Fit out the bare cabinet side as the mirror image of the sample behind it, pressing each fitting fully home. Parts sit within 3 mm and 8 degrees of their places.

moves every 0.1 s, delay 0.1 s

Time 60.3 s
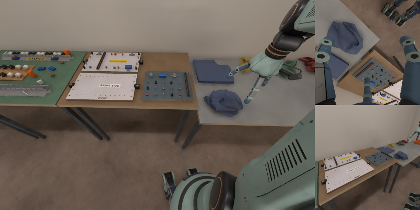C556 R599596340500600500402500482142t500418647i571541647m429541647e560507266

hold
B500501500
B502503499
B504506498
B505510497
B506514496
B508517495
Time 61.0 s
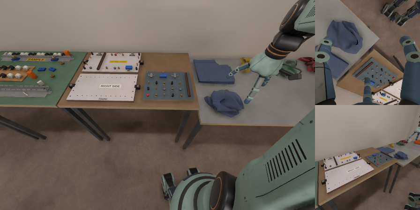C556 R599596340500600500402500482142t500418647i571541647m429541647e559507266

B510520494
B512522494
B513525493
B514527492
B515529491
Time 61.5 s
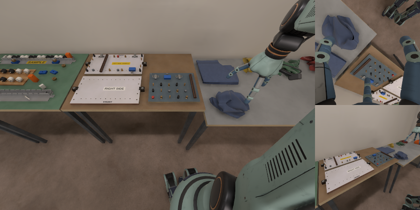C556 R599596340500600500402500482142t500418647i571541647m429541647e558507266

B517532490
B518533490
B518535490
B519537489
B520538489
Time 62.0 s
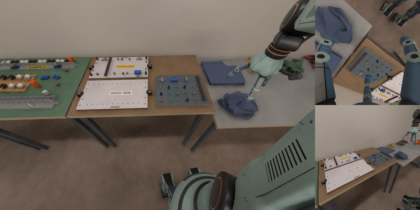C556 R599596340500600500402500482142t500418647i571541647m429541647e557507266

B520538489
B520540488
B521540488
B521540488
B520539489
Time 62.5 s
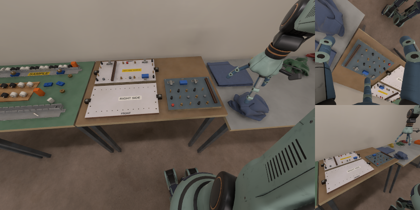C555 R599596340500600500402500482142t500418647i571541647m429541647e558507267

B520537489
B520537489
B519537489
B518535490
B517533490
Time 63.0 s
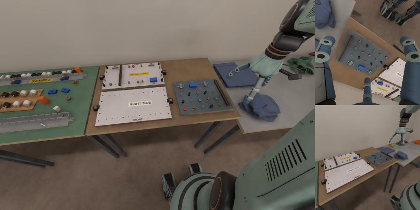C556 R599596339500600500402500482142t500418647i571541647m429541647e558507266

B516531490
B515529491
B514527492
B513524493
B511522494
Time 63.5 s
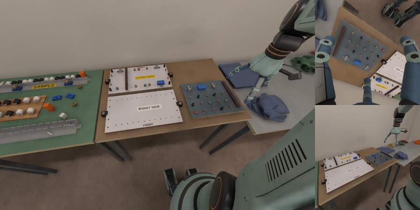C556 R599596340500600500402500482142t500418647i571541647m429541647e559507266

B509519495
B508516495
B507512496
B505509497
B503506498
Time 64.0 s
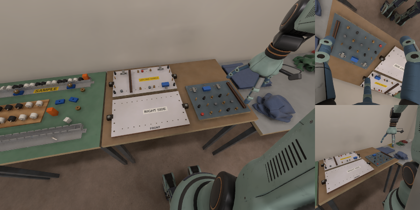C556 R599596340500600500402500482142t500418647i571541647m429541647e560507266

hold
hold
hold
hold
hold
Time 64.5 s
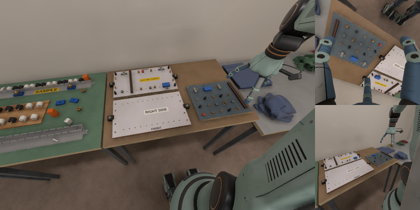C556 R599596340500600500402500482142t500418647i571541647m429541647e560507266

R491501504t500503500i497498500m503498500
R483502508t500512500i490494500m510494500
R480505510i490494500m510494500
R480507510t500510499i491495499m509495499
R481510509t500507499i491495499m509495499
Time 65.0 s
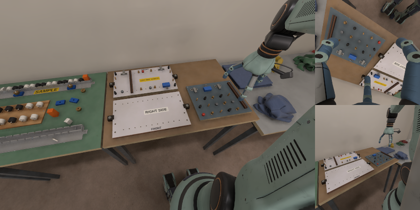C556 R592597343500600499402500482125t500429647i561535647m439535647e559508267

R481512509t500506500i490495500m510495500
R482513509t500506500i489494500m511494500
R484514508t500506500i489494500m511494500
R485516507t500507500i490494500m510494500
R486518507t500508500i490494500m510494500
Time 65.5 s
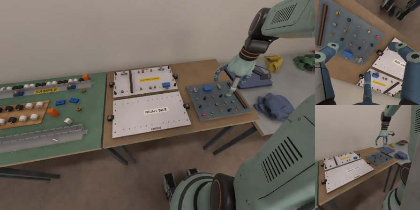C556 R583604347501600499402500482096t500439646i547527646m453527646e559509271

R487519506t500508500i490494500m510494500
R488520506t500509500i490494500m510494500
R489520505t500509500i490494500m510494500
R490521505t500511500i490494500m510494500
R491521505t500512500i490494500m510494500
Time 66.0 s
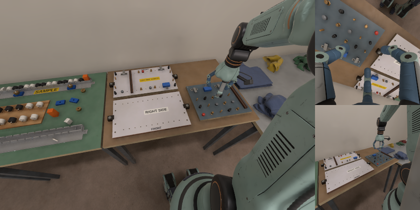C556 R576615351500600499402500482066t500452646i532519647m467519647e559511277

R492522504t500512500i490494500m510494500
R493522503t500512500i490494500m510494500
R494523503t500512500i495497500m505497500
R495523503t500512500i496498500m504498500
R496523502t500503500i498499499m502499499
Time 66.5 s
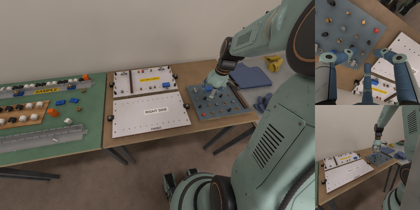C556 R572627353500600499402500482035t500470647i520512647m480512647e559514284

R497523502t500508497i485492494m515492494
R497524502t500504500i499499500m501499500
R498523501t500511496i488493494m512493494
R499522500t500501502i506503503m494503503
R499518500
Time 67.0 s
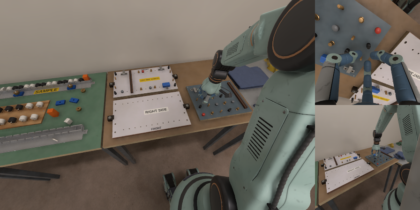C556 R570640353500600499402500482013t500481644i511506643m489506643e559518291

R500513500
R500507500
hold
hold
R499506500
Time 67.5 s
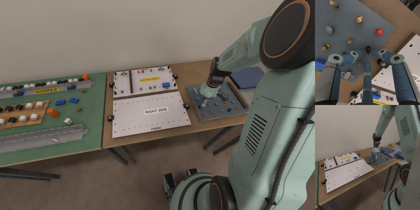C556 R570645353500600500402500482025t500479647i518510647m482510647e560520293

R498513499
R499517500
R500518500t500506500i495497500m505497500
R500515500
R500511500t500506500
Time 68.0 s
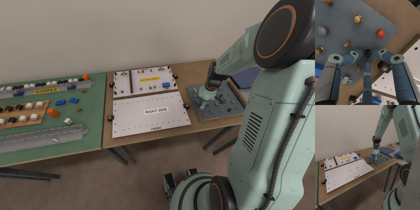C556 R570652353500600499402500482021t500481647i516509647m484509647e560523298

R500506500t500506500i495497500m505497500
Rt500506500i495497500m505497500
Rt500501500i499500500m505497500
R500500500t500504498i496497497m504498497
Rt500507496i491495495m508495495
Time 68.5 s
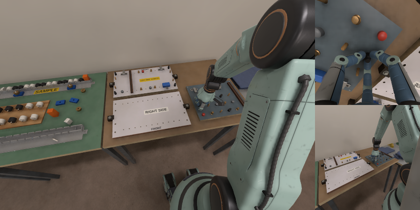C556 R570654353500600500402500482012t500486648i513507648m488507648e560524299

Rt500509495i489493493m510495493
Rt500507496i491495495m508495495
R500498500
R500495500
R500493500t500507497m509495495
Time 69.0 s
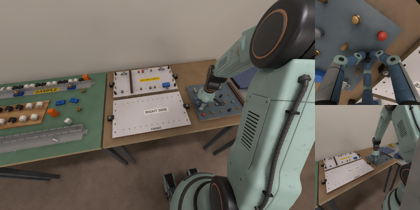C556 R570654353500600500402500482010t500487647i512507647m489506647e560523298

R500491500i491494495
R500488500
R499485500t500508496
R491480497i490494495
R480477493m510495495
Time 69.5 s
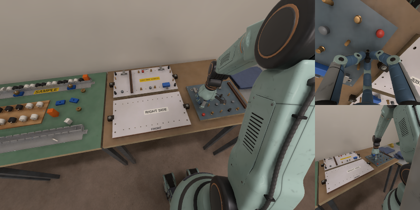C556 R569647353500600500402500482010t500487647i512507647m489506646e559520293

R465482488i490494494
R453490485
R447496483
R446499482t500509496i489493494m511494494
R446500482
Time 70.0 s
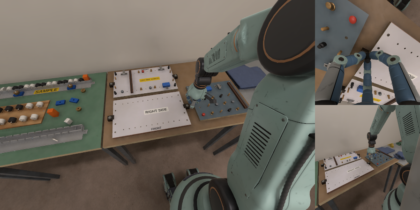C556 R547640346501600500402501482010t500487646i512507646m489506646e550515284

R446500483
R446501483
R447501482
R447500482
R446500483
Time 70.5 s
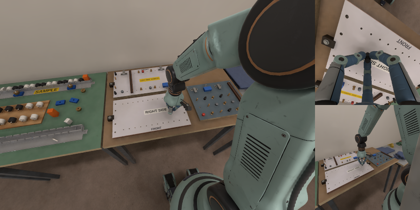C556 R518641336501600500402501482010t500487647i512507646m489506646e541514281

R445500483
R446501482
R446500483
R446500483
R445500483
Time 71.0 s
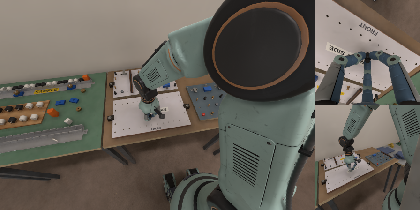C556 R488640326501600500402501482010t500487647i512507646m489506646e530517281

R446501483
R447501483
R447501483
R450503484
R455507486
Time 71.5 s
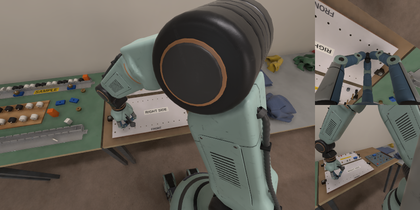C556 R460641317501600500402501482010t500487647i512507646m489506646e515523280

R466513489
R478517493
R490514497
R497510499
R500505500
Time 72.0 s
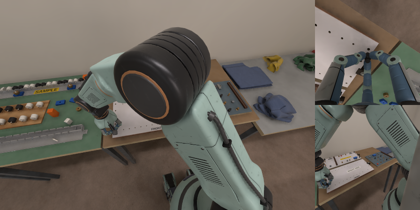C556 R446648312501600500402501482010t500487647i512507647m489506646e506530281

hold
hold
Rt500510495i487492493m513493493
R500502500t500511495i486492492m514493492
R500505499
R500506499
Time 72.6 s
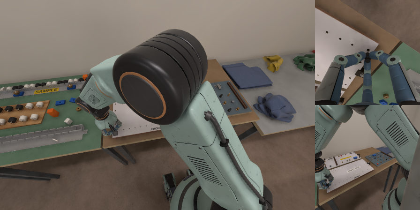C556 R446649312500600500402500482010t500488647i512507647m489506646e506530282

R499505500
R500504500
R500504500
R500505500
R500505500
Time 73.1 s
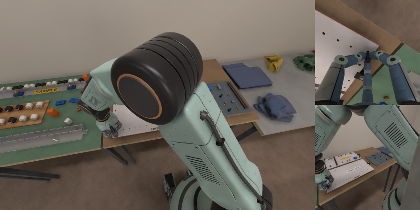C556 R446652312500600500402500482009t500488647i512507647m489506646e505531282

R500505500
R500505500
hold
hold
hold
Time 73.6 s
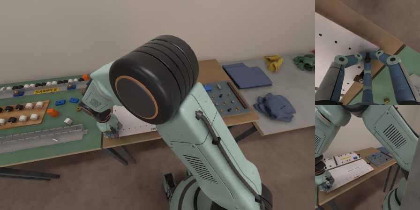C556 R446654312500600500402500482009t500488647i512507647m489506646e504532283

R500504500t500519489i476486482m523487483
R500508500t500529479i464479467m535480468
R500511500t500533475i461477460m538478461
R500514500
R500515500i461478462
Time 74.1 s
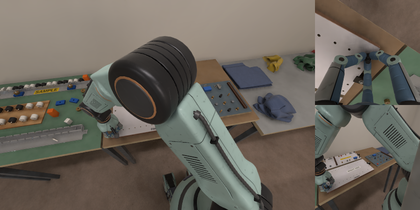C555 R446655312500600500402500482007t500489645i511506645m490506645e503533284

R499515500m537478463
R499515500
R499514500
R499506500
R499499500
R500498500
hold
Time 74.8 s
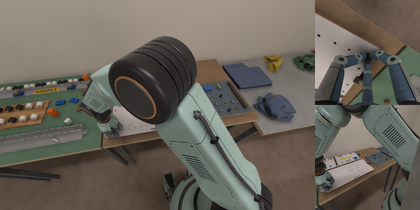C556 R446655312500600500402500482007t500489645i511506645m490506645e504533283

hold
Rt500518490i477487484m522487484
Rt500499500i499500500m501500500
Rt500498500i502501500m498501500
Rt500497500i503502500m497502500
Rt500498499
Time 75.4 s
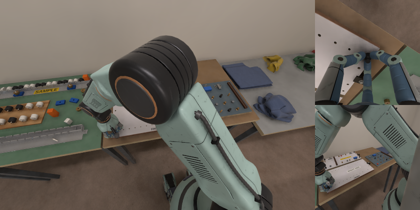C556 R446655312500600500402500482013t500486646i513508646m488507646e504532283

hold
R500500500
Rt500498500i501500500m498501500
R500497500t500495501i503502500m496502500
R500492500i504502500
R502484501t500496501m497502501
R507476503m498501501
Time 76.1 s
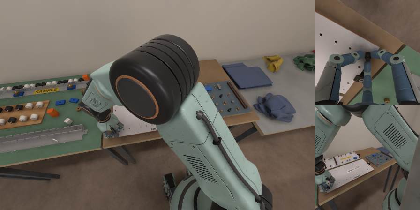C556 R446652312500600500402500482023t500480646i517510646m483510646e505531282

R518473507
R532476513
R543484518
R549492521
R550498521
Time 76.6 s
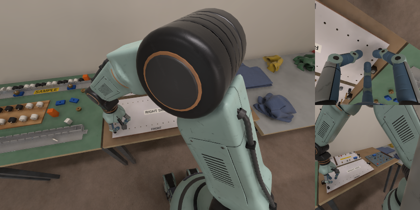C556 R462641319500600500402500482026t500479646i518511646m482510647e519521281

R549500521
R550500521
R551500521
R551500521
R551500521
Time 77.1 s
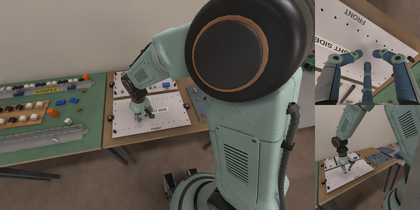C556 R489640330500600500402500482026t500479646i518511646m482510647e532517283

R549500521
R550500521
R550500521
R550500521
R550500521
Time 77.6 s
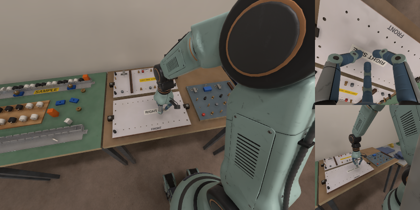C556 R517640342500600500402499482026t500479646i518511646m482510647e542516285

R549500521
R550500521
R550500521
R550500521
R550500521
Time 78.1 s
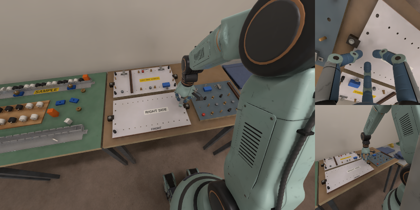C556 R544640354500600499402499482026t500479646i518511646m482510647e551518291

R549500521
R550500522
R548501521
R545504519
R537509515
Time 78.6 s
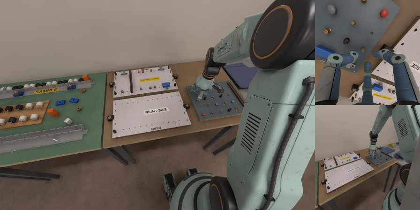C556 R570641365500600499402499482026t500479646i518511646m482510647e561524299

R527514511
R515515507
R507512503
R501507501
hold
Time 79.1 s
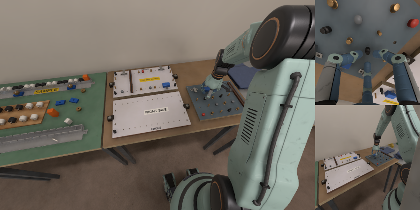C556 R581647369500600499402500482026t500479646i518511646m482510647e565529304

hold
hold
R500510499
R500518499t500504500i497498500m504498500
R500517500
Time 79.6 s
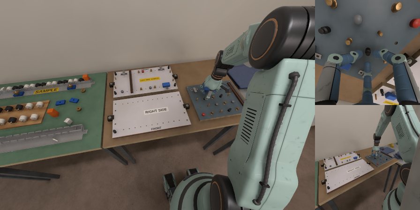C556 R581650369500600500402500482026t500479646i518511646m482510647e565531306

R500511500t500505500i497498500m504497500
R500506499t500504500i496498500m504497500
Rt500504500m504497500
R500500500t500504500i496498500m505498500
Rt500505500i496498500m505497500
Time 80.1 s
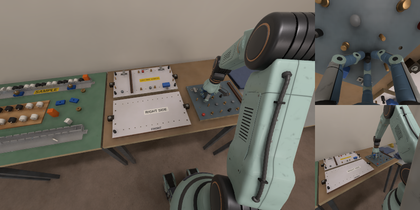C556 R581655369500600500402500482013t500486647i514508646m488507647e566532307

Rt500501500i500499500m502499499
Rt500503498i496497498m505497497
Rt500506496i492495495m510494494
R500498500t500509495i489494493m512493493
R500495500
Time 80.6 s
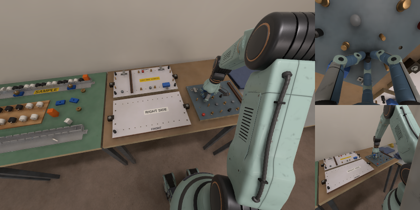C556 R581654369500600500402500482011t500487646i513507646m489506647e566532307

R500493500
R500492500i490495495
R500489500t500506497i492496496m509495495
R498485500t500505498i494497497m507496496
R492480499
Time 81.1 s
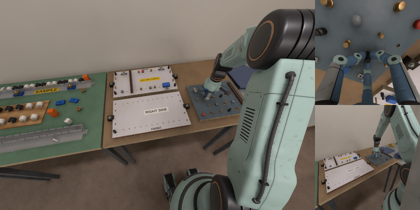C556 R581650369500600500402500482010t500487646i512507646m489506647e565529304

R482477499
R468481498
R455487497
R449494496
R446498496
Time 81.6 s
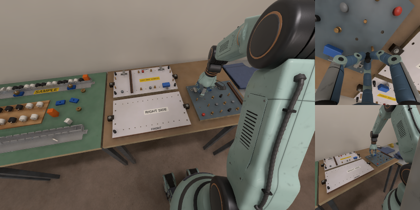C556 R565640368501600500402501482010t500487646i513507646m489506647e557524299

R447501496
R447500497t500506497i493496496m508495495
R447500497
R447500497i492496496m509495495
R447500497
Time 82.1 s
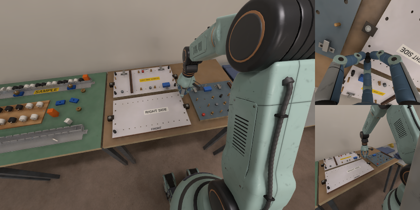C556 R536640366501600500402501482010t500487646i512507646m489506646e546524298

R447500496t500507497
R447500496i492495496
R447500497i491495496m510494495
R447500497
R447501496t500507496m510494494
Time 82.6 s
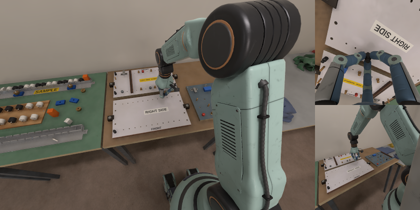C556 R507640364501600500402501482010t500487646i512507646m489506646e534527299

R448500496t500508496i490494495m511494494
R447500496
R447500497
R447500497
R448500497t500507497i491495496m509494495
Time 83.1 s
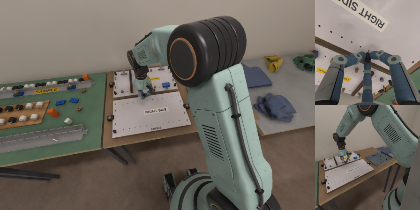C556 R479640362501600500402501482010t500487646i512507646m489506646e520535300

R448500496t500506497i492496496m508495495
R448500496t500505498i493496497m507496496
R448501497
R450504497t500506497i492496496m509495495
R456508497i493496496m508495496
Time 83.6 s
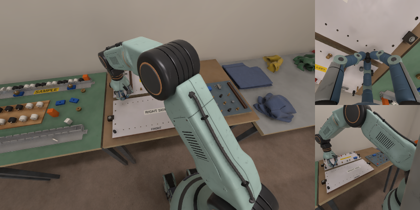C556 R450641360501600500402501482010t500487646i512507646m489506647e505548302

R468513498m508496496
R480517499i492495496m509495495
R491515500t500505498i493496497m508496496
R497510500
R500505500500500501500
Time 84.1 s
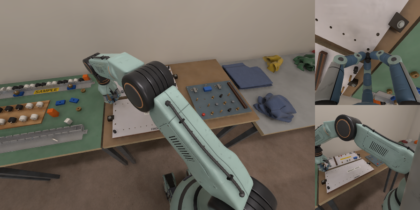C556 R438648359501600500402501482010t500487646i512507646m489506647e498557303

Ri493496496
hold
hold
R500501500t500507497i492495496m509495495
R499503501
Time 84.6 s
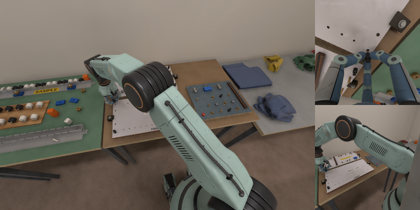C556 R438648359500600500402500482010t500487646i512507646m489506647e498557303

R499505501
R500505500
R500505500i491495495
R500505500
R500506500
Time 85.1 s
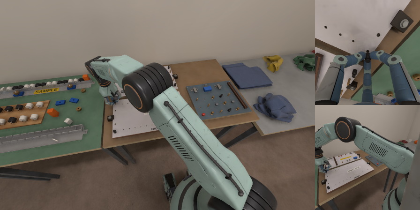C556 R437651359500600500402500482010t500487646i512507646m489506647e498559303

R500506500
R500505500
R500505500
R500504500
R500502500
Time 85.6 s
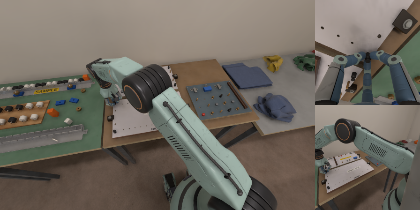C556 R437654359500600500402500482010t500487646i512507646m489506647e497560304

hold
hold
R500504500t500509495i489493494m513493493
R500508500t500517490i479488486m522488485
R500511500t500524484i471483477m530483476
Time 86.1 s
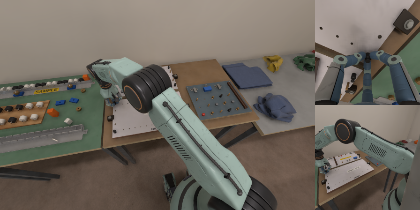C556 R437655359500600500402500482009t500488646i512507646m490506646e497560304

R500514500t500526482i468481472m533481471
R500515500t500529480i465480469m535480467
R499515500t500531477i463478464m538478462
hold
R499513500
R499506500
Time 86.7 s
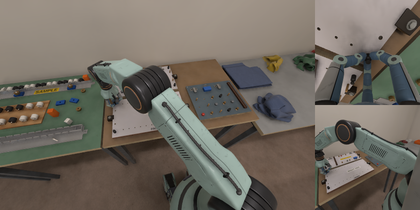C555 R437656359499600501402499482007t500489645i511507644m491505645e497561305

R499498500
R500497500
hold
hold
R500500500
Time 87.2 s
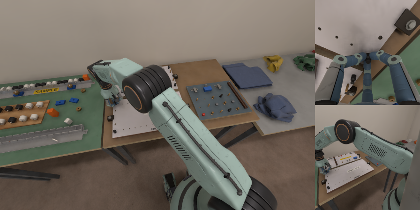C556 R438655359500600500402500482007t500489645i511507645m490505645e497560304

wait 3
Rt500520488i475485482m526485480
Rt500504499i495497498m505497498
Rt500498500i501501500m499501500
Rt500497500i503502500m497502500
Rt500497499
hold
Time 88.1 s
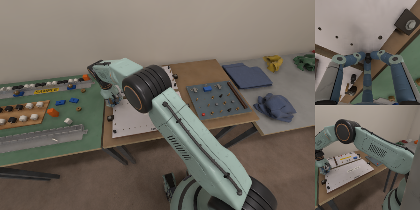C556 R438655359500600500402500482014t500485645i514509645m488507646e497560304

hold
Rt500498500m497502500
R500497500t500495501i503502500m494503500
R500491500t500495502i504502501
R501484500t500496501m496502501
R506478500t500497501
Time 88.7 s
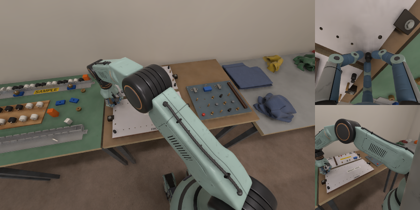C556 R438653359500600500402500482024t500480646i517510646m482510646e498559303

R515474501t500501500i499499500m501500500
R531475502t500512495i486492493m514492493
R543481502t500503499i497498499m504498499
R550489502t500513494i483490491m518490491
R552496503t500497502i502501502m498501502
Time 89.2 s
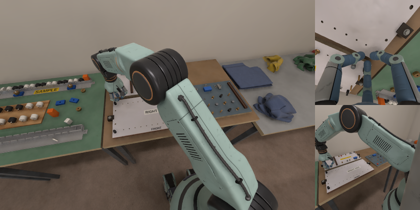C556 R452641360499600500402500482011t500485644i511507643m489506643e510543301

R553500503t500509496i490494494m511494494
R553500503t500493504i509505505m491506505
R554500503t500494503
R553500503
R553500503
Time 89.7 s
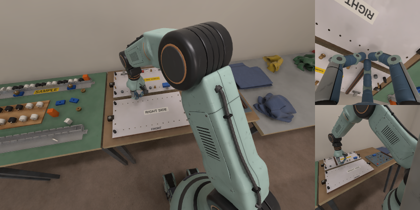C556 R481641361499600500402499482015t500484646i513507645m487508645e525532300

R553500503
R553500503
R553500503
R552500502
R553500503
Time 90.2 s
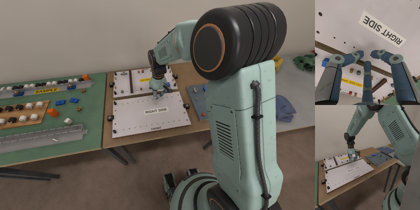C556 R510641363499600500402499482020t500482647i516508646m485509646e538525298

R553500503
R552500503
R552500503
R553500503
R552500503
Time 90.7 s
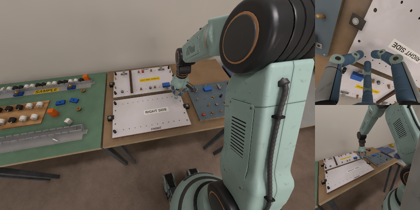C556 R539641365499600500402499482020t500482647i516508646m485509646e549523297

R551501503501500499500
R548503503
R541507502
R530513502
R519515501
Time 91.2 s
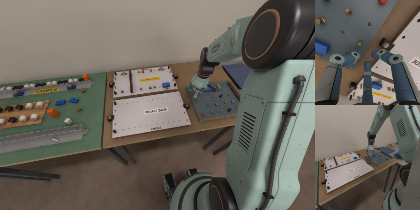C556 R564643366499600500402500482020t500482647i516508646m485509646e558525300

R508513501
R502509500
hold
hold
hold
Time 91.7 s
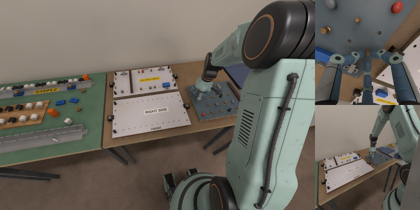C556 R567648367500600500402500482020t500482647i516508646m485509646e559526302

R499508500
R499516500t500505500i496499500m504498500
R500516500
R500511500t500505500i496498500m504497500
R500506500t500505500i496498500m504497500
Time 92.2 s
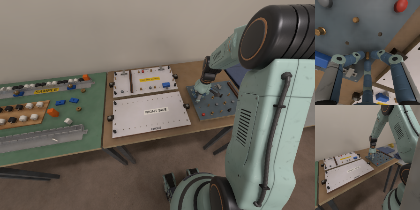C556 R567653366500600500402500482013t500486647i513508646m487508647e559529305

R500502500t500505500i496498500m504497500
R500500500t500505500i496498500m504498500
Rt500505500i496497500m505498500
Rt500502498i497498498m503498498
Rt500505497i494496496m507496496
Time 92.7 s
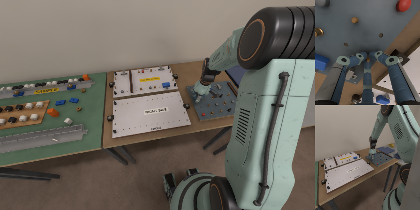C556 R567654367500600500402500482005t500491648i510506647m491505648e559529305

R500500500
R500498500m506497496
R500495500
R500492500
R500490500
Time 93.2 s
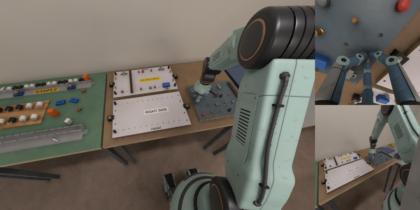C556 R567653366500600500402500482004t500491646i509505646m491505646e559528304

R500487500
R498484499
R491480497
R480478493
R465484488
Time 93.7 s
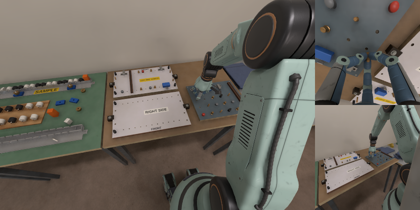C556 R564644366500600501402500482004t500491646i509505646m491505646e557523298

R453492484
R447497482
R445499482
R446500481
R447500482
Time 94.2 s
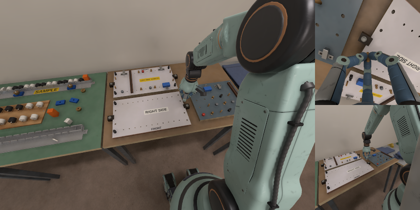C556 R538641357501600501402501482004t500491646i509505646m491505646e547519291

R447500482499500501500
R446500482
R447501482
R447501482i494497497m505496498
R447500482
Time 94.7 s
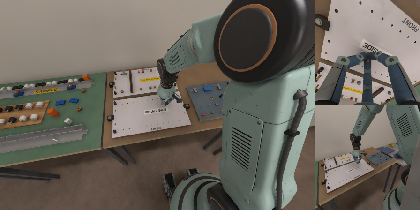C556 R509641347501600500402501482004t500491646i509505646m491505646e537519288

R446500482
R446500482
R447500482
R447500482
R446500482
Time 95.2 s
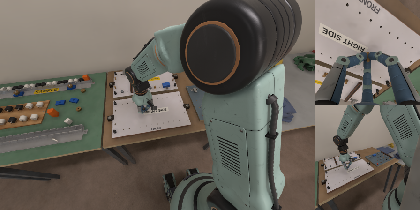C556 R480641337501600500402501482004t500491646i509506646m491505647e524522287

R446500482
R447501482
R451504484
R455508486
R468513489
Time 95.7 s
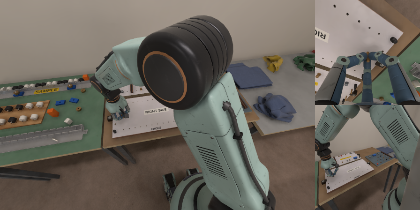C556 R452642327501600500402501482004t500491647i509506646m491505647e509530286

R479517493
R490515497i495497497m506497497
R497511499
hold
R501502500
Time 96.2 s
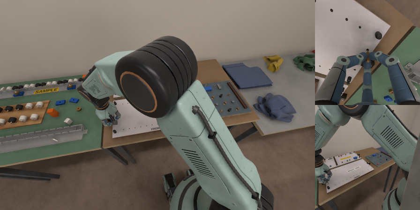C556 R444649324500600500402500482004t500491646i509506646m491505647e504535287

hold
hold
R499502502t500505497i493495496m507496495
R499504502t500507496i491494494m510494493
R499505501t500508496i490494494
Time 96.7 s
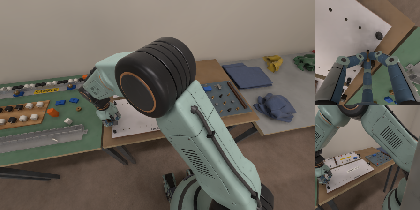C556 R444650325500600500402500482003t500491646i509505646m492504646e504535287

R500505500
R500506500
R500506500
hold
hold
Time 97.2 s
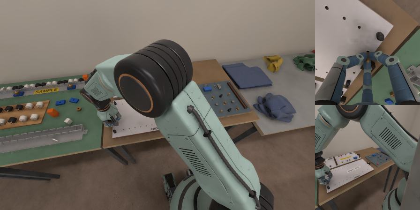C556 R444652325500600500402500482003t500491646i509505646m492504646e503536288

R500499500t500507496i492495495m508496496
R500496500t500506497i493496496m507497497
R500493500t500505497m506497497
R500492500i494496497
R500495500
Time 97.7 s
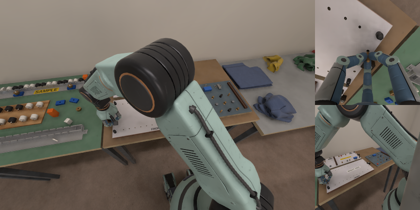C556 R444649325500600500402500482003t500491646i509506646m492505646e504535287

R500498500t500505498m506497497
Rt500504498
Rm505497497
Rt500506497i493496496m507496496
R501502499t500508496i490494494m509495494
R501504499
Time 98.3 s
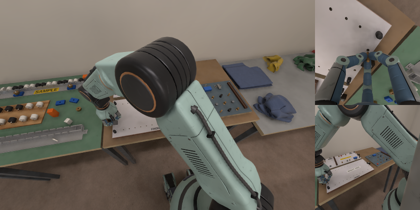C556 R444649325500600500402500482003t500491646i509505646m492505646e504535287

R500505499m509495495
R500505500
R500504500
R500504500
R500504500
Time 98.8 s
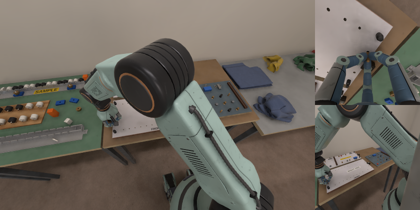C556 R444651324500600500402500482003t500491646i509505646m492505646e503536288

R500504500
R500503500
hold
hold
R500502500
R500503500t500506497i492496496m507496496
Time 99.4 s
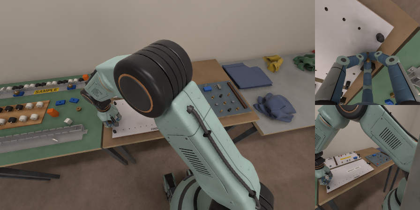C556 R444653324500600500402500482003t500491646i509505646m492505646e503536288

Rt500502499i497499499m502499499
R500501500t500499500i501500500m499501500
R500500500t500497500i503501500m497502500
R500498500t500496500i504502500m497502500
R500491500
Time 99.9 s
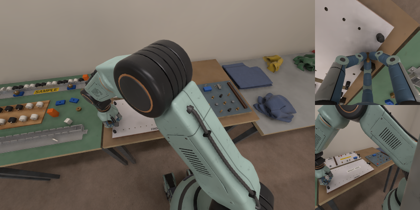C556 R444653324500600500402500482008t500489646i511507646m489506646e503536288

R500485500t500504501i497498501m503498501
R500485500t500504501i497498501m503498501
R500487500t500505500i496498500m504498500
R500493500t500505500i495497500m505497500
Ri495497500m505497500
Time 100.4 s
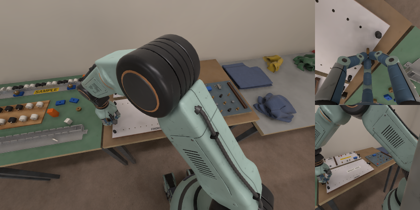C556 R444646324500600500402500482002t500493647i509505647m492505647e505533286

R500500500i495497500
Rt500504498i496498498m505497498
Rt500506497i494497496m506496496
Ri495497496
Rt500506497i494496497m507496496
Ri494496497
R500504500
R501509500
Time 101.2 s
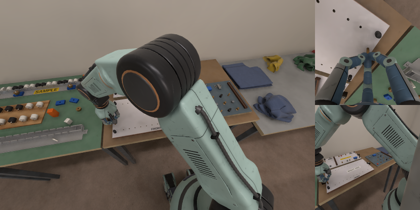C556 R444647324500600500402500482000t500494647i507504647m494504648e505534286

R501512500
R501512500t500505497m506496496
R501513499t500507496i492496495m508495495
R501515499t500508497i492496496
R500517499
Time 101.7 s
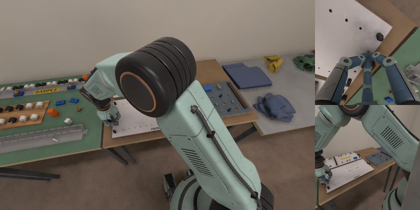C556 R444651325499600501402499482000t500495647i506503646m495503646e504535288

R501518499m508495496
R501519499
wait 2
R501512499
R501506499
R500501500
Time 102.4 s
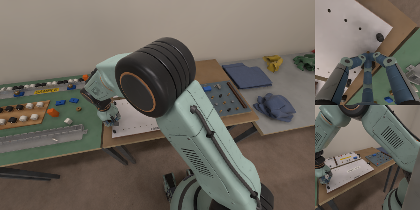C556 R444651324499600501402499482000t500495647i506504646m495504647e504535287

R500496500t500505497i494496497m506496497
R501491499t500501499i498498499m502498499
R502486500t500494499i505502499m495502499
R508482502t500488499i509505499m491505499
R518480504
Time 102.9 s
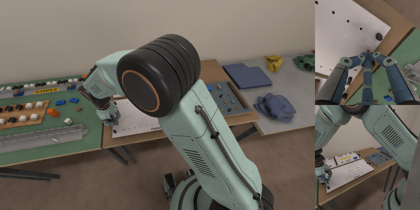C556 R445646324500600500402500482002t500491647i508505647m492505647e507532286

R534485507
R547493510
R555499512
R556500513
R556500513
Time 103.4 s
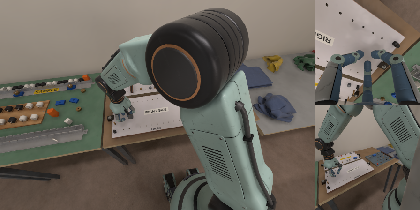C556 R468641329499600500402499482020t500482647i516509646m485509647e522522285

R555500512
R554500511
R554500512
R555500512
R555501513
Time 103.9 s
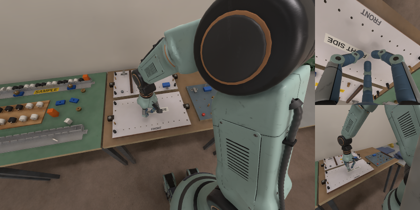C556 R497641336499600500402499482020t500482647i516509646m485509647e536517284

R555500512
R555500512
R555500512
R556500513
R555500513
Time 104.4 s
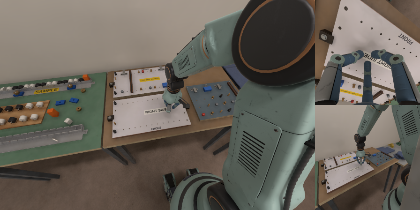C556 R528641343499600500402499482020t500482647i516509646m485509647e546515284

R555500512
R555500512
R555500513
R556500513
R554501512
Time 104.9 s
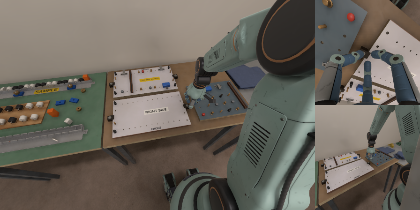C556 R558641350499600500402499482020t500482647i516509646m485509647e556517288

R552503512
R546506511
R535511508
R524515505
R512514503
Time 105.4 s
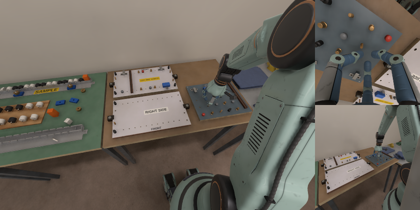C556 R581644355499600500402499482020t500482647i516509646m485509647e565522295

R503510501
R500506500
hold
hold
hold
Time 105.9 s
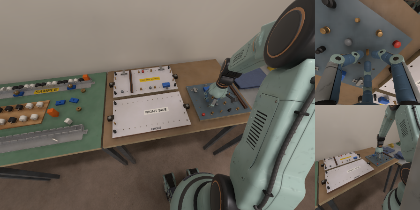C556 R583648356500600500402500482020t500482647i516509646m485509647e566523297

R500508500
R500515500t500506500i496498500m504497500
R500516500
R500511500t500506500m504497500
R500506500t500506500i496498500m505497500
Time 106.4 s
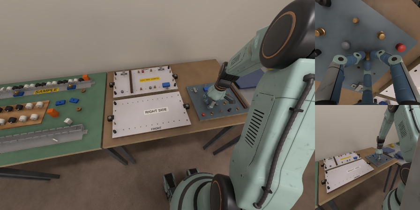C556 R583654355500600500402500482011t500487647i512507646m488507647e566526300

Rt500506500i496498500
Rt500506500i496498500m505497500
Rt500502499i500499500m501499499
Rt500504497i496497497m505497497
Rt500506496i493496496m507496495
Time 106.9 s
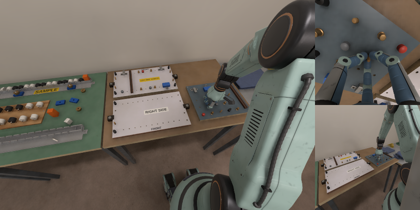C556 R583654356500600500402500482005t500491647i511506647m491505647e566526300

hold
R500497500
R500494500m506497497
R500492500
R500491500
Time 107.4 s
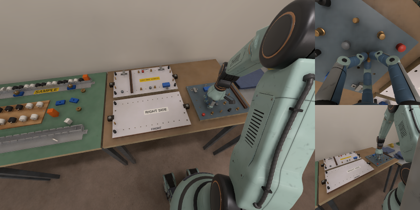C556 R583652356500600500402500482003t500492647i510506646m492505646e566525299

R500488500
R498485500
R491481499
R481478499
R466482498
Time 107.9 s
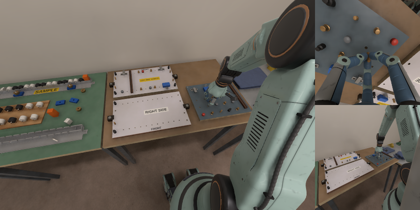C556 R579643355500600500402500482003t500492646i510506646m492505646e563520294

R454490497
R448497497
R448500497
R447500497
R447500497
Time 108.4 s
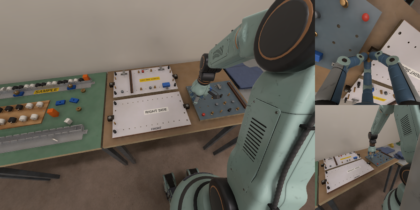C556 R552641354501600500402501482003t500492646i510506646m492505646e553518290

R448500497
R447500497
R446500497
R446500497
R448500497
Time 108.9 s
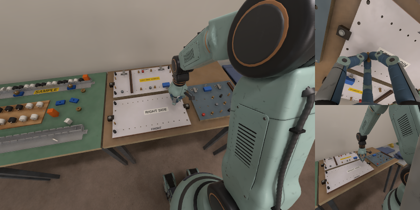C556 R524641352501600500402501482003t500492646i510506646m492505646e543519290

R448500497
R447500497
R448500497
R448500497
R447500497
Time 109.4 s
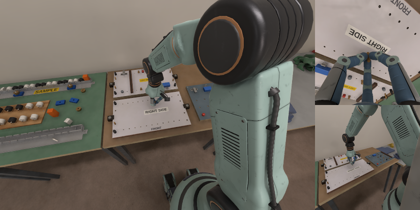C556 R495641350501600500402501482003t500492646i510506646m492505646e531523292

R448500497
R447500497
R448500497t500505498i493496496
R447500497
R447501497
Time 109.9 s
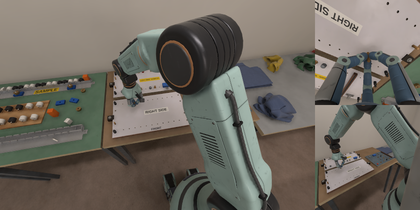C556 R466640348501600500402501482003t500492647i510506646m492505646e517531294

R449501497
R452504497
R457508498
R469514499
R480517499
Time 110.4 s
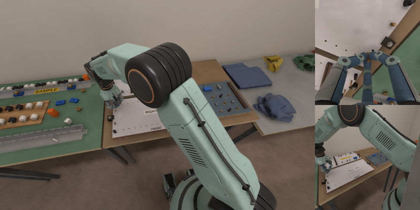C556 R443644347501600500402501482003t500492647i510506646m492505646e503544296

R491515499
R497510500
R500505501
hold
R501500500
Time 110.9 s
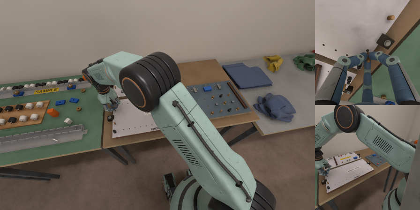C556 R440649347500600500402500482003t500492647i510506646m492505646e501547297

hold
Rt500506497i491495495m508496496
R500502500t500508495i488494493m511495494
R501504500t500509495
R501505500
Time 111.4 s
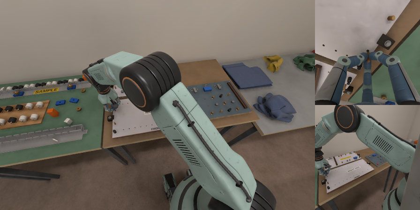C556 R440650346500600500402500482003t500493646i509506646m492505646e501547297

R500504500t500508496i488493493m511494494
R500504500
R500504500
R500504500
R500504500
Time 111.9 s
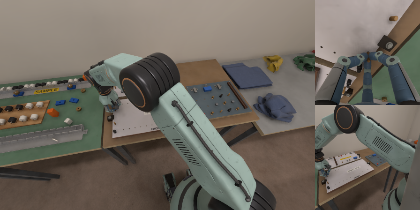C556 R440652346500600500402500482002t500493646i509506646m492505646e500548298

hold
hold
hold
R500502500
R500504501t500506497i491495495m509496495
Rt500502499i497498499m503499499
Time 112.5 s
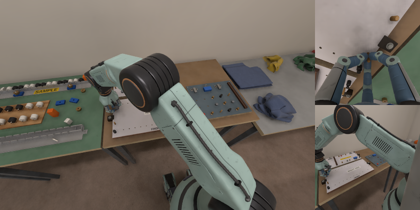C556 R440653347500600500402500482002t500493646i509506646m492505646e500549298

R500501500t500499500i501501500m499501500
R500499500t500497500i503502500m497502500
R500498500t500495500i504503500m496502500
R500491500
R499485499500499500500t500505500i497498500m504498500
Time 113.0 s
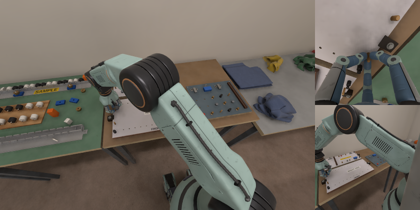C556 R440652347500600500402500482010t500489646i513508646m489507646e500548297

R499484499t500505500i497497500m504497500
R499487500t500505500
R500493500t500504500i496497500m505497500
R500498500m505497500
Ri496498501
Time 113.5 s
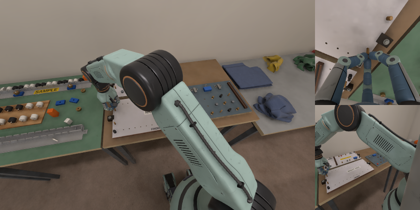C556 R440646346500600500402500481002t500493647i509505646m492505647e501546296

Ri496497500
R500501500i495497499
R501505500t500506497i495497497m507495496
R502509500
R502511500m507496496
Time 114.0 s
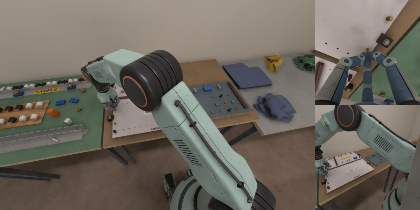C556 R440647346500600500402500481000t500493648i507504647m493504648e501546297

R501511500i495497497m507496496
R501513500t500509496i492496495m510494494
R501515499i493497496
R501517499
R501518499
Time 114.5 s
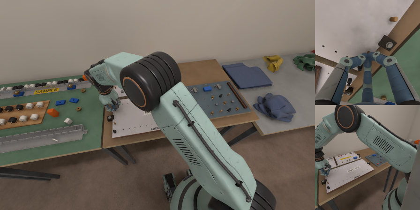C556 R440651347499600501402499481000t500495647i507503646m495504647e500547298

R501518499
hold
hold
R501512498
R501506498
R501501499
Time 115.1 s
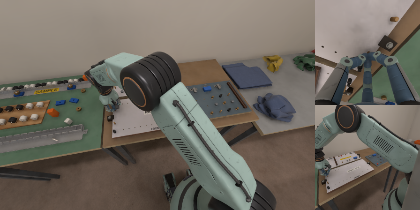C556 R440651347499600501402499481000t500495647i507503646m495503647e501547298

R501496499t500505498i495497498m507496497
R501491499t500502499i498499499m503498499
R501487499t500495500i504501500m498500500
R507482500t500487499i511506500m490504499
R516479501t500496499i503502500m497501499
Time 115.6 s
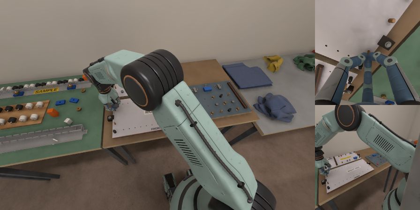C556 R442646346500600500402500481001t500492648i508504646m493505648e503544296

R532484503t500488499i510506500m489506499
R545492504i506504501
R552498504
R554500503
R554500503i501501500
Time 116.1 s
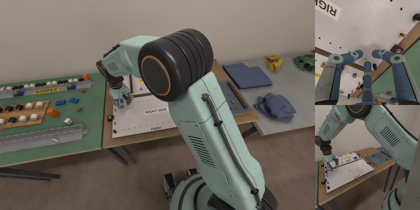C556 R462641348500600500402500481026t500478646i518510647m482510646e517531294

R553500504
R553500504
R553500504
R553500504
R553500504
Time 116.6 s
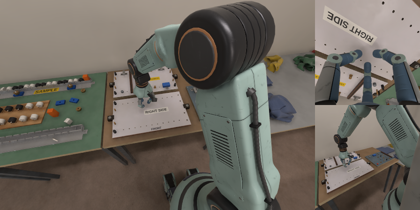C556 R491641350499600500402499481027t500478646i519511647m481511646e531523292

R553500503
R554500504
R553500504
R553500504
R553500504
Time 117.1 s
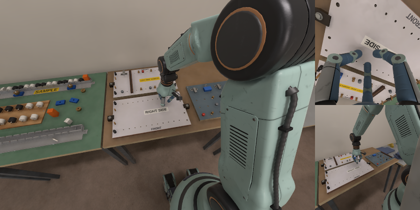C556 R520641352499600500402499481028t500478646i519511647m481511646e543519290

R552500504
R554500504500501499500
R554500504
R553500504
R552500504
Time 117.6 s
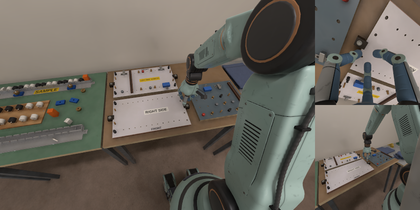C556 R549641355499600500402499482028t500478646i519511647m481511646e553518291

R553500504
R553500504
R553500503
R553501504
R549503504
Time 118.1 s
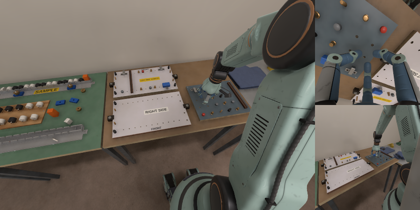C556 R578641357499600500402499482028t500478646i519511647m481511646e564520293

R544506504
R534511503
R522515501
R511514501
R503510500
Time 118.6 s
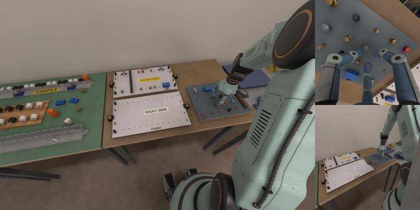C556 R597646358499600500402499482028t500478646i519511647m481511646e571525298

hold
R499502500
hold
R500500500
R500501500
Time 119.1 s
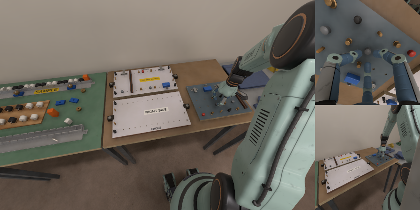C556 R597648358500600500402500482028t500478646i519511647m481511646e572526299

R500508500
R500516500t500505500i496497500m504498500
R500516500
R500511500t500505500i496497500m504498500
R500505500t500505500i495497500m504497500
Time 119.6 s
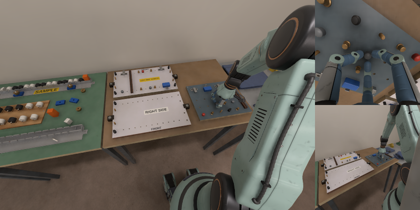C556 R597654358500600500402500482019t500483646i516509647m485509646e573529302

R500502500t500505500i495498500m504497500
Rt500505500i495498500m504497500
Rt500501499i497499499m502499499
Rt500504497i494496496m506496496
Rt500507495i490493493m511494493
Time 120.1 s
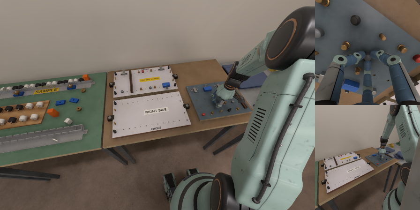C556 R597654358500600500402500482014t500485647i513507647m487508647e573529302

Rt500509496i489493493
R500498500
R500496500t500508497
R500494500
R500492500
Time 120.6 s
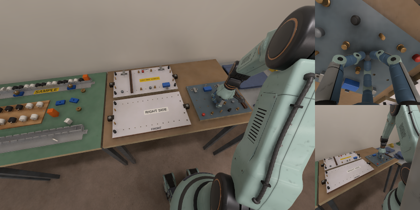C556 R597653358500600500402500482012t500486646i512506646m487507646e572528302

R500488500
R499485500
R491480500
R481476501
R466481500
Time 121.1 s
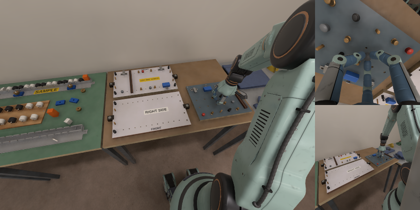C556 R593644358500600500402500482012t500486646i512506646m487507646e569523297

R453489500
R446495500
R446499501
R445500501
R445500501
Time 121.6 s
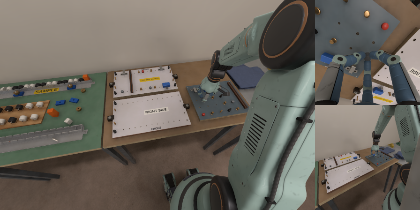C556 R565641358501600500402501482012t500486646i512506646m487507646e558520293

R445500500
R446500500
R446500501
R446500501
R446500501
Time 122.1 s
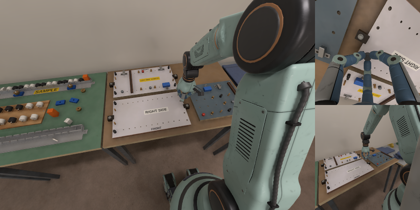C556 R536641359501600500402501482012t500486646i512506646m487507646e547521293

R445500500
R445500501
R446500501
R446501500
R445500501
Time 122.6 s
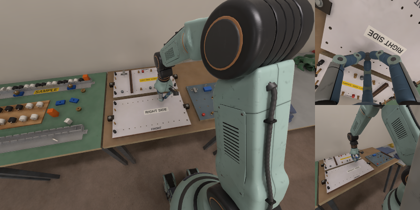C556 R506641359501600500402501482012t500486646i512506646m487507646e535525296

R446500501
R445500501t500508496i490495495
R446500500
R445500500
R446501501
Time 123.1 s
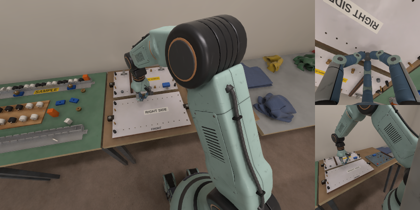C556 R476641359501600500402501482012t500486646i512507646m488507646e521533299

R446502501
R449506501
R457511501
R469517501
R481519500
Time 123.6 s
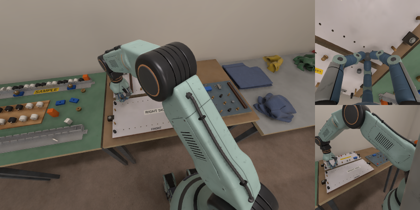C556 R452645359501600500402501482012t500486646i512507646m488507646e507547302

R490516500
R497511500
R500505500
hold
hold
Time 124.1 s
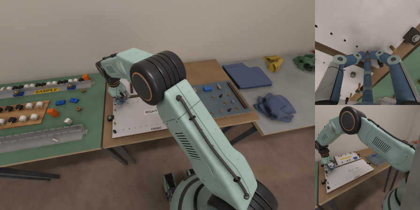C556 R449650359500600500402500482012t500486646i512507646m488507646e505550303

R500501500t500510495i488493493m511493494
R500503500i487493493m512493494
R500504500m512493493
R500504500
R500504500
R500504500
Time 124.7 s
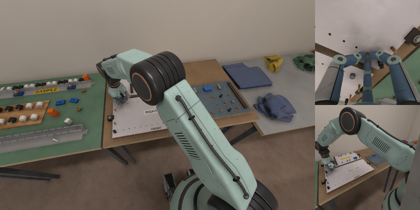C556 R449652359500600500402500482012t500486646i512507646m488507646e504551303

R500504500
R500504500
R500503500
hold
hold
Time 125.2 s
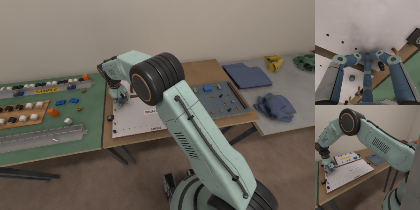C556 R449654359500600500402500482012t500486646i512507646m488507646e504552304

hold
R500504500t500518490i478487485m521487486
R500508500t500527481i467481471m532481472
R500511500t500530479i464479467m535479468
R500514500
R500515501i464480467m535479468
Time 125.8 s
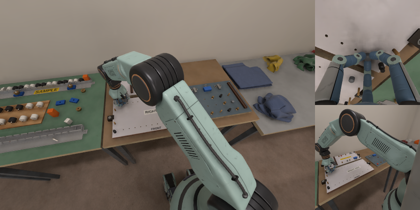C555 R449655359500600501402500482010t500488645i512506645m488507645e503552304

R500516501t500528480
hold
R499514501
R499506501
R500499500
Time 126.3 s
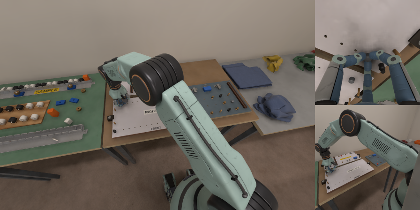C555 R449655359500600501402500482010t500488644i512506645m488507645e503552304

R500498501
R500498501
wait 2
Rt500522487i471484477m528483478
Rt500508496i489494494m511494494
Rt500499500i501500500m499500500
Rt500497500i502501500m497501500
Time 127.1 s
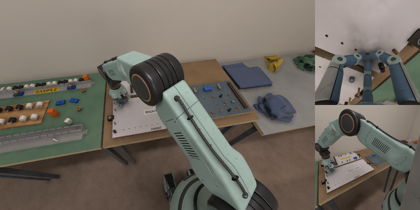C556 R449655359500600500402500482012t500487645i513507646m488508646e504552304

Rt500497500i502501500m497501500
Rt500498499i501501499
Rt500500499m499501500
hold
R500499499t500495501i505504500m495503500
R500495499t500492502i507504501m493504501
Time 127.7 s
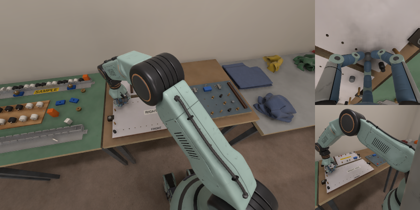C556 R449654359500600500402500482019t500483644i516509646m485509645e504552304

R501489500t500491502i506504501
R505480501500501500500m496502501
R512474503500502500500t500495500i504503500m496502500
R526475506500504500500t500496500
R540479509500505500500m497501500
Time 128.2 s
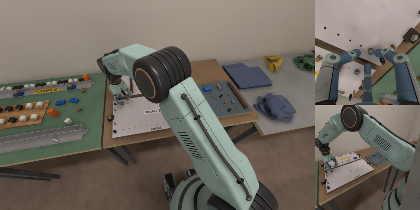C556 R455644360500600501401500485038t500473646i523514646m477514646e509544302

R549488511499506500500
R552496513499506500500
R552500513500506499500
R552500512500506499500
R553499512500506500500
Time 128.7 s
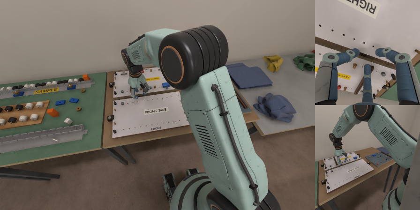C556 R482641367500600500400500496041t500472646i525514646m476514646e524535303

R553500513500506500500
R553500513500506499500
R552500512500506499500
R553500512500506499500
R553500512500506499500
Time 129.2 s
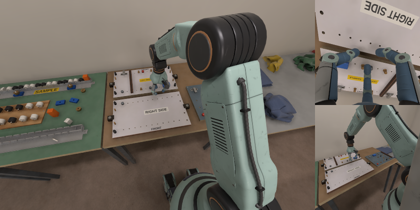C556 R511641374500600500400500507041t500472646i525514646m476514646e536531304

R552500513500506500500
R552500513500506500500
R552500512500506499500
R552500512500506499500
R552500513500506499500
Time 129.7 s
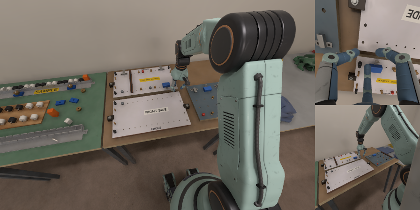C556 R540641381500600500402500519041t500472646i525514646m476514646e548532307

R552500512500506499500
R550503512501506500500
R544506511501506500500
R533511508500506499500
R522515505500505499500
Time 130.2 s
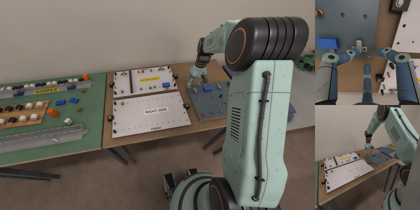C556 R564643387500600500404500530041t500472646i525514646m476514646e558536312

R511514503500504499500
R503510501
R500505500
hold
hold
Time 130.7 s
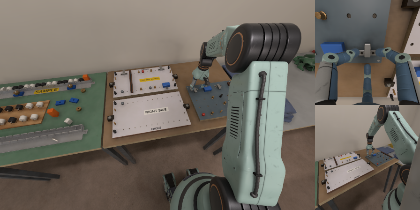C556 R567648387500600500406500533041t500472646i525514646m476514646e560539314

R500509500
R500517500t500504500i496498500m504498500
R500517500
R500512500t500504500
R500506500t500504500i496498500m504498500
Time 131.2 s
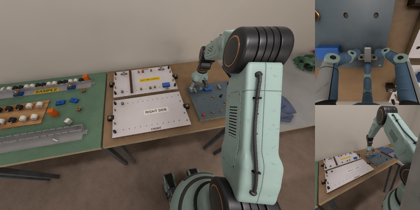C556 R567654387500600500406501533033t500475646i521513646m479512646e560542316

Rt500504500i496498500m504498500
R500500500t500504500i496498500m504498500
Rt500504500i496497500m500500501
Rt500504500i496497500m499500500
Rt500504500i496497500
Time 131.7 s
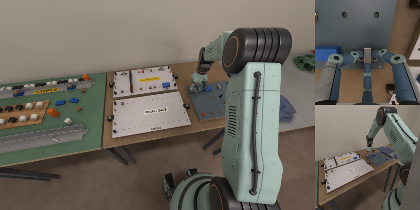C556 R567655387500600500406501533024t500481646i516509646m480511647e560542316

Rt500504500i496498500
Rt500504500i501500500
Rt500504498i493496497m508495497
Rt500510494i486491491m516491492
Rt500514492i479487487m522488488
R500498500t500509495i486492492m514492493
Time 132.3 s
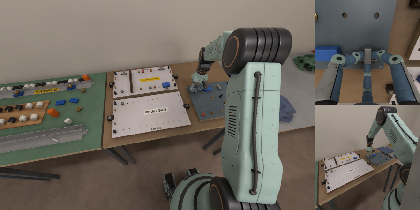C556 R567655387500600500406501533019t500485646i514508646m482510646e560542316

R500496500m513493494
R500493500
R500492500
R500489499
R499485498
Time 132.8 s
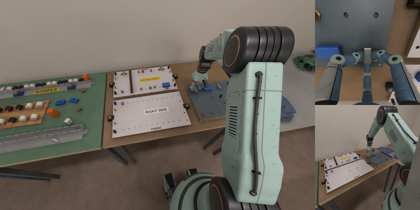C556 R567652387500600500406500533018t500484645i514508646m482510646e560540315

R492479495
R484475490
R471480480
R460488472
R454495469
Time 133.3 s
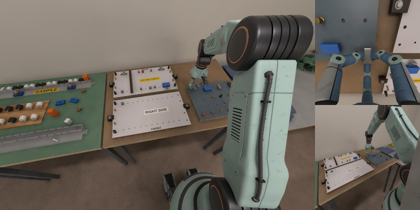C556 R558641381501600500406501533018t500484645i514508646m482510646e554530306

R452498468t500511495i485490491m515493493
R453500468t500509496i487491492m513494494
R453500468t500511495i485490491m515493493
R453500468t500512494i483490490m517492492
R454500468t500514493i481489488m518491491
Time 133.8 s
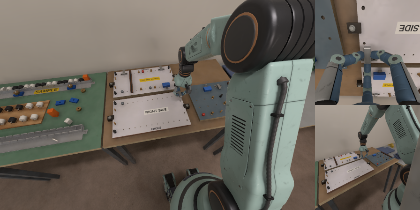C556 R532641364501600500406501533018t500484646i514507646m483510646e544522296

R454500468
R454500469
R453500469
R453500469
R454500468
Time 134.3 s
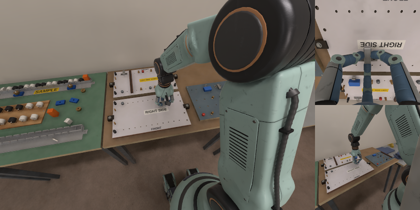C556 R507641346501600500406501533018t500485645i514507646m483510646e536519288

R453500468
R453500468
R454500468499500501500
R454500469
R454502469
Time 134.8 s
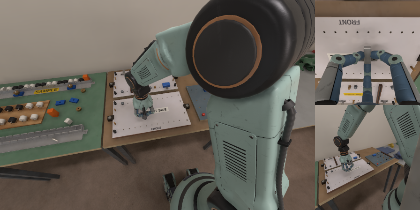C556 R482641329501600500406501533018t500485645i514507646m483510646e526519283

R457506471
R461511474
R472516482
R483519489t501511494i484490490m515492493
R492517494t501510495i486491491m513494494
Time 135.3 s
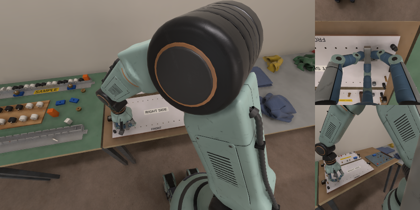C556 R463646316501600500406501533018t500485645i514507646m483510646e515524282

R498511498t501509496i487491492m512494495
R500505500t501509496
Rt501509496
hold
hold
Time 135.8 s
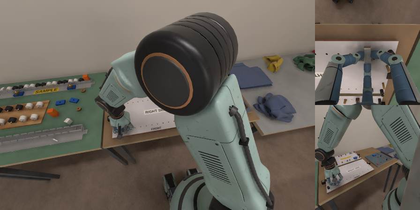C556 R461650315500600500406500533018t500484646i514507646m483510646e514525283

R501501500501500501500
R501503500502500502500
R500504500502500502500
R500504501
R500504500
R500504500
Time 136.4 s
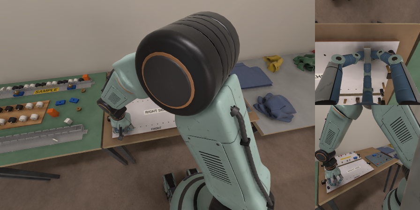C556 R461652315498600502406497533018t500484646i514507646m483510646e514525283

R500504500t501510495i486492492m511494495
R500504500
R500503500
hold
hold
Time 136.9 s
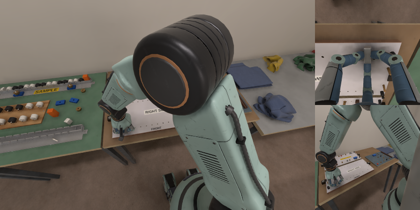C556 R461654315498600502406497533018t500484646i514507646m483510646e513526283

hold
R500504500t501516492i479487486m520489489
R500509500t501523486i471483477m528484481
R500511500t501523486i471482477
R500514500t501526484i468481473m531483477
R500515500t500528482i464480469m536480471
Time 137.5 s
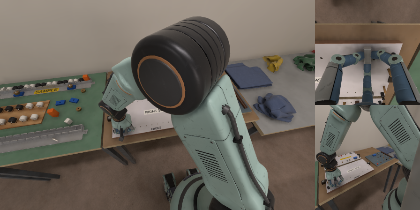C556 R461655315497600502406497533017t500486645i514507645m483509645e511527284

R500516500t500530479i462479465m539478466
hold
R500514500
R500507500
R500499500
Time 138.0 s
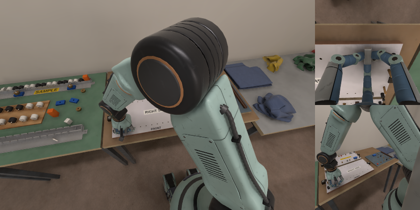C555 R461656315497600502406497533016t500486644i514507645m483509645e512527284

R500498500
hold
hold
Rt500516491i478488485m522487486
Rt500499500i499500500m501500500
Rt500498500i502501500m498501500
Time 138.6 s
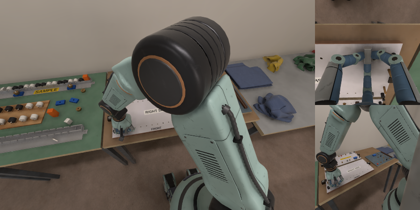C556 R461655315498600502406498533018t500485645i514507645m483510646e512527284

Rt500497500i503502500m497502500
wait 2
Rt500499500m501500500
Rt500498500i502501500
R500497500t500494502i505503501m498501501
R500491500t500493502i505503501
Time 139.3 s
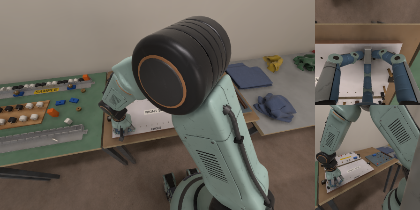C556 R461654315498600502406497533026t500480645i518510646m480511646e513526283

R503483501i504503501m497502501
R508476502500498500500
R521474504500496500500t500505500i496498500m504498500
R536476507500495500500t500505500i496498500
R548483510500495500500t500505500i496497500
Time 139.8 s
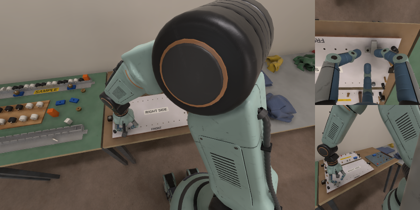C556 R470643317497600502404497528028t500479647i519511646m480511647e523519279

R553492511500495499500t500503499i495497498m505497498
R555498512500494499500t500511495i486492493m514492493
R555500512500494499500t500504499i495497498m505497498
R555501512500494499500t500507497i491495496m509495496
R555501512500494499500t500494503i507504504m493504504
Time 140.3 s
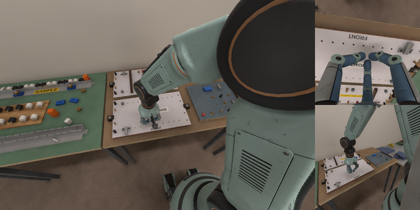C556 R500641323497600502402497518008t500486644i510506643m490506643e538513276

R555500512500494498500
R556500512500494498500
R556500512500494499500
R555500512500494499500
R556500513500494498500
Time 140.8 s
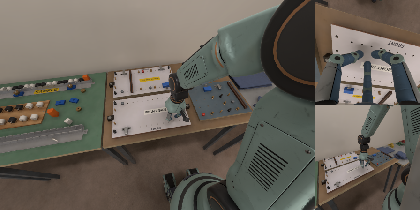C556 R530640330497600501400497506022t500481647i516509646m484509646e548511275

R555501513500494498500
R556501513500494499500
R556500512500494499500
R556500513500495498500
R555500513500495498500
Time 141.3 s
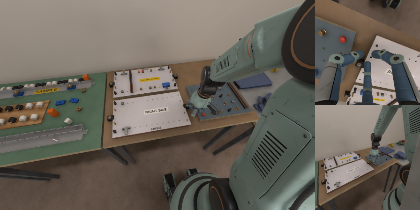C556 R560640336498600500400498495022t500481647i516509646m484510646e556512279

R553502513500494498500
R550504511500494499500
R542509509500494499500
R531514508500494498500
R518515505500495498500
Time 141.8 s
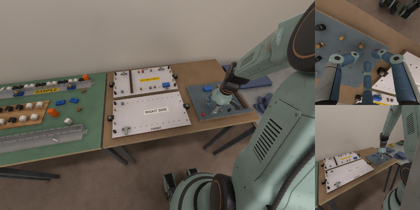C556 R584644342499600500401499484022t500481647i516509646m484510646e564516287

R507513502500497499500
R501508501
hold
hold
hold
R500509500
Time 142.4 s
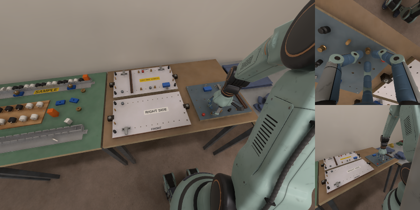C556 R586648342500600500402500482022t500481647i516509646m484510646e565518290

R500518499t500505500i496498500m504498500
R500518500
R500512500t500505500i496498500m504497500
R500506500t500505500i496498500m504497500
Rt500505500i496498500m504497500
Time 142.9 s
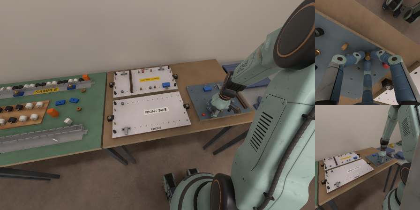C556 R586655342500600500402500482013t500486647i513508646m487507647e567521294

Rt500505500i496497500m505498500
Rt500501499i499499499m502499499
Rt500504497i495496496m506497496
Rt500505496i492495495m507496495
Ri493496496
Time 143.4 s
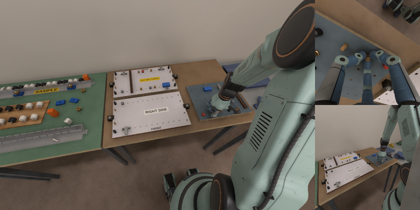C556 R586655342500600500402500482008t500488646i511507646m490506646e567521294

R500498500t500505498
R500496500
R500494500
R500492500
R500488500
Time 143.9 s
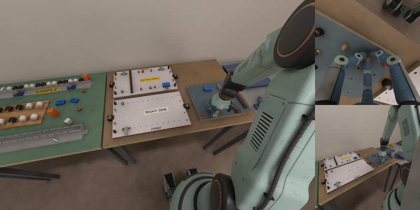C556 R586653342500600500402500482008t500489646i511507646m490506646e566520293

R499485499
R492479498
R482476496
R467480493
R455487491
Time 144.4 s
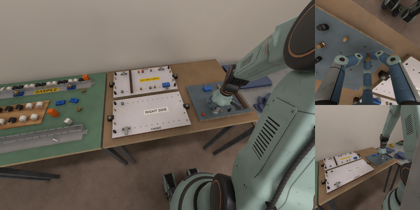C556 R580643341500600500402500482008t500489646i511507646m490506646e561514284

R448494490
R447498489
R447500489
R448500489
R446501490
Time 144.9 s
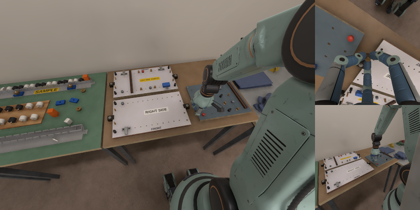C556 R552640335501600500402501482008t500489646i511507646m490506646e552511277

R447501490
R446500489
R446500489
R446500489
R446501489
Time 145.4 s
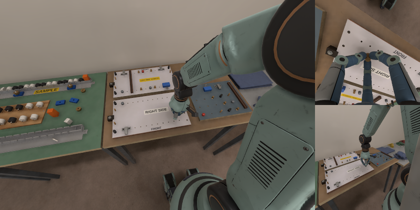C556 R524640329501600500402501482008t500489646i511507646m490506646e544512276

R446501490
R448502490
R451507491
R457513492
R468517494
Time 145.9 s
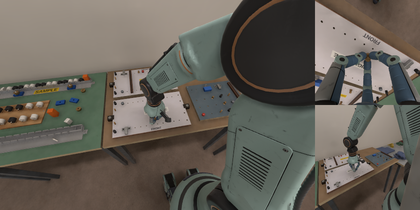C556 R496642323501600500402501482008t500489646i511507646m490506646e533516280

R481519497
R492516498m505496497
R498511500
R500505500
hold
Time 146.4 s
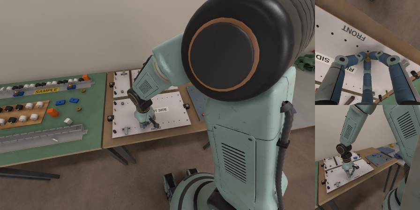C556 R489650322501600500402501482008t500489646i511507646m489505646e528519284

R500500500
hold
hold
R500502500
R501504500
R501505500
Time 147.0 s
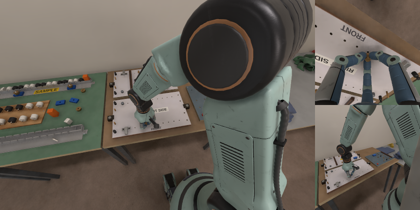C556 R489651322500600500402500482008t500489646i511507646m489505646e527520284

R500506500
R500506500
R500506500i494495497m506498498
R500505500
R500505500
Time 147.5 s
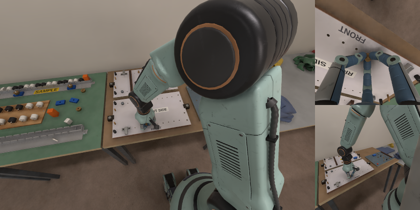C556 R489654322500600500402500482008t500489646i511506646m490506646e526521286

hold
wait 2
Rt500504498i495497497m504497497
Rt500501499i498499499m501499499
Rt500499500i501501500m499501500
Rt500497500i503501500m497502500
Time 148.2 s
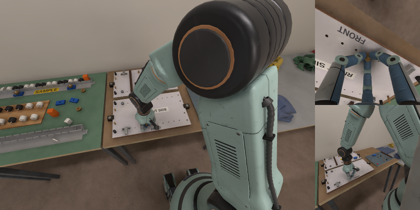C556 R489655322500600500402500482009t500488646i511507646m489506646e526521286

Rt500496500i503502500m497502500
R500501500t500497500
Rt500498500i501500500
hold
R500499500t500495500i503502500m496502500
R500495500t500495501i504502501m495503501
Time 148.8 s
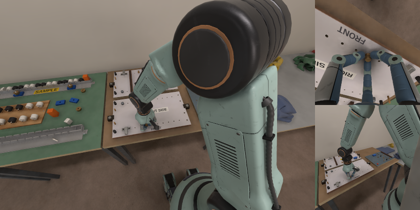C556 R489655322500600500402500482017t500484646i514508646m486508646e526521286

R501489500m497502500
R504481501t500499500i501501500
R510475504
R523474511
R535477517
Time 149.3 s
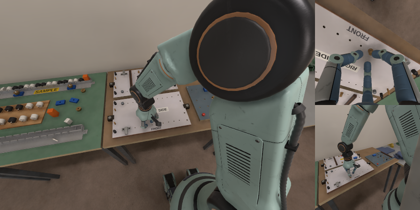C556 R494645324500600500402500482023t500480646i517510646m483510646e533516281

R543486520
R546495521
R546499522
R547500523
R548500523
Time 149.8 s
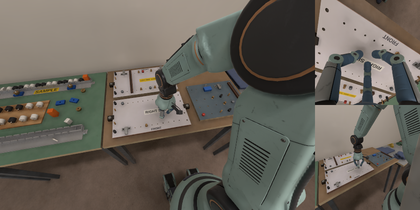C556 R518641336500600500402500482023t500480646i517510646m483510646e543514281

R548500523
R548500522
R548500522
R547500522
R547500522
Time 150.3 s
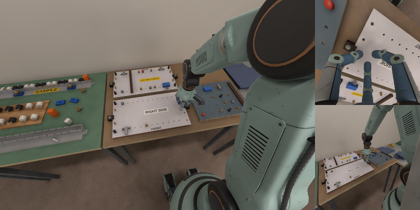C556 R544641348500600500402500482023t500480646i517510646m483510646e551516287

R547500523
R547500523
R547500522
R547500522
R547500522
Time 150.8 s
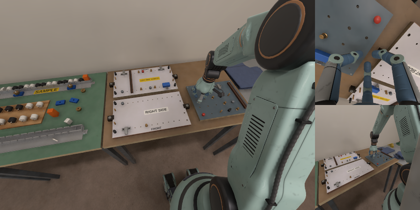C556 R570641360500600500402500482023t500480646i517510646m483510646e560521295

R547501522
R544503521
R539506519
R529511514
R520515509
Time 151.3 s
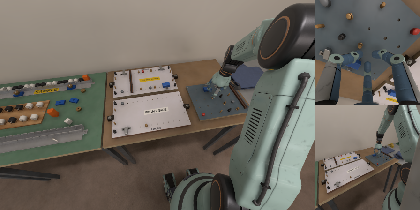C556 R592644370500600499402500482023t500480646i517510646m483510646e569529304

R510514504
R502510501
hold
hold
R500500500
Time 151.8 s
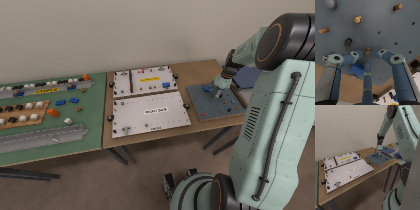C556 R594648372500600500402500482023t500480646i517510646m483510646e571532306

hold
R500502500
R500509500
R500516500t500505500i496498500m504498500
R500516501
R500512500i496498500m504498500
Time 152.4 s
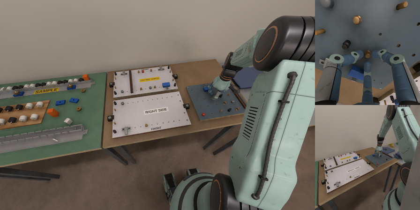C556 R594653372500600500402500482018t500484646i514509646m485509646e572535308

R500506500t500505500i496497500m504497500
Rt500504500i496497500m504497500
Rt500505500i496497500m504497500
Rt500499500i500499500m504498500
Rt500503499i496498498m504498498
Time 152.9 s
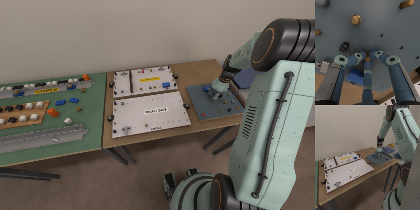C556 R594655372500600500402500482009t500488647i511507647m489506647e572535309

Rt500506497i492496496m507496496
Rt500505498i494497497m504498497
R500498500
R500496500
R500494500
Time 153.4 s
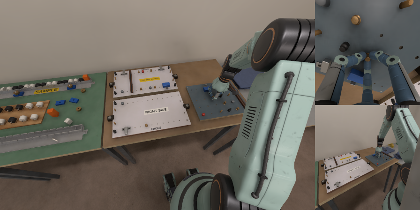C556 R594654372500600500402500482008t500488647i511506647m489506647e572535309

R500492500
R500488500
R499485500
R491479499t500504498m505497497
R481476499
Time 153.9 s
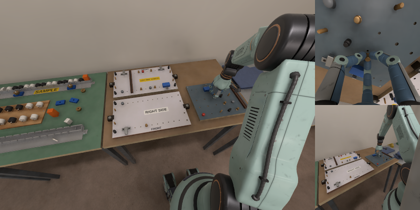C556 R593647372500600500402500482008t500488647i511506647m489506646e570531305

R466480498
R453487498
R446494497i494496497
R444498497
R444500497
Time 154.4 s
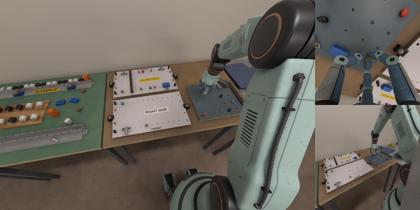C556 R569640370501600500402501482008t500488647i511506647m489506646e559525300

R444500497i494496496
R444500497
R444500497t500505497m506497497
R445500497
R445500497
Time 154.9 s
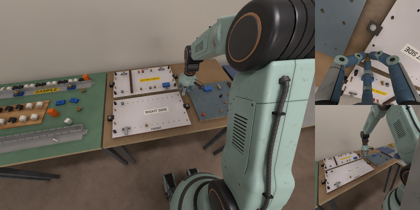C556 R538640368501600500402501482008t500488646i511506646m489506646e548525299

R444500497
R445501497
R445500497
R445500497
R444500497
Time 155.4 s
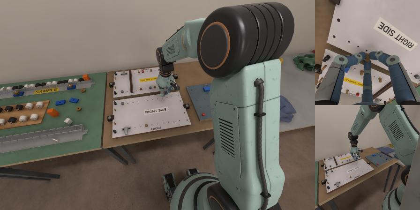C556 R508640367501600500402501482008t500488646i511506646m489506646e535528300

R445502497
R449507498
R455512498
R468517498
R480520499500499501500
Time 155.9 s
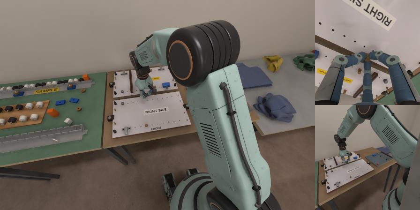C556 R483645365501600500402501482008t500488646i511506646m489506646e523536303

R491517500
R498510500500500501500
R500505500
hold
hold
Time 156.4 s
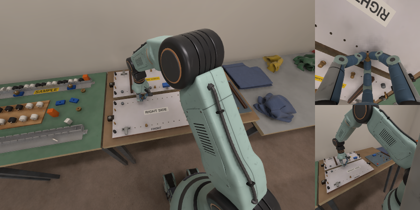C556 R480651365500600500402500481008t500488646i511506646m489506646e521539305

hold
R501501500
R501503499
R501505499
R500505499
R500505500
R500505500
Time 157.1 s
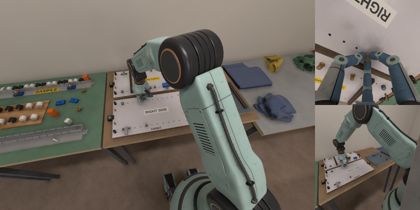C556 R481652365500600500402500481008t500488646i511506646m489506646e521539305

R500506500
R500506500
R500504500
hold
hold
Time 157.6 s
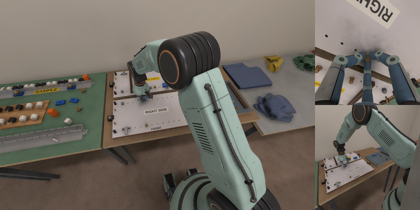C556 R481655365500600500402500481008t500488646i511506646m489506646e520541306

hold
Rt500502499i497498498m503498498
Rt500501500i499500500m501500500
Rt500498500i502501500m498501500
Rt500496500i503502500m496502500
hold
Ri502501500
Rt500498500i502501500
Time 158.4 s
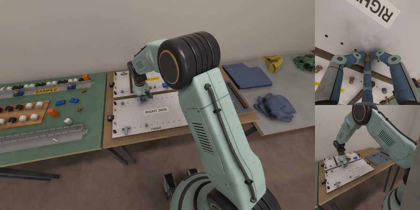C556 R481655365500600500402500481016t500484646i514508646m486508646e520541306

Rm499501500
R500497500t500494500i505503500m496503500
R500492500
R503484499
R507477498
R517473495
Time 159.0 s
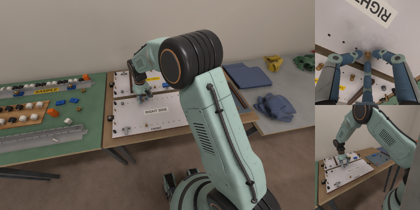C556 R482650364500600500402500481027t500478646i519511646m482511646e522537304

R531475491
R543481488
R549490486
R550497486
R550500486
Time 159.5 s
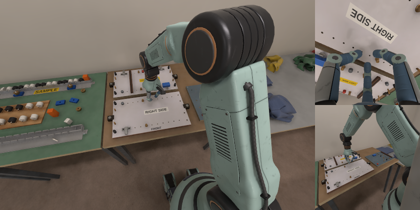C556 R501641359499600500402499481028t500478646i519511646m481511646e535525296

R552500486
R552500486
R551500486
R551500485500500499500
R551500485
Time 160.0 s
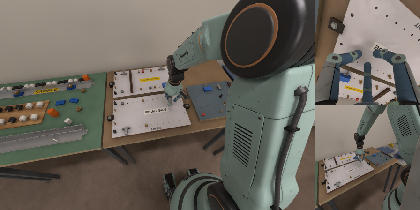C556 R529641352499600500402499481028t500478646i519511646m481511646e546518289

R551500486
R551500486
R550500486
R549502486
R545505487
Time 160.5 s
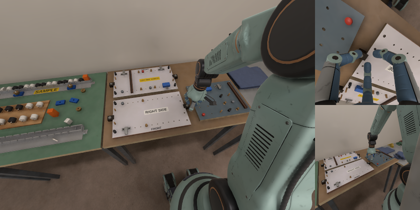C556 R557640344499600500402499481028t500478646i519511646m481511646e555514283

R538509490
R527514493
R515515496
R506512499
R501507500
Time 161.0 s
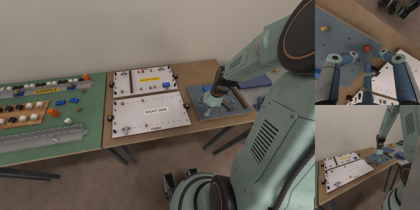C556 R572647340499600500402499481028t500478646i519511646m481511646e560516286

hold
hold
hold
R500509500
R500517500t500504500i496498500m503498500
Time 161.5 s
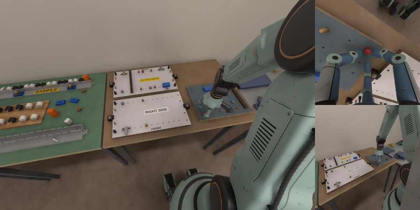C556 R572649340500600500402500481028t500478646i519511646m481511646e560517288

R500517500
R500511500t500504500i496498500m504498500
R500506500t500504500i496497500m504498500
R500502500t500504500i496497500m504498500
Rt500504500i496497500m504498500
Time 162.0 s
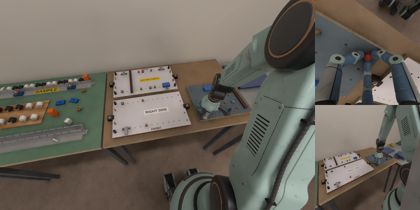C556 R572655340500600500402500481016t500484646i514508647m486508646e561519292

Rt500502500i498499500m504497500
Rt500502499i497498498m503498498
Rt500505498i492496496m507496496
Rt500506497i492495495
R500498500
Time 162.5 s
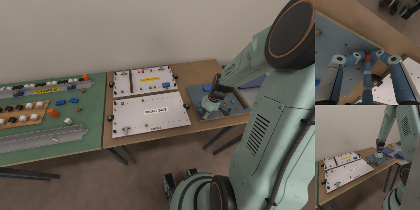C556 R572654340500600500402500481013t500485646i513507646m487507646e561519292

R500496500i493496496
R500494500m507496496
R500492500
R500489500
R498485500i492496496
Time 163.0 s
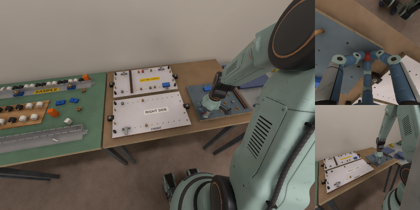C556 R572651340500600500402500481013t500485646i513507646m488507646e560517289

R491479498t500506497
R481476495m508495496
R466482492i492495496
R453489490
R447495489t500507497i491495495m509495495
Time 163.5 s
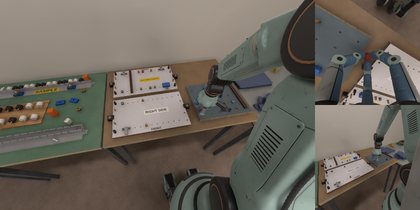C556 R558641337500600500402500481013t500485646i512507646m488507646e555512279

R446498489i490494495m510494495
R446500489
R446501489
R446501489
R446500489
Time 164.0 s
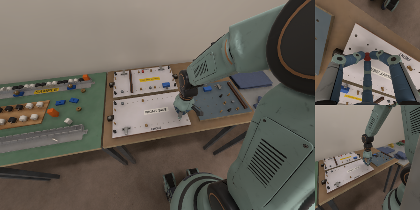C556 R529641330501600500402501481013t500485646i512507646m488507646e547511276

R445500488
R445502488
R449507490
R455512492
R467517494
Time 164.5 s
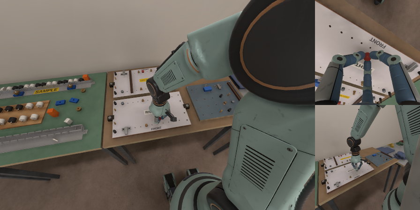C556 R502643325501600500402501481013t500485646i512507646m488507646e537514279

R480520496
R491516498
R497511500
R500505500
hold
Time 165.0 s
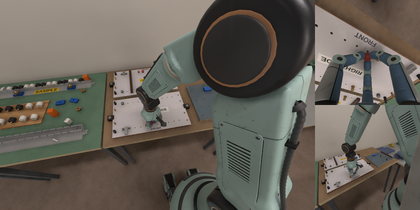C556 R496650323500600500402500481013t500485646i512507646m488507646e531518283

hold
R500502500t500509495i488494493m511494493
R500504499t500510495m512493493
R500504499i488493493
R500504500
R500504500
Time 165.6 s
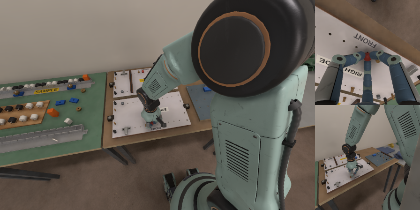C556 R496651323500600500402500481012t500486646i512507646m488507646e531518284

R500504500
R500504500
R500504500
R500503500
hold
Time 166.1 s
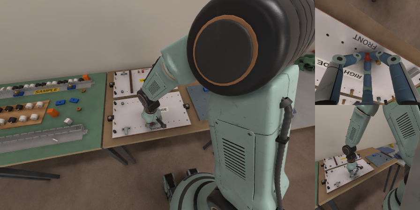C556 R496654323500600500402500481012t500486646i512507646m488507646e530519285

hold
R500500500
hold
R500502500t500517490i478488485m521488485
R500506500t500527482i468482472m532481472
R500509500t500530479i465480468m535480468
R500512500t500529480
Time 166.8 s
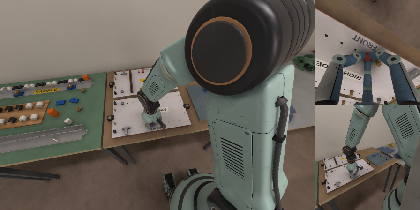C556 R496655323500600500402500481010t500487645i511506645m488507645e529520286

R500514500i465480468
R500514500t500528481
R499515500i465480469
hold
R499510500
R499502500
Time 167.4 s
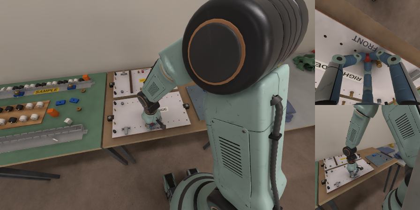C555 R496656323500600501402500481010t500487644i511506644m489507644e529520287

R500498500
R500498500
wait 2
Rt500515492i480489487m520488487
Rt500500499i499500500m501500500
Rt500498500i502501500m498501500
Rt500497500i503502500m497502500
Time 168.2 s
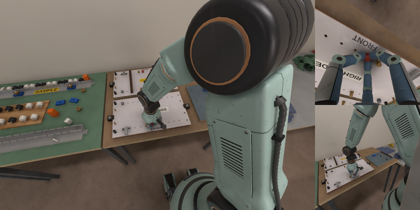C556 R496655323500600500402500481013t500485645i513507646m487508646e529520286

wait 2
Rt500499500i502501500m498501500
Rt500497501i503502501m498501501
R500497500t500494501i505503501m495503501
R500492500
R502484501t500496501
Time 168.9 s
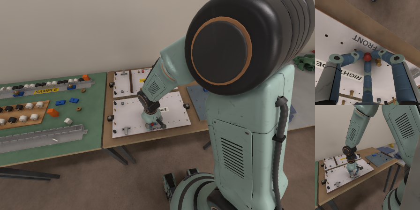C556 R496654323500600500402500481025t500479646i518510646m482511646e530519285

R507476502i502501500m498501500
R519474505t500502500i496498499m504498499
R534477510t500506498i491495497m509494497
R544484514t500503499i496498499m503498499
R550493515t500499501i502501501m498501501
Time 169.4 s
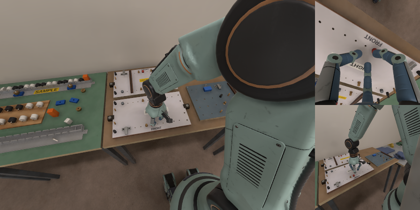C556 R507642327500600500402500481020t500480646i515509645m485509645e540513278

R551498516i505503502
R551500516t500498501
R552500516
R552501516
R553501517
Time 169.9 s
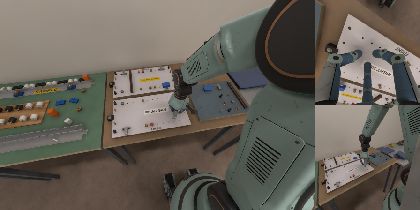C556 R535641335499600500402499481027t500478647i519511647m481511647e549512279

R553500517
R553500517
R552501516
R552500517
R552500517
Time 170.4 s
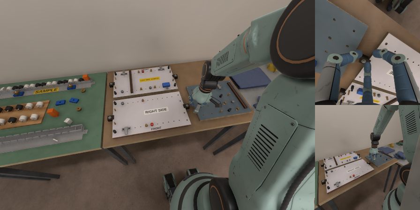C556 R563641344499600500402499481027t500478647i519511647m481511647e558515285

R552501516
R551501516
R552500517
R552500517
R553500516
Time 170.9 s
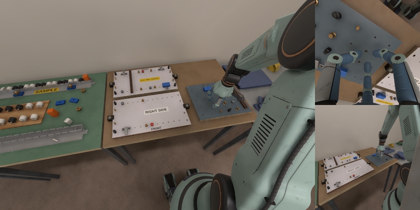C556 R591641353499600500402499481027t500478647i519511647m481511647e569521293

R552500516
R550501516
R547504515
R538509512
R528514509
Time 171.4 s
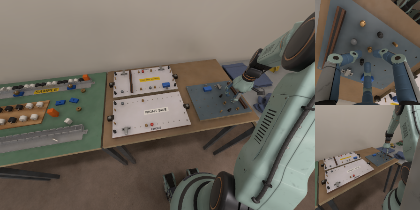C556 R618642361499600500402499481027t500478647i519511647m481511647e582530301

R516514505
R506512502
R501507500
R500503500
hold
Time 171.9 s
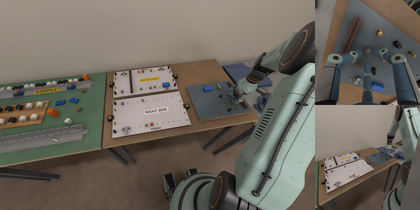C556 R624648363500600500402500481027t500478647i519511647m481511647e585534304

hold
R499509500
R499518500t500505500i495498500m504497500
R499518500
R500511500t500505500i495497500m505497500
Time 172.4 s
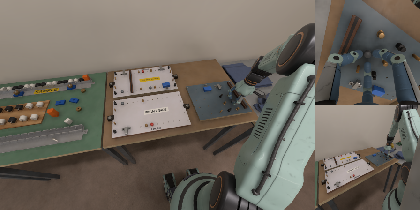C556 R624653363500600500402500481021t500482647i516510647m484509647e586537306

R500505500t500505500i495497500m505497500
Rt500505500i495497500m505498500
R500500500t500505500i497498500m505497500
Rt500503498i496497497m504498497
Rt500505497i492495495m508495495
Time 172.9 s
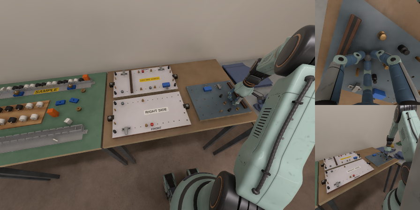C556 R624655363500600500402500481014t500486648i513508648m487507648e586537306

Rt500508495i487492492m512493492
Ri488493494m511494494
R500498500
R500496500i489494494
R500494500
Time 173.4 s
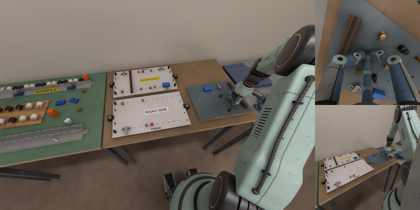C556 R624654363500600500402500481012t500486646i512507647m488507646e586537306

R500492500
R500488500
R498485500
R491479500
R481476501
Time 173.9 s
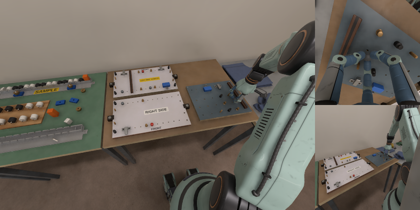C556 R622647363500600500402500481012t500486646i512507647m488507646e584533303

R465480502
R451488502
R445495502
R445499502
R443500502
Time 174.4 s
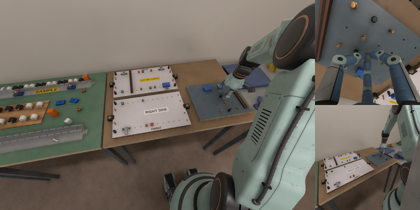C556 R598641364500600500402500481012t500486646i512507647m488507646e571526299

R443500503
R443500502
R444500502
R444500502
R444500502
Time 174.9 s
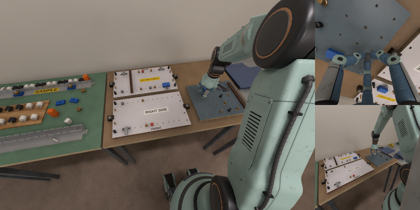C556 R567641365501600500402501481012t500486646i512507647m488507646e559523298

R443500503
R444500503
R445500502
R445500502
R444500503
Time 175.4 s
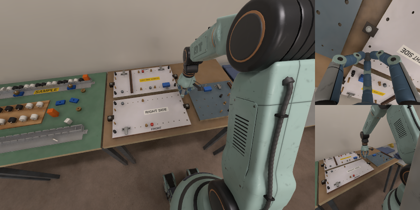C556 R536641366501600500402501481012t500486646i512507647m488507646e547524298

R443500503
R444501502
R445502502
R449506502
R454511502
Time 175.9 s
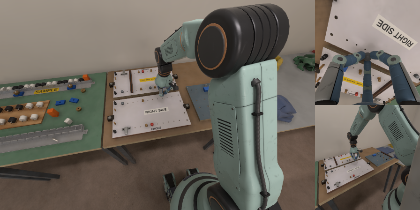C556 R507642368501600500402501481012t500486646i512507647m488507646e534529301

R467517502
R479519501
R490516500
R498511500
R501505500
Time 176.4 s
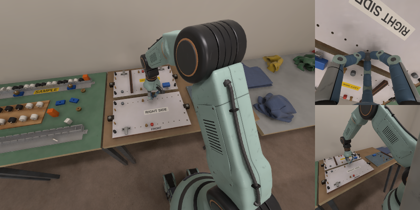C556 R496650368500600500402500481012t500486646i512507647m488507646e528535305

hold
R500500500
hold
Rt500509496i488492493m512494494
R500502500t500510495i487492492m513493493
R500504500
R500505500i486492492
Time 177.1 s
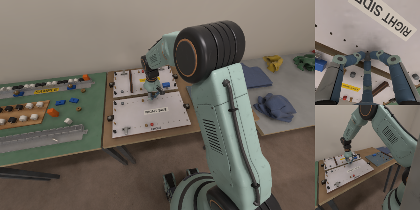C556 R496651368500600500402500481012t500486646i512507646m488507646e528536306

R500505500
R500505500
R500504500
R500504500
R500504500
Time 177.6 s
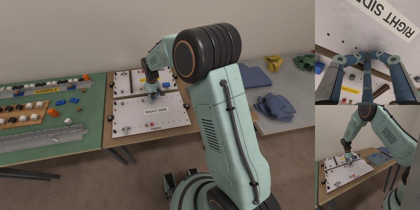C556 R496653368500600500402500481012t500486646i512507646m488507646e528537306

hold
hold
hold
R500504500t500518490i477487484m522488485
R500508500t500528481i467480470m533481471
R500511500t500530479i464479466m536480467
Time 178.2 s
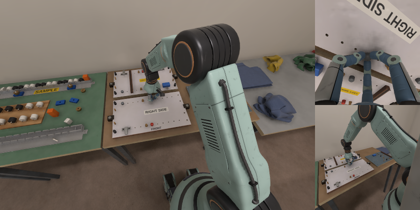C556 R496655368500600500402500481011t500487646i512507646m488506646e527538307

R500514500
R500515500
R500516500
hold
R500514500
R500507500
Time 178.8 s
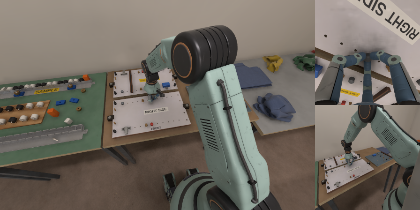C555 R496656369500600501402500481010t500488645i512507645m489506645e527538308

R500499500
R500498500
hold
R500498500
hold
Rt500523486i471483477m529484477
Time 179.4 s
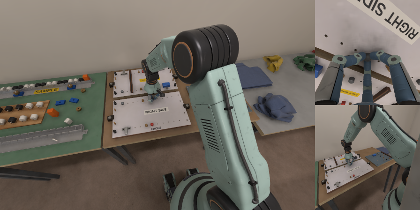C556 R496655368500600500402500481010t500487645i512507645m489506645e528538307

Rt500508496i489493494m511494494
Rt500499500i501500500m499500500
Rt500497500i502501500m498501500
Rt500497500i502502500m498502500
Rt500498499i501501499
hold
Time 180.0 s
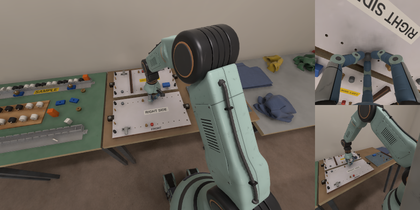C556 R496655368500600500402500481018t500483645i515509646m486509646e528538307

hold
Rt500497500i503502500m496502500
R500495500t500496501i504502501
R501488499t500496501i504502501m496502500
R505479499t500497502i503501501m497501501
R513474499t500499501i501500501m499500501
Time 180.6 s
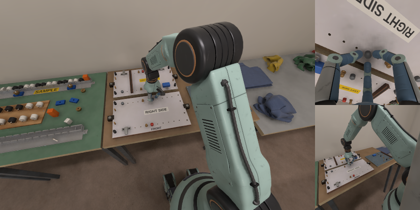C556 R497650368500600500402500481027t500479646i518511646m482511646e529535305

R528474498t500506498i491494496m509495496
R543479497t500502500i498498500m502499500
R553488496t500509496i489493494m512494494
R555496496t500498501i503501502m497502502
R556500496t500498501i503502502
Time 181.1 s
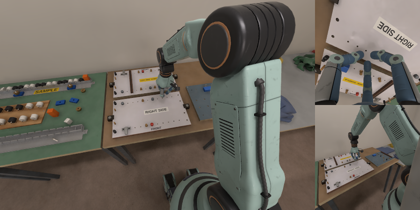C556 R520641366500600500402500481011t500485644i511506643m489507643e541526299

R556500496
R556500496
R556500497
R556500497
R556500496
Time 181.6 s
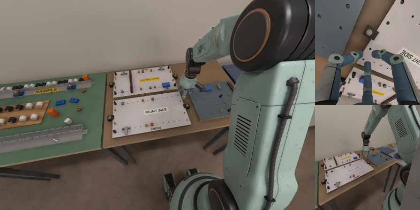C556 R550641365499600500402499481023t500481646i517510647m483510646e553522297

R556500496
R557500496
R556500496
R556500496
R556500497
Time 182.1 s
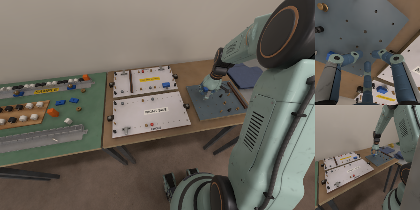C556 R581641362499600500402499481023t500481646i517510647m483510646e564523297

R555500497
R552503497
R548506497
R536511497
R524515498
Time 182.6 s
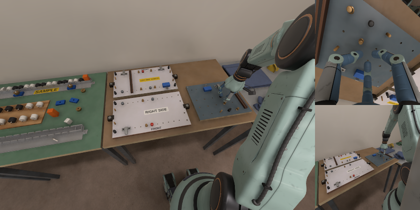C556 R607643361499600500402499481023t500481646i517510647m483510646e576527299

R512515499
R504510501
R500505500
hold
R500500500
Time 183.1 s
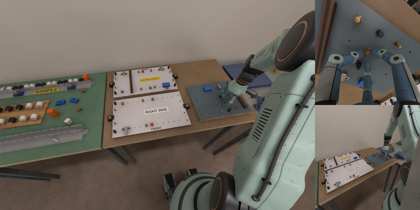C556 R610648361500600500402500481023t500481646i517510647m483510646e578529301

hold
R500501500
R500509500
R500516501t500504500i496498500m504498500
R500516501
R500512500t500504500i495497500m504497500
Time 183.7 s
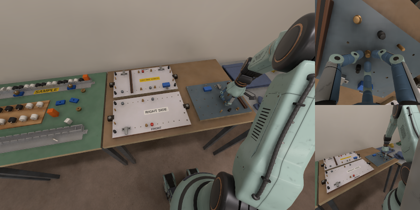C556 R610653361500600500402500481018t500483646i514508647m485509647e579532304

R500506500t500504500i495497500m504497500
Rt500504500i495497500m504497500
Rt500504500i495497500m504498500
Rt500501500i500500499m505497500
Rt500502499i495497497m504498498
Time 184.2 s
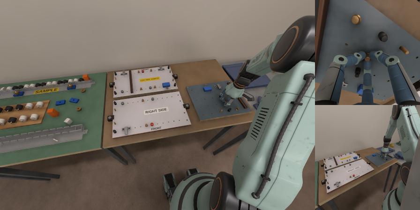C556 R610655361500600500402500481009t500487647i511506648m489506647e579533304

Rt500505497i491495494m507496495
Rt500504498i493496497m504498497
R500499500
R500496500
R500493500
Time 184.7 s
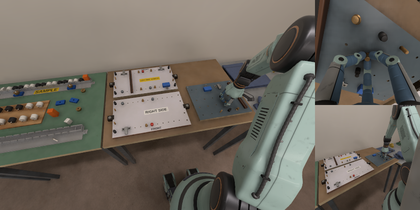C556 R610654361500600500402500481008t500487646i510506647m490506647e579532304

R500492500
R500489500
R499484500
R492478497500501500500
R482476493
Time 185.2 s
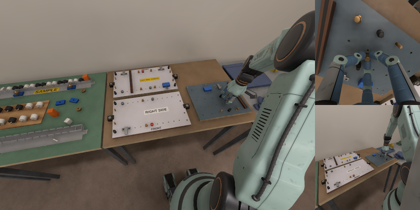C556 R609647360500600500402500482008t500487646i510506647m490506647e577528300

R466480488500500500500
R453488484
R447494482
R446498481
R446500481t500504498i493496496m506497497
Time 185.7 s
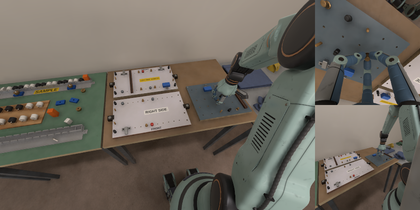C556 R585640352501600501402501482008t500487646i510506647m490506647e565518290

R447501481t500505498
R447500482
R446500482m507497496
R446500481i493495496
R447500481
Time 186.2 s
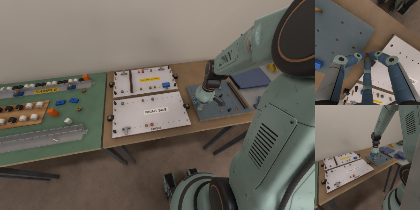C556 R556640342501600501402501482008t500487646i510506647m490505646e554513282

R446500481
R447501482
R447501482
R446502482
R450506484
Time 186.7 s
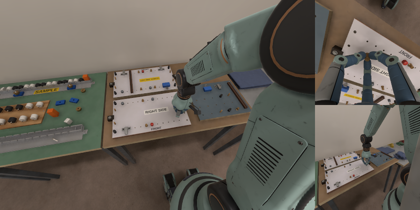C556 R527641332501600501402501482008t500487646i510506647m490505646e546512277

R456512485
R469517490
R480520494
R491517497i494496497m505498498
R498511499t500504498i495497497m504498498
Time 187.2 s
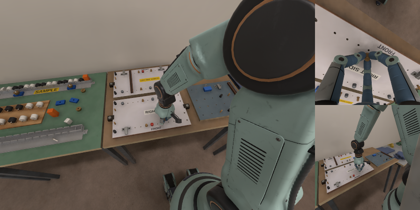C556 R512649326501600500402501482008t500487646i510506647m490505646e539515282

R500505500
hold
hold
hold
R500501500
R500502500
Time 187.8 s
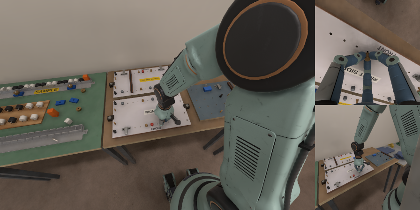C556 R512651326500600500402500482008t500487646i510506647m490506646e538516283

R500504500
R500505500
R500505500
R500505500
R500505500
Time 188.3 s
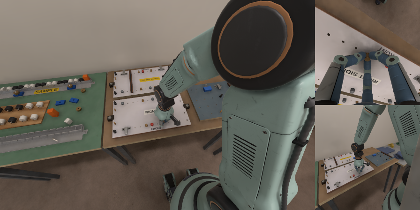C556 R512653326500600500402500482008t500487646i510506647m490506646e537517285

R500505500
R500504500
hold
hold
hold
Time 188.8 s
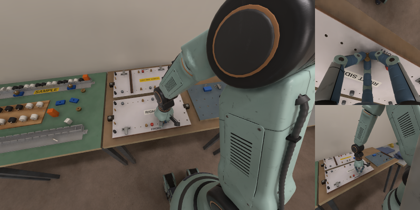C556 R512655326500600500402500482008t500488646i510506647m490506646e537518286

Rt500502499i497498499m502499499
Rt500501500i500499500m501500500
Rt500498500i502501500m498501500
Rt500496500i503502500m497502500
hold
Rt500498500i503502500m497501500
Rm498501500
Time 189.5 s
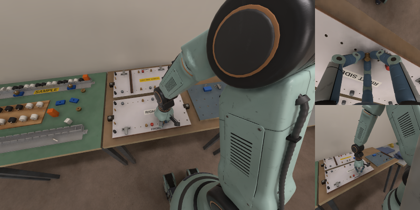C556 R512655326500600500402500482017t500484646i514508647m486508647e537518286

hold
R500497500t500497500i503501500m497502500
R500492500
R503485500
R507478501
R518474503
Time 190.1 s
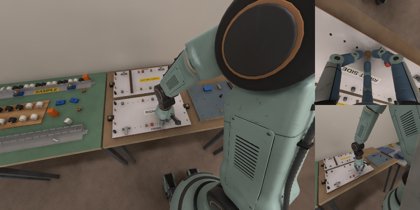C556 R513648326500600501402500482023t500481646i517509647m483509647e540515282

R532476506
R543483509
R549492510
R550498510
R551499511
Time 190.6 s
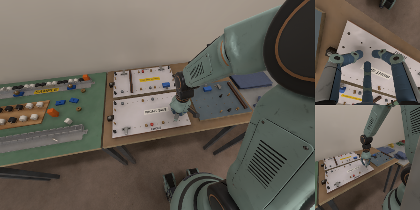C556 R536641331499600500402499482023t500481646i517509647m483510647e549511276

R552500511
R552501511
R551501511
R552500511
R551500510
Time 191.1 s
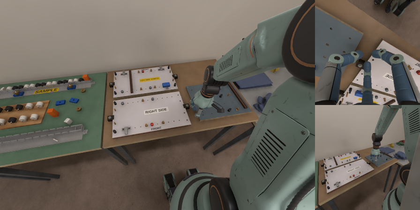C556 R564641337499600500402499482023t500481646i517509647m483510647e557512280

R552500511
R551500511
R552500511
R552500511
R551500511
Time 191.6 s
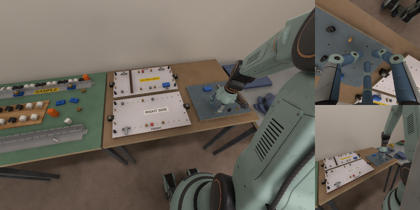C556 R592641343499600500402499482023t500481646i517509647m483510647e567516286

R551500510
R551500510
R549502510
R546505510
R538509508
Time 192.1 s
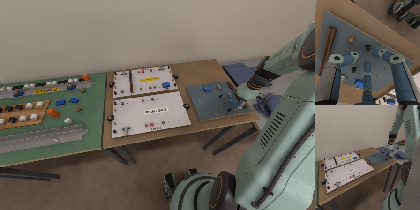C556 R619642348499600500402499482023t500481646i517509647m483510647e580523293

R526514505
R515515503
R506512502
R501507501
hold
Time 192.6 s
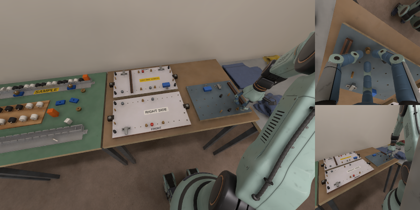C556 R626648350500600500402500482023t500481646i517509647m483510647e585529297

hold
hold
R500509500
R500518499t500505500i495498500m505498500
R500517499
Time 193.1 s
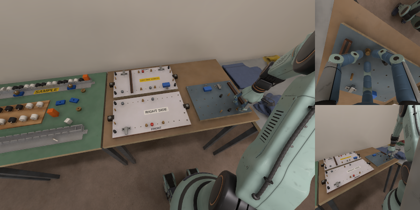C556 R626652350500600500402500482022t500481647i517509647m483509647e586530299

R500512500t500505500i495497500
R500506500t500505500i494497499m505497500
Rt500505500i495497499m504497500
Rt500505500i495497500m504497500
Rt500502499i497498498m503498498
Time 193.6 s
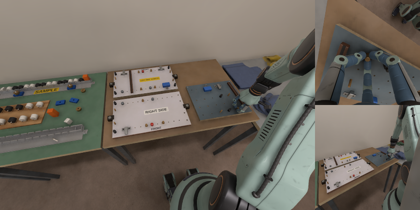C556 R626655350500600500402500482009t500488647i511506647m489507648e587532300

Rt500504497i493496496m507496496
Rt500505497i492495495m508495495
Ri493496496m507496496
R500498500
R500496500t500505497
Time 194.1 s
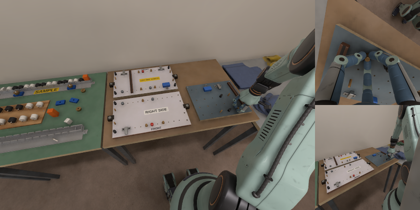C556 R626655350500600500402500482008t500488647i510506647m490506647e587532300

R500494500t500504498i494497497m506497497
R500492500
R500488500
R499485500
R492480501i495497497m504498497
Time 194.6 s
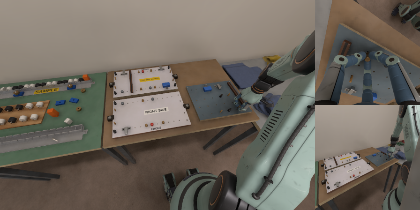C556 R626649350500600500402500482008t500488646i510506647m490506647e585529298

R482476503
R466480506
R453487508
R448494509
R447498509
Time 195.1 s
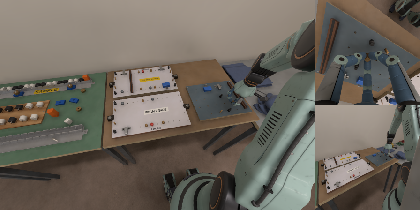C556 R607641353501600500402501482008t500488646i510506647m489506646e574522294

R446500508i494497497m506497498
R446500509t500505498
R445500509i493496496m507496497
R446500509
R446501509
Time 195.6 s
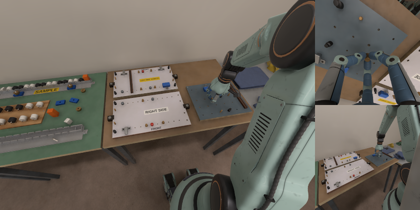C556 R577640358501600500402501482008t500488646i510506646m489506647e562520293

R447501509
R447500509
R446500509
R446500509
R446500509
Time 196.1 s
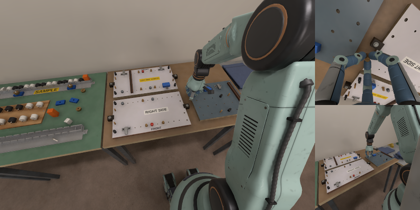C556 R548641362501600500402501482008t500488646i510506646m489506647e552522295

R446500509
R446500509
R446500509
R447502509
R451507509
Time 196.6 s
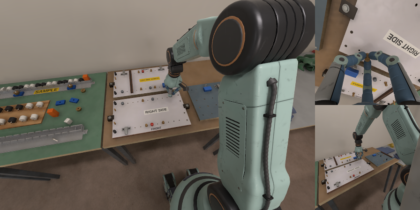C556 R519641367501600500402501482008t500488646i510506646m489506647e540526300

R457512508
R469517505
R481519503
R491516502
R498510501
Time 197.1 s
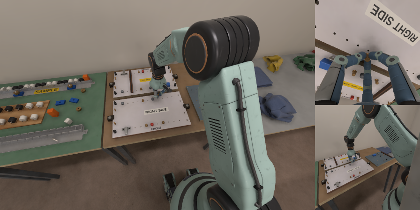C556 R504649370501600500402501482008t500488646i510506646m489506647e532534305

R500505500
hold
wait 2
R501501500
R501503499
R501505499
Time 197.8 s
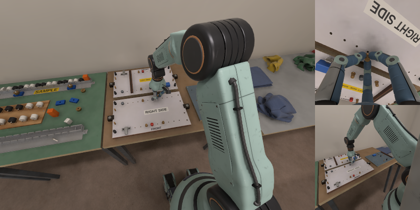C556 R504651370500600500402500482008t500488646i510506646m489506647e532535306

R500505499
R500505500
R500505500
R500505500
R500505500
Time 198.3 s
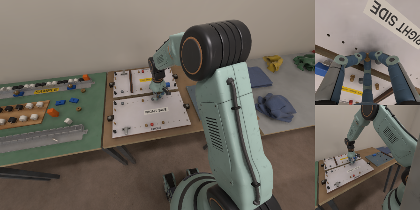C556 R504654369500600500402500482008t500488646i510506646m489506647e531536307

R500504500
hold
hold
hold
Rt500503498i497498498m503498498
Rt500499500i499500500m501500500
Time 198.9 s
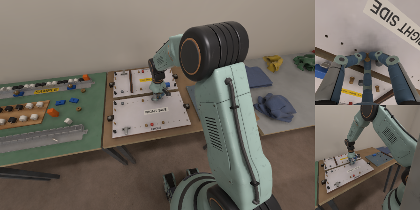C556 R504655369500600500402500482008t500488646i510506646m489506647e531536307

Rt500498500i502501500m498501500
Rt500496500i503502500m496502500
hold
Ri502501500m498501500
hold
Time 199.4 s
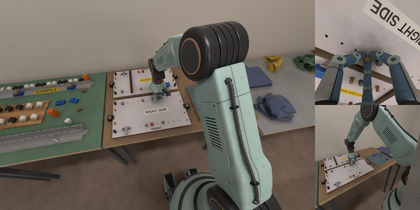C556 R504655369500600500402500482016t500484646i513508647m486508647e531536307

Ri501501500
R500497500t500494500i506503500m495503500
R500492500
R503484500
R508477501500502500500
R519474504500504500500t500493500i506504500m494504500
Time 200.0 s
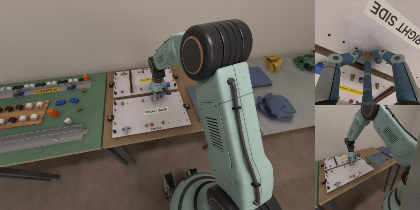C556 R505650369500600500402500482027t500478646i519511647m481511647e533533305

R533476508499505500500
R544483511499506500500
R550491513500507500500
R552498513500506500500
R552500513500506500500
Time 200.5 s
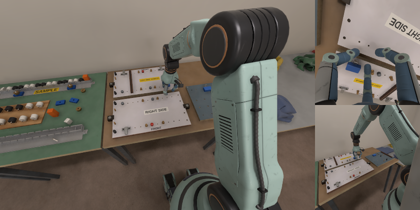C556 R526641375500600500400500493041t500471646i524514647m476514647e544530304

R552500513500507499500
R553500513500507499500
R552500513500506500500
R552500513500506500500
R552500513501506499500
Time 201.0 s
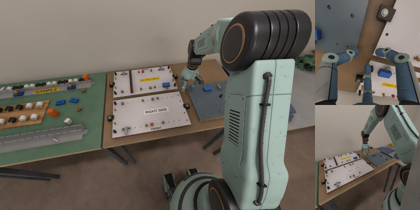C556 R554641382499600500400499505041t500471646i524514647m476514647e556532308

R553500513501507499500
R552500513500507499500
R553500513500507499500
R553500513500506500500
R551500513500506500500
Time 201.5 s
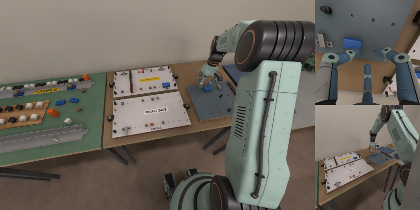C556 R583641389500600500402500518041t500471646i524514647m476514647e568540313

R549502512500506499500
R547504511501507499500
R539508509501507500500
R528514507500506500500
R516516505500505499500
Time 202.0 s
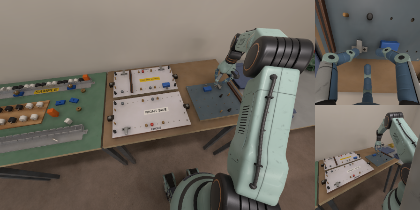C556 R607644395499600500404499529041t500471646i524514647m476514647e580551319

R507512503
R501507500501502500500
R500503499500501500500
hold
hold
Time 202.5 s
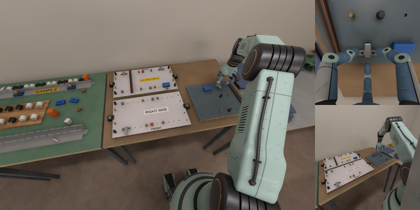C556 R610648396500600500406500533041t500471646i524514647m476514647e581554320

hold
R499508500
R499516500t500505500i496497500m504497500
R499516501
R500511501i496497500m504497500
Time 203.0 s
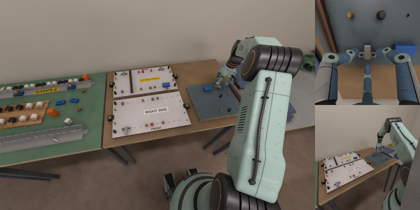C556 R610653396500600500406500533037t500473646i523513647m477513647e581556321

R500506500t500505500i495498500m505497500
Rt500505500i495498500
Ri495498500m505498500
Rt500505500i495497500m501500500
Rt500505500i496497500
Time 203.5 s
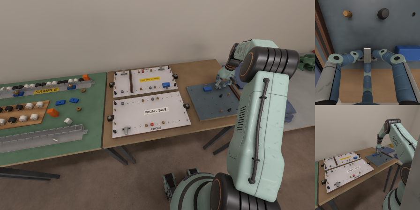C556 R610655396500600500406500533024t500480646i516510647m482510647e581556321

Ri495497500
Rt500499500i497498500
Rt500505497i492495495m509494495
Rt500511494i485491490m517490491
Rt500512494m516491492
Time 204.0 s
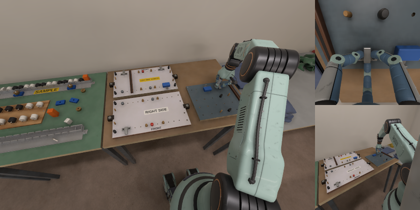C556 R610655396500600500406500533019t500483646i514507647m483509646e581556321

hold
R500498500
R500496500t500512495i485492491m515492493
R500493499i484492491
R500491499m516492492
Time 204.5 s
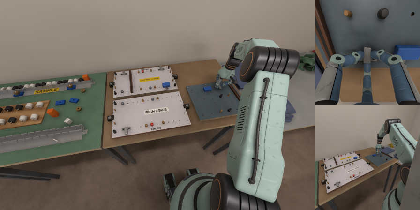C556 R610653396500600500406500533018t500484646i514507646m483509646e581556321

R500488500t500512494i483491490
R499485499m517491492
R494479494t500513494
R486475488i482490489m518491491
R473479477
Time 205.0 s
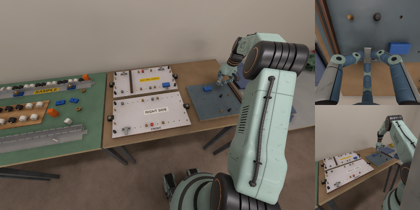C556 R607644393500600500406500533017t500484646i514507646m483509646e579548317

R463488468t500514493i481489488m519490490
R458494464t500515492i480489487m520490489
R458498464
R457500463
R457500463
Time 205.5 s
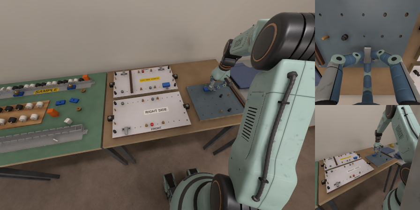C556 R586640374500600500406500533017t500485646i514507646m484509646e567529304

R457500463
R457500463
R457500464
R457500464
R458500464
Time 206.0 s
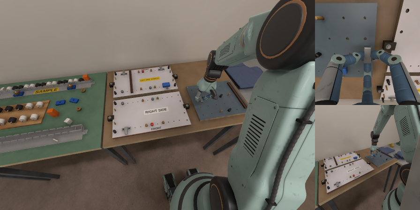C556 R562640355501600501406500533017t500485646i514507646m484509646e556518290

R458500463
R458501463
R458502464
R461506467
R466511471
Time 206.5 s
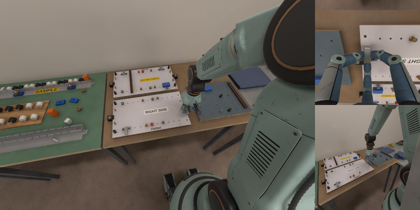C556 R540641335501600501406500533017t500485646i514507646m484509646e550512279

R475516478
R484519487
R492516494
R498511499
R500506500
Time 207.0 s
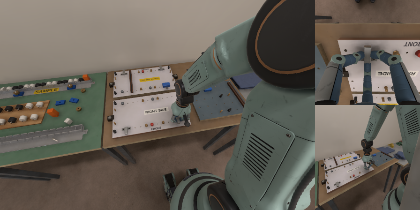C556 R532650328500600500406500533017t500485646i514507646m484509646e546514282

Ri479490487m519490490
hold
hold
R501501500500499500500
R501503500500497501500
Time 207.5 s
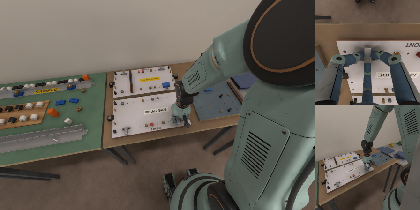C556 R532650328500600500405500533017t500485646i514507646m484509646e546514283

R500504500500496502500
R500504500
R500504500
R500504500
R500504500
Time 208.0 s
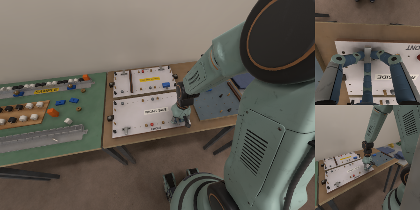C556 R532653328498600500404498529017t500485646i514507646m484509646e546515284

R500504500
hold
R500501500
hold
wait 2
R500504500t500523486i469484476m529484480
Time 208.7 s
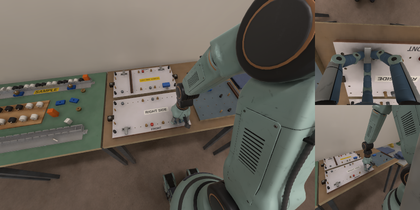C556 R532654328498600500404498529017t500485646i514507646m484509646e546516285

R500508500t500532477i461479462m538479467
R501510500i460478461m539478466
R500513500
R500515500i461478462m540477464
R500516500i462478463
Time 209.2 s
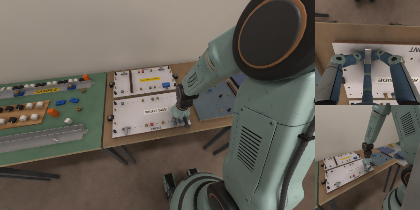C555 R532655329498600500404498529016t500486644i513508645m483510646e545517288

R500516500500500499500
R500514500
R500507500
R500499500
R500498500
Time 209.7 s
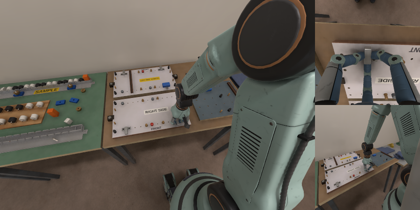C556 R532655328499600499404499529016t500486645i513507645m483509645e545517286

R501498500
hold
hold
R500500500500500500500
hold
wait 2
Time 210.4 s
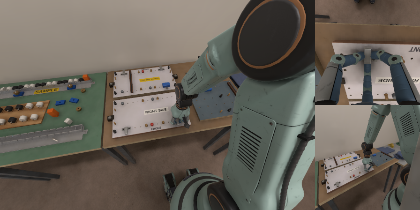C556 R532655328499600498405499530016t500486645i513507645m484509646e545517287

Rt500520488i474485481m527485482
Rt500504498i495497498m505497498
Rt500498500i501501500m499501500
Rt500496500i503502500m497502500
hold
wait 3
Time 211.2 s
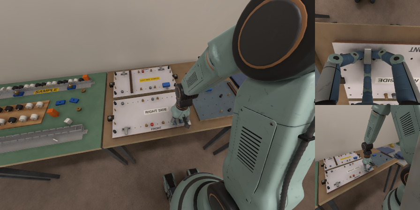C556 R532655328499600499404499530024t500481645i516509646m480511646e545517287

R500498500t500493501i507504500m495503500
R500492500t500492501i508504500
R502485501501499500500t500492502i507504501m496502501
R505478504501498500500t500496501
R511474511500496500500t500490501i509506501m492505501
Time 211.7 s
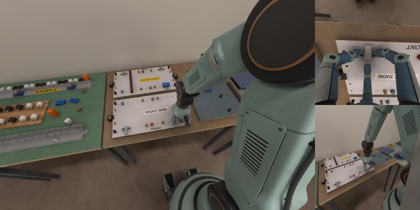C556 R533649329499600500404499528039t500473647i523513646m476514647e547514282

R520476522500494500500t500490500i509505500m492505500
R529482531500493500500
R534490536500493500500i504502500
R535497537500493499500
R536500539500492499500
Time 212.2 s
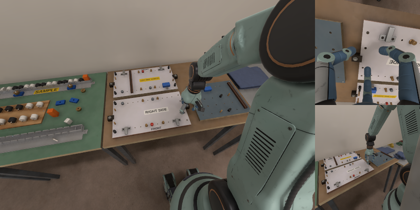C556 R548641345499600499401499516058t500463647i532518647m468519647e552515285

R536500538500492499500
R536500538501493499500
R536500538501493499500
R536500538501493499500
R536500538501493500500
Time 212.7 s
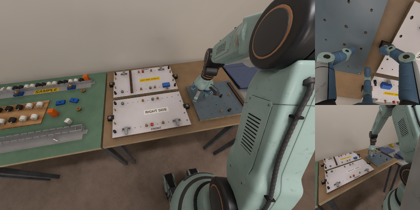C556 R568641366499600499400499502058t500463647i532518647m468519647e559524298

R536500539501493500500
R535502537501493499500
R532504535501493499500
R528508530501492499500
R520513521501493499500
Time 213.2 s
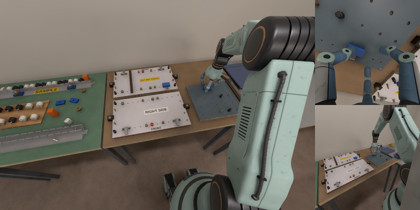C556 R585643385499600500401499488058t500463647i532518647m468519647e568537311

R512515513501494499500
R505512506500496500500
R501508502500498500500
R500504500
hold
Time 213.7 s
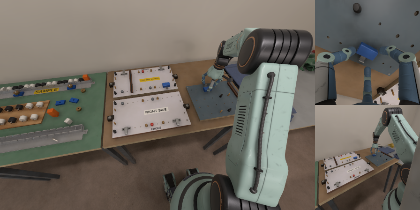C556 R589648389500600500402500482059t500463647i532518647m468519647e570542315

hold
R500508500
R500515500t500505500i495498500m504497500
R500515500
R500509500t500505500i495498500m504497500
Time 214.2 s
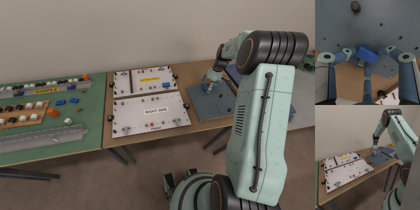C556 R589653389500600500402500482052t500466647i529517647m470517647e570544317

R500505499t500505500i496497500m504498500
Rt500499500i496497500m504498500
Rt500499500i496497500m504498500
Ri495497500m504498500
Ri495497500m504498500
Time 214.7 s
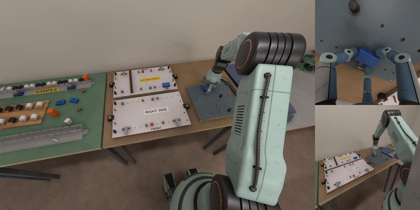C556 R589654388500600500402500482043t500467647i524514647m475514647e570545317

Ri495497500m504498500
Ri495497500m504498500
Rt500502499i498499499m502499499
Rt500508498i491495496m509495496
Rt500514495i484491491m516491492
Rt500517494i479489488m521488489
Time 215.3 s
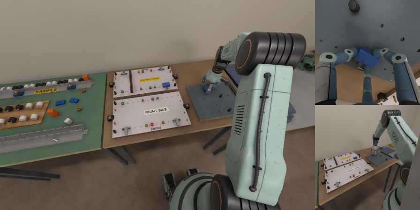C556 R589654388500600500402500482037t500468646i520511646m478512646e570545317

R500498500i480489489
R500495500
R500493500
R500492500i482490490
R500489501
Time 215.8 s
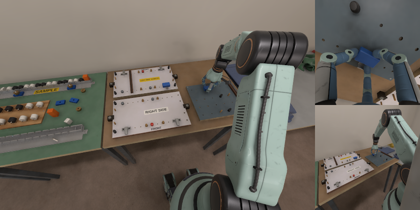C556 R589652388500600500402500482036t500469646i519511646m478512646e570543316

R498484500
R491479497
R480477495
R465482492
R452490488
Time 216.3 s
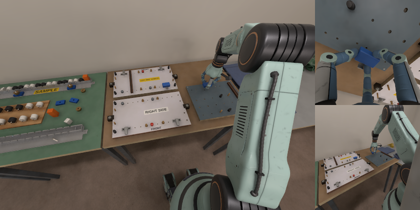C556 R580642387500600500402500482036t500469646i519511646m478512646e565537311

R446496486
R446499486
R446500486
R446500487
R445500487
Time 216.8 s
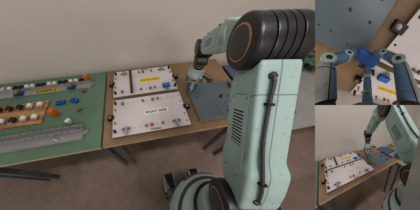C556 R551641379500600500402501482036t500469646i519511646m478512646e553530306

R446501486
R450505487
R455509489
R467515492i481491491m521489489
R479518495
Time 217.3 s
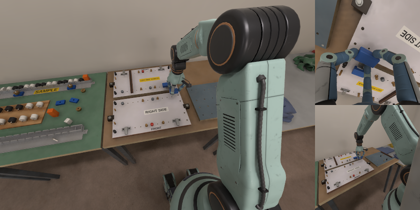C556 R526644373501600500402501482036t500469646i519511646m478512646e542530304

R491516498
R498511499
R500505500
hold
hold
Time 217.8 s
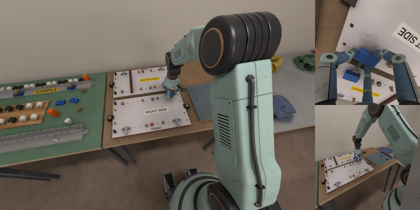C556 R524650372500600500402500482036t500470646i519511646m478513646e541532306

hold
R501502500501499500500
R502504499502498500500
R501505499
R500504499
R500504500
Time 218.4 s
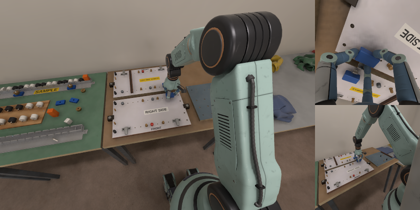C556 R524651372500600502402500480036t500470646i519511646m478513646e541532306

R500504500
R500504500
R500504500
hold
hold
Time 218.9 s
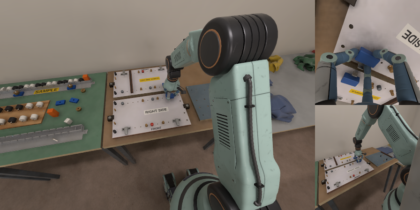C556 R524653372500600502402500480036t500470646i519511646m478513646e541533307

R500500500
hold
Rt500518494i476488487m526486485
R500504500t500529486i465481474m537479472
R500508500t500533482i461479467m542477465
R500511500t500533482
R500514500m541477466
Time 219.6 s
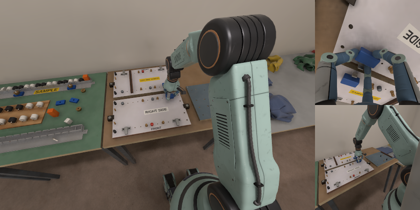C555 R524654373500600502402500480034t500471645i518511645m479513646e540534308

R500516500i462478467m540476467
R500516499t500533483
hold
R500515500
R499507500
R499500500
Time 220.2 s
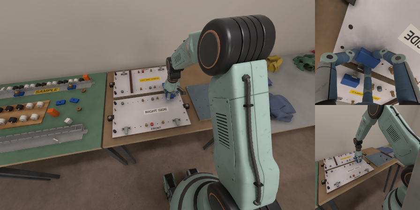C555 R524655373499600503402500480034t500471645i518510645m479513645e540534308

R499498500
hold
hold
R500500500500500500500
hold
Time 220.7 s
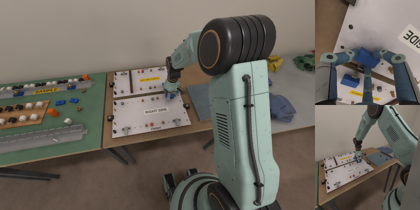C556 R524654372499600502402500480034t500471645i518510645m479513646e541534307

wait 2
Rt500521491i474485484m527484484
Rt500504499i495497498m505497498
Rt500498500i501501500m499501500
Rt500496500i503501500m497502500
hold
Ri501501500
Rt500501500
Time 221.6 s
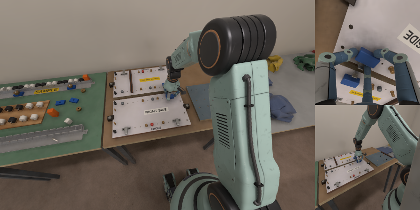C556 R524654372500600502402500480042t500467645i521512646m475515646e541534307

Rt500504500
R500498500t500500501i508505500m495503500
R500492500t500498501i509505501
R501485500t500496501m495503501
R506478500i505502501
R516475500t500509500i492495500m508495500
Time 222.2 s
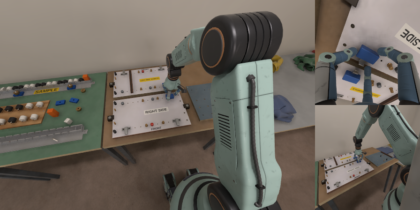C556 R525648372500600502402500480053t500465646i529517647m470518647e542531305

R531477500t500512500i490494500m510494500
R543483500t500512500i489494500m510493500
R551491502t500506498i492495497m508495497
R552498502t500502500i498499500m502499500
R553501501499501499500t500508497i489494495m511494495
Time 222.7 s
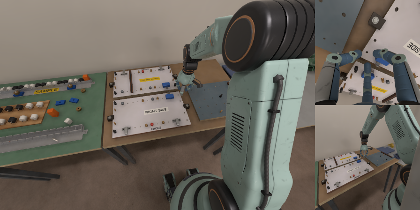C556 R548641373499600502402499480026t500478645i518510645m482511645e552526301

R553500501t500500501i501500501m499500501
R553500501t500506498i492495497m508495497
R553500501t500497502i505503503m496502503
R553500502m497502502
R553500502
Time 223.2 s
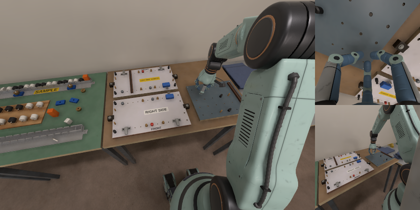C556 R577641373499600501402500481022t500480646i516509646m484509646e563528303

R552500501
R550501501
R547504502
R541508501499501499500
R531513501
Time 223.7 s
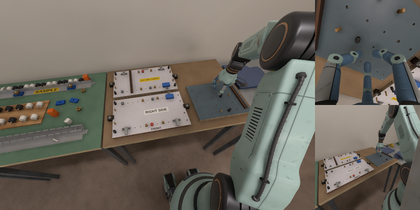C556 R603643374500600500402500481026t500479647i518511647m482510646e575533306

R518515501
R508513500
R502508500
hold
R499501500
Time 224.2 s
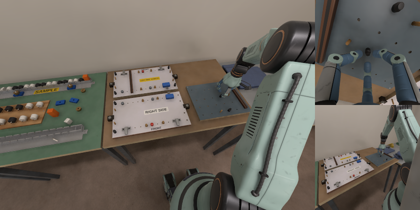C556 R608648374500600500402500482026t500479647i518511647m482510646e578536308

hold
hold
R500508500
R500516500t500505500i495497500m504498500
R500516500
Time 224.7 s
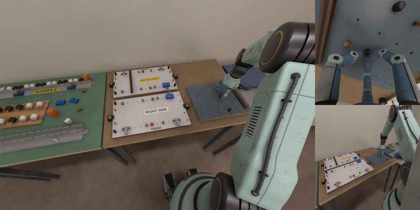C556 R608651374500600500402500482025t500480647i518510647m482510647e578538310

R500511500t500505500i495497500m504498500
R500505500t500505500i495497500m504497500
Rt500505500i495497500m504497500
Rt500505500i495497500m504497500
Rt500501500i498499499m501500500
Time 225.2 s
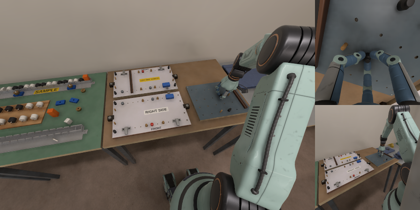C556 R608654374500600500402500482012t500486647i512507648m487507647e579539310

Rt500504498i494496496m505497497
Rt500507495i490494493m509495494
Rt500510495i487492492m512493493
R500498500i488493493m511494494
R500495500t500507497i490494495m509495496
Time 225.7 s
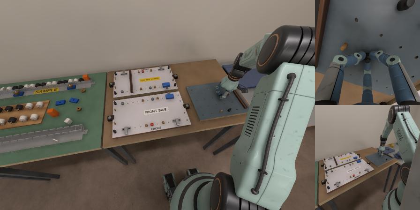C556 R608654374500600500402500482010t500487646i511506647m488506646e579539310

R500493500t500506497i492495495m507496496
R500492500i492495496
R500489500
R499485499
R494480495
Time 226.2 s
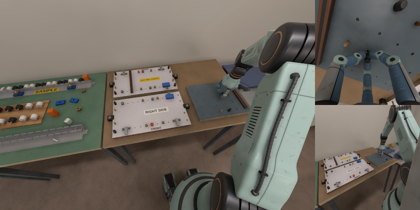C556 R607649374500600500402500482010t500487646i511507647m488507646e578536308

R486477490
R473481481
R463488474
R457494470
R457498470t500508496i490493494m509495495
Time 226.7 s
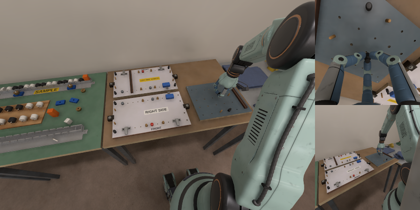C556 R592640363501600501402501482010t500487646i511507647m488507646e569524298

R457500470i489493494m510495495
R457500469i490493495m509495496
R457500469t500506497i491494495m508496496
R457501469t500507497i490494495m509495496
R457501469i491494495m508496496
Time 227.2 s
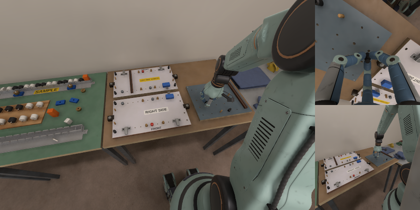C556 R569640347501600501402501482010t500487646i511506647m488507646e558515286

R457501470
R460503472i490494494m509495495
R465508475t500508496i489493494m510494495
R474513482i489493493m510494494
R484516489i490494494m509495495
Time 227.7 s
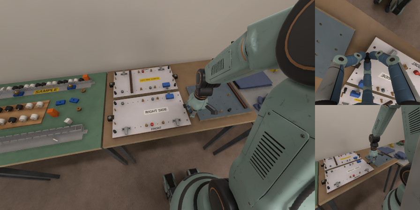C556 R549644333501600501402501482010t500487646i511506647m488506646e552512279

R493515495t500507497i492494495m508496496
R498511499t500506497i492495496m507497496
R500505500
hold
hold
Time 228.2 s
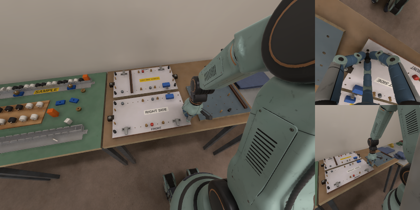C556 R547648331500600500402500482010t500487646i511507647m488507646e551513282

R500500500t500507497i491494495m508495496
R500502500i490493495m509495496
R500504499t500508496i490493494
R500505499
R500504500
R500504500m509495495
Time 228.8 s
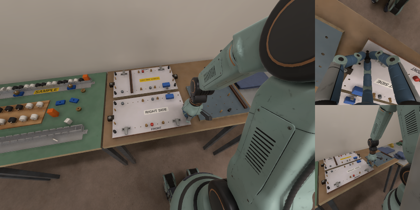C556 R547650331500600500402500482010t500487646i511506647m488507646e551514283

R500505500
R500505500
R500504500
R500504500
R500504500
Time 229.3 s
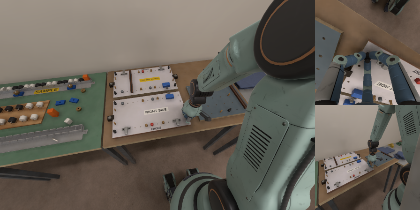C556 R547652331500600500402500482010t500487646i511506647m488507646e551515285

R500503500
hold
hold
hold
R500504500t500514493i482490489m516490490
R500508500t500522487i473484479m526485481
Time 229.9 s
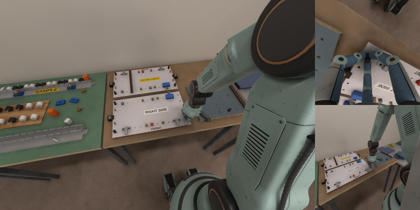C556 R547654331500600500402500482010t500487646i511506647m488507646e551516287

R500510500t500525484i469482475m529483476
R500513500t500527482i467481471m532481473
R500514500t500530479i464479466m535480468
R500514500t500532476i461478461m537478463
hold
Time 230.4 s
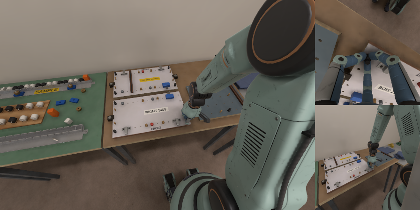C555 R547655331500600501402500482007t500489645i510506645m489506645e551517289

R500512500t500531477i462478462m537478464
R500504500
R500497500
R500496500
hold
hold
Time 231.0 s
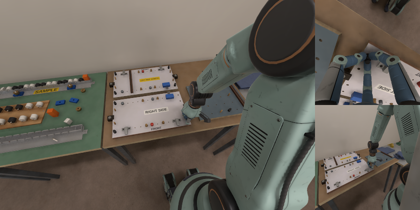C556 R547655331500600500402500482007t500489645i510506645m489506645e551516287

R500500500
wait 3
Rt500528481i466480469m534481470
Rt500512493i483490489m516491490
Rt500499500i501500500m500500501
Rt500497500i502501500m498501500
Rt500497500i503502500m497502500
Rm498501499
hold
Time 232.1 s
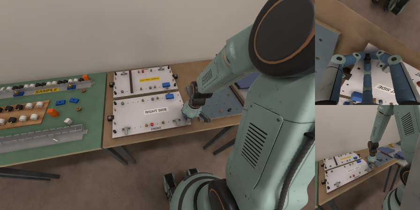C556 R547655331500600500402500482016t500485645i514508646m486508645e551516287

Ri502501500
Rt500496501i504502501m497502501
R500495500t500495501i504502500m496502501
R500488500t500495501
R503481501i502501500
R508476502
R520475505
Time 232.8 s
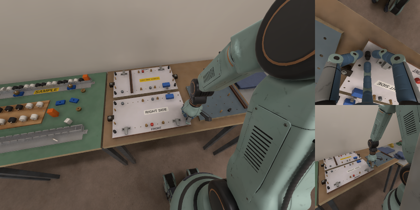C556 R548649331500600500402500482025t500479646i518510646m482510646e552513281

R533479508
R543486511
R548494512
R548499512
R549500512
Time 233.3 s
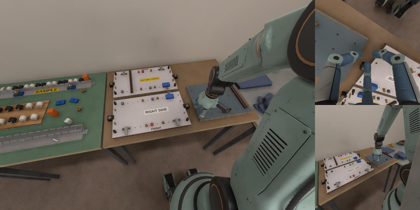C556 R568641336500600500402500482025t500479647i518510646m482510646e559513280

R549500512
R549500512
R548500512
R549500512
R546503512
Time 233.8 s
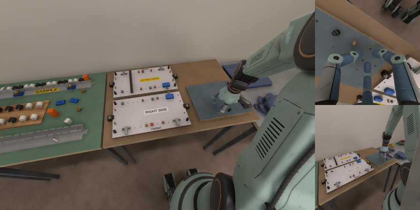C556 R595641343499600500402499482025t500479647i518510646m482510646e569517287

R542506511
R532511508
R522515505
R511514503
R504510501
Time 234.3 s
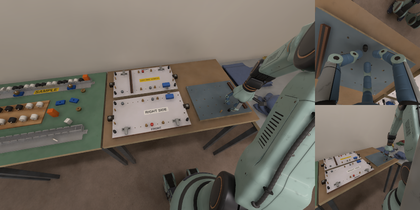C556 R612646347500600500402500482025t500479647i518510646m482510646e578524294

R500506500
hold
hold
hold
R500508500
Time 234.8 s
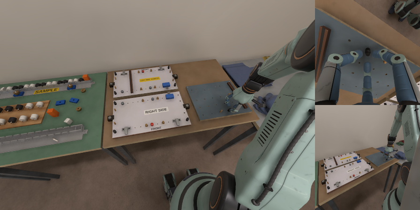C556 R613648347500600500402500482025t500479647i518510646m482510646e578524295

R500515500t500505500i496498500m504498500
R500516500
R500511500t500505500i496498500
R500506499t500505500i496498500m504498500
Rt500505500i496498500m504498500
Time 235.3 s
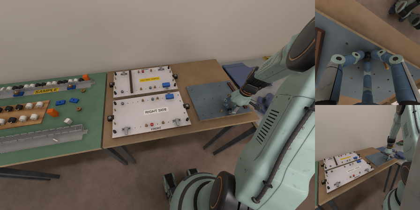C556 R613654347500600500402500482017t500484647i514509646m485508646e580527298

Rt500505500i496497500m504498500
Rt500500499i500499500m504498500
Rt500503498i496497498m503498498
Rt500506497i492495496m507496496
Rt500507497i491495495
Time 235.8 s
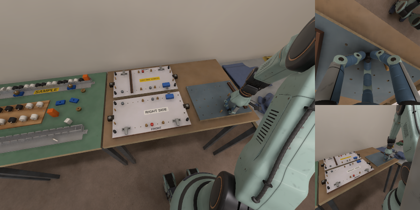C556 R613654347500600500402500482012t500487647i513507647m488507647e580527298

R500498500
R500495500
R500493500
R500491500i493496496
R500488500
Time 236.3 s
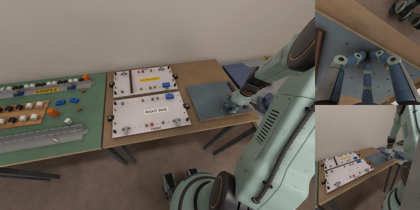C556 R613652347500600500402500482010t500487646i512507646m488507646e579526297

R499485501
R491480504
R481477507
R466481514
R454490519
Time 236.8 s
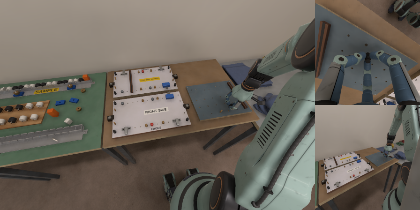C556 R607642350500600500402500482011t500487646i512507646m488507646e573521293

R448497522
R448499522t500507497i491494495m508495495
R448500522
R449500521t500508497m509495495
R448500522t500507497m508496496
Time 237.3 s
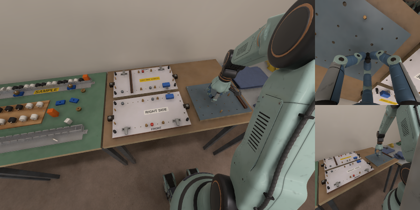C556 R579641361501600500402501482010t500488646i512507646m488506646e562522296

R448500522t500506497i493495496m506497497
R447500522i492494495m507496496
R449501521i492495496
R452504520i492494495
R457507518t500507497i491494495m508495496
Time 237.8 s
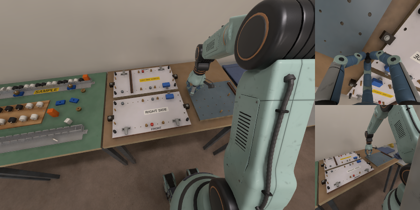C556 R551641373501600500402501482010t500488646i512507646m488506646e552527303

R467512514
R478517509
R490515504
R498510501t500508496
R501505500
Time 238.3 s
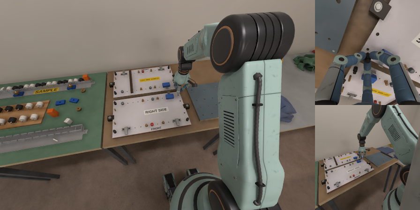C556 R538648378501600500402501482010t500488646i512507646m488506646e547533308

hold
hold
hold
R500501500t500509496i489493494m511494494
R500503500
R500505499i488492493
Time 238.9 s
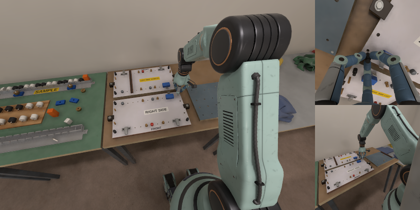C556 R538649378500600500402500482010t500488646i512507646m489506646e547533309

R500505499
R500505500t500507497i491494495m508496496
R500505500
R500505500
R500505500
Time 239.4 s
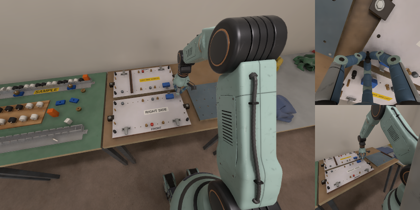C556 R538652378500600500402500482010t500488647i512507646m488506646e547535310

R500505500
R500505500
R500504500
hold
hold
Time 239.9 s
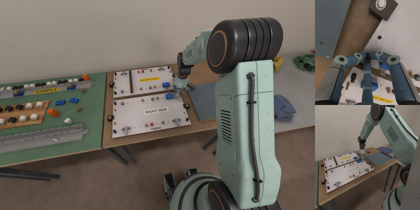C556 R538654378500600500402500482010t500488647i512507646m488506646e547536310

hold
R500504500t500513492i484489489m516491490
R500508500t500522487i474484480m525486481
R500511500t500524484i471482476m529484477
R500514500t500527482i468480472m531482473
R500515500t500529479i465479468m534480469
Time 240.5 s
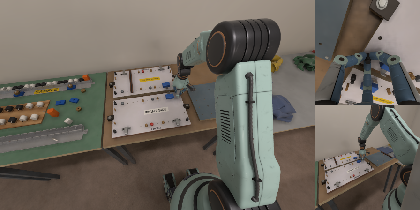C555 R538655378500600501402500482008t500489645i511507645m490506644e547536312

R500516500t500532476i462478463m537479464
hold
R499513500t500531477i463478464m536479465
R499506500
R499498500
R499497500
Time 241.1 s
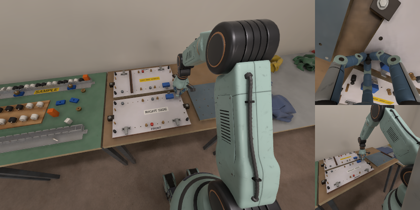C556 R539655378500600500402500482007t500490645i511507645m490506644e547536311

hold
hold
R500500500
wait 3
Rt500520487i474485481m525486481
Rt500504498i495497498m505497498
Rt500498500i501501500m499501500
Rt500497500i503502500m497502500
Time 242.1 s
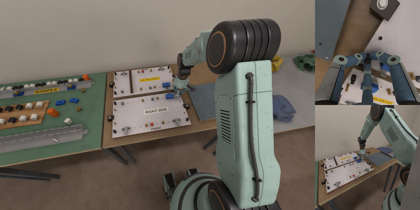C556 R539655378500600500402500482010t500488645i512507646m489506645e547536311

hold
hold
Rt500499500
hold
R500498500t500495500i503501500m497502500
R500492500t500494501i504501501m496502501
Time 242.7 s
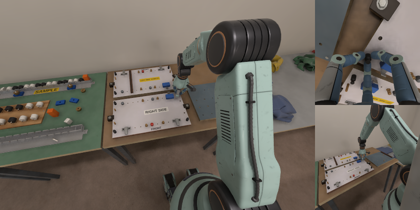C556 R539655378500600500402500482017t500484645i514509646m486508645e547536311

R501485499i504501501m496502501
R504478497t500497501
R512474493t500501500i498499500m501500500
R525474486t500510496i487493494m512493494
R536480480t500502500i497499499m502499500
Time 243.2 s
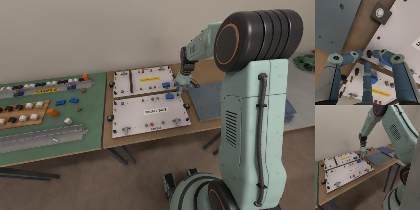C556 R544643374500600500402500482019t500482646i515509646m485509645e550529304

R542489477t500512495i485491492m515492493
R544497476t500499501i500500501m499501501
R545500476t500509496i489494494m510494494
R545500476t500493504i509505505m492505505
R545500475
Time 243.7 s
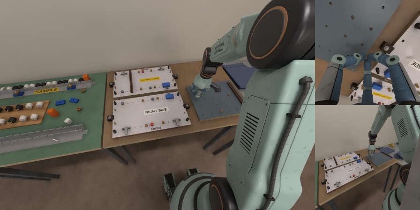C556 R568641362500600500402500482001t500490643i506503642m492504642e559521295

R544500475
R545500475t500497501
R543501477
R540504478i501501500
R535509481
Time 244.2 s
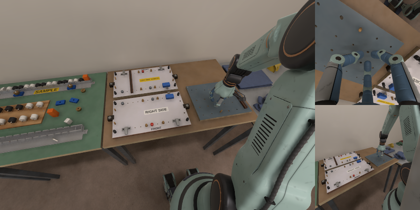C556 R589641350500600500402500482019t500482647i515508646m485509647e566519290

R526513487
R516515492
R506512496
R501508499
R500504500
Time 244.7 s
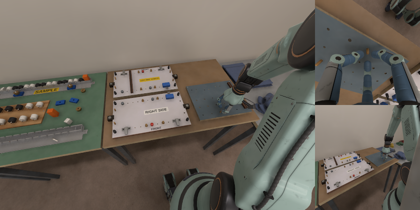C556 R599648345500600500402500482020t500482647i516509646m485509647e571521292

hold
hold
R500508500
R500516500t500505500i496498500m505497500
R500516500
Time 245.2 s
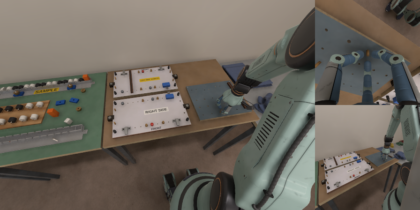C556 R599651345500600500402500482018t500483647i515509646m485509647e572522294

R500511501t500505500i496498500
R499506500t500505500i496497500m505497500
Rt500505500i496498500m505497500
Rt500505500i496497500m505497500
Rt500501500i499500500m502499499
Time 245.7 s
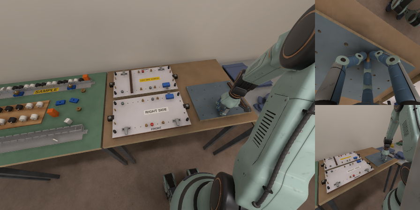C556 R599654345500600500402500482005t500490647i510506647m492505648e573524296

Rt500504498i495497497m505497496
Rt500505497i493496496m507496495
Rt500505497i493496496
R500497500
R500494500
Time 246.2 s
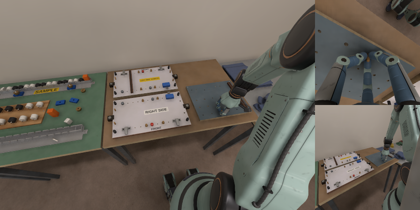C556 R599654345500600500402500482003t500491647i510506647m492505647e573523296

R500492500
R500491500
R500488500
R499485500
R491480499
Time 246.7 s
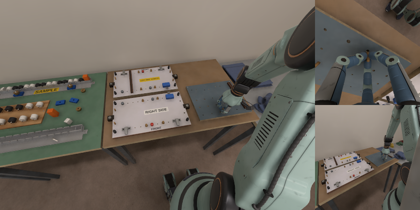C556 R599648345500600500402500482003t500491647i510506647m492505647e571521292

R480477499
R464482499
R451490499
R446496499
R445499499
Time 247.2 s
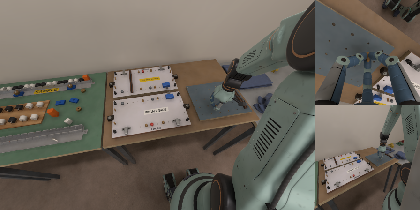C556 R579640344501600500402501482003t500491647i510506647m492505646e562515285

R444501499
R445501499
R448504499
R454508499
R466514499
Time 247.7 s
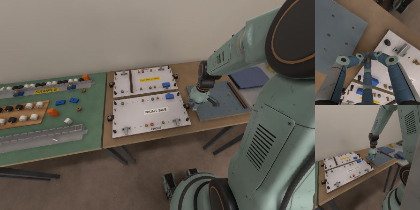C556 R551642344501600500402501482003t500491647i510506647m492505646e552515284

R479518500
R490515501i494496496m505497497
R497510500
R500505500
hold
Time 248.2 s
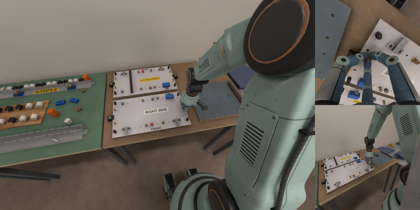C556 R545649343500600500402500482003t500491647i510505646m492505646e550517289

hold
hold
R501502500t500508496i491494495m509495495
R501504500i490493494m510494494
R500505500t500509495
R500504500
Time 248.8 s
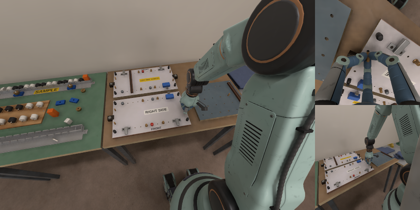C556 R545650343500600500402500482003t500491646i510505646m493504646e550518290

R500504500
R500504500t500508496
R500504500
R500504500
hold
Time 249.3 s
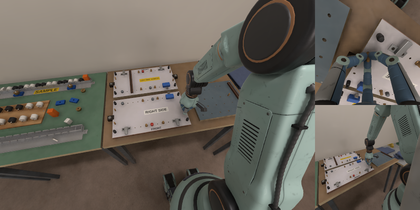C556 R545652343500600500402500482003t500491646i510505646m493504646e550519292

hold
hold
R500503500
R500504501t500506496i492495495m507496496
Rt500502499i497498499m502499499
R500501500t500499500i501501500m499501500
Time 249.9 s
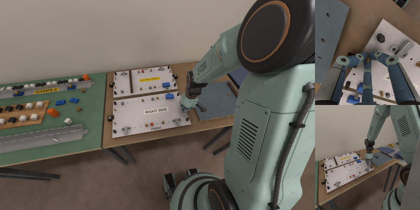C556 R545653344500600500402500482003t500491646i510505646m493504646e550519292

R500500500t500497500i503502500m497502500
R500498500t500496500i504502500m496502500
R499491500
R499484499t500504501i497498501m503498501
R500484499t500504500i497498500m504498500
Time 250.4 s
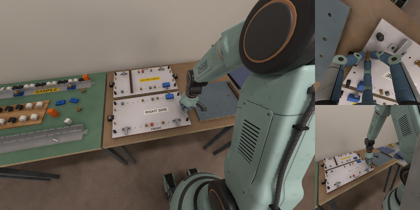C556 R545649343500600500402500482011t500487646i513507646m489506647e550518289

R500487499t500505500i496498500
R500493500t500506500i495498500m505497500
Ri496498500m504497500
Ri496498500
R500500500t500502499m503498499
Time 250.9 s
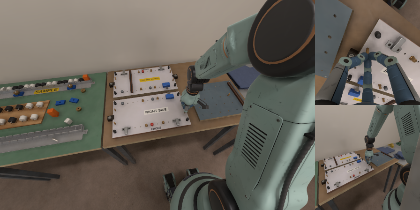C556 R545646343500600500402500482000t500493648i508505648m493504648e550516287

Rt500506497i494496497m507495496
R501504500
R501509500m507495496
R501512499t500506497
R501512499t500508496i492495495m510494494
R500513499
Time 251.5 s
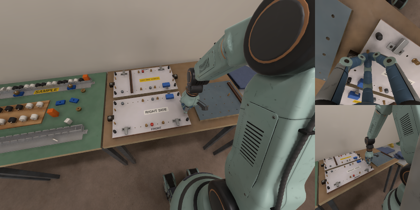C556 R545649343500600500402500482000t500495647i506504647m495504647e550518289

R500514499
R500517499
R500517498
R500517498
hold
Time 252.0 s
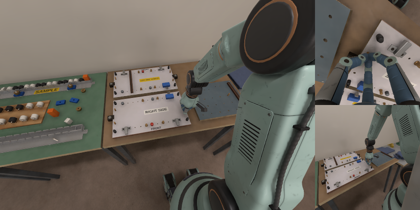C555 R545651344500600501402500482000t500496646i506504646m496505647e550519292

hold
R500509499
R500504499
R500500499
R500496499t500505498i495496498m506494497
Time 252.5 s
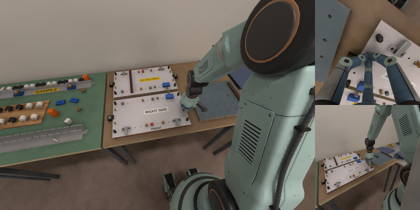C556 R545650343500600500402500482000t500495647i507504646m496505647e550518290

R500493499t500502499i498499499m502498499
R501489500t500494500i505503500m494502500
R507482502t500488499i509505499m489504499
R514479506i507504500
R527484512
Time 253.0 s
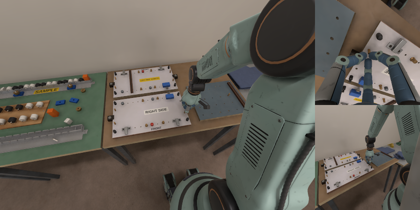C556 R548643344500600500402500482014t500485646i513508646m488508647e552515285

R539492518
R545497521
R547499521i501500500m499500500
R546500520
R547500520
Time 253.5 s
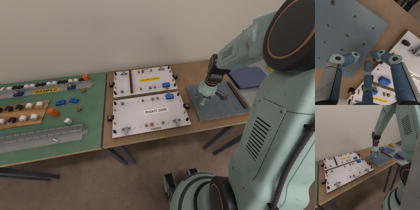C556 R571641354500600500402500482020t500482646i515509647m484509647e560519291

R548500521
R547500522
R547500522
R547500521
R547500521
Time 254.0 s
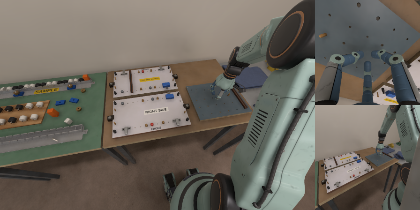C556 R597641366500600500402500482020t500482646i516509647m484509647e571527300

R546501520
R543504519
R538507517
R530512514
R519515509
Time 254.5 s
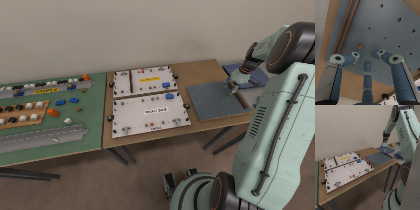C556 R619644376500600500402500482020t500482646i516509647m484509647e583538308

R509513504
R503509501
R500505500
hold
hold
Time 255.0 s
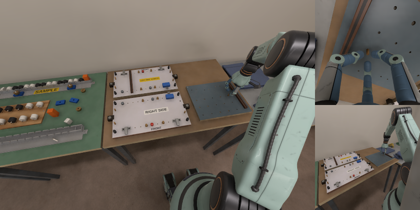C556 R621648377500600500402500482020t500482646i516509647m484509647e585542310

hold
R500508500
R500516500t500504500i495498500m504497500
R500516500
R500510500t500504500i495497500m504497500
R500505499t500504500i495497500m505497500
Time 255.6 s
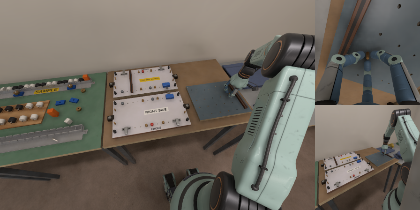C556 R621654377500600500402500482013t500486646i512507647m487507647e586544312

Rt500504500i495497500m505497500
R500501500t500504501i495497500m505497500
Rt500505500i495497499m505497499
Rt500502498i496497497m504498497
Rt500504496i493496495m507496495
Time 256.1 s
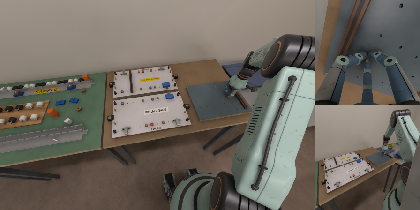C556 R621654377500600500402500482004t500489648i508505648m491505648e586544312

R500500500
R500497500
R500494500i494497497m506497497
R501492500
R501491500
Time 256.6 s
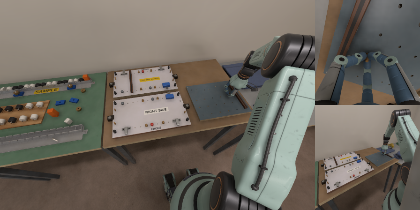C556 R621653377500600500402500482003t500489646i508504646m491504646e585543312

R500489500
R498485500
R492480499
R484478497
R469482496
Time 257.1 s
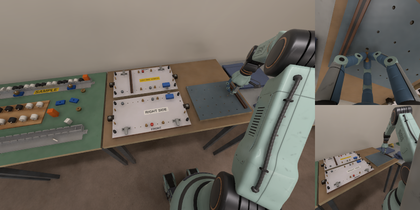C556 R619645376500600500402500482003t500489646i508504647m491504646e582538308

R457489495
R451495494
R450499493
R451500493
R450500493
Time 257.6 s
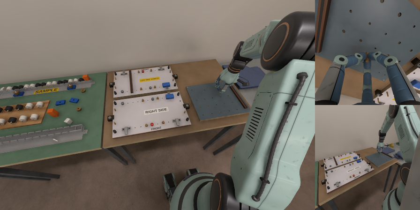C556 R595641373501600500402501482003t500489646i508504647m491504646e569529303

R450500493
R450500493
R450501493
R451500493
R450500493
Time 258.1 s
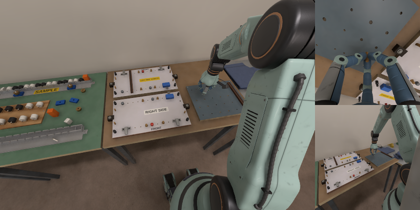C556 R568641369501600500402501482003t500489646i508504647m491504646e558525300

R451501494
R455505494m505496497
R460509495
R471514496
R481517497
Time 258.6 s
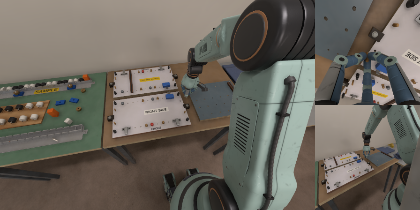C556 R544643366501600500402501482003t500489646i508504647m491504646e549525299

R492514499
R498509500
R500505500
hold
hold
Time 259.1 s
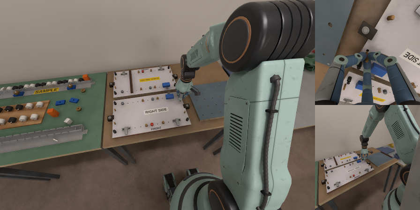C556 R541649365500600500402500482003t500489646i508504647m491504646e548527301

hold
R500502499t500507497i491494494m509495495
R499504499t500508497i490493494m510494494
R499506499
R500506500t500508496i490494494
R500506500
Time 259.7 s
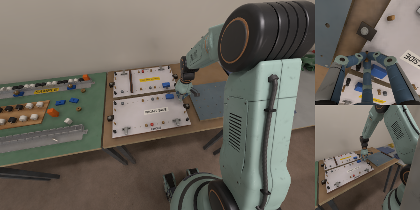C556 R540651365500600500402500482003t500489646i507503646m491504646e548527302

R500505500
hold
R500501500
hold
hold
R501502500
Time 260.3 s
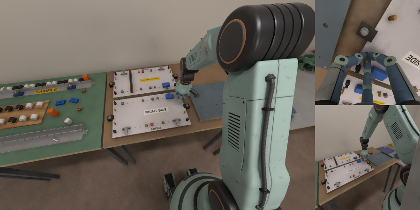C556 R540652365500600500402500482003t500490646i507504646m491504646e548528303

R501504500t500506497i493496495m508495495
Rt500502499i498498499m503498499
R500501499t500499500i501501500m499501500
R500500499t500497500i503502500m497502500
R500498500t500496500i503502500m496502500
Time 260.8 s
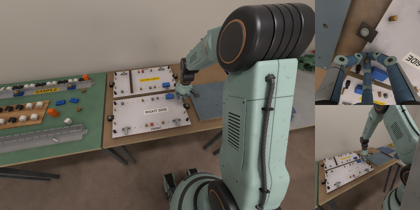C556 R541652365500600500402500482006t500488646i509505646m490505646e548528303

R500491501
R500485501t500504501i497498501m504498501
R501485501t500504500i496498500m504498500
R501488501t500504500m505498500
R500493501t500505500i495497500m506497500
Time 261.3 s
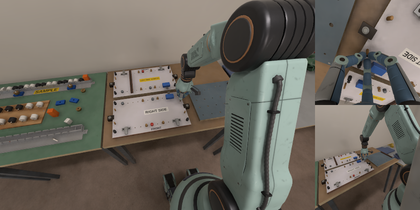C556 R541646365500600500402500482003t500489646i507504647m491504647e548525300

Ri496498500m505498500
Rt500505500
Rt500503499i495498498m505498498
R500501500t500505498i492496496m508496496
R500505499
R500509498i493496496
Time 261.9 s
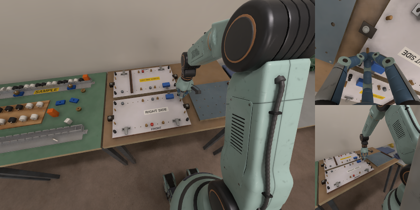C556 R541646365500600500402500482000t500492647i506503648m493504648e548526300

R500511499
R500512499t500507496i490494494m509494494
R500514499
R500515499m509495495
R500518499i491495495
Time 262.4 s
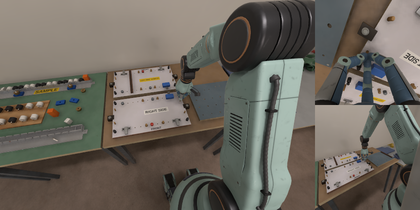C555 R541650366500600501402501482000t500492647i504503647m495502647e548527302

R500521498
R500518499
hold
hold
R500511499
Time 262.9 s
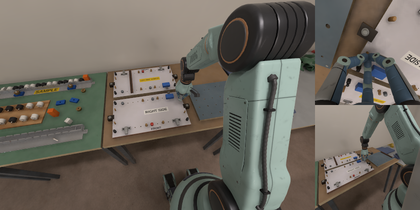C555 R541651366500600501402501482000t500494645i504505647m495504647e548527303

R500505499
R500501499
R500496499m509494495
R500491499t500502498i496496496m505497496
R502487499t500495500i505501499m496502498
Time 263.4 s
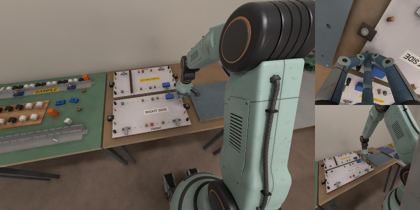C556 R541649365500600500402500482000t500493646i505504647m494503648e548526301

R509482501t500490500i510504499m491505499
R519480503t500495501i506502500m495503500
R535485505t500486500i514508500m487508500
R548493506t500483500i516509500m485509500
R554498508t500485500i514508500m486508500
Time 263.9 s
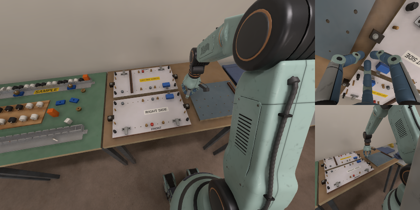C556 R555641367500600500402500482027t500477646i518510646m482511646e554523298

R556500508
R556501508
R556501508
R557500508
R557500508
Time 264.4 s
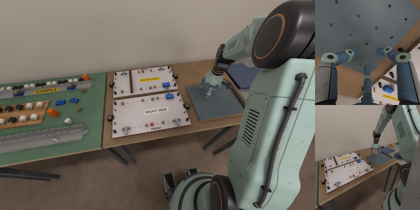C556 R585641371500600500402500482046t500469647i527515647m473515647e567527302

R556500507
R556500508
R556500508
R556501508
R552503507
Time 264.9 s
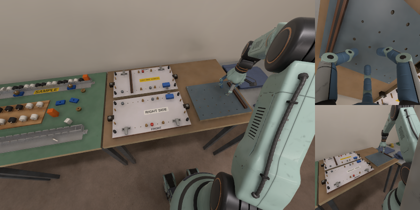C556 R616641375500600500402500482046t500469647i527515647m473516647e581536307

R547506506
R536511505
R524515504
R512514502
R503510501
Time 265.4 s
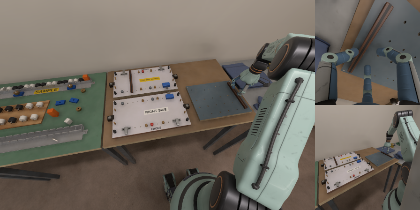C556 R633647378500600500402500482046t500469647i527515647m473516647e591546311

R500506500
hold
hold
hold
R500508500
R500516500t500505500i496498500m505497500
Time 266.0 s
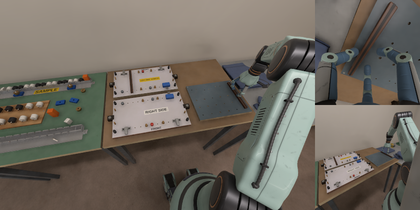C556 R633648378500600500402500482046t500469647i527515647m473516647e591547312

R500516500
R500511500t500505500i496498500
R500506500t500505500i496497500m505497500
Rt500505500i496497500m505497500
Rt500505500i496497500m505497500
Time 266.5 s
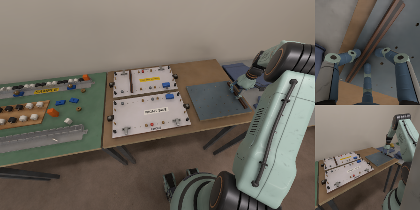C556 R633655378500600500402500482033t500476647i522513647m479512647e592550313

Rt500505500i495498500m505497500
Rt500500499i495498500m505497500
Ri495498500m505497500
Rt500499499i495497499m506496499
Ri495497500m506496499
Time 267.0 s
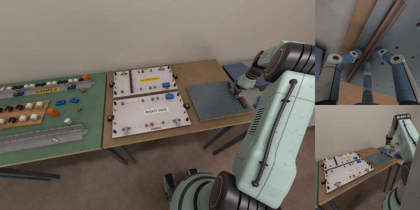C556 R633655378500600500402500482023t500477647i516510647m485509648e592549313

Ri495497500m501499499
Ri496497500
Ri499499499m503498499
Rt500508497i492495495m511493494
Rt500514494i485491490m518489489
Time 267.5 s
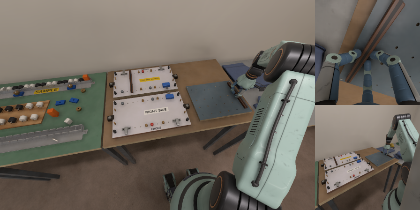C556 R633655378500600500402500482019t500476647i512507647m487508647e592550313

Rt500518492i481488487m520488487
Ri486490490m514489490
Ri489490492m512489492
Rm511488492
R500498500t500517492i489489492
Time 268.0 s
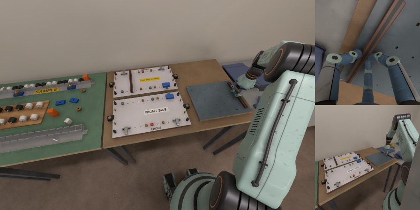C556 R633655378500600500402500482011t500477646i507506644m494506644e592550313

R500496500
R500493500i490488492m510487492
R500492500
R500489500
R499485500m509486491
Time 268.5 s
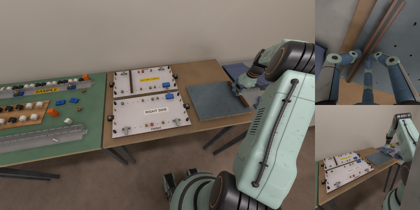C556 R633651378500600500402500482010t500477646i507506644m494506645e592548312

R492479498
R482476495
R467481492i491488492m508486492
R454488490
R448495489
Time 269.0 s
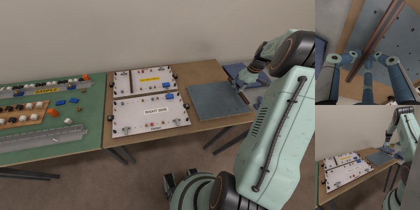C556 R622641375500600500402500482010t500477646i507505644m494505645e583536307

R447499488
R446500488i492488493m507485493
R447500488
R448500488
R446500488t500519491i493488493m506485492
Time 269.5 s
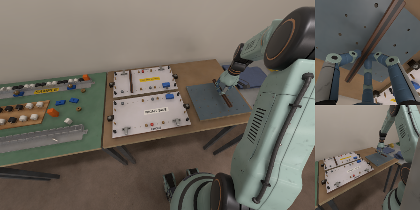C556 R594641369501600500402501482010t500476646i507505644m494505645e568526301

R447500488
R447500488
R447500488
R447500488i494488494m505485493
R447500488
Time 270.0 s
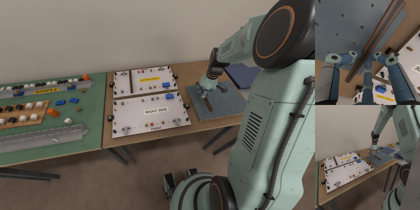C556 R565641362501600500402501482010t500476646i507505644m494505645e556521295

R448500489
R447500488i495487494
R447500488
R446500488
R447500489
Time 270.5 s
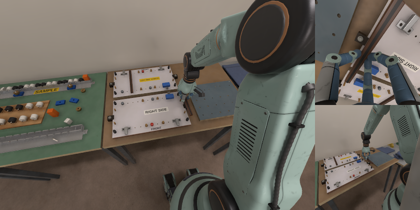C556 R536641356501600500402501482011t500476646i507505645m494505645e546519291

R447500489
R447500488
R447500488
R447500488
R447500489
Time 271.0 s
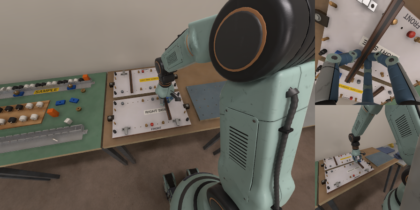C556 R507641349501600500402501482011t500476646i507505645m494505645e535521290

R447500488
R447500489t500520490m504486494
R447501489
R451506489
R458511491
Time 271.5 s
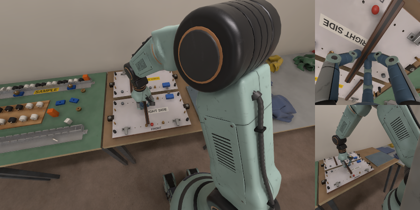C556 R479641343501600501402501482011t500476646i507505645m494505645e523526291

R469516493
R481519496
R492516498
R497510500
R500505500
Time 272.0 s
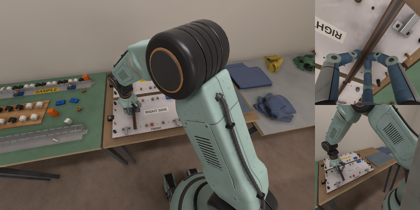C556 R467649340501600500402501482011t500476646i507505645m494505645e515531293

R501502500500500501500
hold
hold
hold
R498502500500501497500
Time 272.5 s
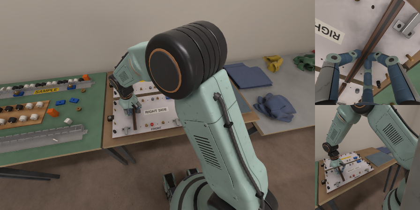C556 R467650340500600500402500482011t500476646i507505645m494505645e516531293

R497503500501501495500
R498504500
R500504500
R500504500
R500504500
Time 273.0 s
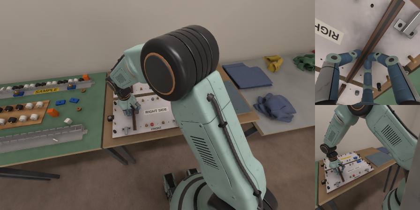C556 R466652340504600501402504483011t500476646i507505645m494505645e513534294

R500504500
R500504500
hold
hold
hold
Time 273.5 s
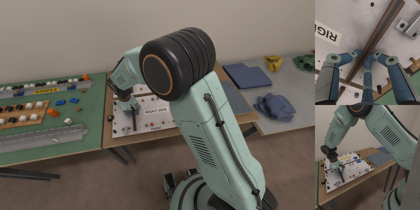C556 R466654340504600501402504483011t500476646i507505645m494505645e513534294

R500504500t500532481i486482486m514481486
R500508500t500537475i479479478m521478478
R500510500
R500513500t500533479m520477478
R500514500t500529484i471482472m529481471
R500515500
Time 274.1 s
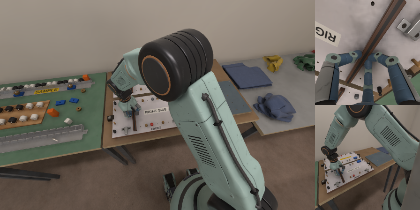C555 R466656341504600502402504483009t500477645i506505643m495505644e511535296

Rt500530484i472482473m528481472
R500513499
R500505499
R500498500
R499497500
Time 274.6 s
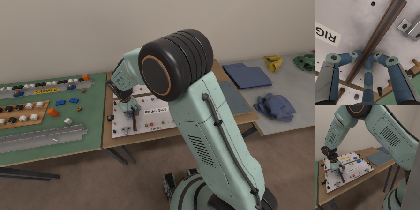C556 R466655340505600501402505483009t500478645i505506643m496506644e512535295

hold
hold
R500500500
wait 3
Rt500519492i482488486m519487485
Rt500503499i496498498m504497498
Rt500498500i502501500m498501500
Rt500496500i504502500m496502500
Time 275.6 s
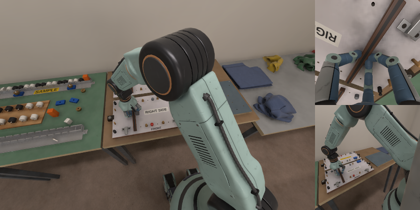C556 R466655340504600501402504483012t500476646i507507644m494507645e512535295

hold
hold
Rt500501500
Rt500504500
R500498500t500498500i511506501m487506501
R500492499t500497501i513506502m485506502
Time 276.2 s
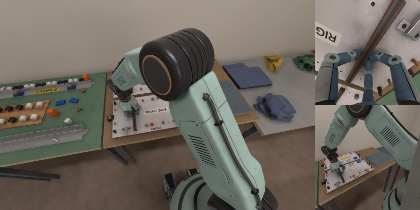C556 R466655340504600501402504483019t500475646i511509644m490509644e512535295

R500483499t500496501i513506502m486506502
R501474500
R505467499t500492500i511505501m490505501
R513460498t500486500i514507501m486507501
R524458496t500487500
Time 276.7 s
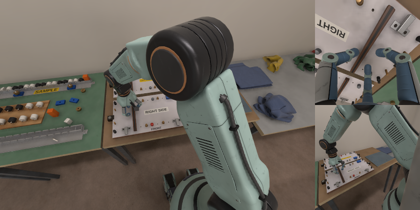C556 R469640340504600501402504482052t500465647i529517646m471517647e519527289

R534460495499500501500i508504500
R541467494i504502500
R547474493
R550480492
R552486492500500500500
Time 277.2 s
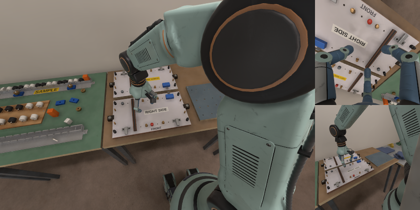C556 R492623336502600501402503482069t500457647i537521647m464521647e536514278

R553492493
R555496493
R553499492
R554500492
R554500492500499500500
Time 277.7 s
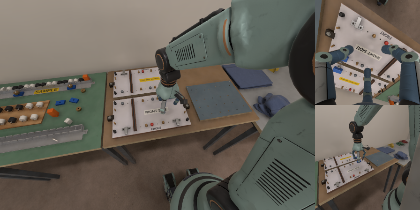C556 R521621332502600501402502482069t500457647i537521647m464521647e549508266

R554500493
R554500493
R555501493
R554501493499500500500
R554500493
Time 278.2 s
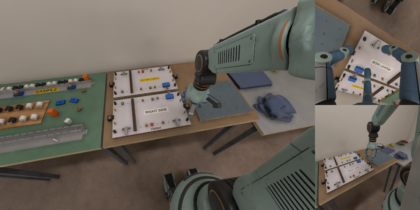C556 R550621328500600500402500482069t500457647i537521647m464521647e554505258

R552500493
R546500494
R538500495
R528500497
R518500498
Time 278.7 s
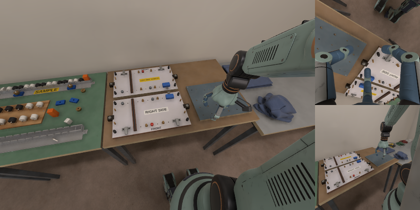C556 R573621325500600500402500482069t500457647i537521647m464521647e555505257

R509500499
hold
hold
hold
hold
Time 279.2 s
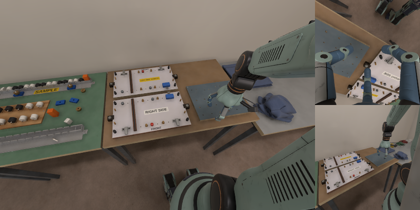C556 R575621325500600500402500482069t500457647i537521647m464521647e555505258

hold
hold
hold
hold
hold
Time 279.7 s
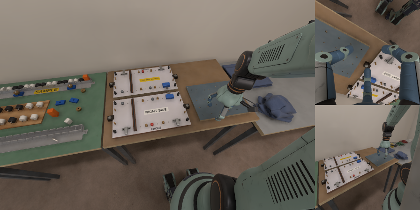C556 R575621325500600500402500482069t500457647i537521647m464521647e555505258

hold
hold
hold
hold
hold
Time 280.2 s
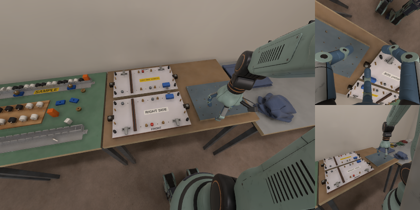C556 R575621325500600500402500482069t500457647i537521647m464521647e555505258

done
